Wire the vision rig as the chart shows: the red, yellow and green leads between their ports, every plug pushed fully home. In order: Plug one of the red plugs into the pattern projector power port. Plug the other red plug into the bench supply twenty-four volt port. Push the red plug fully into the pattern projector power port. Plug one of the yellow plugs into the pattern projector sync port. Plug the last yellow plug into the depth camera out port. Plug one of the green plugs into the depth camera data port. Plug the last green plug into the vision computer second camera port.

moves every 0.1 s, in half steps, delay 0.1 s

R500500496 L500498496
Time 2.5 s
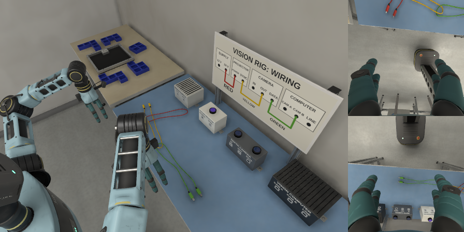C547 R465655335500600500439500579112t519434631i519566631m481566631r481434631e466607259 L392673426500600500561500421112t519566631i519434631m481434631r481566631e323643404

hold
hold
hold
hold
L498498498
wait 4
B502500500
B508500499
B517500497
B526499496
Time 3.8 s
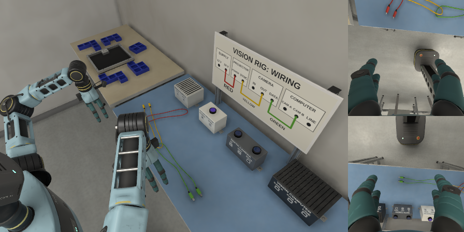C547 R466655336500600500439500579112t519434631i519566631m481566631r481434631e467607260 L393673427500600500561500421112t519566631i519434631m481434631r481566631e324643405

B533499495
B539499494
B545498493
R498498498 B550498492
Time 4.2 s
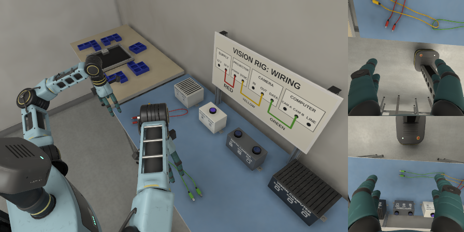C547 R480655344500600500440500580112t519434631i519566631m481566631r481434631e478607267 L409673436500600500560500420112t519566631i519434631m481434631r481566631e337643414

B553498492
B555498492
B556498491
B555499491
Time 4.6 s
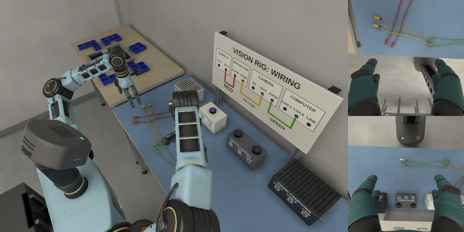C547 R501655355500600500442500582112t519434631i519566631m481566631r481434631e496607278 L432673449500600500558500418112t519566631i519434631m481434631r481566631e359643428

B553499492
B550498493
B546498493
B540499493
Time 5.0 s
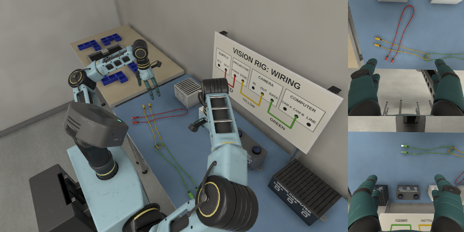C547 R521655366500600500444500583112t519434631i519566631m481566631r481434631e515607288 L454673461500600499556500417112t519566631i519434631m481434631r481566631e381643442

B533499495
B526499496
B518500497
B509500498
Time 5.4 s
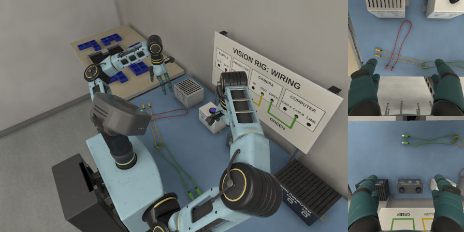C547 R534655372500600500445500584112t519434631i519566631m481566631r481434631e527607294 L468673468500600500555500416112t519566631i519434631m481434631r481566631e396643451

hold
hold
hold
L502500498
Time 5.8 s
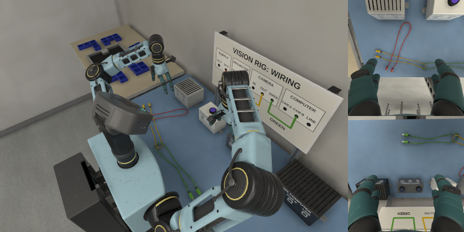C547 R534655372500600500446500584112t519434631i519566631m481566631r481434631e529607295 L469673468500600500554500416112t519566631i519434631m481434631r481566631e399643453

hold
hold
hold
hold
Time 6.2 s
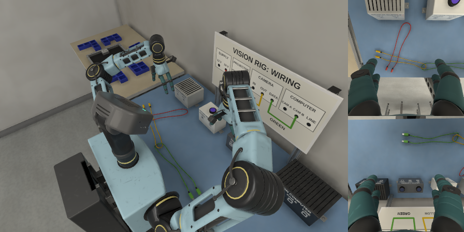C547 R535655372500600500446500584112t519434631i519566631m481566631r481434631e529607296 L470673469500600500554500416112t519566631i519434631m481434631r481566631e399643453

hold
hold
hold
L489512507500504500500t500488500i500512500m500512500r500488500
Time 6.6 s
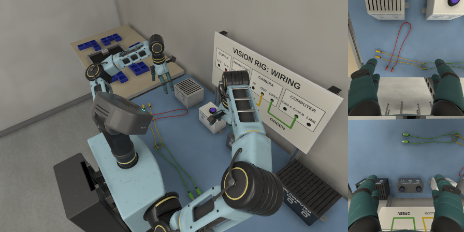C547 R534655372500600500446500584112t519434631i519566631m481566631r481434631e529607296 L469673469500600500554500416112t519566631i519434631m481434631r481566631e399643453

L477526516500508500500
L462542527500512498500t500489500i500511500m500511500r500489500e474556502
L453554534502514498500t500489499i500510499m500510499r500490499e470572502
L445562538502516498500t500489498i500511500m500511500r500489500
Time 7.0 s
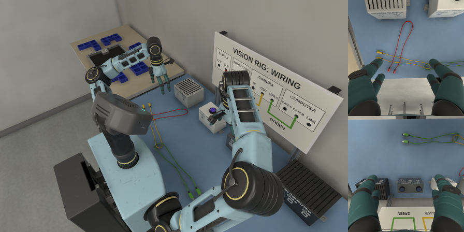C547 R534655372500600500446500584112t519434631i519566631m481566631r481434631e529607296 L465678472501600499550499413092t519554631i519446631m481446631r481554631e396648453

L441566535502518500500t500489494i500511496m500511496r500489496
L440566527502518500500t500485485i500512489m500512489r500488489
L438568519502518500500t500484483i500515484m500515484r500485484
L437568509502518500500t500487486i500515484m500515484r500485484
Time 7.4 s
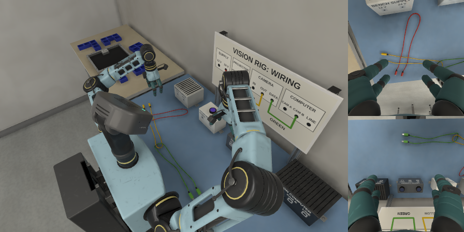C547 R534655372500600500446500584112t519434631i519566631m481566631r481434631e529607296 L455690478501600500541499409060t519536622i519460626m481460626r481540626e389660451

L434568503502518500500t500491491i500512488m500512488r500488488e451552462
L434566493502516500500t500492495i500509491m500509491r500491491e445548454
L433566483500516500500t500493498i500508495m500508495r500492495e442534447
L434564473500514498500t500497499i500507497m500507497r500493497e442526441
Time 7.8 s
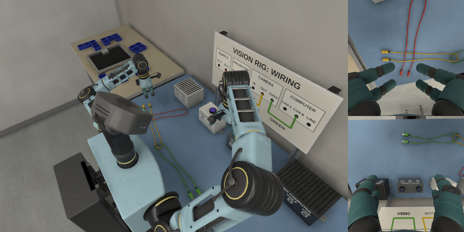C547 R534655372500600500446500584112t519434631i519566631m481566631r481434631e529607296 L443704479502600501530500404030t519522609i519475610m481475610r481525610e378672442

L434562467500514500500t500497500i500502499m500502499r500498499e441512437
L437562465502514500500t500499499i500502499m500502499r500498499e443508433
L441564463500512500500t500496498i500504497m500504497r500496497
L445568466500512500500t500499499i500503499m500503499r500497499
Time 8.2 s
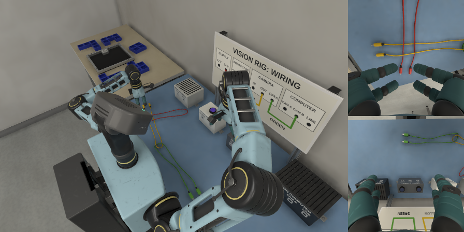C547 R534655372500600500446500584112t519434631i519566631m481566631r481434631e529607296 L433714474503600501522500403025t519520609i519479609m481479609r481521609e370674433

L450574468500510500500t500497499i500505498m500505498r500495498
L460580473500508500500t500501501i500500501m500500501r500500501e474514448
L472580480500506500500e483512463
L483568487
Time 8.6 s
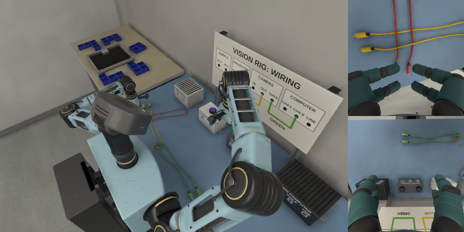C547 R534655372500600500446500584112t519434631i519566631m481566631r481434631e529607296 L425727469503600501517500401020t519518608i519482608m481482608r481518608e363676422

L492550493i500499501m500499501r500501501
L496528496
hold
hold
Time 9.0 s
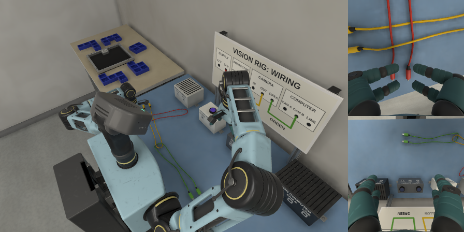C547 R534655372500600500446500584112t519434631i519566631m481566631r481434631e529607296 L423736468503600500516500401022t519519609i519481609m481481609r481519609e362677420

hold
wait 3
L500496496
hold
hold
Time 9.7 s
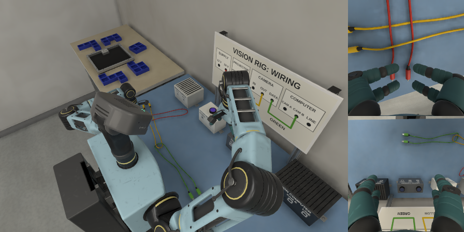C547 R534655372500600500446500584112t519434631i519566631m481566631r481434631e529607296 L423736468503600501516500401022t519519609i519481609m481481609r481519609e362677420

hold
L502516494
L507532492500498498500
L507542491
L507542492e506508504
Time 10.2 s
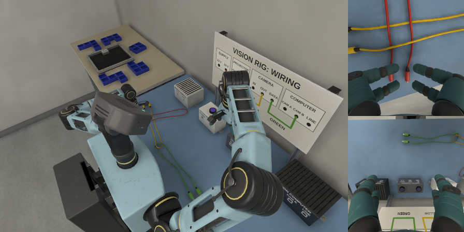C547 R534655372500600500446500584112t519434631i519566631m481566631r481434631e529607296 L424739467503600500516500401022t519519609i519481609m481481609r481519609e362677420

L502542494
L502538496
L500528496500500500500
hold
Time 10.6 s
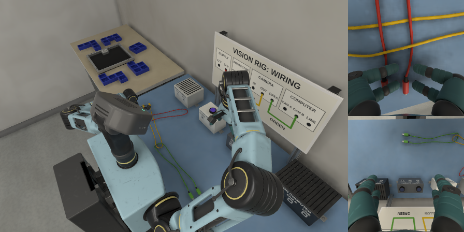C547 R534655372500600500446500584112t519434631i519566631m481566631r481434631e529607296 L425746467504600501516500401022t519519609i519481609m481481609r481519609e363678421

hold
Lr500501502
Lm500499502
Lt500501501r500502503
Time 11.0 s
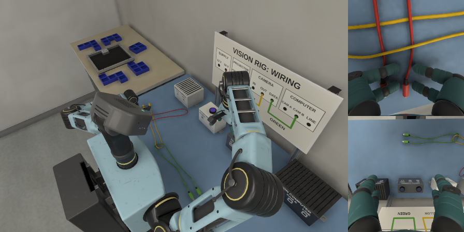C547 R534655372500600500446500584112t519434631i519566631m481566631r481434631e529607296 L425746467503600501516500401022t519519609i519481609m481481608r481518607e363677421

Lt500496501i500504501m500503502r500497502
L498510498
Lt500495500i500505500m500504501r500497501
L498512500t500495500i500505500m500504501r500496501
Lt500495500i500505500
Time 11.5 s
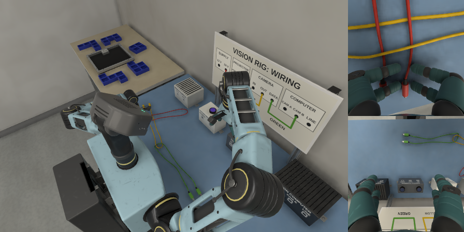C547 R534655371500600500446500584112t519434631i519566631m481566631r481434631e529607296 L425746467503600501516500401014t519515609i519484609m481484608r481516608e363677421

Lt500496501i500504501m500503502r500497502
Lt500496501i500504501m500501502r500497502
L498510498t500496501i500504501m500498502r500502502
Lt500496501i500504501
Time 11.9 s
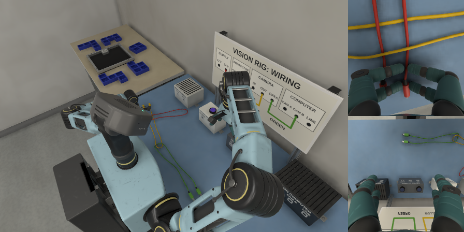C547 R535655371500600500446500584112t519434631i519566631m481566631r481434631e529607296 L425747467503600501516500401003t519509608i519490608m481487607r481512607e363677422

Lt500495501i500504501
Li500504501
Lt500500499i500501500m500499501r500500501
Lt500498498i500505497m500504499r500496499
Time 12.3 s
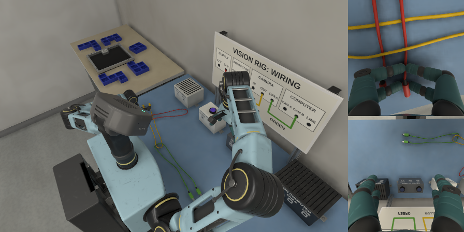C547 R534655371500600500446500584112t519434631i519566631m481566631r481434631e529607296 L425746467504600501516500401000t519506609i519491609m481486608r481513608e363677421

Lt500495496i500509494m500508496r500492496
Lt500494496i500510494m500509496r500491496
hold
Li500509494
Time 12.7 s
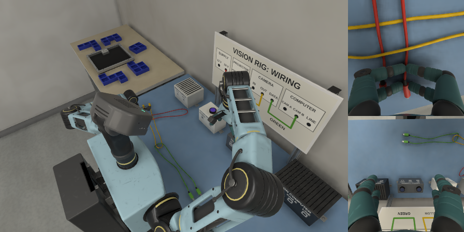C547 R534655371500600500446500584112t519434631i519566631m481566631r481434631e529607296 L425747467504600501516500401000t519506608i519492608m481488606r481511606e363677421

hold
hold
hold
L498492498
L500472496t500491493i500514489m500512492r500488492
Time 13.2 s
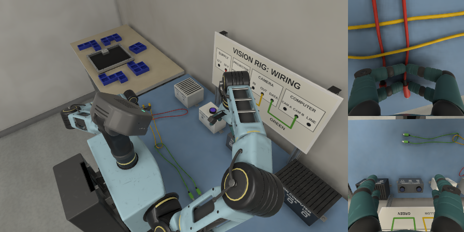C547 R535655372500600500446500584112t519434631i519566631m481566631r481434631e529607296 L425747467503600500516500401000t519506608i519492608m481488607r481511607e363677421

L508440495500510500500t500488489i500518483m500517486r500483486e498498498
L519414489500522500500i500518483r500483485e502498504
L537418483500546500500t500488489i500518483m500517485e510492523
L556436478500568500500e517486539
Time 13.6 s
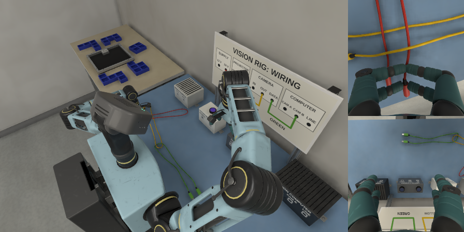C547 R534655372500600500446500584112t519434631i519566631m481566631r481434631e529607296 L427737466504600500509500400000t519506608i519494608m481488607r481510607e363677421

L568460475500584500500e528480554
L574476474500588500500e533480559
L574488474500588500500e535480559
L572492472500588500500e541478559
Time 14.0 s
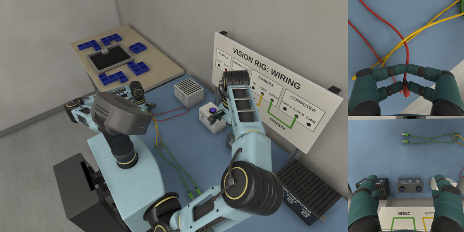C547 R534655372500600500446500584112t519434631i519566631m481566631r481434631e529607296 L439730462503600499461500408000t519506608i519494608m481488607r481510607e367674429

L572494472500590498500e549476560
L572494472498590498500e553470560
L572494474500590498500e560468559
L572496472500588498500e564472555
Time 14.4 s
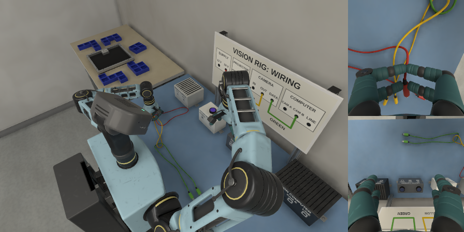C547 R534655372500600500446500584112t519434631i519566631m481566631r481434631e529607296 L453729457502600497415500447000t519506608i519494608m481488607r481510607e377668442

L574496472500588498500
L572494472500588498500
L572494474500588498500
L572494474500588500500
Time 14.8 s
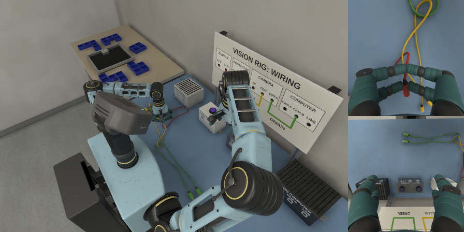C547 R534655372500600500446500584112t519434631i519566631m481566631r481434631e529607296 L464729453500600497400500491000t519506608i519494608m481488607r481510607e387664449

L574496472500590500500
L574496472500590498500
L576496472498590498500t500488490
L578498476498588498500e593472519
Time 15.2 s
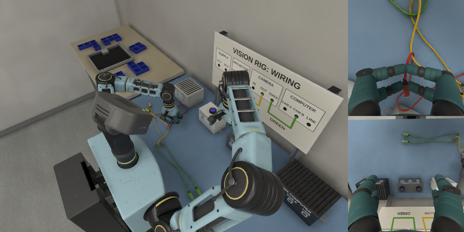C547 R534655372500600500446500584112t519434631i519566631m481566631r481434631e529607296 L479728449498600497413500550000t519505608i519494608m481488607r481510607e405657457

L588506483500588498500e605470514
L595516491500584498500
L596526504500568498500
L589534517500546498500
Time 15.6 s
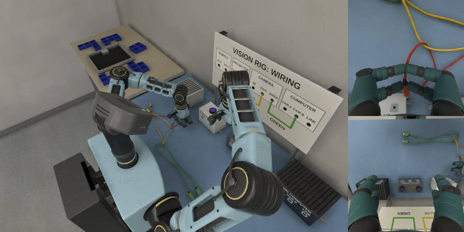C547 R534655372500600500446500584112t519434631i519566631m481566631r481434631e529607296 L493730447496600497444501583000t519505608i519494608m481488607r481510607e419654459

L567534521502524498500
L545528520502510496500
L523516512
hold
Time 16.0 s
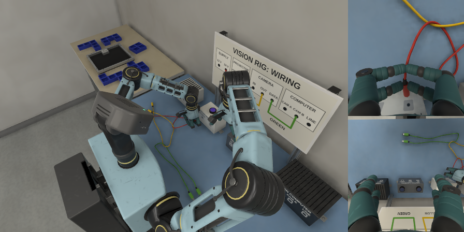C547 R535655372500600500446500584112t519434631i519566631m481566631r481434631e529607295 L504736451497600498458501591000t519505608i519494608m481488607r481510607e434655458

hold
hold
hold
hold
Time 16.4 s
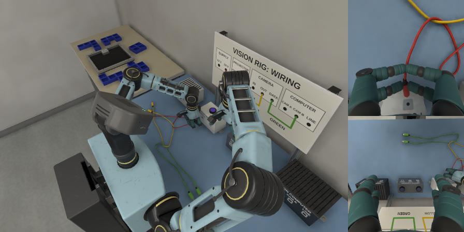C547 R534655372500600500446500584112t519434631i519566631m481566631r481434631e529607296 L505736451497600498458501591000t519505608i519494608m481488607r481510607e434655458

hold
L500498500
L504496502
L508496505
L510496505
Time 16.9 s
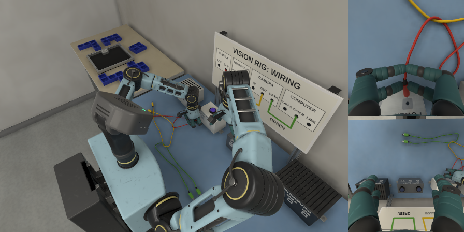C547 R534655372500600500446500584112t519434631i519566631m481566631r481434631e529607296 L505736451497600498458501591000t519505608i519494608m481488607r481510607e434655458

L512496505
L512496505500500500500
L512496505
L510498505
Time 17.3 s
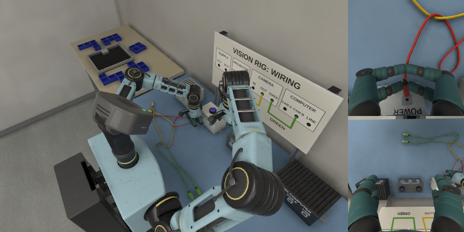C547 R534655372500600500446500584112t519434631i519566631m481566631r481434631e529607296 L507736453497600498458501591000t519505608i519494608m481488607r481510607e436656458

L510498505
L508500503
L510500503m500515487r500485487
L512498505
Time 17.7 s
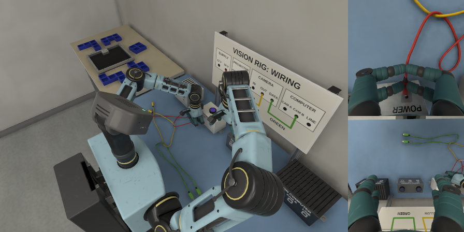C547 R534655372500600500446500584112t519434631i519566631m481566631r481434631e529607296 L509736453497600498458501591000t519505608i519494608m481490606r481509606e438656457

L516498505m500516487
L517500507e516496495
L521500510
L519500510t500487490m500512490r500489491
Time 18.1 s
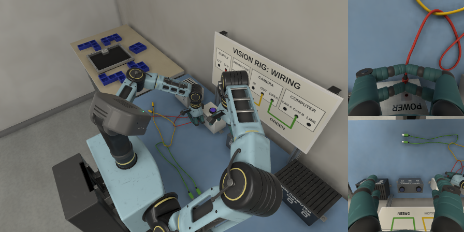C547 R534655372500600500446500584112t519434631i519566631m481566631r481434631e529607296 L510735454498600498458501591000t519505607i519494608m481494604r481504603e439656457

L515498507i500518483m500511491
L513498507
L513498507t500487489r500489492
L515498509i500519482m500512491
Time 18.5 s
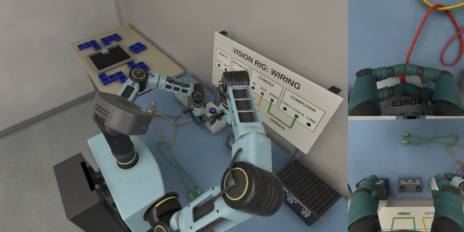C547 R534655372500600500446500584112t519434631i519566631m481566631r481434631e529607296 L512736456497600498458501591000t519505608i519494608m481494604r481504603e442656456

L517498509r500489491
L521498512m500512490
L521498512
L502500500m500512489
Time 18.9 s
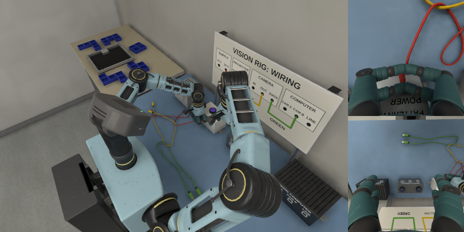C547 R533655371500600500446500584112t519434631i519566631m481566631r481434631e529607296 L513736456499600499457501590000t519505608i519494608m481494605r481504604e442656456

hold
hold
hold
hold
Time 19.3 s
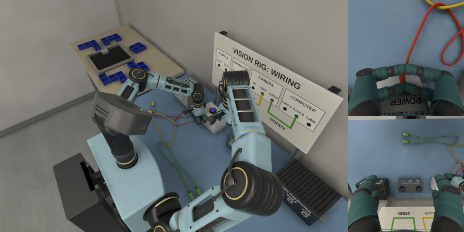C547 R534655372500600500446500584112t519434631i519566631m481566631r481434631e529607296 L513736456499600499457501590000t519505608i519494608m481494605r481504604e441656456

hold
L500500498500500500500
hold
hold
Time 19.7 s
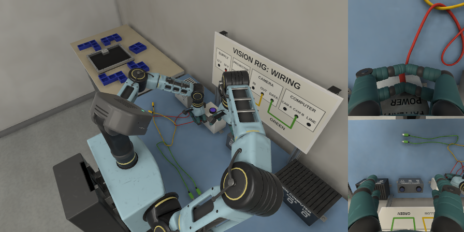C547 R534655372500600500446500584112t519434631i519566631m481566631r481434631e529607296 L513736456499600499457501590000t519505608i519494608m481494605r481504604e441656457

hold
hold
L500498498500500500500
hold
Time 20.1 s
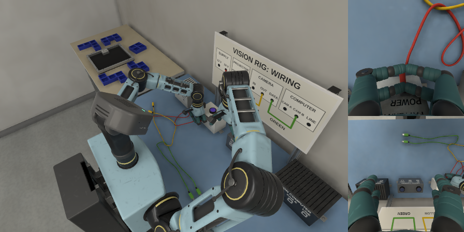C547 R534655372500600500446500584112t519434631i519566631m481566631r481434631e529607296 L513736456499600499457501590000t519505608i519494608m481494605r481504604e441656457

hold
hold
L498498498500500500500
hold
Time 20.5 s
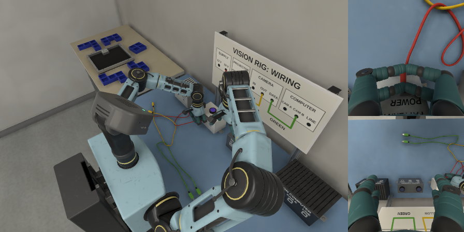C547 R534655372500600500446500584112t519434631i519566631m481566631r481434631e529607296 L513736456499600499457501590000t519505608i519494608m481494605r481504604e440656457

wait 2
Lr500489490
Lt500491492i500514487m500508493r500493494
Lt500502497i500502495m500498499r500503500
Lt500512500i500489500m500489503r500513504
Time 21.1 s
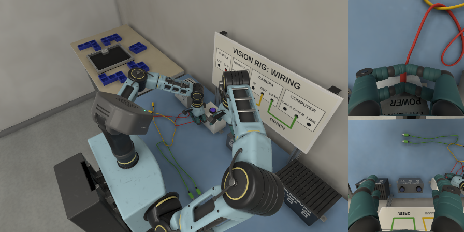C547 R534655372500600500446500584112t519434631i519566631m481566631r481434631e529607296 L512736456499600499457501590000t519505608i519494608m481494605r481504604e440656457

Lt500513501i500486501m500487504r500515505
Lt500513502i500486502r500512504
Lt500506501i500493501
hold
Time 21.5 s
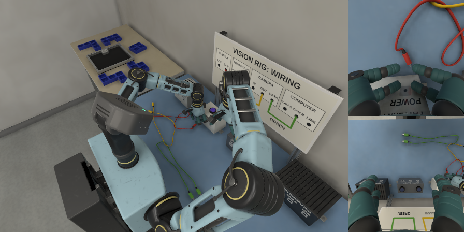C547 R535655372500600500446500584112t519434631i519566631m481566631r481434631e529607296 L513736456499600499457501590021t519519609i519481609m481482608r481518609e440656457

Lt500499500
L491498491498502504500t500499500
L479496484
L472496480
L468496479
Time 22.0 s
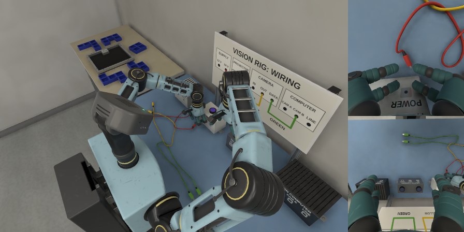C547 R535655372500600500446500584112t519434631i519566631m481566631r481434631e529607295 L511736455498600498457501590022t519519609i519480609m481481609r481519609e440656457

L475498482
hold
hold
hold
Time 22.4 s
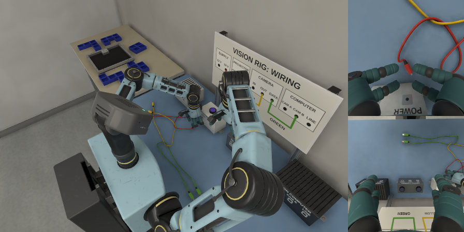C547 R534655372500600500446500584112t519434631i519566631m481566631r481434631e529607296 L507735452498600498458501591022t519519609i519480609m481481609r481519609e436656458

hold
hold
L486496501500488500500
L471494506500474500500
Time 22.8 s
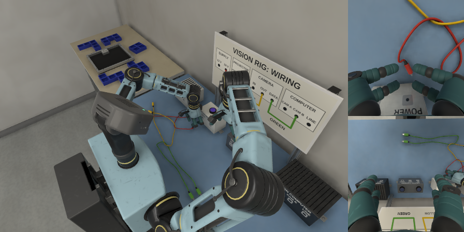C547 R534655372500600500446500584112t519434631i519566631m481566631r481434631e529607296 L507736452498600497457501590022t519519609i519480609m481481609r481519609e435656458

L447490514500450500500
L426486518500430500500
L412484523500416502500e413494503
L406482525500410502500
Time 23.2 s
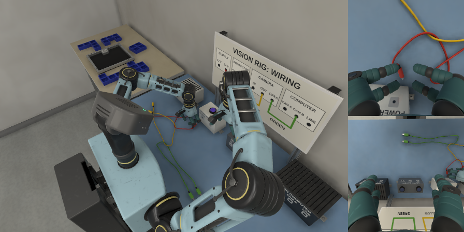C547 R535655372500600500446500584112t519434631i519566631m481566631r481434631e529607296 L498734455499600497431501573022t519519609i519480609m481481609r481519609e423656459

L404482525500408502500
L402484522500406502500
L402484522500406502500
L402484524500406502500
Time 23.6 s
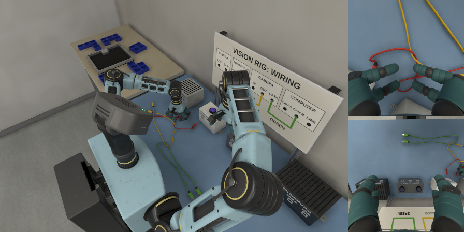C547 R534655372500600500446500584112t519434631i519566631m481566631r481434631e529607296 L481731459500600497403501525022t519519609i519480609m481481609r481519609e404658457

L402484524500406502500
L402482524500406502500
L402482524500406502500
L402482524500406502500
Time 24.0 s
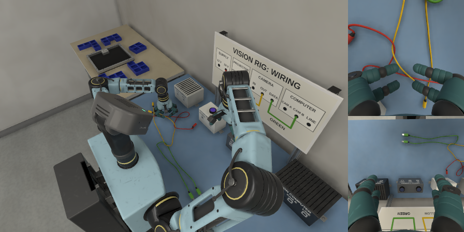C547 R534655372500600500446500584112t519434631i519566631m481566631r481434631e529607296 L466729463502600497403501477022t519519609i519480609m481481609r481519609e391663451

L402484524500406502500e428540442
L402484524500406502500
L402486522500406502500
L402486524500406502500
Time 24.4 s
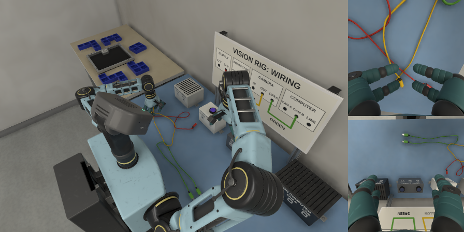C547 R534655372500600500446500584112t519434631i519566631m481566631r481434631e529607296 L448725469504600498436501423022t519519609i519480609m481481609r481519609e374671438

L402494524500406502500e457528440
L406506523500408502500e462526443
L418530520500420502500e470522449
L433550515500436502500e479512462
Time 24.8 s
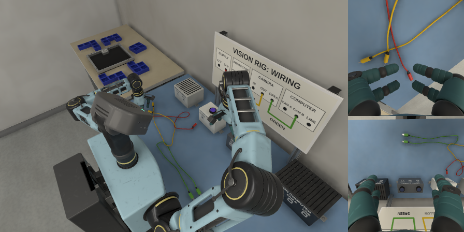C547 R534655372500600500446500584112t519434631i519566631m481566631r481434631e529607296 L433725473504600500480501402022t519519609i519480609m481481609r481519609e368674430

L457556509500460502500e488508477
L480548502
L494530500
L498512498
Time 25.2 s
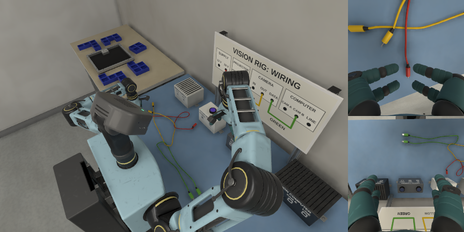C547 R534655372500600500446500584112t519434631i519566631m481566631r481434631e529607296 L424734475503600500509500400022t519519609i519480609m481481609r481519609e365676425

hold
hold
hold
hold
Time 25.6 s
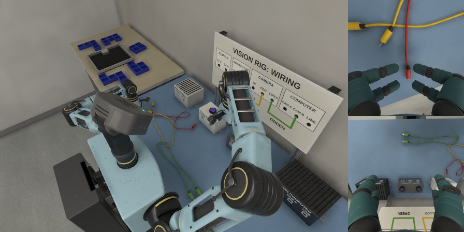C547 R534655372500600500446500584112t519434631i519566631m481566631r481434631e529607296 L424735475503600500509500400022t519519609i519480609m481481609r481519609e365676425

L504510494500498500500
L507522491500496500500
L507532491
L505534492
L502532494500498498500
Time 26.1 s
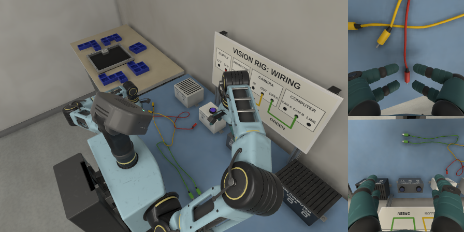C547 R534655372500600500446500584112t519434631i519566631m481566631r481434631e529607296 L425739474503600500511500401022t519519609i519480609m481481609r481519609e365676425

L500530496e502506500
L498532496e504506502
L500532498e506508504
L500524498e504502504
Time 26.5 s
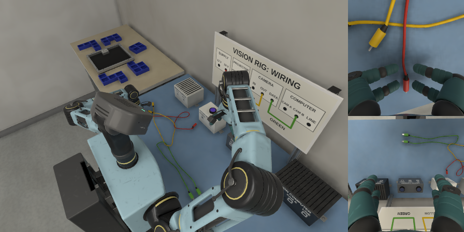C547 R534655372500600500446500584112t519434631i519566631m481566631r481434631e529607296 L425745474504600500512500401022t519519609i519480609m481481609r481519609e365676426

Le502502502
hold
Li500500501r500501502
Lt500501501m500499503
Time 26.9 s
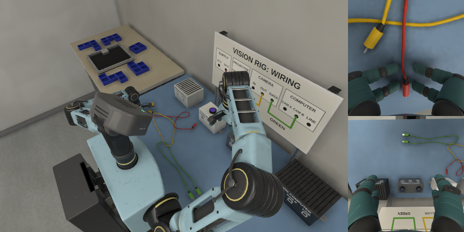C547 R534655371500600500446500584112t519434631i519566631m481566631r481434631e529607296 L426747474503600501512500401022t519519608i519480608m481481607r481518607e366677426

Lr500502503
L498510498t500496501i500505501m500503502r500497502
L498512498m500504502
L498514498t500495500i500505500r500496501
Lt500495500i500505500m500504501r500496501
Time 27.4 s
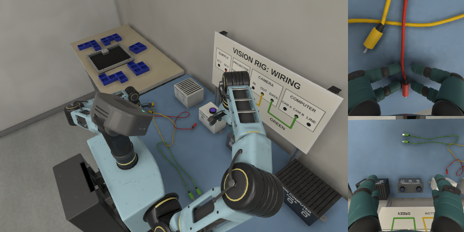C547 R534655371500600500446500584112t519434631i519566631m481566631r481434631e529607296 L426747474503600501512500401014t519515609i519485609m481484608r481516607e366677426

L498514500t500495501i500505501m500503502
Lt500496501i500504501m500503502r500497502
Lt500496501i500504501m500501502r500502502
Lt500496501i500504501m500498502
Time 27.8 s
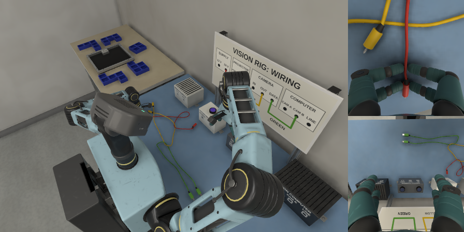C547 R534655371500600500446500584112t519434631i519566631m481566631r481434631e529607296 L426747474503600501512500401004t519510608i519489608m481487607r481513607e366677426

Lt500496501i500504501
Lt500500501i500500501m500499502
Lt500498499i500504498m500503500r500498500
Lt500496497i500507495m500506497r500494497
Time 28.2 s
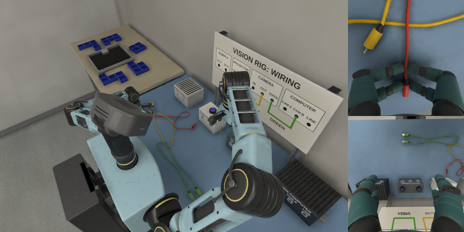C547 R534655371500600500446500584112t519434631i519566631m481566631r481434631e529607296 L426747474504600501512500401001t519508609i519490609m481487607r481514607e366677426

Lt500494496i500510494m500508496r500492496
Li500509494
hold
hold
Lt500495497
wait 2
L498492500t500491494i500514490m500511493r500488493
L500470498500502500500t500488491i500518485m500516488r500484488
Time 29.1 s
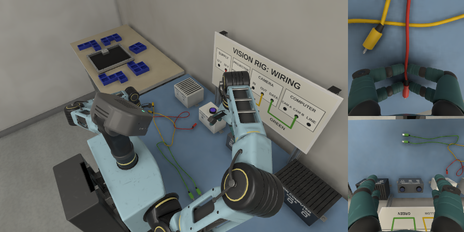C547 R534655371500600500446500584112t519434631i519566631m481566631r481434631e529607296 L426747474504600501512500401001t519508608i519491607m481489606r481512606e366677426

L506438500500510500500t500488490i500518484m500516487r500483487
L514414499500524500500m500516486e504496506
L528416500500548500500i500518484
L540434505500568500500r500484486
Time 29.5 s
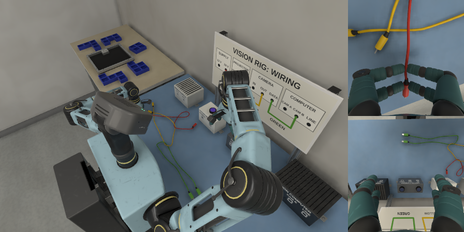C547 R534655372500600500446500584112t519434631i519566631m481566631r481434631e529607296 L428735474504600500499500400000t519508608i519491607m481490606r481511607e366676427

L548460508500584500500
L551476510498588500500e532482549
L552488508498590500500e536482549
L552490508500590500500e538482547
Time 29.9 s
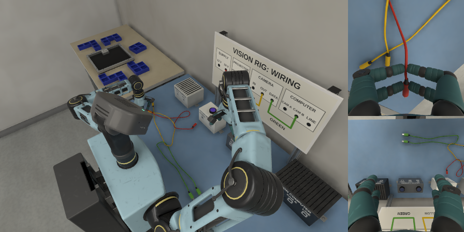C547 R534655372500600500446500584112t519434631i519566631m481566631r481434631e529607296 L437730476503600497450499414000t519508608i519491607m481490606r481511607e371672435

L552494508500590500500e539480545
L552494508500590498500
L552494508500590498500
L550494508500590498500
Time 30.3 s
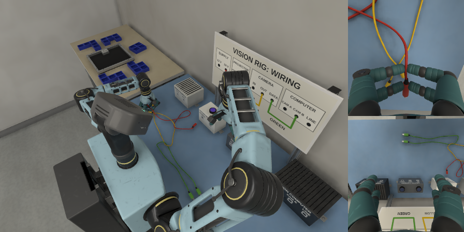C547 R534655372500600500446500584112t519434631i519566631m481566631r481434631e529607296 L446729478502600496412499452000t519508608i519491607m481490606r481511607e378669443

L552494508500590500500
L552494508500588500500
L552494508500588500500
L552494508500590498500
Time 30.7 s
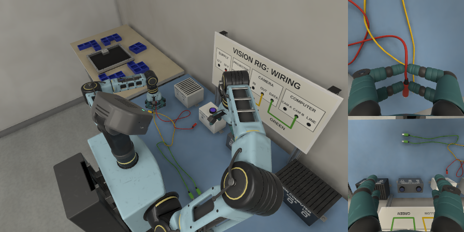C547 R534655372500600500446500584112t519434631i519566631m481566631r481434631e529607296 L453728480499600495400499498000t519508608i519491607m481490606r481511607e384665448

L552496508500590498500
L555498510500590498500
L565504517500590500500e574474530
L576514524502586500500e590472531
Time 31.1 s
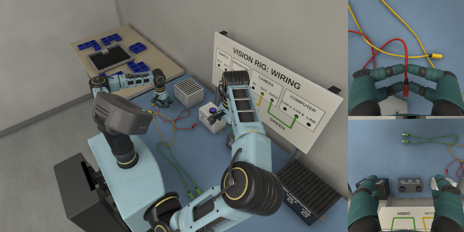C547 R534655372500600500446500584112t519434631i519566631m481566631r481434631e529607296 L463728482497600495413500550000t519508608i519491607m481490606r481511607e394661453

L582526533502568498500e598472528
L579534536502548498500
L562532533502526498500
L542526523
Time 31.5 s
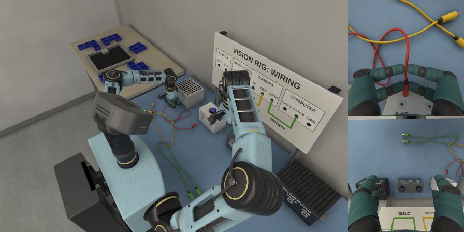C547 R535655372500600500446500584112t519434631i519566631m481566631r481434631e529607296 L477733488495600496439500579000t519508608i519491607m481490606r481511607e410657458

L521514512
L508506503
hold
hold
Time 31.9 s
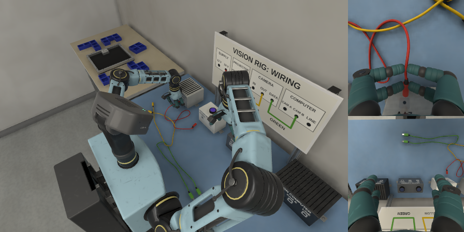C547 R534655372500600500446500584112t519434631i519566631m481566631r481434631e529607295 L481736490496600497441500581000t519508608i519491607m481490606r481511607e417657459

L500498498
hold
hold
hold
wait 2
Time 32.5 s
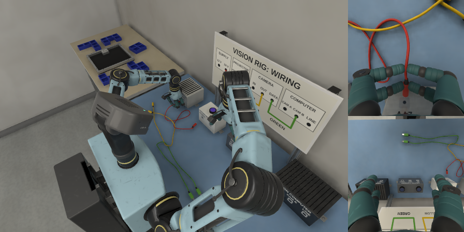C547 R534655372500600500446500584112t519434631i519566631m481566631r481434631e529607295 L481736490496600497441500581000t519508608i519491607m481490606r481511607e417657459

L500498498
L504496498
L508496501
L510496503
L512496505
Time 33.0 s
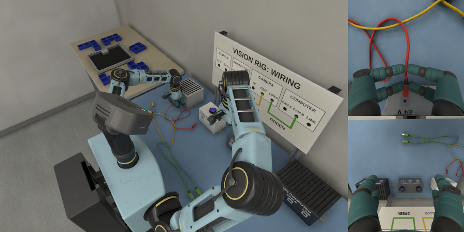C547 R534655372500600500446500584112t519434631i519566631m481566631r481434631e529607295 L482736491496600497441500581000t519508608i519491607m481490606r481511607e419657459

L512498505
L512498505
L510498503
L508498503
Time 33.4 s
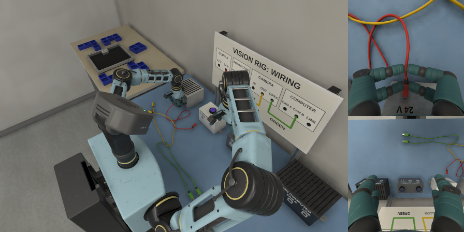C547 R534655372500600500446500584112t519434631i519566631m481566631r481434631e529607296 L484736492496600497441500581000t519508608i519491607m481490606r481511607e421657459

L508500505
L512500505
L513500507
L515498509
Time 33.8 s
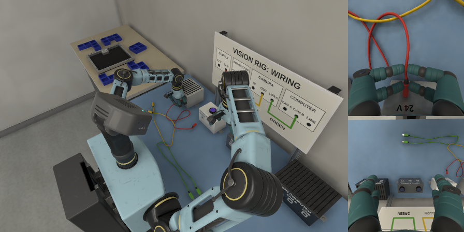C547 R534655372500600500446500584112t519434631i519566631m481566631r481434631e529607296 L484736492496600497441500581000t519508608i519491607m481490606r481511607e422657459

L517498509
L521498510
L519500510
L521498512
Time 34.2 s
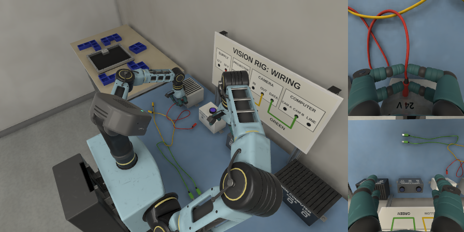C547 R534655371500600500446500584112t519434631i519566631m481566631r481434631e529607296 L486736493496600497441500581000t519508608i519491607m481490606r481511607e425658459

L525500514
L525502514m500515488r500485488
L504504500r500485487
L500504500
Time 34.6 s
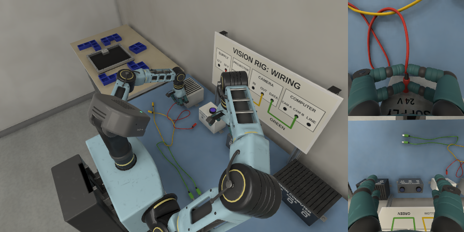C547 R533655371500600500446500584112t519434631i519566631m481566631r481434631e529607296 L487735494497600498441500581000t519507607i519492607m481491606r481511607e427658459

Lm500515487r500484486
hold
hold
hold
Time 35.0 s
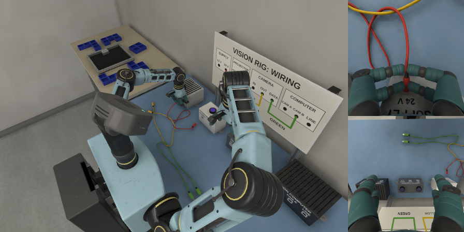C547 R534655372500600500446500584112t519434631i519566631m481566631r481434631e529607296 L487735494497600498441500581000t519507607i519492607m481491606r481511607e426658459

L496502496
L492502493
L493502491
L492502493
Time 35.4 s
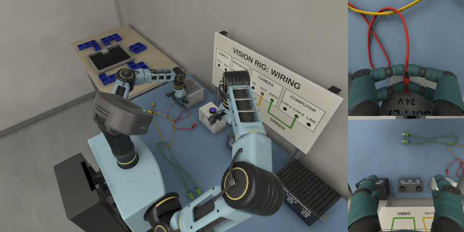C547 R535655372500600500446500584112t519434631i519566631m481566631r481434631e529607296 L487735494497600498441500581000t519508607i519492607m481491606r481510607e425658459

hold
hold
L498496496500500500500
hold
hold
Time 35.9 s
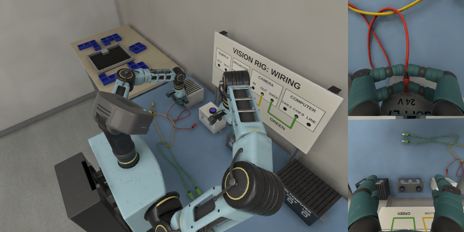C547 R535655372500600500446500584112t519434631i519566631m481566631r481434631e529607295 L487735494496600497441500581000t519507607i519492607m481491607r481510607e424658459

hold
L498498496m500515486
Lt500488490
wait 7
Lt500492493i500513489m500511490r500488490
Lt500502499i500501498m500500498r500499498
Lt500510502i500491502m500491502r500507502
Lt500512502i500489502m500489502r500509502
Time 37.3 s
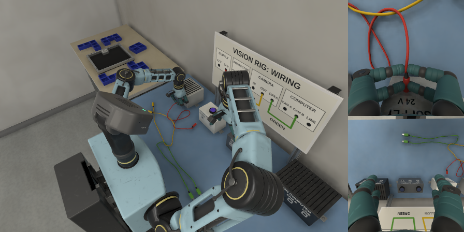C547 R534655372500600500446500584112t519434631i519566631m481566631r481434631e529607295 L487735494497600497441500581001t519508607i519491607m481491607r481511607e425658459

L500498498t500511502i500487502m500488503r500510503
Lt500505501i500494501m500494502r500506502
Lt500501500m500498501r500502501
L498496498t500499500m500501500
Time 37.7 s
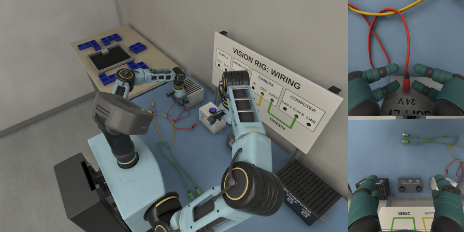C547 R534655372500600500446500584112t519434631i519566631m481566631r481434631e529607295 L487735494497600497441500581024t519520609i519480609m481480609r481520609e425658459

L496482496i500501500m500501500
L492464493500500502500
L487438481
L487420465500498502500
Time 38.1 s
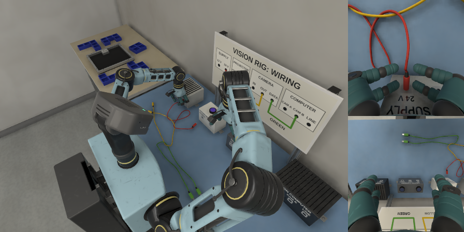C547 R534655372500600500446500584112t519434631i519566631m481566631r481434631e529607295 L487733494496600497441500581023t519519609i519480609m481480609r481520609e424657459

L503422430500490500500
L524438394500484500500
L547470367500480500500e510482499
L559496358500478500500e532480499
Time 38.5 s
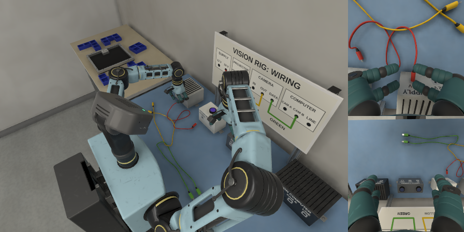C547 R534655372500600500446500584112t519434631i519566631m481566631r481434631e529607296 L488720481497600498436499577022t519519609i519481609m481481609r481520609e418653459

L563524359498476500500
L563542366498478500500
L551562390498482500500
L536574419498488498500
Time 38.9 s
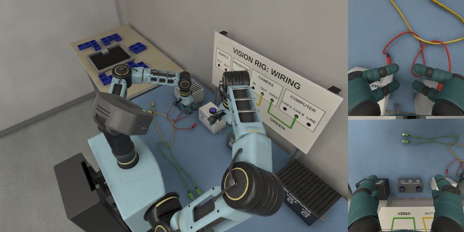C547 R535655372500600500446500584112t519434631i519566631m481566631r481434631e529607296 L497723460496600498428499569022t519519609i519481609m481481609r481520609e424651459

L520568451498492498500
L508554475
L501532490
hold
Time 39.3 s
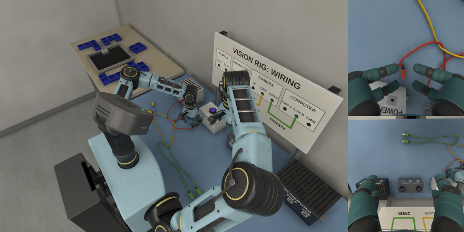C547 R535655372500600500446500584112t519434631i519566631m481566631r481434631e529607296 L502734450497600498424499564022t519519609i519481609m481481609r481520609e432655458

hold
hold
hold
L504516496500502500500
L506532494e518504497
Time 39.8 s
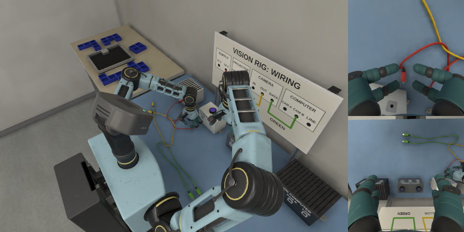C547 R534655372500600500446500584112t519434631i519566631m481566631r481434631e529607296 L502736450497600497423500564022t519519609i519481609m481481609r481520609e432655458

L506542494500504498500
L504542494
L502542496
L500540498
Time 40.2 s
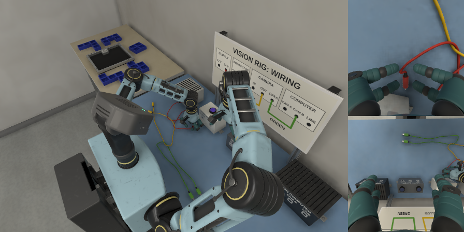C547 R535655372500600500446500584112t519434631i519566631m481566631r481434631e529607296 L504743449497600497425500566022t519519609i519481609m481481609r481520609e435658458

L500528498
hold
hold
hold
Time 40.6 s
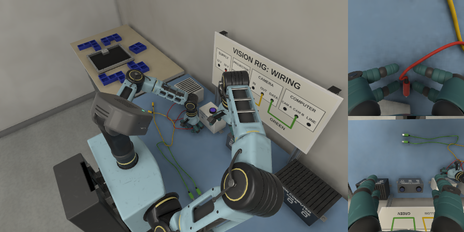C547 R534655371500600500446500584112t519434631i519566631m481566631r481434631e529607296 L504746449498600498425500566022t519519609i519481609m481481608r481519608e436659458

Lm500499502
Lr500500502
Lt500496501i500504501m500504502r500496502
hold
Lt500496500i500505500m500504501
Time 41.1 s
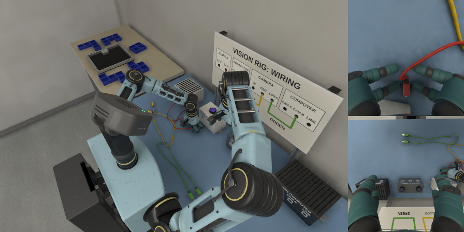C547 R534655371500600500446500584112t519434631i519566631m481566631r481434631e529607296 L504746449499600498425500566019t519517609i519482609m481483608r481518608e436659458

Lt500495500i500505500m500504501r500496501
Li500505500m500504501r500496501
Lt500496501i500504501
Lt500496501i500504501m500498502r500502502
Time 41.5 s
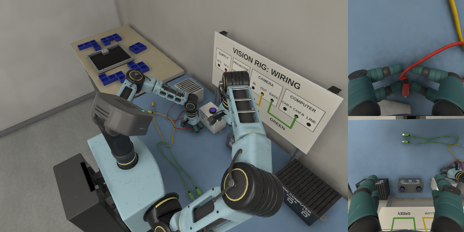C547 R534655372500600500446500584112t519434631i519566631m481566631r481434631e529607296 L504747449499600498425500566008t519512608i519488608m481487607r481514607e436659458

Lt500496501i500504501
Lt500496501i500504501
Lt500496501i500504501m500498502
Lt500500501i500501500m500500501r500500501
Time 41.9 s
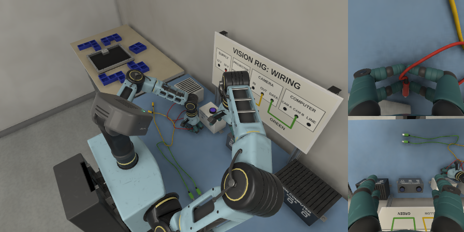C547 R534655371500600500446500584112t519434631i519566631m481566631r481434631e529607296 L504747449499600498425500566000t519507608i519492608m481487607r481513607e436659458

Lt500498498i500504497m500505499r500496499
Lt500496496i500508494m500508496r500492496
Lt500495496m500509496r500491496
hold
hold
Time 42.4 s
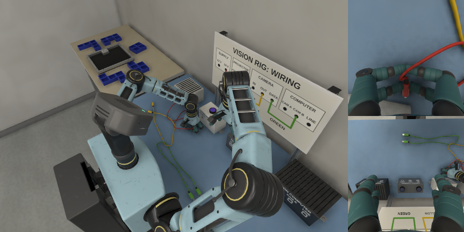C547 R534655372500600500446500584112t519434631i519566631m481566631r481434631e529607296 L504747449499600498425500566000t519505607i519495607m481489606r481512606e436659458

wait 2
L498492498t500493495i500512491m500512493r500488493
L500472498t500490491i500516485m500517487r500483487
L498440496500502502500t500489491m500517486r500482486
L493414491500508500500i500516485m500517485
L479414482500524500500e470464502
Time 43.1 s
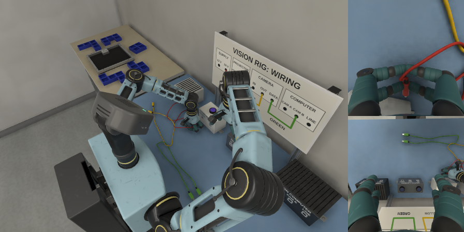C547 R535655372500600500446500584112t519434631i519566631m481566631r481434631e529607296 L504743449498600497425500566000t519505607i519495607m481490607r481511607e435658458

L472434476502540500500
L495478492502538502500
L525514512500526502500
L538530523
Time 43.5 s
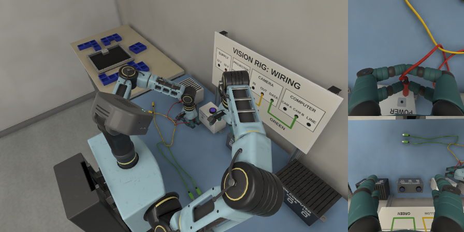C547 R534655372500600500446500584112t519434631i519566631m481566631r481434631e529607296 L501732447498600499438500578000t519505607i519495607m481490607r481511607e430653458

L535526519
L519514510
hold
hold
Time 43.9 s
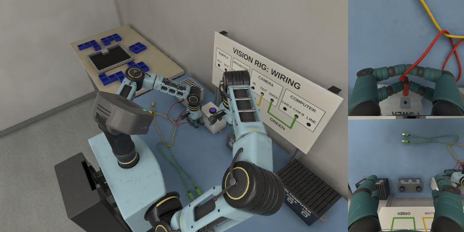C547 R535655372500600500446500584112t519434631i519566631m481566631r481434631e529607296 L507736450497600498442500581000t519505607i519495607m481490607r481511607e437655457

hold
hold
hold
hold
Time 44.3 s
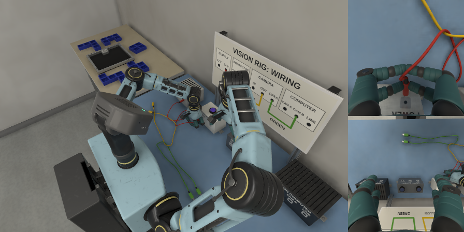C547 R534655372500600500446500584112t519434631i519566631m481566631r481434631e529607296 L507736450497600498442500581000t519505607i519495607m481490607r481511607e437655457

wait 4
L498500500
hold
hold
L498498498
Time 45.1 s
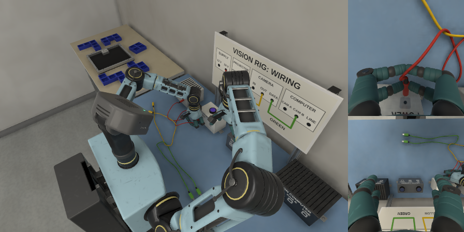C547 R534655372500600500446500584112t519434631i519566631m481566631r481434631e529607296 L507737451497600498442500581000t519505607i519495607m481490607r481511607e437655457

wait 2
L500496498
L504494500
L508492503
L510494503m500517485
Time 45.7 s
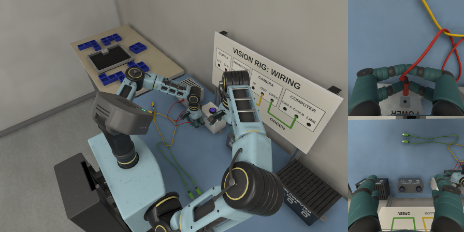C547 R534655372500600500446500584112t519434631i519566631m481566631r481434631e529607296 L508736451497600498442500581000t519505607i519495607m481490607r481511607e437655457

L510496503
L510498505
L510498505
L510498505
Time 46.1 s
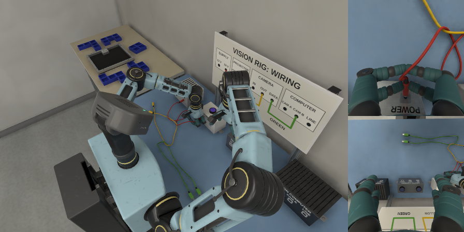C547 R534655372500600500446500584112t519434631i519566631m481566631r481434631e529607296 L509736452497600498442500581000t519505607i519495607m481490607r481511607e438655457

hold
hold
hold
L500500498
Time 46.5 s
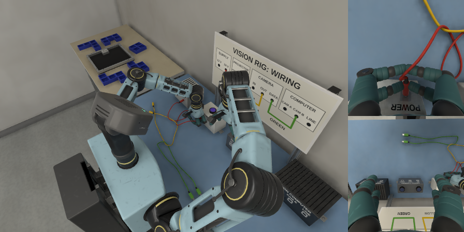C547 R534655372500600500446500584112t519434631i519566631m481566631r481434631e529607296 L510736452497600498442500581000t519505607i519495607m481490607r481511607e439655457

hold
hold
hold
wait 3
L491498493
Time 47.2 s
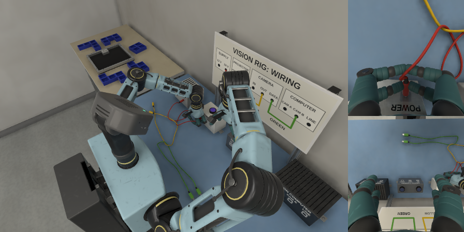C547 R534655372500600500446500584112t519434631i519566631m481566631r481434631e529607296 L510736452497600498442500581000t519505607i519495607m481490607r481511607e439655457

L483498489
L477498484
L477498482
L483498487
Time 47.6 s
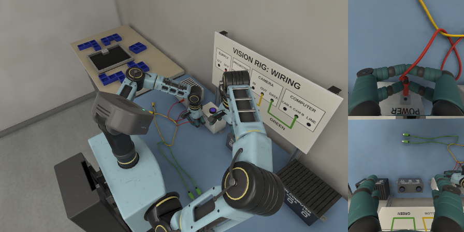C547 R535655372500600500446500584112t519434631i519566631m481566631r481434631e529607296 L508736451498600498442500581000t519505607i519495607m481490607r481511607e437655457

hold
hold
hold
hold
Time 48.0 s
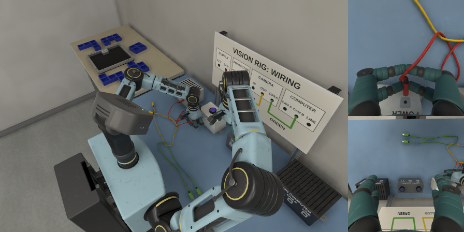C547 R535655372500600500446500584112t519434631i519566631m481566631r481434631e529607296 L506736450497600498442500581000t519505607i519495607m481490607r481511607e436655458

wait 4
L502498500
L504498502
L508498505
L510498505
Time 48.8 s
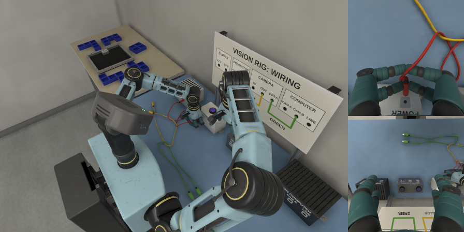C547 R534655372500600500446500584112t519434631i519566631m481566631r481434631e529607296 L507736450497600498442500581000t519505607i519495607m481490607r481511607e436655458

L511498507
L511498507
L508498505
hold
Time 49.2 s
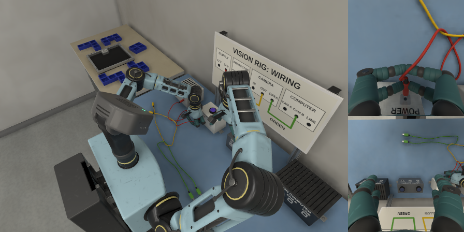C547 R534655372500600500446500584112t519434631i519566631m481566631r481434631e529607296 L509736451497600498442500581000t519505607i519495607m481490607r481511607e438656457

hold
hold
L492498493
L487498491
L485498489
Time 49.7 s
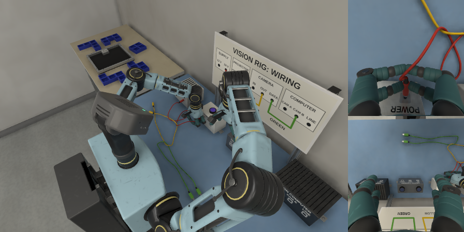C547 R534655372500600500446500584112t519434631i519566631m481566631r481434631e529607296 L509736452497600498442500581000t519505607i519495607m481490607r481511607e438656457

L485498489
hold
hold
hold
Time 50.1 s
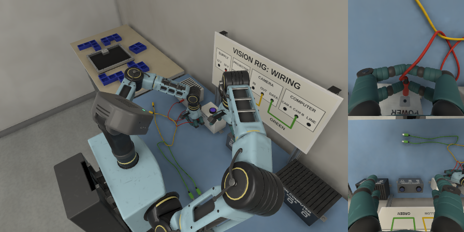C547 R534655372500600500446500584112t519434631i519566631m481566631r481434631e529607296 L507735450498600498442500581000t519505607i519495607m481490607r481511607e436656458

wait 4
L498498498
hold
hold
L500500500
L504500500
L508500503
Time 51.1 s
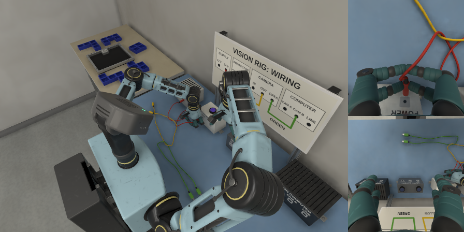C547 R534655372500600500446500584112t519434631i519566631m481566631r481434631e529607296 L506736450497600498442500581000t519505607i519495607m481490607r481511607e436656458

L512498505
L512498505
L512498505
L512498505
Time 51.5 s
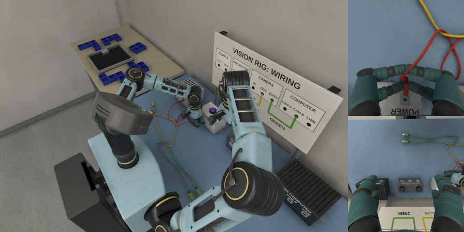C547 R534655372500600500446500584112t519434631i519566631m481566631r481434631e529607296 L508736451497600498442500581000t519505607i519495607m481490607r481511607e437656457

L510498505
L508500505
L506500504
L508500505
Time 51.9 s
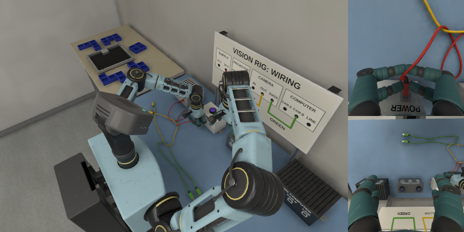C547 R534655372500600500446500584112t519434631i519566631m481566631r481434631e529607296 L510736452497600498442500581000t519505607i519495607m481490607r481511607e439656457

L511500507
L513500509
L515500509
L517498511
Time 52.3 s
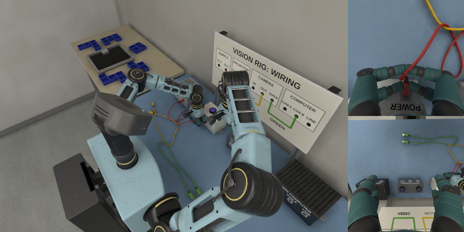C547 R534655372500600500446500584112t519434631i519566631m481566631r481434631e529607296 L511736453497600498442500581000t519505607i519495607m481490607r481511607e440657457

L519498512
L519500512
L521498514
L523500514
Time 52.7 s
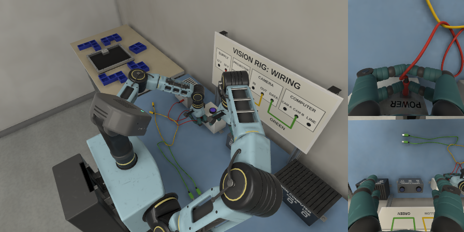C547 R534655371500600500446500584112t519434631i519566631m481566631r481434631e529607296 L513735454498600499442500581000t519505607i519495607m481490606r481511607e442657456

L521504514m500516487r500484487
L504502502
hold
Lm500516486r500484486
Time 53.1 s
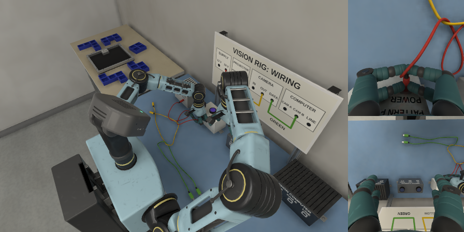C547 R533655371500600500446500584112t519434631i519566631m481566631r481434631e529607296 L514735455498600499442500582000t519505607i519495607m481491606r481510606e443657456

hold
hold
hold
L500504500
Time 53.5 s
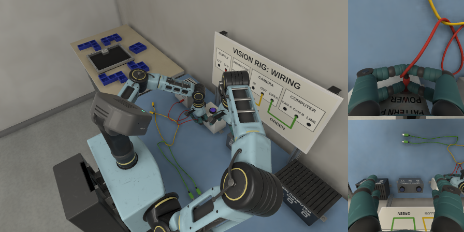C547 R534655372500600500446500584112t519434631i519566631m481566631r481434631e529607296 L514735455498600499442500582000t519505607i519495607m481491606r481510606e442657456

L498504498
hold
hold
hold
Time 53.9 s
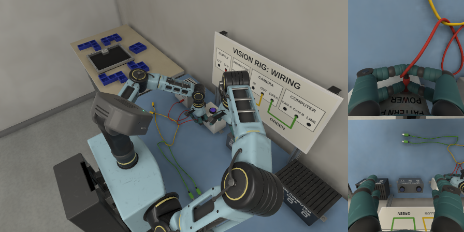C547 R534655372500600500446500584112t519434631i519566631m481566631r481434631e529607296 L514735455498600499442500581000t519505607i519495607m481491606r481510606e442657456

L496504498
L494506496
hold
hold
hold
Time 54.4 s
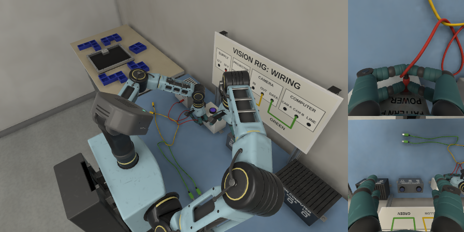C547 R535655372500600500446500584112t519434631i519566631m481566631r481434631e529607296 L513735454498600499442500581000t519505607i519495607m481491606r481510606e441657457

L498498498500500500500
hold
hold
hold
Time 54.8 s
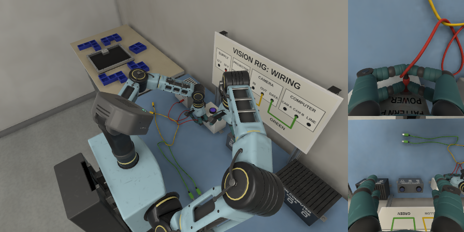C547 R534655372500600500446500584112t519434631i519566631m481566631r481434631e529607296 L513735454499600499442500581000t519505607i519495607m481491606r481510606e441657457

Lt500490492i500515486m500515487r500485487
Lt500498497i500506493m500508494r500492494
Lt500509501i500493500m500496500r500503500
Lt500513502i500486502m500490503r500509503
Lt500512503i500484503m500489503r500510503
Li500486502m500490503r500509503
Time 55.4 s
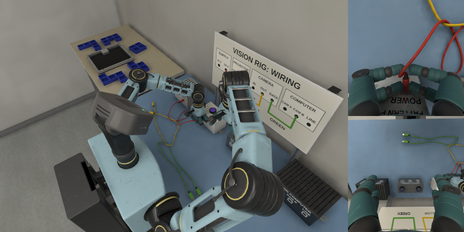C547 R534655372500600500446500584112t519434631i519566631m481566631r481434631e529607296 L513735454498600499442500581010t519514608i519488608m481486607r481514607e441657457

Lt500503501i500493501m500496501r500504501
Li500499500m500499500r500501500
L498492498i500502500m500501500
L496478498
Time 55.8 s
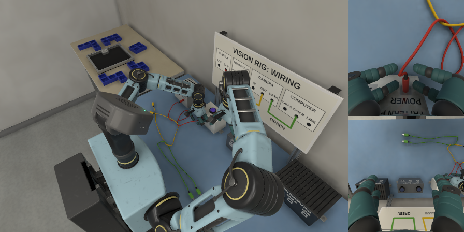C547 R534655372500600500446500584112t519434631i519566631m481566631r481434631e529607296 L513735454498600499442500581024t519519609i519479609m481480609r481520609e441657457

L490456495500498502500
L479430492500494502500
L456418497500480502500
L429424508500456500500
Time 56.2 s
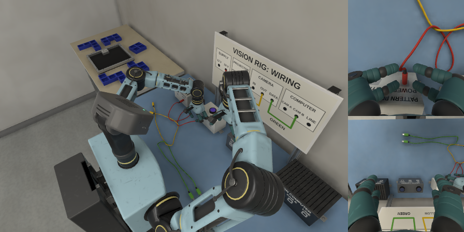C547 R535655372500600500446500584112t519434631i519566631m481566631r481434631e529607295 L510725454498600499439500579022t519519609i519481609m481480609r481520609e436653457

L408444523500432500500e405484509
L399468536500418502500
L398486542498414502500
L400500544498412502500
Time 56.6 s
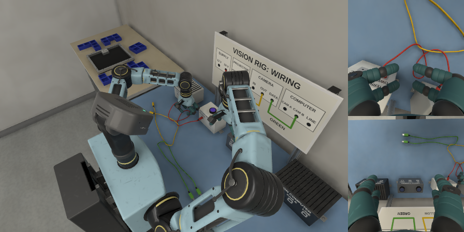C547 R534655372500600500446500584112t519434631i519566631m481566631r481434631e529607296 L496718458499600498414500551022t519519609i519481609m481480609r481520609e423652459

L402506544498412502500
L404508545500412502500
L404508545500412502500
L404508545500412502500
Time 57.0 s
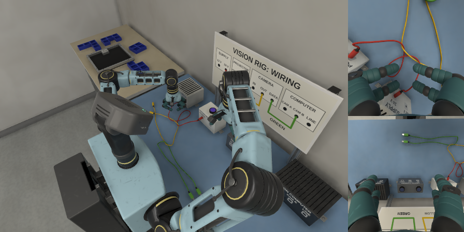C547 R534655372500600500446500584112t519434631i519566631m481566631r481434631e529607296 L477719468501600497400500494022t519519609i519481609m481481609r481520609e402658456

L404510545500412502500
L404512545500412502500
L404518545500414502500
L404528545500414502500
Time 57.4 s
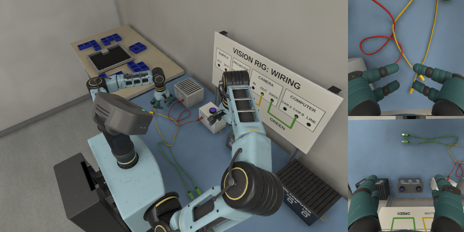C547 R534655372500600500446500584112t519434631i519566631m481566631r481434631e529607296 L463721475502600497413500450022t519519609i519481609m481481609r481520609e391662452

L413542539500422502500e449526464
L429558531502436502500e464524473
L452564520502456500500
L473558510
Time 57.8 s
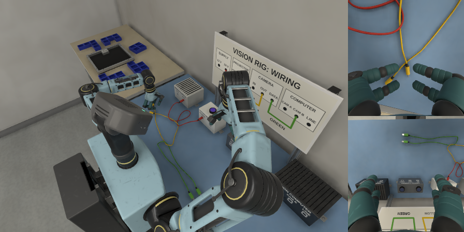C547 R534655372500600500446500584112t519434631i519566631m481566631r481434631e529607296 L449729482502600497443499418022t519519609i519481609m481481609r481520609e382666446

L490542503502490500500
hold
L500508496
hold
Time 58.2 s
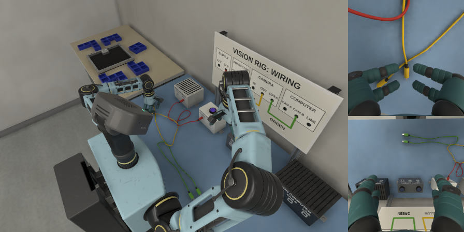C547 R534655372500600500446500584112t519434631i519566631m481566631r481434631e529607296 L447736483503600498450500414022t519519609i519481609m481481609r481520609e381667445

hold
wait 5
L505508492t500499499i500501499m500501499r500499499
L509520491t500496497i500505497m500505497r500495497
L511528489t500498499i500502499m500502499r500498499
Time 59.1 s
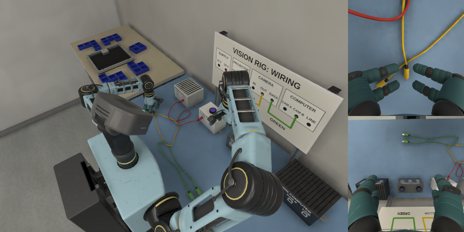C547 R534655372500600500446500584112t519434631i519566631m481566631r481434631e529607296 L447737483503600498449500414022t519519609i519481609m481481609r481520609e381667445

L509528491t500496498i500506497m500506497r500494497
L504526494t500501501i500499501m500499501r500501501
L500526496t500499500i500503500m500503500r500497500
L498522498t500501502i500498502m500498502r500501502
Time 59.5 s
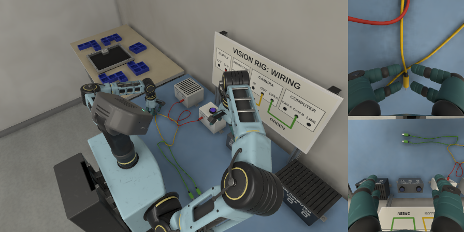C547 R534655372500600500446500584112t519434631i519566631m481566631r481434631e529607296 L449742482502600498449500414014t519515607i519485607m481485607r481516607e383666446

L498518498
L500510498t500501501
Lm500499501r500501501
hold
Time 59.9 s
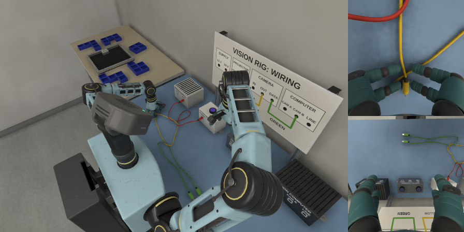C547 R534655372500600500446500584112t519434631i519566631m481566631r481434631e529607296 L449746482503600498449500414017t519516609i519483609m481483608r481516608e384666447

hold
Lt500506500i500494500m500493501r500506500
Lt500510502i500490502m500488503r500510502
L500500498m500486503
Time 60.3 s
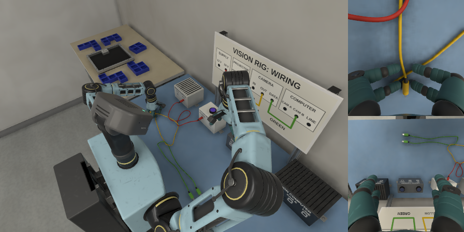C547 R534655372500600500446500584112t519434631i519566631m481566631r481434631e529607296 L449746482503600498449500414019t519518609i519482609m481483609r481517609e384666447

Lm500488502
Lt500505502m500489502
hold
Lt500506502m500491502
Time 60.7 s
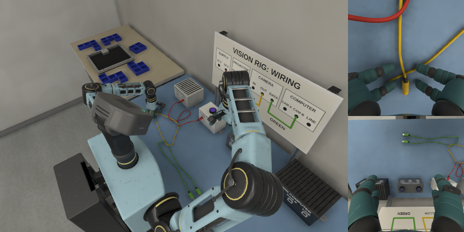C547 R534655372500600500446500584112t519434631i519566631m481566631r481434631e529607296 L449746482503600498450500414034t519524610i519474611m481475610r481526611e384666447

hold
Lt500506502m500491503
Lt500506502
Lm500490503
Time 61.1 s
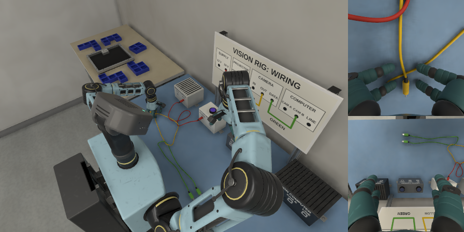C547 R534655372500600500446500584112t519434631i519566631m481566631r481434631e529607296 L449746482503600498450500414035t519525610i519474611m481474610r481526611e384666447

L498502496t500506502
hold
Lt500506503
hold
hold
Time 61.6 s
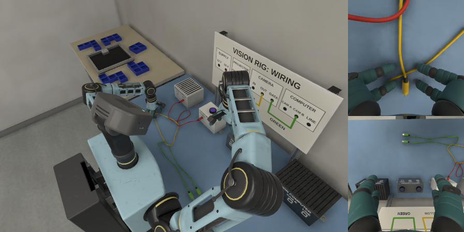C547 R534655372500600500446500584112t519434631i519566631m481566631r481434631e529607296 L449745482503600498450500414036t519526610i519474611m481474610r481526611e384666447

Lm500490503
L498504496t500507503
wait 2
L498510498t500498500i500503499m500501500r500497499
L498514498500502500500t500497499m500503499r500497498
L498514498m500504499
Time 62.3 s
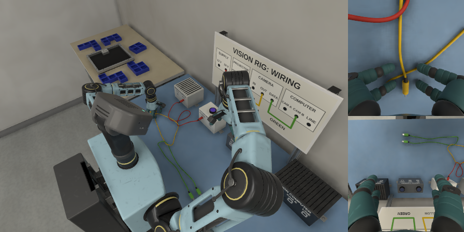C547 R534655372500600500446500584112t519434631i519566631m481566631r481434631e529607296 L449746482503600498450500414035t519526610i519474611m481474610r481526611e384666447

L500514498t500501500i500503499m500501500r500497499
Lt500501501i500506499m500500501r500495500
Lr500495500
Li500505500m500500501r500495500
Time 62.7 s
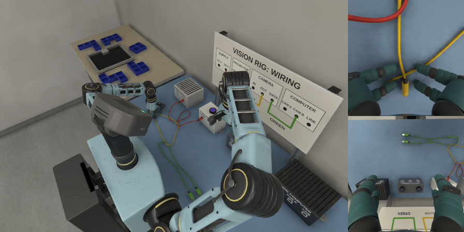C547 R534655371500600500446500584112t519434631i519566631m481566631r481434631e529607296 L449746481503600498449500414031t519525609i519478609m481475609r481522609e384666447

Li500505500r500495500
Li500505500r500495500
Li500505500r500495500
L500514500i500505500r500495500
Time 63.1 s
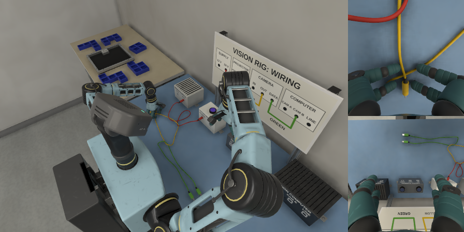C547 R534655371500600500446500584112t519434631i519566631m481566631r481434631e529607296 L449746481503600498449500414024t519525609i519484609m481475609r481516609e384666447

Li500505500r500495500
Li500505500r500495500
Li500505500r500495500
Li500505500r500495500
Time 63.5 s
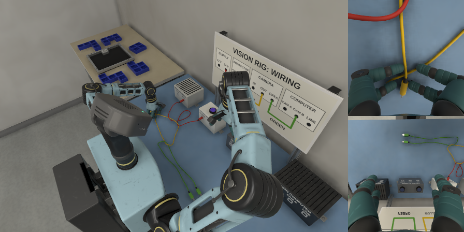C547 R534655371500600500446500584112t519434631i519566631m481566631r481434631e529607296 L449746481503600498449500414018t519525609i519490609m481475609r481510609e384666448

Li500505500r500495500
Li500505500r500495500
Li500505500r500495500
Li500505500r500500499
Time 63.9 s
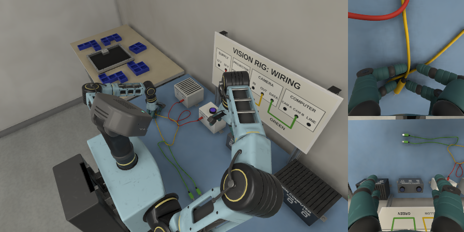C547 R534655371500600500446500584112t519434631i519566631m481566631r481434631e529607296 L449746481503600498449500414014t519525609i519495609m481475609r481506609e384666448

Lt500497499i500503497m500505498r500497497
Lt500494497i500506494m500509496r500493494
Lt500491496i500507492m500512494r500490492
L500510502500500500500
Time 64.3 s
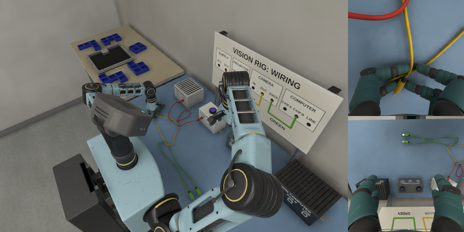C547 R534655371500600500446500584112t519434631i519566631m481566631r481434631e529607296 L449746481503600498449500414009t519524608i519498608m481476608r481504608e384666448

L500510502i500505496
hold
hold
Li500503498m500509496r500491494
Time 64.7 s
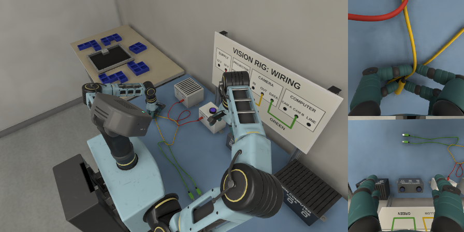C547 R534655371500600500446500584112t519434631i519566631m481566631r481434631e529607296 L449746481503600498449499414002t519521607i519502605m481478607r481503608e384666447

hold
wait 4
L500502502500500500500
hold
L500502502t500495498i500503498m500510496r500490493
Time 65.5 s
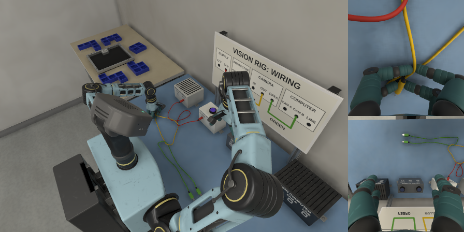C547 R534655371500600500446500584112t519434631i519566631m481566631r481434631e529607296 L449746481503600497448499414001t519520607i519503605m481478608r481504609e384666447

Lt500495498
Li500504498
Lr500489493
L498498498m500510495
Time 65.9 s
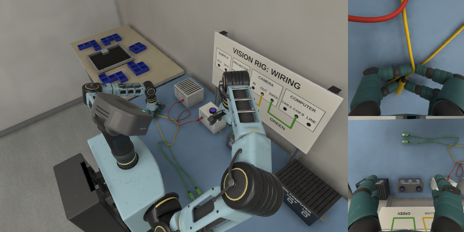C547 R534655372500600500446500584112t519434631i519566631m481566631r481434631e529607296 L449746481503600498448499414000t519518607i519503605m481479608r481504609e384666447

hold
Lt500495498r500489492
L500500498
L498498498
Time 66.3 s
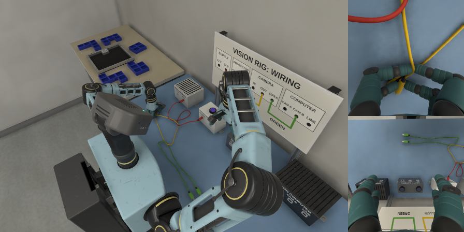C547 R534655372500600500446500584112t519434631i519566631m481566631r481434631e529607296 L449746481503600498449499414000t519518607i519503605m481479608r481503609e384666447

Li500505497m500511495
hold
hold
hold
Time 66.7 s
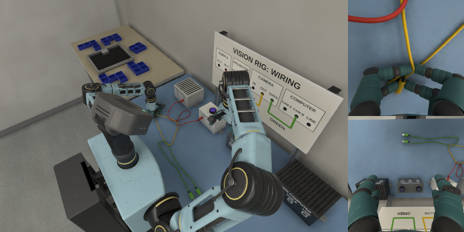C547 R534655372500600500446500584112t519434631i519566631m481566631r481434631e529607296 L448746481503600498449499414000t519518608i519503605m481479608r481504610e383666447

Lt500497499i500498501m500508497r500496495
Lt500500501i500486503m500504499r500508498
Lt500502501i500479504m500502501r500515499
Li500479503m500501501r500515499
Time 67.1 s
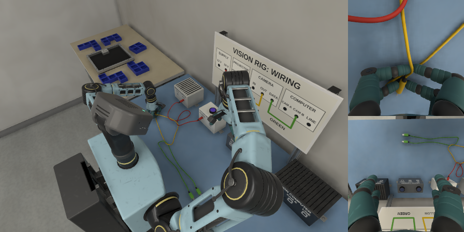C547 R534655372500600500446500584112t519434631i519566631m481566631r481434631e529607296 L448746481503600498449499414004t519517608i519497607m481481608r481508609e383666447

Lt500503501
Li500494500r500505500
Li500499500r500501500
L500498496t500502502
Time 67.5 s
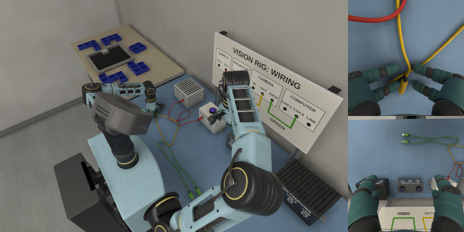C547 R534655372500600500446500584112t519434631i519566631m481566631r481434631e529607296 L448746481503600497449499414022t519519608i519480609m481481609r481520609e383666447

L500492498
L502484500t500502502
L500466500
L500452498t500500499
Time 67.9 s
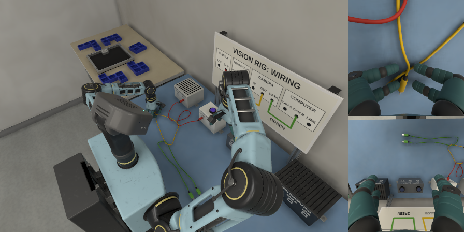C547 R534655372500600500446500584112t519434631i519566631m481566631r481434631e529607296 L449744481503600497449499414023t519520610i519481609m481481609r481520609e383666447

L498452496t500499499
L498464496
L500478496
hold
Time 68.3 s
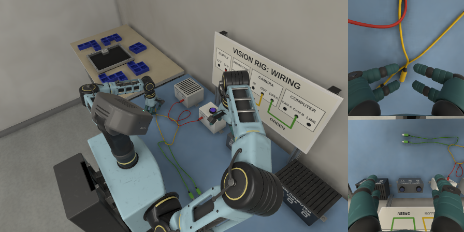C547 R534655372500600500446500584112t519434631i519566631m481566631r481434631e529607296 L448737481503600498449500414023t519520609i519481609m481481609r481520609e382666446

L500496498
hold
hold
L496502502498510496500i500501500m500501500
L492506505495522490500t500497498i500503498m500504498r500497498
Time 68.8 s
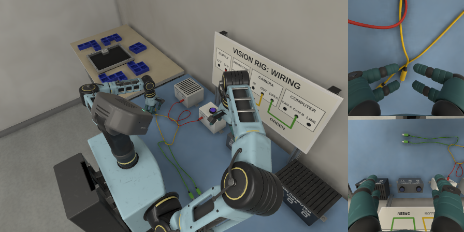C547 R534655372500600500446500584112t519434631i519566631m481566631r481434631e529607296 L449737481503600497448499414022t519520609i519481609m481481609r481520609e382666446

L487512509489532483500t500499500i500501500m500501500r500500501
L485518511487538481500t500498499i500503499m500503499r500497499
L487528511489534485500t500501501i500499501m500499501r500501501
L491538507493524491500t500500501i500500501r500499501
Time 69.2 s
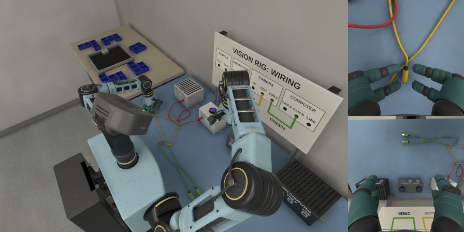C547 R534655372500600500446500584112t519434631i519566631m481566631r481434631e529607296 L447739483511599490433500426019t519518608i519483608m481483608r481518608e380667445

L496534502496512496500i500499501r500500501
L498524500
L498512498
L500506496
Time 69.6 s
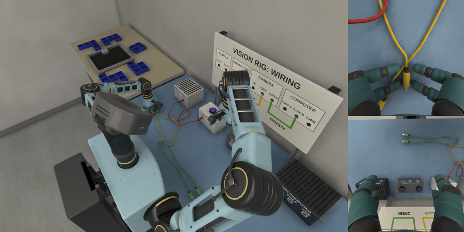C547 R535655372500600500446500584112t519434631i519566631m481566631r481434631e529607296 L446745484513598486427500431020t519518609i519482609m481482609r481518609e382666446

L505502492
L509500487
L513500483
L516500479
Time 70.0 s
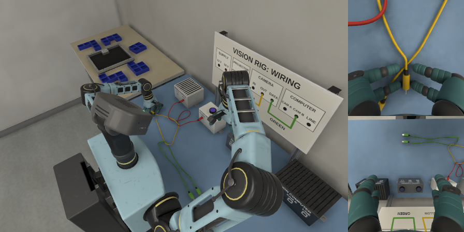C547 R534655372500600500446500584112t519434631i519566631m481566631r481434631e529607296 L447745483513598487427500431019t519518610i519482609m481483609r481517609e382666446

L518500477
L518500479
L511500485
Lr500501501
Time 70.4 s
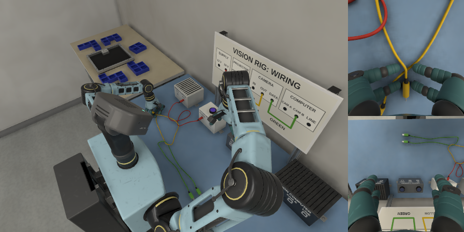C547 R534655372500600500446500584112t519434631i519566631m481566631r481434631e529607296 L450745480513598487427500431019t519518610i519482609m481483609r481517609e383666447

L498500498m500499501
L494500504
hold
hold
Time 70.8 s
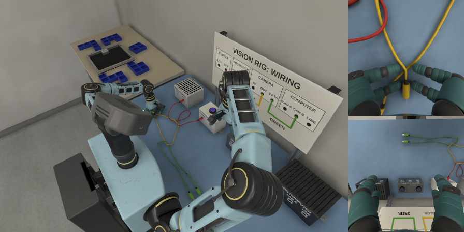C547 R534655372500600500446500584112t519434631i519566631m481566631r481434631e529607296 L450745480513598487427500431019t519518610i519482609m481483609r481517609e383666447

hold
Lr500502501
hold
hold
L496502500t500495500i500505500m500504501r500496501
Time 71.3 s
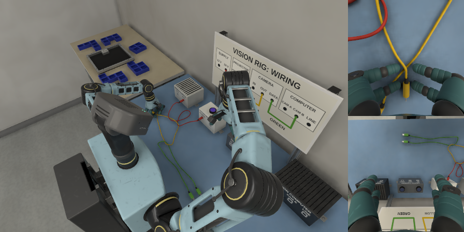C547 R534655372500600500446500584112t519434631i519566631m481566631r481434631e529607296 L450745480513598487427500431019t519518610i519482609m481483609r481518609e383666447

L496504500498500498500m500505500
L496506500t500495499i500505500r500495500
Lt500495499i500505500m500505500r500495500
Lt500495500i500505500m500504501r500496501
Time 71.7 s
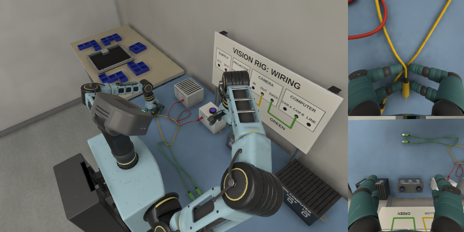C547 R534655372500600500446500584112t519434631i519566631m481566631r481434631e529607296 L449745480513598486427500431010t519513609i519487609m481487608r481514608e383666447

Lt500495500i500505500m500499501r500501501
Lt500495500i500505500
Lt500495500i500505500
Lt500495499i500506499
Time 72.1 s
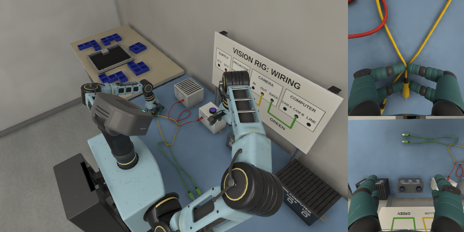C547 R534655372500600500446500584112t519434631i519566631m481566631r481434631e529607296 L449745480513598486427500431001t519508610i519491610m481488608r481513608e383666447

Lt500498499i500503498m500501501r500499501
Lt500496496i500507495m500505498r500495498
Lt500493494i500510492m500508496r500492496
Lt500493494i500511491m500509495r500491495
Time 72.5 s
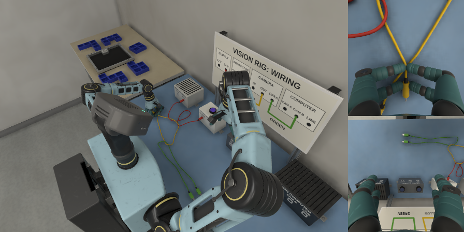C547 R534655372500600500446500584112t519434631i519566631m481566631r481434631e529607296 L449746480513598486427500431000t519507610i519492610m481488607r481512607e383666447

L498504498
hold
hold
L498490498t500490492i500514488m500513491r500487491
L500472496500502500500t500487488i500519482m500518485r500482485
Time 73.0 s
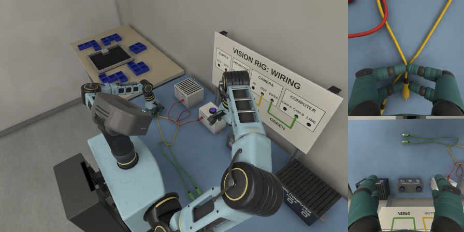C547 R534655372500600500446500584112t519434631i519566631m481566631r481434631e529607296 L449746480513598486427500431000t519506609i519493609m481489607r481511607e383666447

L509442491500508500500e492506493
L522420476500520502500
L548420452502544502500
L572436427502566502500
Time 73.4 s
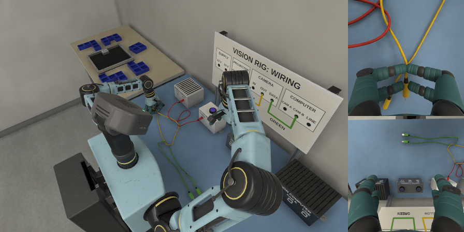C547 R534655372500600500446500584112t519434631i519566631m481566631r481434631e529607296 L452736478512598485423500437000t519506608i519495608m481490607r481511607e381666446

L591458413504582502500
L596474405504588502500
L596486403504588502500
L596490401504588500500e601466540
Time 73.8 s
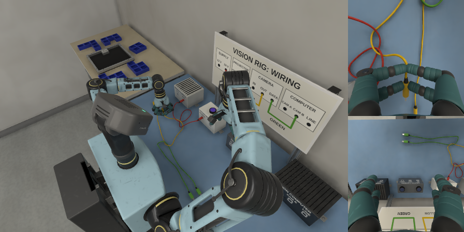C547 R535655372500600500446500584112t519434631i519566631m481566631r481434631e529607296 L467729464503599485402500480000t519506608i519495608m481490607r481511607e390663451

L596494401504588498500e612462535
L596496403504590498500
L598498405504590496500
L602500408504588496500
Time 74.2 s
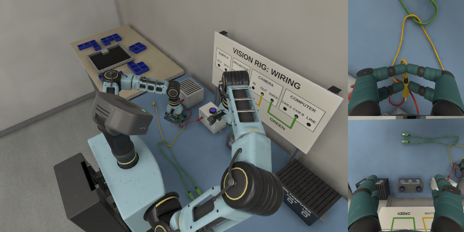C547 R534655372500600500446500584112t519434631i519566631m481566631r481434631e529607296 L483728448495599488406499533000t519506608i519495608m481490607r481511607e409657458

L609506414502586494500
L616516427502582494500e648492484
L612528455502564496500e632502476
L598536482500544496500e604510474
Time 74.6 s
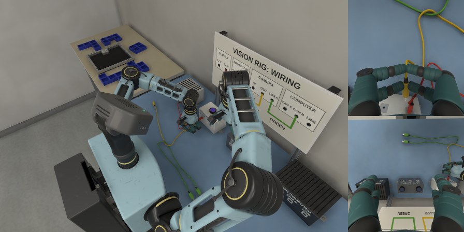C547 R534655372500600500446500584112t519434631i519566631m481566631r481434631e529607296 L505731434491599494437499578000t519506608i519495608m481490607r481511607e439654457

L572534504500522496500
L547526512
L523514512
hold
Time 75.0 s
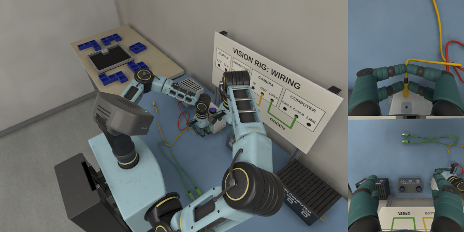C547 R535655372500600500446500584112t519434631i519566631m481566631r481434631e529607296 L514736434491599494445500584000t519506608i519495608m481490607r481511607e448656454

hold
hold
hold
hold
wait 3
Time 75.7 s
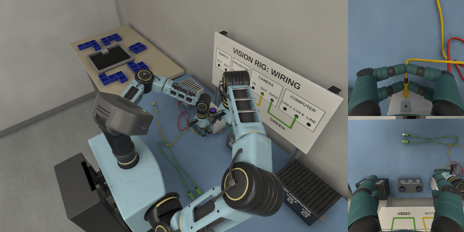C547 R534655372500600500446500584112t519434631i519566631m481566631r481434631e529607296 L515736435492600495445500584000t519505608i519495608m481490607r481511607e449656454

hold
L498500500
hold
hold
L498498498
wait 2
L502498498
L506498502
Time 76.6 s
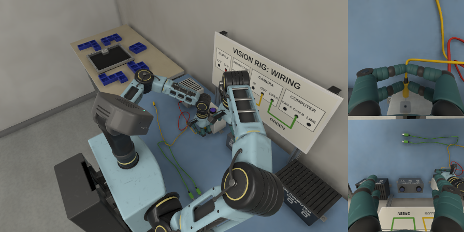C547 R534655372500600500446500584112t519434631i519566631m481566631r481434631e529607296 L515736435492600495445500583000t519505608i519495608m481490607r481511607e448656454

L508496503
L510496505
L510496505
L510498505
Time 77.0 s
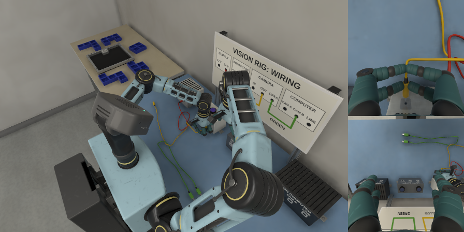C547 R534655372500600500446500584112t519434631i519566631m481566631r481434631e529607296 L517736436492600495445500584000t519505608i519495608m481490607r481511607e449657454

L509498507
L510496505
L508492503
L508492503
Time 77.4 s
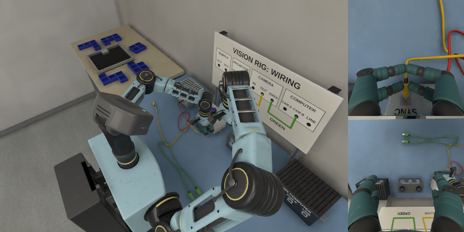C547 R534655372500600500446500584112t519434631i519566631m481566631r481434631e529607296 L518736437492600495445500584000t519505608i519495608m481490607r481511607e451657453

L510494505
L513496507
L515498507
L515498507
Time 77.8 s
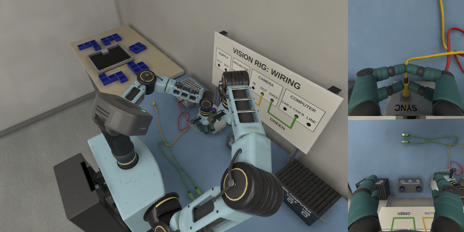C547 R534655372500600500446500584112t519434631i519566631m481566631r481434631e529607296 L520735438492600495445500583000t519505608i519495608m481490607r481511607e452657452

L515496509
L519496512
L521498512
L519500512
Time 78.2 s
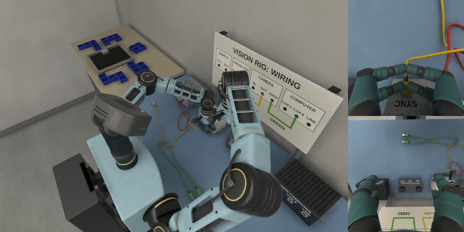C547 R534655372500600500446500584112t519434631i519566631m481566631r481434631e529607296 L521735439492600495445500584000t519505608i519495608m481491607r481510607e453658452

L521500514
L500502500r500483485
L498502498
Lm500517485
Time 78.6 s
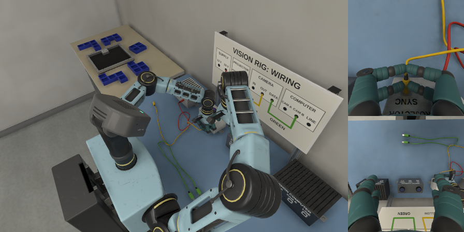C547 R534655371500600500446500584112t519434631i519566631m481566631r481434631e529607296 L522734439493600495445500584000t519505608i519495608m481491607r481510608e454658451

hold
L500502498
hold
L498502496
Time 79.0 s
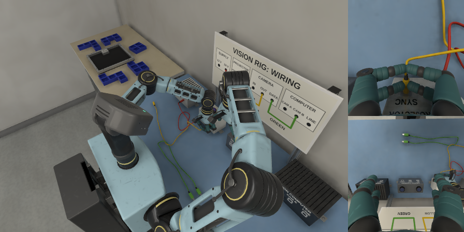C547 R534655372500600500446500584112t519434631i519566631m481566631r481434631e529607296 L522735439493600495445500583000t519505608i519495608m481491607r481510608e453658452

L492502493
L491502491
hold
hold
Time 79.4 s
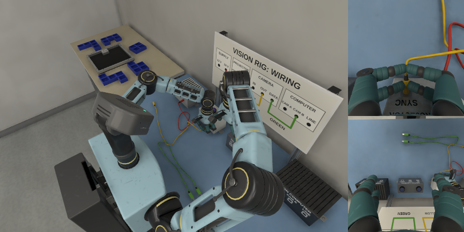C547 R535655372500600500446500584112t519434631i519566631m481566631r481434631e529607296 L521735439493600495445500583000t519505608i519495608m481491607r481510608e452657452

hold
hold
hold
hold
hold
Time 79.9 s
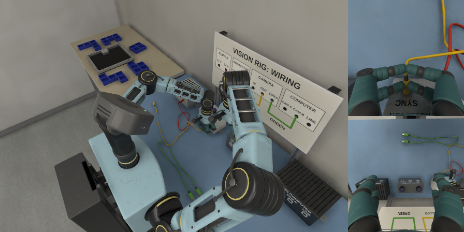C547 R535655372500600500446500584112t519434631i519566631m481566631r481434631e529607295 L521735439493600495445500583000t519505608i519495608m481491607r481510608e452657452

L498498498
hold
hold
hold
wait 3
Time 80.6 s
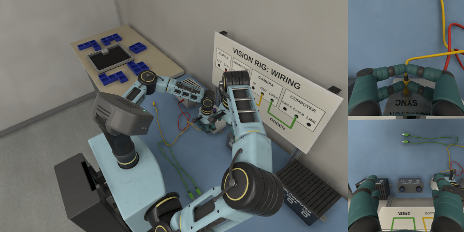C547 R534655372500600500446500584112t519434631i519566631m481566631r481434631e529607295 L521734439492600495445500583000t519505608i519495608m481491607r481510608e452658452

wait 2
Lt500490491i500515486m500515487r500484486
Lt500499496i500505494m500506494r500493494
Lt500510500i500491500m500494500r500505500
Lt500512501i500486501m500490501r500509501
L500498498t500513502i500485502m500488502r500511502
Lm500492502r500509502
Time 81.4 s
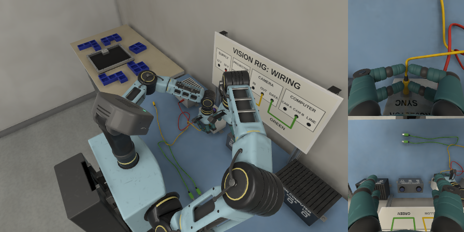C547 R534655372500600500446500584112t519434631i519566631m481566631r481434631e529607296 L521734439492600495445500583007t519513608i519489608m481487607r481513607e452658452

Lt500503501i500496501m500497501r500504501
Lr500500501
L496490498t500499500i500501500r500499500
L494474498
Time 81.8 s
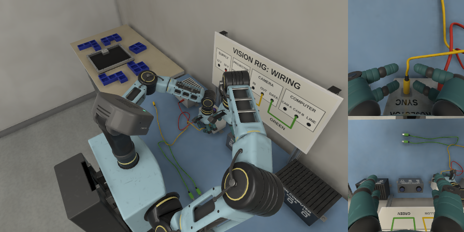C547 R535655372500600500446500584112t519434631i519566631m481566631r481434631e529607296 L521734439492600495445500583024t519520609i519480609m481480609r481520609e453658452

L491452493
L485434489
L479426484
L477426484
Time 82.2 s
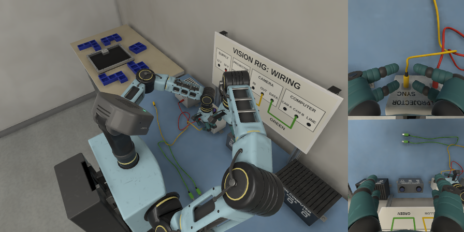C547 R535655372500600500446500584112t519434631i519566631m481566631r481434631e529607296 L520728438493600495445500583023t519520609i519481609m481480609r481520609e450655453

L479438486
L485454489e488480501
L491472493e498484498
L494486496
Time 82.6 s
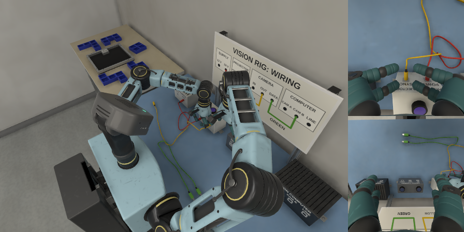C547 R534655372500600500446500584112t519434631i519566631m481566631r481434631e529607296 L517717436493600495445500583023t519520609i519481609m481480609r481520609e446651454

hold
hold
hold
B500496500
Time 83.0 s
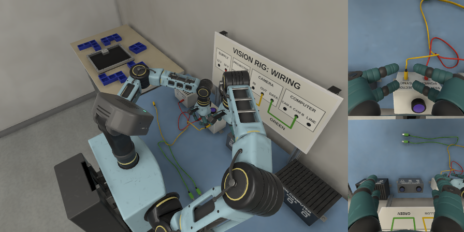C547 R535655372500600500446500584112t519434631i519566631m481566631r481434631e529607296 L516715436492600495445500583023t519520609i519481609m481480609r481520609e446649454

B501484500
B502469500
B503457500
B503451500
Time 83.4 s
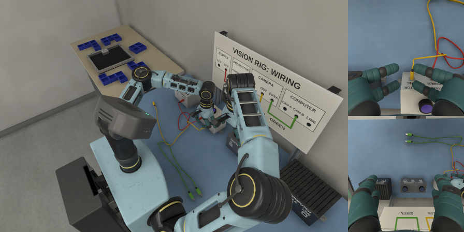C547 R541655363500600500446500584112t519434631i519566631m481566631r481434631e536608285 L523715427493600494445501583023t519520609i519481609m481480609r481520609e454649444

B503453500
B502462499
B501476500
B500491500
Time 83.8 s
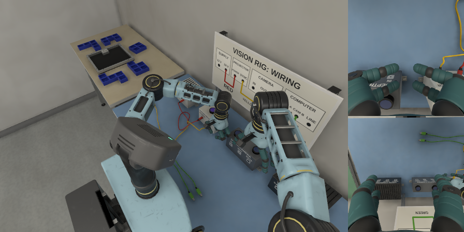C547 R552655348499600501446499584112t519434631i519566631m481566631r481434631e544607274 L534715412492600495445499584023t519520609i519481609m481480609r481520609e462649433

hold
hold
hold
hold
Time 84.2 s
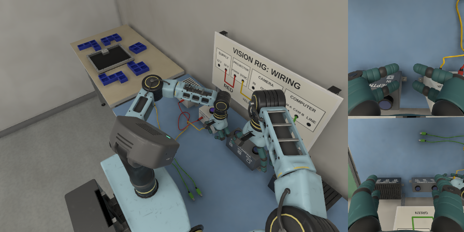C547 R551655349500600500446500584112t519434631i519566631m481566631r481434631e545607272 L533715413493600495445500583023t519520609i519481609m481480609r481520609e463649431

hold
hold
hold
L483500515500494500500
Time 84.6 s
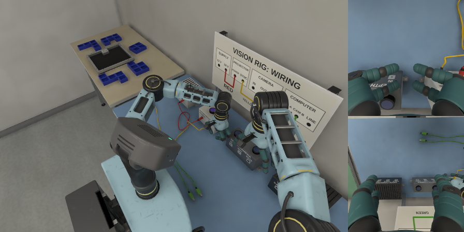C547 R552655348500600500446500584112t519434631i519566631m481566631r481434631e546607272 L533715412492600495445500584023t519520609i519481609m481480609r481520609e463649431

L465502531500486500500
L437504561500474498500
L411506585502464498500
L394506604502456498500e382516521
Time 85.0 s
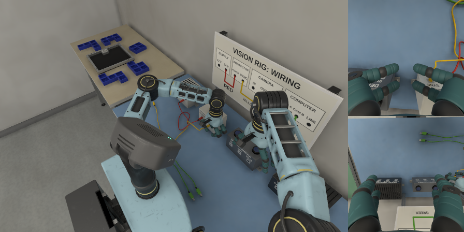C547 R552655348500600500446500584112t519434631i519566631m481566631r481434631e546607272 L524716421494600494435500576023t519520609i519481609m481480609r481520609e452651434

L385508609502452500500e383514511
L383508613502450500500
L383508613502450500500
L383508613502450500500
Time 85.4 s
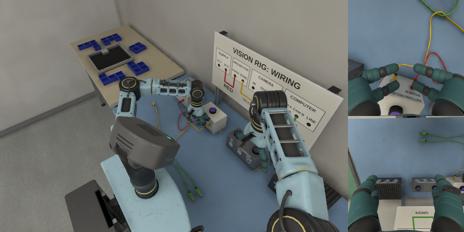C547 R551655349500600500446500584112t519434631i519566631m481566631r481434631e546607272 L507717439497600493418501557023t519520609i519481609m481480609r481520609e436653435

L383508613502450502500
L381508613504450502500
L381508613504450502500
L381510613504450502500
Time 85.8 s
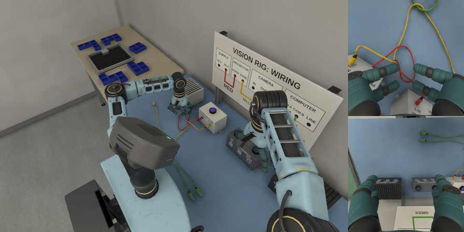C547 R551655349500600500446500584112t519434631i519566631m481566631r481434631e546607272 L485719461499600493404501526023t519520609i519481609m481480609r481520609e416659432

L383510613504450502500
L383510613504450502500
L383512613504450502500
L383520611504450502500
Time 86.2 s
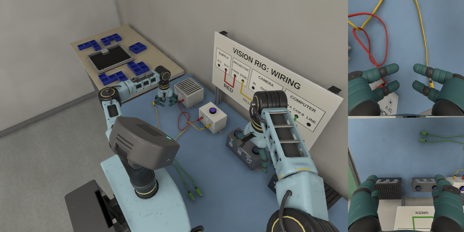C547 R551655349500600500446500584112t519434631i519566631m481566631r481434631e546607272 L467721479501600494400501500023t519520609i519481609m481480609r481520609e411661430

L389532608506452502500
L407550589506460502500
Re500500504 L431562567506470502500e541500515
L459560539
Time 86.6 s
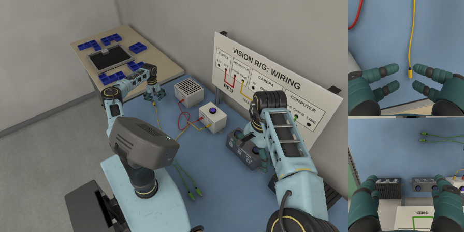C547 R551655349500600500446500584112t519434631i519566631m481566631r481434631e546607272 L449728496502600495404500474023t519520609i519481609m481480609r481520609e413662431

L480548521504492500500
L492528505
hold
hold
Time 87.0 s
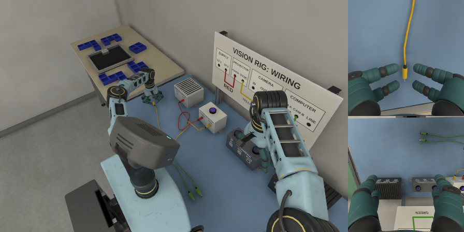C547 R552655349500600500446500584112t519434631i519566631m481566631r481434631e546607272 L445736500501600496405500469023t519520609i519481609m481480609r481520609e418662433

hold
L500498498
hold
hold
hold
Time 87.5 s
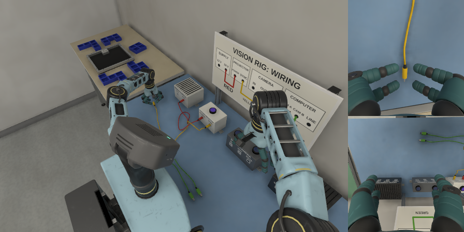C547 R552655349500600500446500584112t519434631i519566631m481566631r481434631e546607272 L445736501501600496405500469023t519520609i519481609m481480609r481520609e418662433

hold
hold
hold
L500496494
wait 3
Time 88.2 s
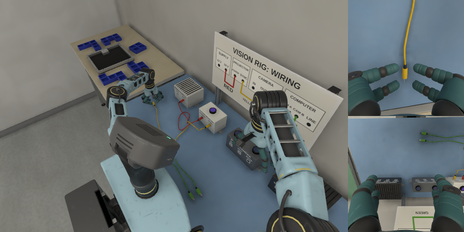C547 R551655349500600500446500584112t519434631i519566631m481566631r481434631e546607272 L445736500501600496405500469023t519520609i519481609m481480609r481520609e418662433

L503510492502502500500
L507522489502504500500
L507530489
L505530490500504500500
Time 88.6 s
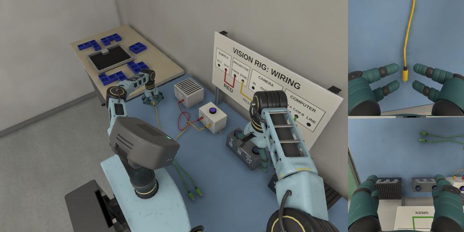C547 R551655349500600500446500584112t519434631i519566631m481566631r481434631e546607272 L446739499501600497405500470023t519520609i519481609m481480609r481520609e418663432

L503528492
L500528494
L498530496
L498532498
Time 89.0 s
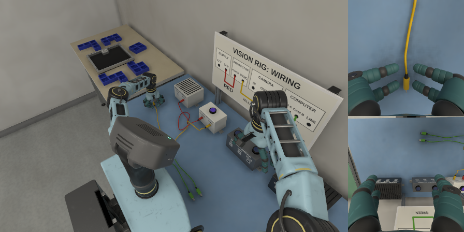C547 R551655349500600500446500584112t519434631i519566631m481566631r481434631e546607272 L447744499501600497404500471023t519520609i519481609m481480609r481520609e419664433

L498522498
L500512498
hold
Lm500500502
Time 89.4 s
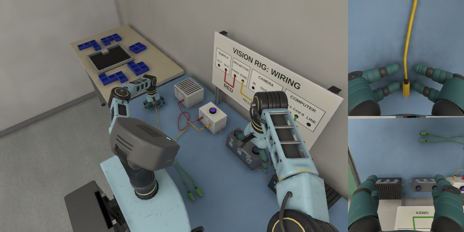C547 R551655348500600500446500584112t519434631i519566631m481566631r481434631e546607272 L447746499501600497404500471022t519519609i519481609m481481608r481519608e421665433

Lm500499502r500501502
Lt500500501r500501503
Lt500496501i500504501m500504502r500497502
L498512498
Lt500495500i500505500m500504501r500496501
Lt500495500i500505500m500504501r500496501
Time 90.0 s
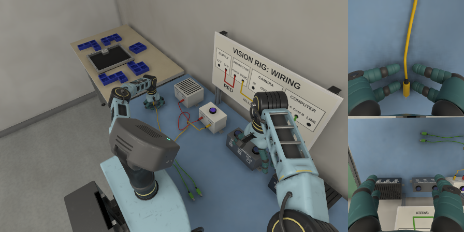C547 R552655348500600500446500584112t519434631i519566631m481566631r481434631e546607273 L447746499501600498404500471016t519516609i519484609m481484608r481517608e421665433

Li500504500m500504501
L498512498t500496501i500504501r500497502
Lt500496501i500504501m500501502r500499502
Lt500496501i500504501m500498502r500502502
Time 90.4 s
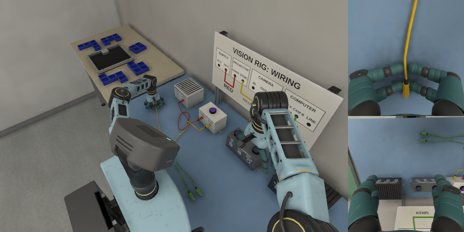C547 R552655348500600500446500584112t519434631i519566631m481566631r481434631e546607273 L447747499501600498404500471007t519511608i519488608m481488607r481514607e421665433

Lt500496501i500504501
Lt500496501i500504501
Lt500499500i500501500m500501501r500500501
Lt500497497i500505496m500505498r500495498
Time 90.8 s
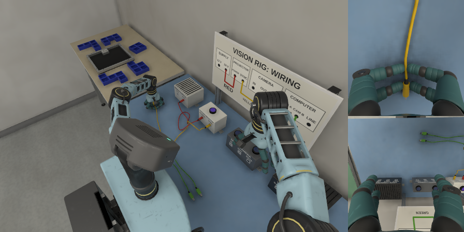C547 R552655348500600500446500584112t519434631i519566631m481566631r481434631e546607273 L447747499501600497404500471001t519508609i519490609m481487608r481514607e421665433

L498512498500500502500t500495496i500509494m500508496r500492496
L498512498t500494496i500510494m500508496r500491496
hold
Li500509495
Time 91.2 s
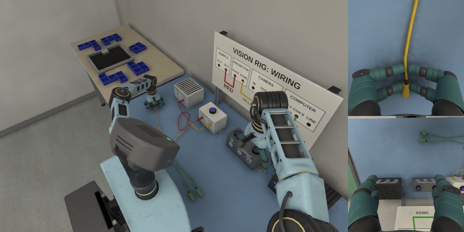C547 R552655348500600500446500584112t519434631i519566631m481566631r481434631e546607273 L447747499501600497404500471001t519508608i519491608m481489606r481512606e421665433

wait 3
Rt500512500i500488500m500488500r500512500 L498492498t500491494i500514490m500512492r500488492
L500470496t500488491i500518485m500517487r500483487
Rt500511500i500489500m500489500r500511500 L509438487500504500500t500488490i500519484m500517486r500483486
Rt500510499i500490499m500490499r500510499 L521414468500508500500
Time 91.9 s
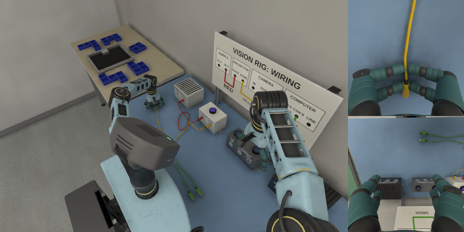C547 R552655349500600500446500584099t519443632i519558632m481558632r481442632e546608272 L447746499500600497404500471000t519508608i519491608m481489607r481512607e420665433

Rt500511500i500490500m500490500r500510500 L546416431500518500500
Rt500511500i500489500m500489500r500511500 L568432401500528500500
Rt500512500i500489500m500489500r500511500 L585456382498536500500
Rt500512500i500489500m500489500r500511500 L592472373498538500500
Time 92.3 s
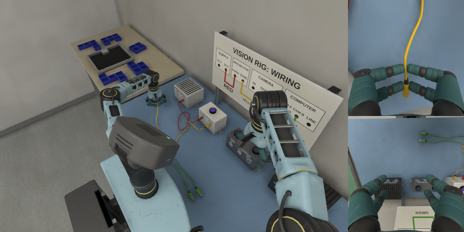C547 R551655348500600500446500584072t519457631i519545631m481545631r481455631e546607272 L455732487500600498401500483000t519508608i519492608m481490607r481511607e408663428

Rt500512500i500489500m500489500r500511500 L595484369498540500500
Rt500512500i500489500m500489500r500511500 L595490367496540500500
Rt500512500i500488500m500488500r500512500 L597492365496540498500
Rt500506500i500488500m500488500r500512500 L597494365496540498500
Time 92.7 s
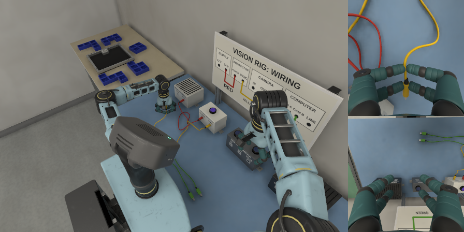C547 R552655349500600500446500584048t519470631i519534632m481534632r481466632e546607272 L470729468499600498400499503000t519507608i519492607m481490607r481511607e407663428

Rt500505500i500494500m500494500r500506500 L597494365496540500500
Ri500494500m500494500r500506500e500500502 L597494367498542500500e562480527
Rt500504499i500495499m500495499r500505499 L597494365498542500500e576474528
Rt500509497i500487496m500487496r500513496 L595494367498540498500e588472527
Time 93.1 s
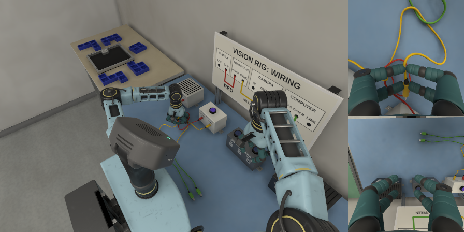C547 R551655349500600500446500584031t519478631i519524632m481524632r481476632e546607272 L487729445498600497404499527000t519507608i519492607m481490607r481511607e414662431

Rt500501500i500498500m500498500r500502500 L593494365496540500500e600472524
Rt500498501 L595494365496540500500e619470517
L595494365498540500500
L597494365498540498500
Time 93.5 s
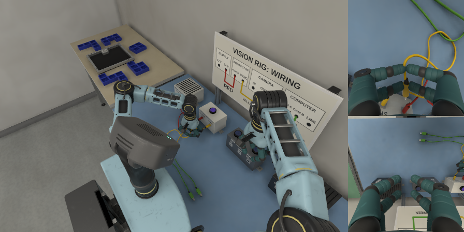C547 R551655349500600500446500584021t519481631i519518631m481518631r481482631e545607272 L503728423497600497413499549000t519507607i519493607m481490607r481511607e431656435

L599496367498540498500
Ri500501500m500501500r500499500 L601498369496540498500e647484471
L608506378498540500500
L613514391498538500500
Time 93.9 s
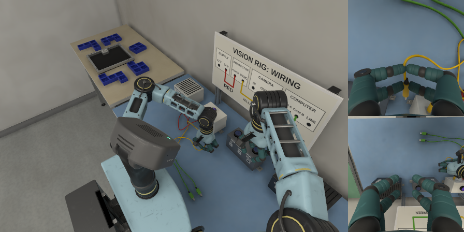C547 R552655349500600500446500584025t519479631i519521631m481521631r481479631e545607272 L523727399496600497429499571000t519507607i519493607m481490607r481511607e462652432

L610528422498530498500
L600534458498522498500
L575534490498512496500
L552528506
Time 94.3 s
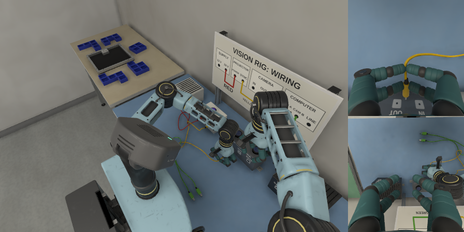C547 R552655348500600500446500584026t519479631i519521631m481521631r481479631e545607272 L539731387494600497441499581000t519507607i519493607m481490607r481511607e478655424

L527516508
hold
hold
hold
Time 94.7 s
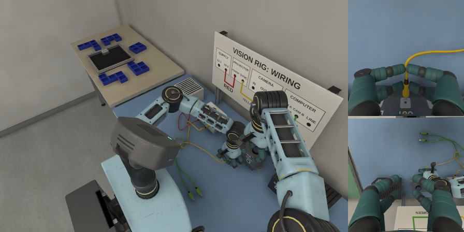C547 R552655348500600500446500584026t519479631i519521631m481521631r481479631e545607272 L546735388496600497443500582000t519507607i519493607m481490607r481511607e482658421

L498500500
hold
hold
hold
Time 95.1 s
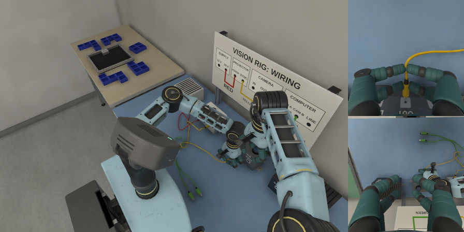C547 R552655348500600500446500584026t519479631i519521631m481521631r481479631e545607272 L546735388496600497443500582000t519507607i519493607m481490607r481511607e482659421

hold
R496498496 L498500500
hold
hold
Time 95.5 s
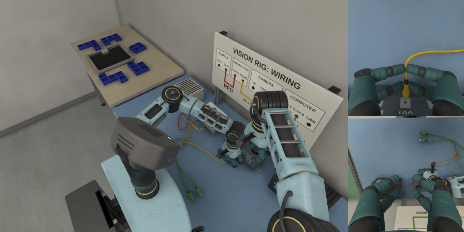C547 R552655348500600500446500584026t519479631i519521631m481521631r481479631e545607272 L546735388496600497443500582000t519507607i519493607m481490607r481511607e482659421

hold
hold
L500500500
L504502502
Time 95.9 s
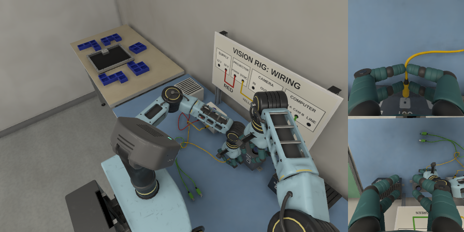C547 R551655348500600500446500584026t519479631i519521631m481521631r481479631e545607272 L546735388496600497443500582000t519507607i519493607m481490607r481511607e482659421

L506504504
L510504505
L510502505
L510500505
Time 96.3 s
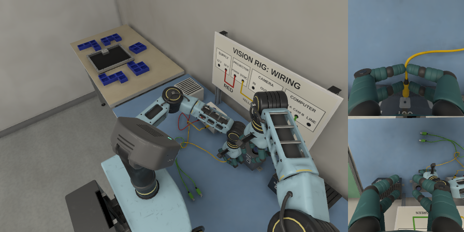C547 R551655348500600500446500584026t519479631i519521631m481521631r481479631e545607272 L547736389496600497443500582000t519507607i519493607m481490607r481511607e482659421

L509500507
L509498507
L508498505
L506498504
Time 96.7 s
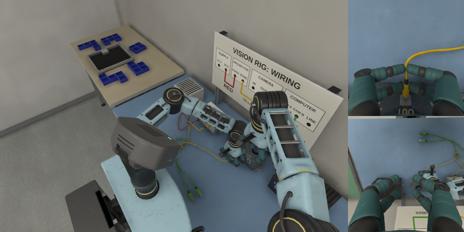C547 R551655348500600500446500584026t519479631i519521631m481521631r481479631e545607272 L549736390496600497443500582000t519507607i519493607m481490607r481511607e484660420

L508500507
L511500509
L513500511e511496491
L513498511
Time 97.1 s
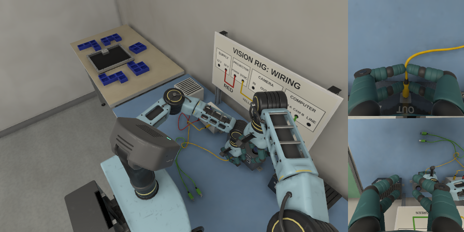C547 R551655348500600500446500584026t519479631i519521631m481521631r481479631e545607272 L550736391496600497443500582000t519507607i519493607m481490607r481511607e484660420

L517498511
L519500514
L519500516
L519500514
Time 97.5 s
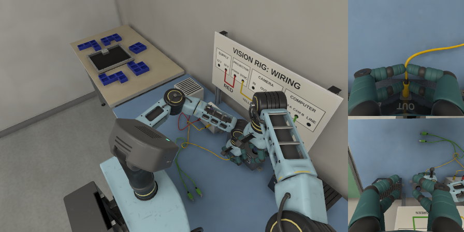C547 R551655348500600500446500584026t519479631i519521631m481521631r481479631e545608272 L552736392496600497443500582000t519507607i519493607m481490607r481511607e485660418

L500500500
hold
hold
hold
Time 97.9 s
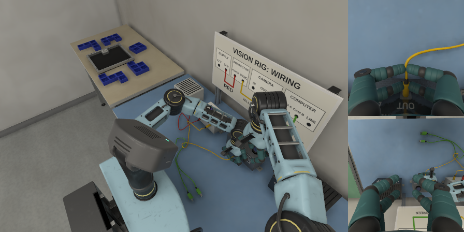C547 R551655348500600500446500584026t519479631i519521631m481521631r481479631e545608272 L552736392497600497443500582000t519507607i519493607m481490607r481511607e485660419

L502500502
hold
L502500502
L498500500
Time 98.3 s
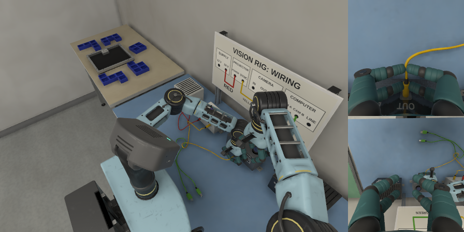C547 R551655348500600500446500584026t519479631i519521631m481521631r481479631e545608272 L552736392497600497443500582000t519507607i519493607m481490607r481511607e485660419

L492500497
hold
L492500495
hold
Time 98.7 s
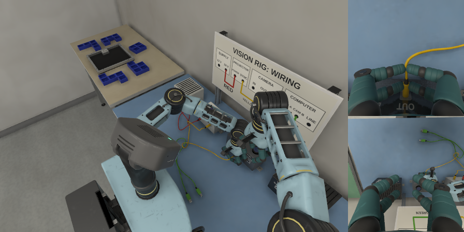C547 R552655348500600500446500584026t519479631i519521631m481521631r481479631e545608272 L552736392496600497443500582000t519507607i519493607m481490607r481511607e484659419

hold
hold
L496498498
hold
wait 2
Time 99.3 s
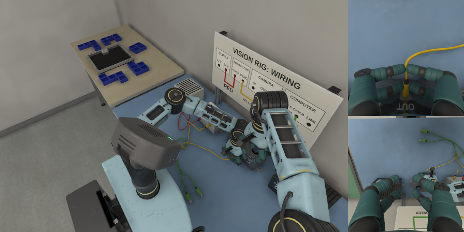C547 R552655348500600500446500584026t519479631i519521631m481521631r481479631e545608272 L552736392496600497443500582000t519507607i519493607m481490607r481511607e484659419

L498498500
hold
hold
hold
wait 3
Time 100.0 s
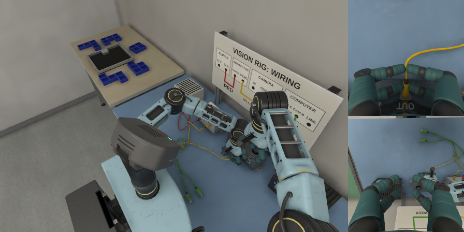C547 R551655348500600500446500584026t519479631i519521631m481521631r481479631e545608272 L552736392496600497443500582000t519507607i519493607m481490607r481511607e485659419

hold
R492504499500488500500
R488512501500474500500 Lt500493493i500512489m500512490r500487490
R480522502500452500500 Lt500503499i500500498m500502498r500498498
R474530504500432500500 Lt500511502i500490502m500493502r500506502
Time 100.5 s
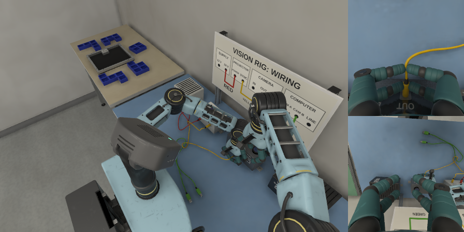C547 R550656348500600500438500578026t519479631i519521631m481521631r481479631e546608272 L552736392496600497443500582000t519508607i519493607m481490607r481512607e485659419

R469536506500418500500 Lt500512502i500487502m500491502r500508502
R465540505500412500500 L498496498t500511502i500487502m500491502r500508502
R465540505500410500500 L496482498t500504501i500494501
R465542505500410500500 L492462495m500498500r500502500
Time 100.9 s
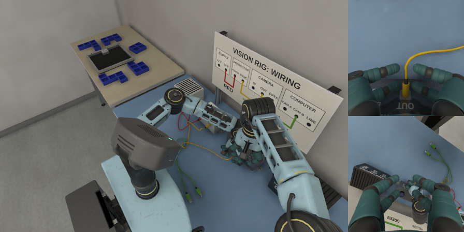C547 R545663349500600500409500540026t519479631i519521631m481521631r481479631e549611273 L551735392496600497443500582023t519520609i519481609m481481609r481519609e484659419

R465542505500410502500 L480436494500502500500t500499500
R465542505500410502500e521522516 L464416493500504500500m500501500r500499500
R465540505500410500500 L434404501500512500500
R463540505500408500500 L407402513500520500500
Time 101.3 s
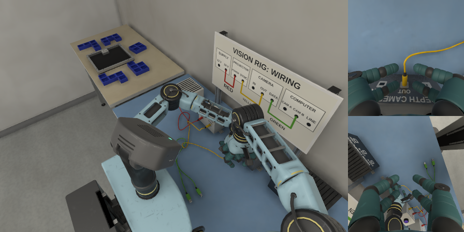C547 R540670351500600500401500487026t519479631i519521631m481521631r481479631e554615275 L548724391497600497445501583023t519520609i519480609m481480609r481520609e481655421

R463540507500408500500 L386410527500526500500e398458548
R463540507500410502500 L375420538502530500500e384466545
R465540505500410502500 L368430544502534502500e372480540
R467542505500410502500 L366438546502536502500e367494532
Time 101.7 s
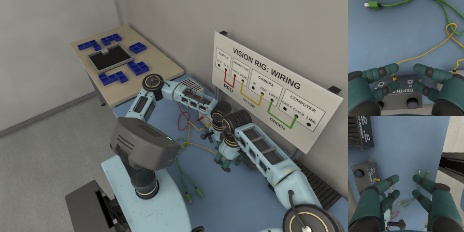C547 R534677352500600499423500437026t519479631i519521631m481521631r481479631e557620279 L529709396498600498458501591023t519520609i519480609m481481609r481519609e464647430

R467542505502410500500 L366442548500536502500e360506523
R465542505502410500500 L366444548500536502500
R465540505502410500500 L364444547500536502500
R466540503500408500500 L364444547502538502500
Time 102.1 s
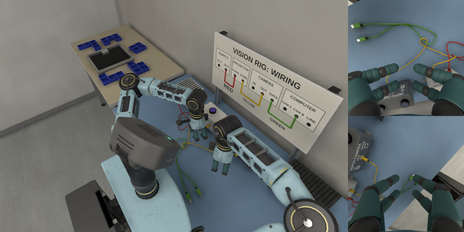C547 R528685353500600500467500406026t519479631i519521631m481521631r481479631e559625283 L506699404499600499478501598023t519520609i519480609m481481609r481519609e439648435

R468540503500410500500 L366444548502538502500
R468542503500410500500 L368446546502536502500
R468542503500410500500e504528528 L382452541500532502500
R468542503500408500500e502528530 L399460534500526502500
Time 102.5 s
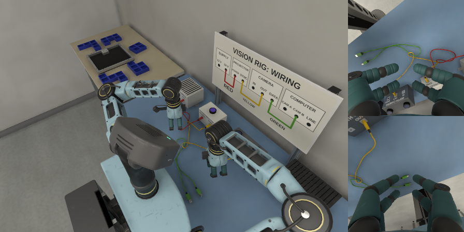C547 R523692355501600500521499402026t519479631i519521631m481521631r481479631e561630289 L483689413501600500500500600023t519520609i519480609m481481609r481519609e414655431

R468540503500408502500e502528530 L426470524500520502500
R468540503500410502500 L449478516502514504500
R468540503502410502500 L471488508
R468542503502410500500
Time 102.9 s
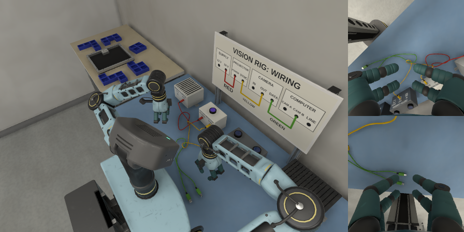C547 R517699356500600499570499428026t519479631i519521631m481521631r481479631e562635294 L470684418500600500512500599023t519520609i519480609m481481609r481519609e402662425

R467542505502410500500
R467542505500410500500
R467542505500410500500 L498498498500500500500
R466544503500408500500
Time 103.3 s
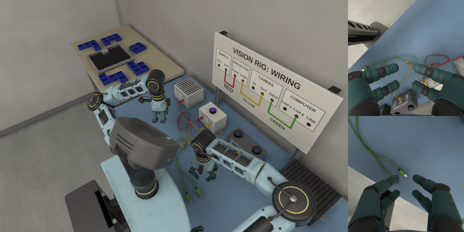C547 R511707357501600499597499475026t519479631i519521631m481521631r481479631e561641300 L469684418499600500513500599023t519520609i519480609m481481609r481519609e402663425

R466552503502410502500
R468564503502412502500
R474578502500426500500
R480586500500442500500
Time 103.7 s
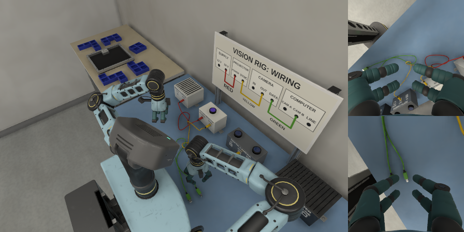C547 R506717358500600500596500528026t519479631i519521631m481521631r481479631e560648305 L469684418499600500513500599023t519520609i519480609m481481609r481519609e402663425

R488576499502466500500
R494558498502484500500e495522512
R498532496
R498514496
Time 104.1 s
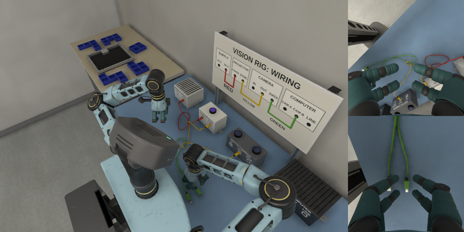C547 R504729359501600500588500547026t519479631i519521631m481521631r481479631e558654309 L469684418499600500513500599023t519520609i519480609m481481609r481519609e402663425

hold
hold
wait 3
R502498498 L500498496
hold
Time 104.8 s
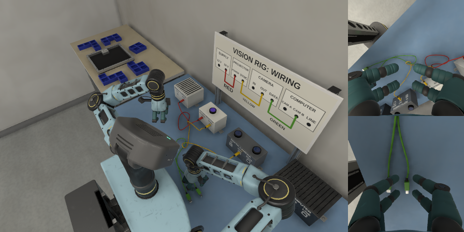C547 R504730359501600500588499547026t519479631i519521631m481521631r481479631e558655310 L469684418499600500513500599023t519520609i519480609m481481609r481519609e402663425

hold
L500498496
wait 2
R498516494500498502500
R500532494500496502500
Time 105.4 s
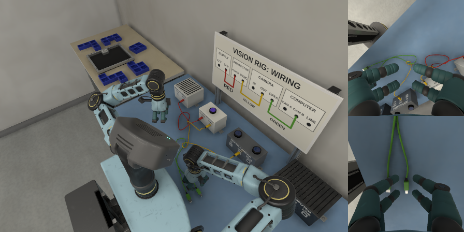C547 R504730359501600500588499547026t519479631i519521631m481521631r481479631e558655309 L469684418499600500513500599023t519520609i519480609m481481609r481519609e402662425

R500544494
R500544494
R500540496
R500532496
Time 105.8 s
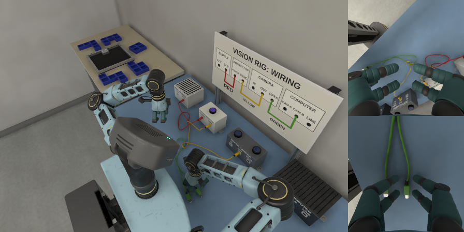C547 R504738358500600500587501549026t519479631i519521631m481521631r481479631e558659310 L470684418499600500513500599023t519520609i519480609m481481609r481519609e402662425

hold
R498508496
hold
hold
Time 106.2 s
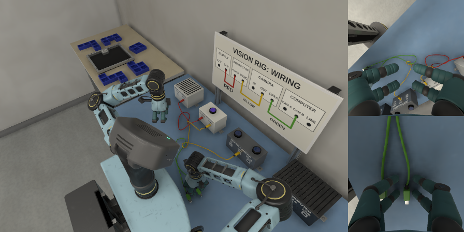C547 R504740358500600500587500549026t519479631i519521631m481521631r481479631e558660310 L469684418499600500513500599023t519520609i519480609m481481609r481519609e402662425

Rt500505500i500495500m500495500r500505500
hold
Rt500505500r500505500
R500506498t500505500i500495500m500494500r500505500
Rt500505500i500495500r500505500
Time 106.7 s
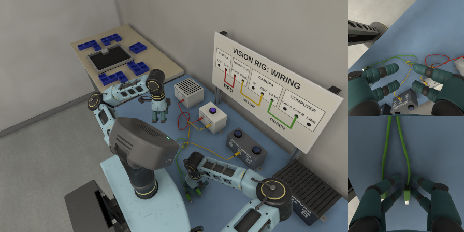C547 R504740358500600500587500549019t519483631i519518631m481519631r481483631e558660310 L469684418499600500513500599023t519520609i519480609m481481609r481519609e402662425

Rt500505500i500495500m500494500r500505500
Rt500506500i500494500m500494500r500505500
Rt500506500i500494500r500505500
Rt500506500i500494500m500493500r500506500
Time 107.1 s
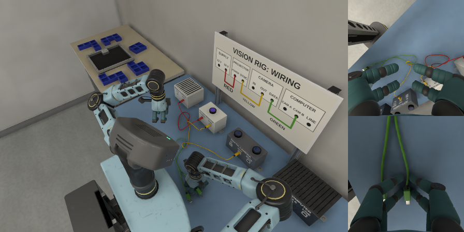C547 R504740358500600500587500549009t519488631i519513631m481517632r481488631e558660311 L470684418499600500513500599023t519520609i519480609m481481609r481519609e402662425

Rt500506500i500494500m500498500r500500499
Rt500506499i500494499m500498499r500500499
Rt500507499i500493499
Rt500507499i500492499
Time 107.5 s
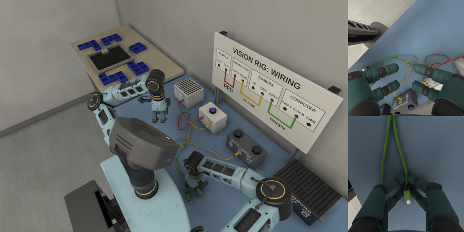C547 R504740358500600500587500549002t519493632i519511632m481517632r481488631e558659310 L469684418499600500513500599023t519520609i519480609m481481609r481519609e402662425

Rt500508496i500488495m500488496r500510496
Rt500519489i500471483m500472486r500527486
Rt500528480i500459469m500460473r500539473
Rt500530479i500457466m500458470r500540470
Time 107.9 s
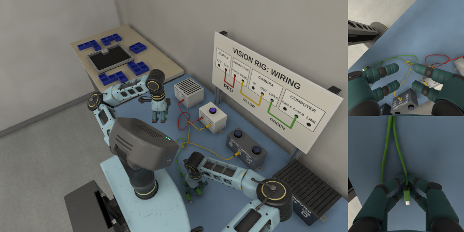C547 R504740358500600501587500549000t519494632i519510632m481514631r481490631e558660310 L469684418499600500513500599023t519520609i519480609m481481609r481519609e402662425

Ri500458467
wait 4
R498492498
R498474496
R500440498500510500500
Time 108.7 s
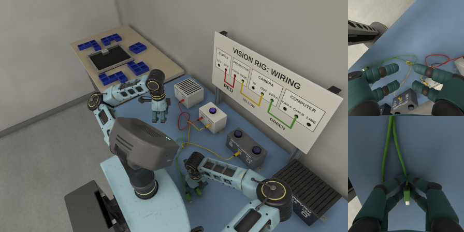C547 R504740358500600500587500549000t519494632i519509631m481514631r481490631e558659310 L470684418499600500513500599023t519520609i519480609m481481609r481519609e402662425

R504416498502524498500
R510420499502548496500
R516438501502570494500
R520462504500584494500
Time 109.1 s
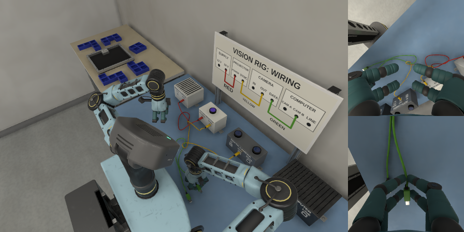C547 R505729358500600501593499537000t519494631i519509631m481514631r481490631e559654308 L469684418499600500513500599023t519520609i519480609m481481609r481519609e402662425

R522478506500588494500 L500500498
R522488506501590492500e492482505
R522494504499590492500e492482505
R520496504499590492500
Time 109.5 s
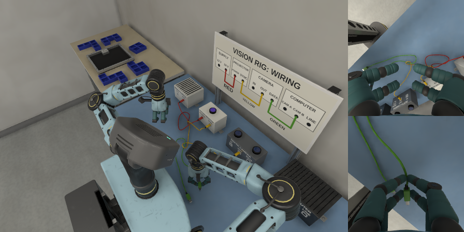C547 R509724360504600500599496486000t519495631i519509631m481514631r481490631e559650307 L470684418499600500513500599023t519520609i519480609m481481609r481519609e402662425

R520496504499590492500
R522496506496590494500
R522496504496592494500
R522496504496592494500
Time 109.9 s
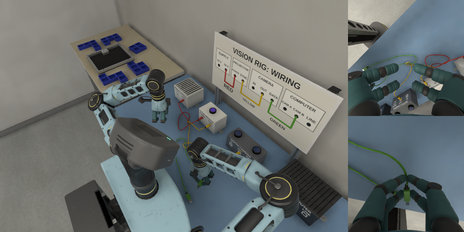C547 R513723361507600494573491432000t519495631i519509631m481514631r481490631e558648308 L470684418499600500513500599023t519520609i519480609m481481609r481519609e402663425

R522496506496590494500
R522496506494590496500
R522496504494590498500
R522496504494590498500
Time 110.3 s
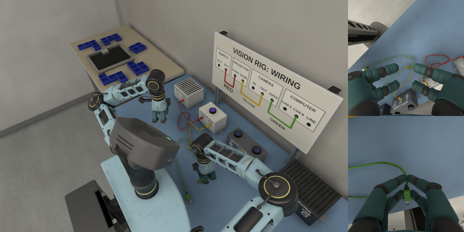C547 R516722362506599489532487406000t519495631i519509631m481514631r481490631e557648309 L470684418499600500513500599023t519520609i519480609m481481609r481519609e402663425

R524496504494590498500
R524496504494590500500
R524496504494590502500
R524496504494590502500e509496487
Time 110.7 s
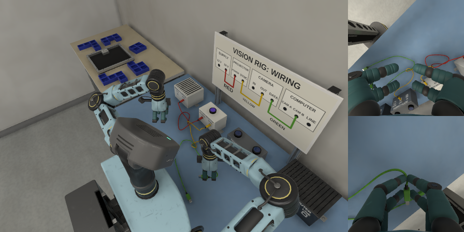C547 R521722363498599483472483405000t519495631i519509631m481513631r481490631e558648307 L470684418499600500513500599023t519520609i519480609m481481609r481519609e402663425

R524496504494590502500e509494485
R524496504494590504500
R524496504496592504500
R522496502496592506500
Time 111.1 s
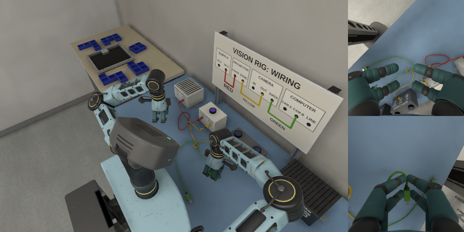C547 R524721364488598483432479430000t518495631i519509631m481513631r481490631e560647305 L470684418499600500513500599023t519520609i519480609m481481609r481519609e402663425

R522496502498592506500
R524496502498590506500i500459468
R524496502497590508500
R524496502499588514500
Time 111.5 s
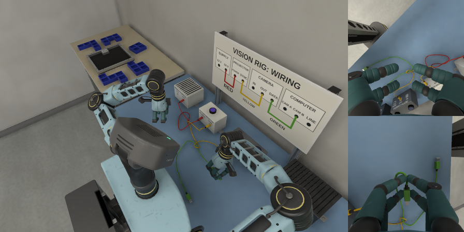C547 R528721365477597491406476476000t518495631i519509631m481513631r481490631e563647300 L470684418499600500513500599023t519520609i519480609m481481609r481519609e402663425

R524496502502588522500
R528498500507584533500
R528498500513580541500
R528498498522572550500
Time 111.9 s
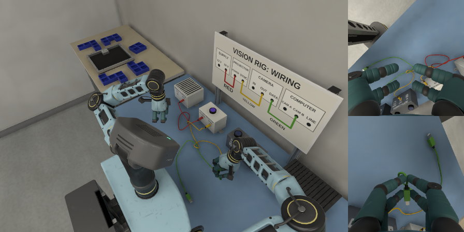C547 R532720366465593507410464526000t518495631i519508631m481513631r481490631e567648290 L469684418500600500513500599023t519520609i519480609m481481609r481519609e402663425

R526498498530564555500
R524498498539556559500
R524500498549550560500
R526504500556546559500
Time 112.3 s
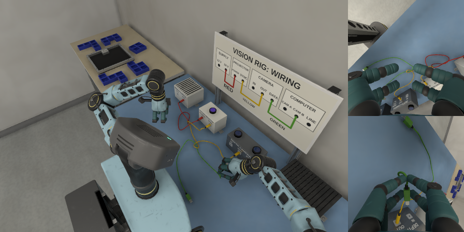C547 R536720367447575539443434549000t518495631i519508631m481513631r481490631e572658272 L470684418500600500513500599023t519520609i519480609m481481609r481519609e402663425

R530508502560544555500
R539520509564544551500
R549534516565544545500
R562552523553538534500
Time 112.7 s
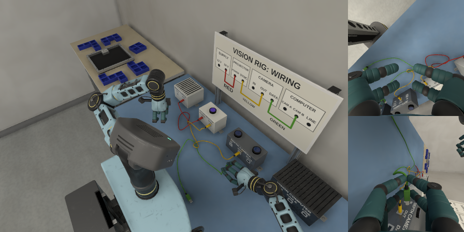C547 R541720369442536573481407531000t518495631i519508631m481513631r481490631e569679256 L470684418500600500513500599023t519520609i519480609m481481609r481519609e402663425

R566562529540528523500
R556556528525516512500
R538542525
R519524516
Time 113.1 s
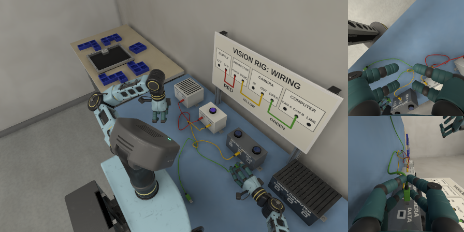C547 R552728374452507588501400508000t518495631i519508631m481513631r481490631e560699256 L470684418499600500513500599023t519520609i519480609m481481609r481519609e402663425

hold
hold
R500498498500502500500
hold
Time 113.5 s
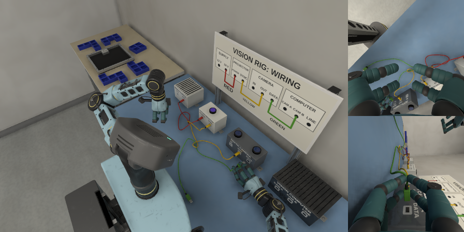C547 R554731376454504588502400506000t518495631i519508631m481513631r481490631e559702259 L470684418499600500513500599023t519520609i519480609m481481609r481519609e402663425

hold
hold
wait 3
R502500500
R508500501
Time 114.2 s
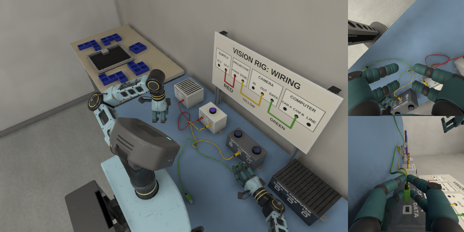C547 R555731376454505589502400506000t518495631i519508631m481513631r481490631e559702259 L470684418499600500513500599023t519520609i519480609m481481609r481519609e402663425

R512500503
R512500503
R512500503
R512500503
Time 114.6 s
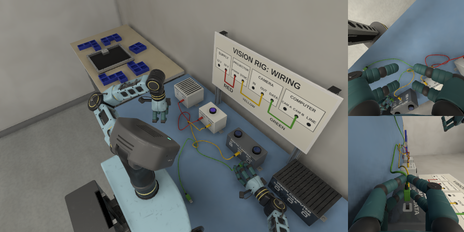C547 R557732377454505589502400506000t518495631i519508631m481513631r481490631e559702261 L470684418499600500513500599023t519520609i519480609m481481609r481519609e402663425

R512498505
R512500505
R512500505
R512498503
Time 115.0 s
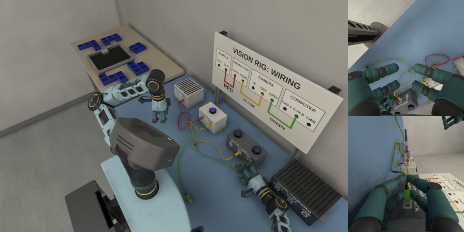C547 R559732378454504589502400506000t518495631i519508631m481513631r481490631e560702262 L470684418499600500513500599023t519520609i519480609m481481609r481519609e402663425

R510498501
R512500499
R514500499
R516500501
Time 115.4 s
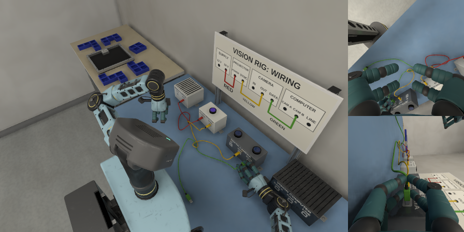C547 R560732379454504588502400506000t518495631i519508631m481513631r481490631e560702263 L469684418500600500513500599023t519520609i519480609m481481609r481519609e402663425

R518500503
R518500505
R519500508
R523500508
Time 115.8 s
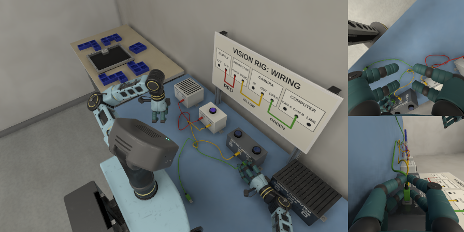C547 R561732379453504588502400506000t518495631i519508631m481513631r481490631e560702265 L469684418500600500513500599023t519520609i519480609m481481609r481519609e402663425

R525500510
R529500512
R527500512
R529500514
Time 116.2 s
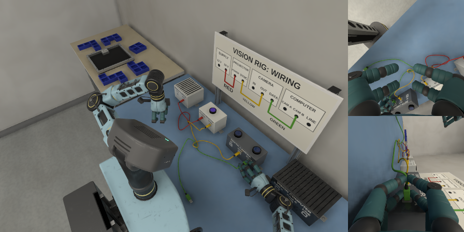C547 R562732380452504588502400506000t518495631i519508631m481513631r481490631e560702267 L469684417500600500513500599023t519520609i519480609m481481609r481519609e402663425

R504502500500502500500
hold
hold
hold
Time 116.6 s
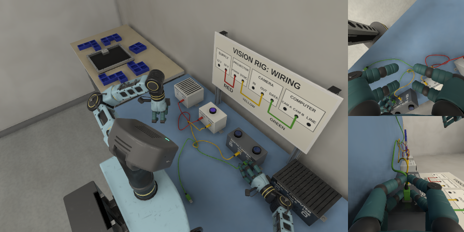C547 R562732380452504588502400505000t518495631i519508631m481513631r481490631e560702266 L469684418500600500513500599023t519520609i519480609m481481609r481519609e402663425

hold
hold
R500500498498504500500
R494500494
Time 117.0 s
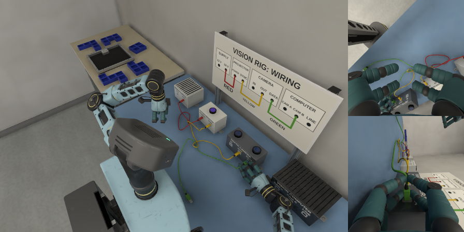C547 R562732379453504588502400505000t518495631i519508631m481513631r481490631e560702266 L469684418500600500513500599023t519520609i519480609m481481609r481519609e402663425

hold
R494500494
hold
hold
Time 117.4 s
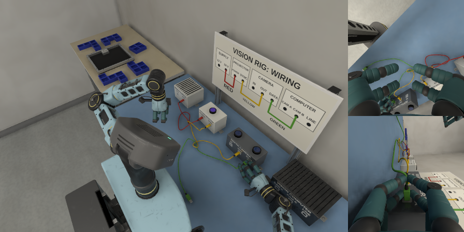C547 R562732379454505589502400506000t518495631i519508631m481513631r481490631e560701264 L470684418499600500513500599023t519520609i519480609m481481609r481519609e402663425

hold
R498498496
hold
hold
hold
R498498498
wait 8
Rt500526483i500462471m500462474r500537473
Rt500513491i500476485m500475486r500524486
Rt500496498i500498497m500494497r500503497
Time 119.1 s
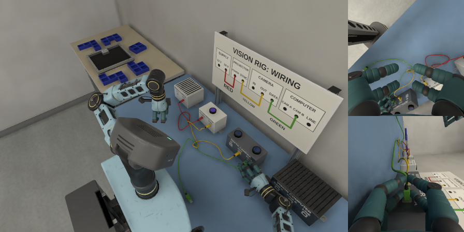C547 R562732379454505589502400506000t518495631i519508631m481513631r481490631e560701264 L470684418499600500513500599023t519520609i519480609m481481609r481519609e402663425

Rt500488500i500508500m500503500r500494500
Rt501488501i500510500m500504500r500494500
Rt501489501i500509500r500495500
Rt500496500i500505500
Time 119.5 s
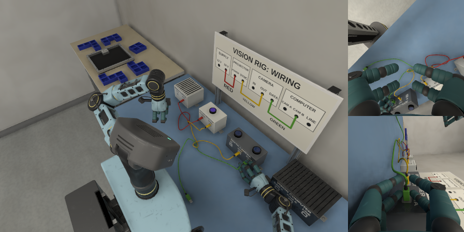C547 R562731379454505589502400506015t519484631i519515631m481516631r481485631e560701264 L470684418499600500513500599023t519520609i519480609m481481609r481519609e402663425

Rt500500501i500501500
R503502492t500502500i500496499m500496499r500503499
R506502478t500506498i500490497m500490497r500509497
R511502465t500501500i500499501m500500501r500499501
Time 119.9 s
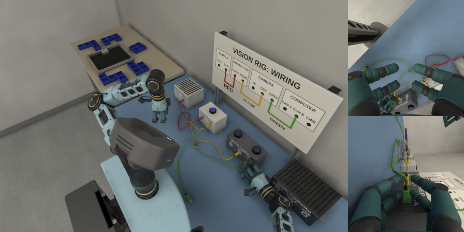C547 R562731379454505589502400506017t519483631i519516630m481516631r481486630e560701264 L470684418499600500513500599023t519520609i519480609m481481609r481519609e402663425

R518498453i500502501m500502500r500496501
R516482447m500502500r500494501
R504448448498498500500r500495501
R484414451489492493500
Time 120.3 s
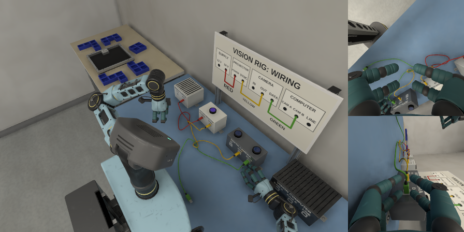C547 R565729370454505589502400507016t519484631i519516631m481517631r481483631e561699256 L470684418499600500513500599023t519520609i519480609m481481609r481519609e402663425

R466396451471480482500r500500501
R453404456454468470500r500501500
R453430466443460459500
R456458478438456451500
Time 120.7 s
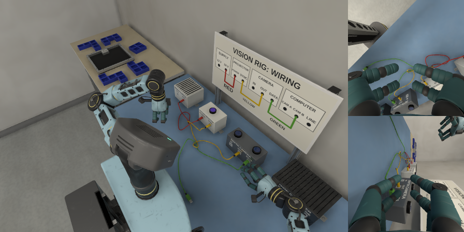C547 R558714364446526580488404524017t519484631i519516631m481517631r481483632e565685249 L470684418499600500513500599023t519520609i519480609m481481609r481519609e402663425

R459480489436454445500
R460490495440454441500
R458494497445450437500
R456496497453444436500
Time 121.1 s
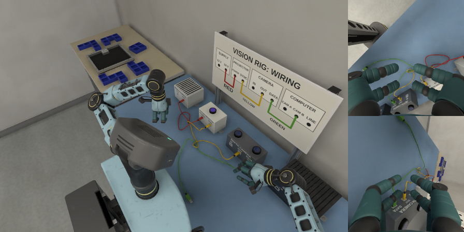C547 R551712361444567547451426547017t519484631i519517631m481517631r481483631e571668258 L470684418499600500513500599023t519520609i519480609m481481609r481519609e402663425

R452498496463436439500
R452498496474430444500
R452500494484422453500
R452500494491416463500
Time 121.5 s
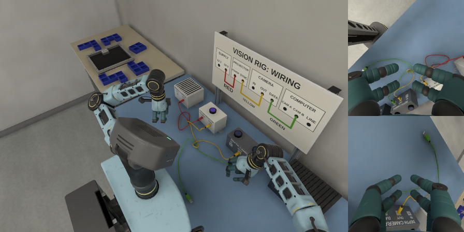C547 R542712360463593509412462528017t519484631i519517631m481517631r481483631e571654279 L470684418499600500513500599023t519520609i519480609m481481609r481519609e402663425

R454502492496412474500
R454502492499410482500
R456502493503410488500
R456502493503408492500
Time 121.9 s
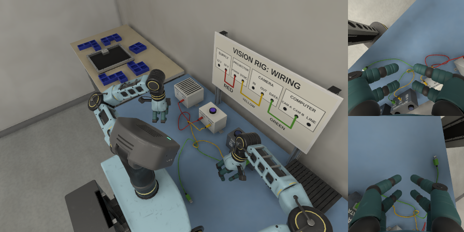C547 R536713359475597493405474484017t519484631i519517631m481517631r481483631e569652288 L470684418499600500513500599023t519520609i519480609m481481609r481519609e402663425

R458502493504408494500
R456502493504408496500
R457502491504410496500
R457502491506410496500
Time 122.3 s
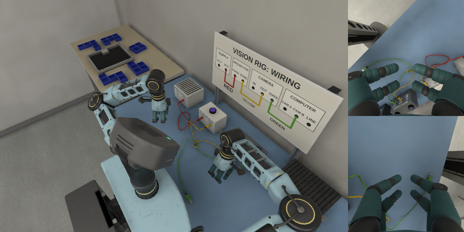C547 R528714358487598483432479430017t519484631i519517631m481517631r481483631e565652297 L470684418499600500513500599023t519520609i519480609m481481609r481519609e402663425

R457502491506408496500e484494531
R459502491508408499500e484490527
R459502491508408499500e486494523
R459502491508410501500
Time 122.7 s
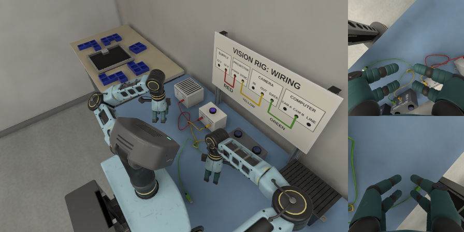C547 R521714357497598483472483406017t519484631i519517631m481517631r481483631e563651301 L470684418499600500513500599023t519520609i519480609m481481609r481519609e402663425

R459502491506410500500
R459502489506410502500
R459502489506408502500
R459502489508408505500
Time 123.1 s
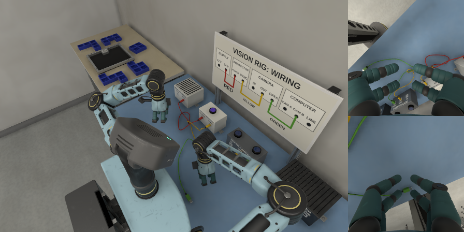C547 R514715355505599487526486404017t519484631i519517631m481517631r481483631e561651304 L470684418499600500513500599023t519520609i519480609m481481609r481519609e402663425

R459502491506408504500
R459502491506410506500
R459502491506410506500
R459502489504410506500
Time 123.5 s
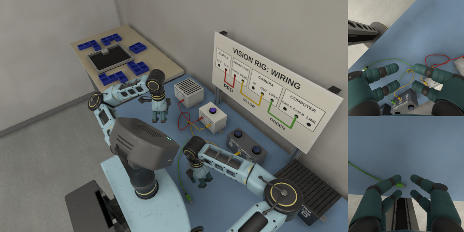C547 R507715354507600494573491432017t519484631i519517631m481517631r481483631e560652307 L470684418499600500513500599023t519520609i519480609m481481609r481519609e402663425

R461502489504408506500
R461502489501408508500
R461504491501408508500
R459508491499410508500
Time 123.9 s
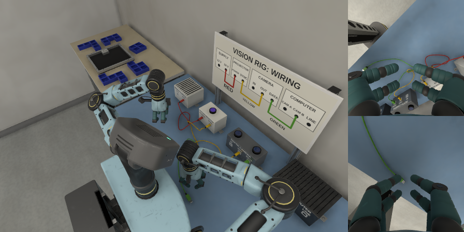C547 R500716353505600499598495481017t519484631i519517631m481517631r481483631e559654308 L470684418499600500513500599023t519520609i519480609m481481609r481519609e402663425

R459516491499410508500
R463532491500416506500
R469554492500428506500
R476564494500448504500
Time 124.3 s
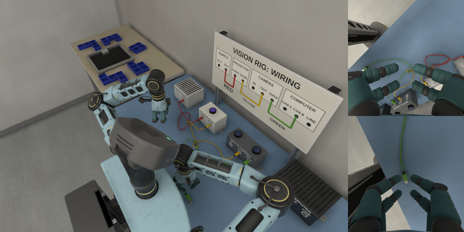C547 R493720352501600500594499533017t519484631i519517631m481517631r481483631e557657311 L469684418499600500513500599023t519520609i519480609m481481609r481519609e402663425

R486562495500470502500
R494546496
hold
hold
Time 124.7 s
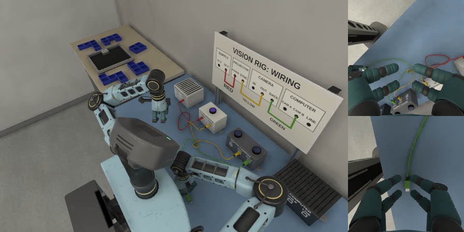C547 R491729352500600500587500550017t519484631i519517631m481517631r481483631e556662313 L470684418499600500513500599023t519520609i519480609m481481609r481519609e402663425

R500502498
R500500498500500500500
hold
hold
R502516498t500495500i500504500m500504500r500496500
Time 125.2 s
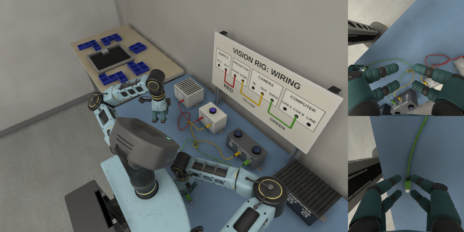C547 R491730352500600500587500550017t519484631i519517631m481517631r481483631e556662313 L470684418499600500513500599023t519520609i519480609m481481609r481519609e402663425

R504532498
R506544496i500504500
R504544496
R502538496502498500500
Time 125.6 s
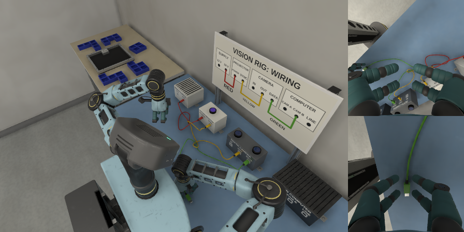C547 R492736352500600500587500550025t519479631i519520631m481520631r481480631e556664313 L470684418499600500513500599023t519520609i519480609m481481609r481519609e402663425

R500530496
R498520496
hold
R500502498
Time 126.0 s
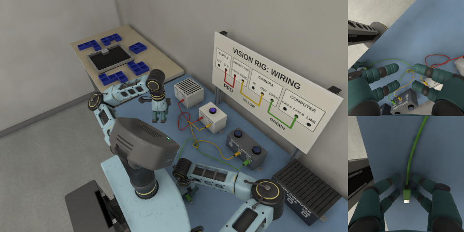C547 R492740352500600500586500551026t519479631i519521631m481521631r481480631e556667313 L470684418499600500513500599023t519520609i519480609m481481609r481519609e402663425

Rr500499500
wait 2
Rt500505500i500495500m500496500r500504500
hold
Rm500496500r500505500
Rt500505500i500495500m500496500r500505500
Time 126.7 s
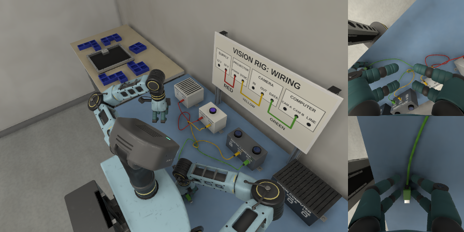C547 R492740352500600500586500551019t519482631i519517631m481518631r481482631e556667313 L469684418499600500513500599023t519520609i519480609m481481609r481519609e402663425

Rt500505500i500495500m500496500r500505500
Rt500505500m500496500r500505500
Rt500505500i500495500m500498500r500502500
Rt500505500i500495500m500501500r500500499
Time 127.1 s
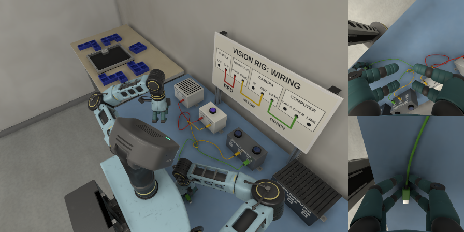C547 R492740352500600500586500551010t519487631i519513631m481515631r481485631e556667313 L469684418499600500513500599023t519520609i519480609m481481609r481519609e402663425

R500504498500500500500t500505500i500495500m500501500r500500499
Rt500505500i500495500
Rt500506500i500495500
Rt500506500i500494500r500499501
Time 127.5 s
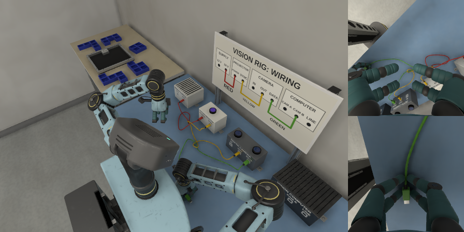C547 R492740352499600500586501551002t519491632i519509632m481516631r481485631e556667313 L469684418499600500513500599023t519520609i519480609m481481609r481519609e402663425

Rt500507499i500493499
Rt500505499i500496499m500499500
Rt500515493i500480490m500482493r500517493
R502506500t500525485i500466477m500468482r500532482
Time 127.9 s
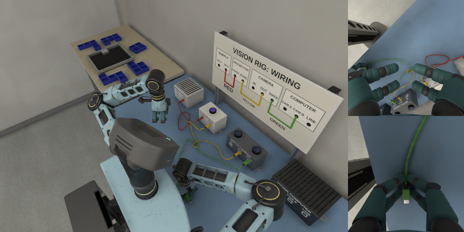C547 R492740351499600500586501551001t518492633i519509633m481516631r481484631e556667313 L469684418499600500513500599023t519520609i519480609m481481609r481519609e402663425

Rt500532478i500457465m500460472r500540472
hold
Ri500459466m500462473
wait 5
R500490498
R500472498500504498500
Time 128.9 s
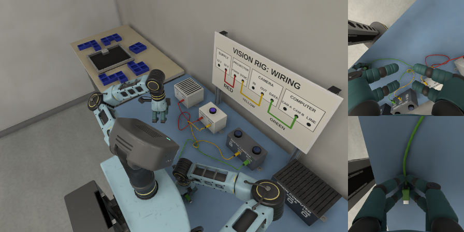C547 R492740352499600500586501551000t519493632i519508632m481512630r481487630e556667313 L469684418499600500513500599023t519520609i519480609m481481609r481519609e402663425

R504440496500512500500
R513416491500524500500
R529420484500548500500
R544440479500570500500
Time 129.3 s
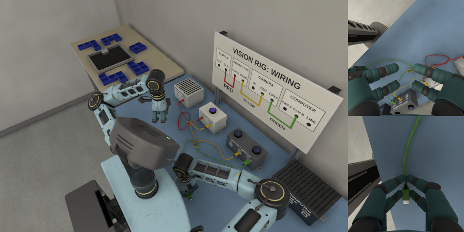C547 R493730351499600501591500542000t519493632i519508632m481512630r481487630e557663312 L470684418499600500513500599023t519520609i519480609m481481609r481519609e402663425

R554464478500586500500
R556480476502592498500
R556490476502592498500
R556494476502592498500
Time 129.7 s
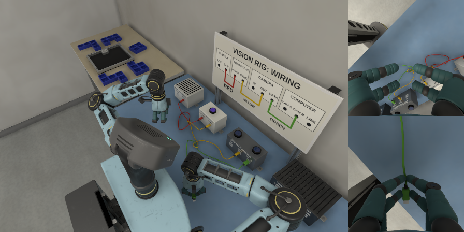C547 R502724348500600502600500493000t518493632i519508632m481512630r481487630e563659303 L470684418499600500513500599023t519520609i519480609m481481609r481519609e402663425

R556496476500592498500
R556498476500592498500
R558498476500592498500
R558498476500592498500
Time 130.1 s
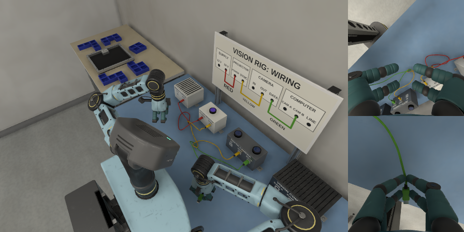C547 R512723344501600502581500442000t518493632i519508632m481512630r481487630e568659293 L470684418500600500513500599023t519520609i519480609m481481609r481519609e402663425

R556498476500592498500
R556498476500592498500i500459467e514492447
R556496476500592498500
R556496476500592498500
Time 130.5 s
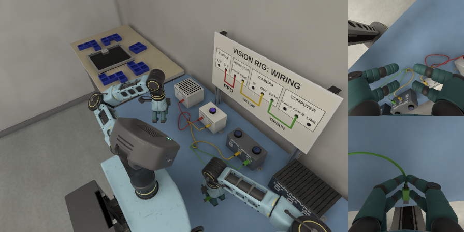C547 R524723340503600501531500405000t518493632i519507632m481512630r481487630e571658281 L470684418500600500513500599023t519520609i519480609m481481609r481519609e402663425

R556496476500592498500
R556498476500592496500
R556498476500592496500
R556498476500592498500
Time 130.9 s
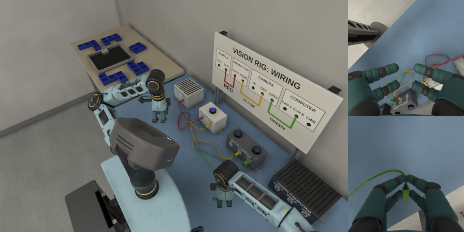C547 R532722337504600500483500401000t518493632i519507632m481512630r481487630e572658275 L470684418500600500513500599023t519520609i519480609m481481609r481519609e402663425

R556496476500592498500
R556496476498592498500e499494462
R556496476498590498500
R556498476498590498500
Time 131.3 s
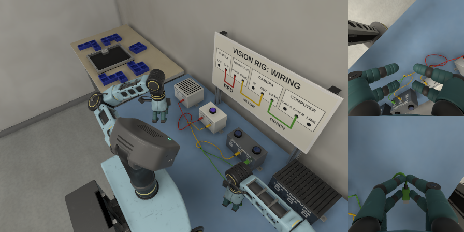C547 R542722333504600497433501425000t518493632i519507632m481512630r481487630e572658266 L470684418499600500513500599023t519520609i519480609m481481609r481519609e402663425

R558498476498592498500
R558498474498592498500
R558498476498592498500
R556498476498592498500
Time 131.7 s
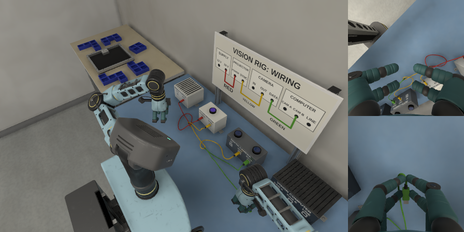C547 R552722329502600494404501472000t518493632i519507632m481512630r481487630e572658260 L470684418499600500513500599023t519520609i519480609m481481609r481519609e402663425

R556496476498592498500
R558496476500592498500e494498469
R558498476500590498500e494496469 Le500500502
R560500479500590500500e494498475
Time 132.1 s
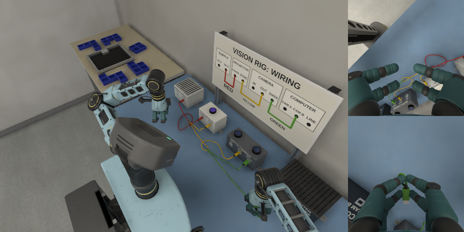C547 R562721326499600493404501527000t518493632i519507631m481512630r481487630e571659254 L470684418499600500513500599023t519520609i519480609m481481609r481519609e402663425

R570506483500590500500e495506482
R579514492500588500500e498506494
R586528505500574500500
R585538519500554500500
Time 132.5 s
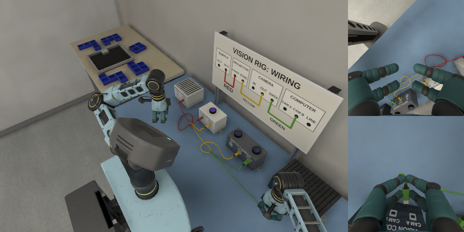C547 R575723323495600495431500573000t518493632i519507631m481512630r481487630e570659250 L470684418499600500513500599023t519520609i519480609m481481609r481519609e402663425

R568536523500530498500
R548530522
R525518514t501530480
hold
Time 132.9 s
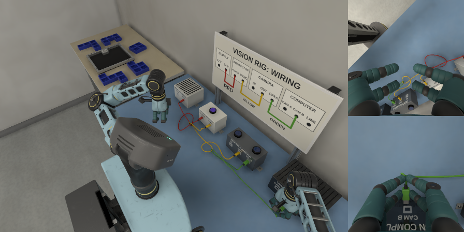C547 R586729327494600495446501584000t518493632i519507631m481512630r481487630e571662256 L470684418499600500513500599023t519520609i519480609m481481609r481519609e402663425

hold
hold
hold
R500498498500500500500
hold
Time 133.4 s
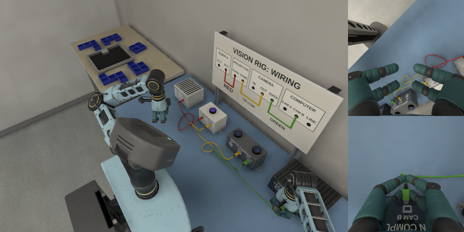C547 R587729328495600496446501584000t518494632i519507631m481512630r481487630e571662257 L470684418499600500513500599023t519520609i519480609m481481609r481519609e402663425

hold
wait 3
R500500502
R504500504
R505500508
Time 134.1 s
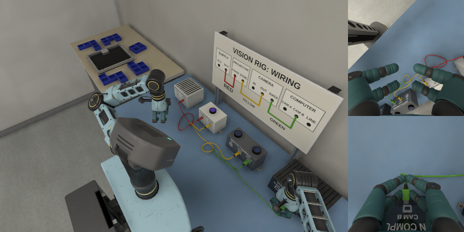C547 R587729328494600495446501584000t518494632i519507631m481512630r481487630e572662258 L470684418499600500513500599023t519520609i519480609m481481609r481519609e402663425

R507500509
R507500509
R509498507
R509498507
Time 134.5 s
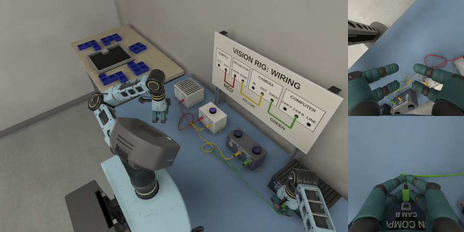C547 R589730330494600495446501584000t518494632i519507631m481512630r481487630e572662259 L470684418499600500513500599023t519520609i519480609m481481609r481519609e402663425

R512498505
R512500505
R510500505
R508500505
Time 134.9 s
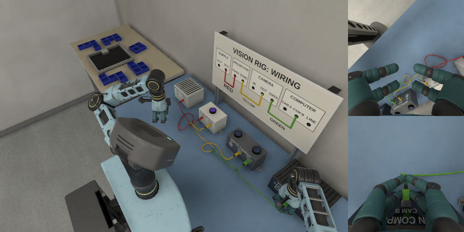C547 R591730331494600495446501584000t518494632i519507631m481512630r481487630e572662261 L470684418499600500513500599023t519520609i519480609m481481609r481519609e402663425

R508500505
R510500505
R512500505
R513498507
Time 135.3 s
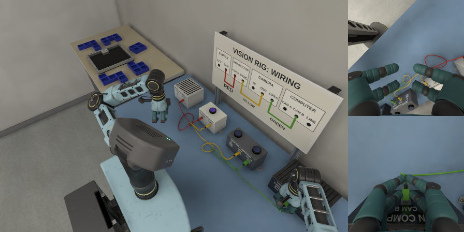C547 R592730332494600495446501584000t518494632i519507631m481512630r481487630e572663262 L469684418499600500513500599023t519520609i519480609m481481609r481519609e402663425

R515498509
R519500510
R521500512
R519500510
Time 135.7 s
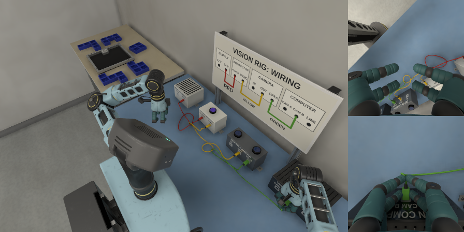C547 R593729333494600495446501584000t518494632i519507631m481512630r481487630e572663264 L469684418500600500513500599023t519520609i519480609m481481609r481519609e402663425

R523500512
R527500514
R506504502500500500500
R504502500
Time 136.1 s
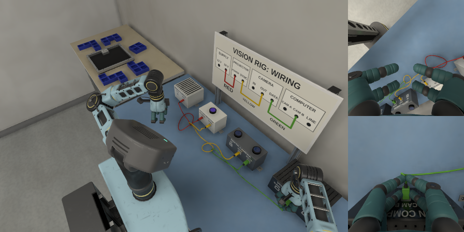C547 R593729333494600495446501584000t518494632i519507631m481512630r481487630e572663266 L468684417500600500513500599023t519520609i519480609m481481609r481519609e402663425

hold
hold
R506502502502500498500
hold
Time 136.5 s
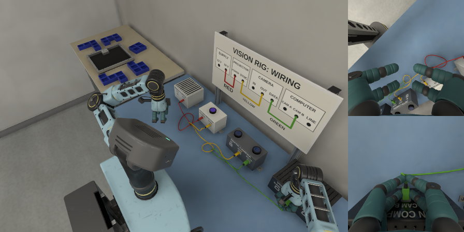C547 R593729333493600494445501584000t518494632i519507631m481512630r481487630e572663265 L469684418500600500513500599023t519520609i519480609m481481609r481519609e402663425

R506500502502502498500
R500500500
R496500496
R494500496
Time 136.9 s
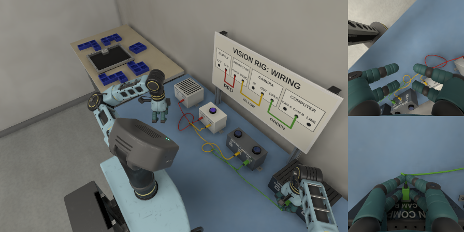C547 R593729333494600495446501584000t518494632i519507631m481512630r481487630e572663264 L470684418499600500513500599023t519520609i519480609m481481609r481519609e402663425

hold
hold
hold
Rt501527482i500463471m500465476r500535476
Rt501510493i500482488m500482490r500519490
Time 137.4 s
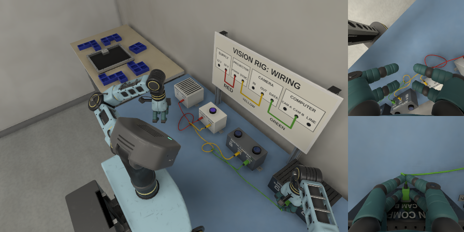C547 R593729333494600496446501584000t518494632i519507631m481512630r481487630e572663263 L470684418499600500513500599023t519520609i519480609m481481609r481519609e402663425

Rt501486499i500510499m500507500r500494500
Rt501481500i500523500m500518501r500483501
Rt501474500i500527500m500520501r500481501
Rt500483500i500521500
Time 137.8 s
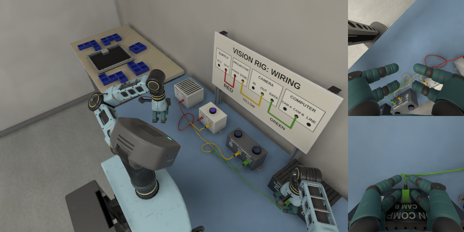C547 R593729332494600496446501584022t519480631i519518631m481521631r481479631e572663263 L470684418499600500513500599023t519520609i519480609m481481609r481519609e402663425

Rt500493500i500509500m500506500r500493500
Ri500501500r500499500
R500490498
R500472500t500501500
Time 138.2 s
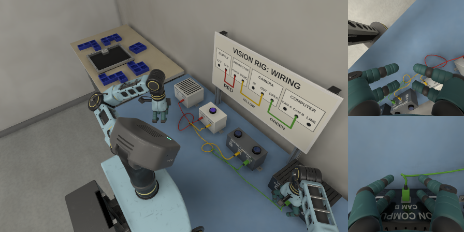C547 R593729332494600495446501584047t519469631i519532631m481531631r481469631e572663263 L470684418499600500513500599023t519520609i519480609m481481609r481519609e402663425

R494448496
R481424486
R460408473
R435402457
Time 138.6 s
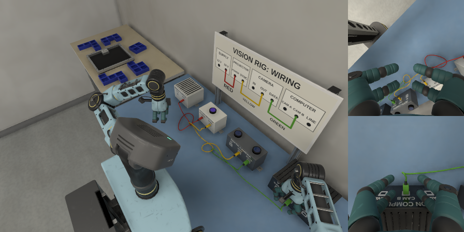C547 R591720331495600496446501584046t519469631i519531631m481531631r481469631e572660261 L470684418499600500513500599023t519520609i519480609m481481609r481519609e402663425

R420412446
R414432441
R424452448
R443472459
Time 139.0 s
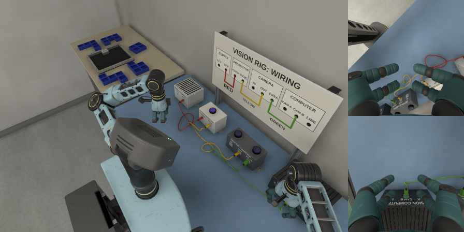C547 R578706323495600496446501584046t519469631i519531631m481531631r481469631e570655251 L469684418499600500513500599023t519520609i519480609m481481609r481519609e402663425

R464484475
R481492486
hold
hold
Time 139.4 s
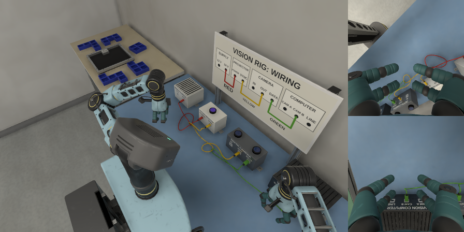C547 R572703319495600496446501584046t519469631i519531631m481531631r481469631e568654245 L470684418499600500513500599023t519520609i519480609m481481609r481519609e402663425

hold
hold
hold
hold
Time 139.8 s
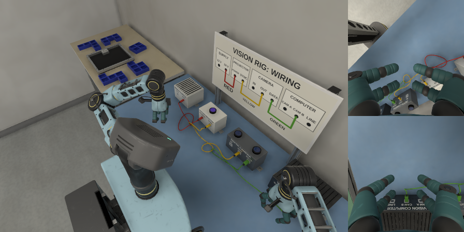C547 R572703319494600496446501584046t519469631i519531631m481531631r481469631e568654245 L470684418499600500513500599023t519520609i519480609m481481609r481519609e402663425

hold
hold
hold
hold
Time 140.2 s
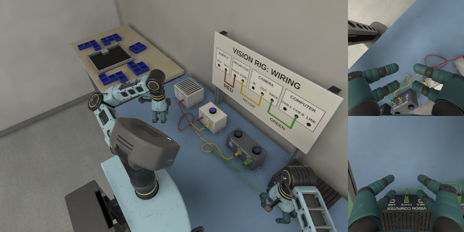C547 R572703319494600495446501584046t519469631i519531631m481531631r481469631e568654245 L470684418499600500513500599023t519520609i519480609m481481609r481519609e402663425

done
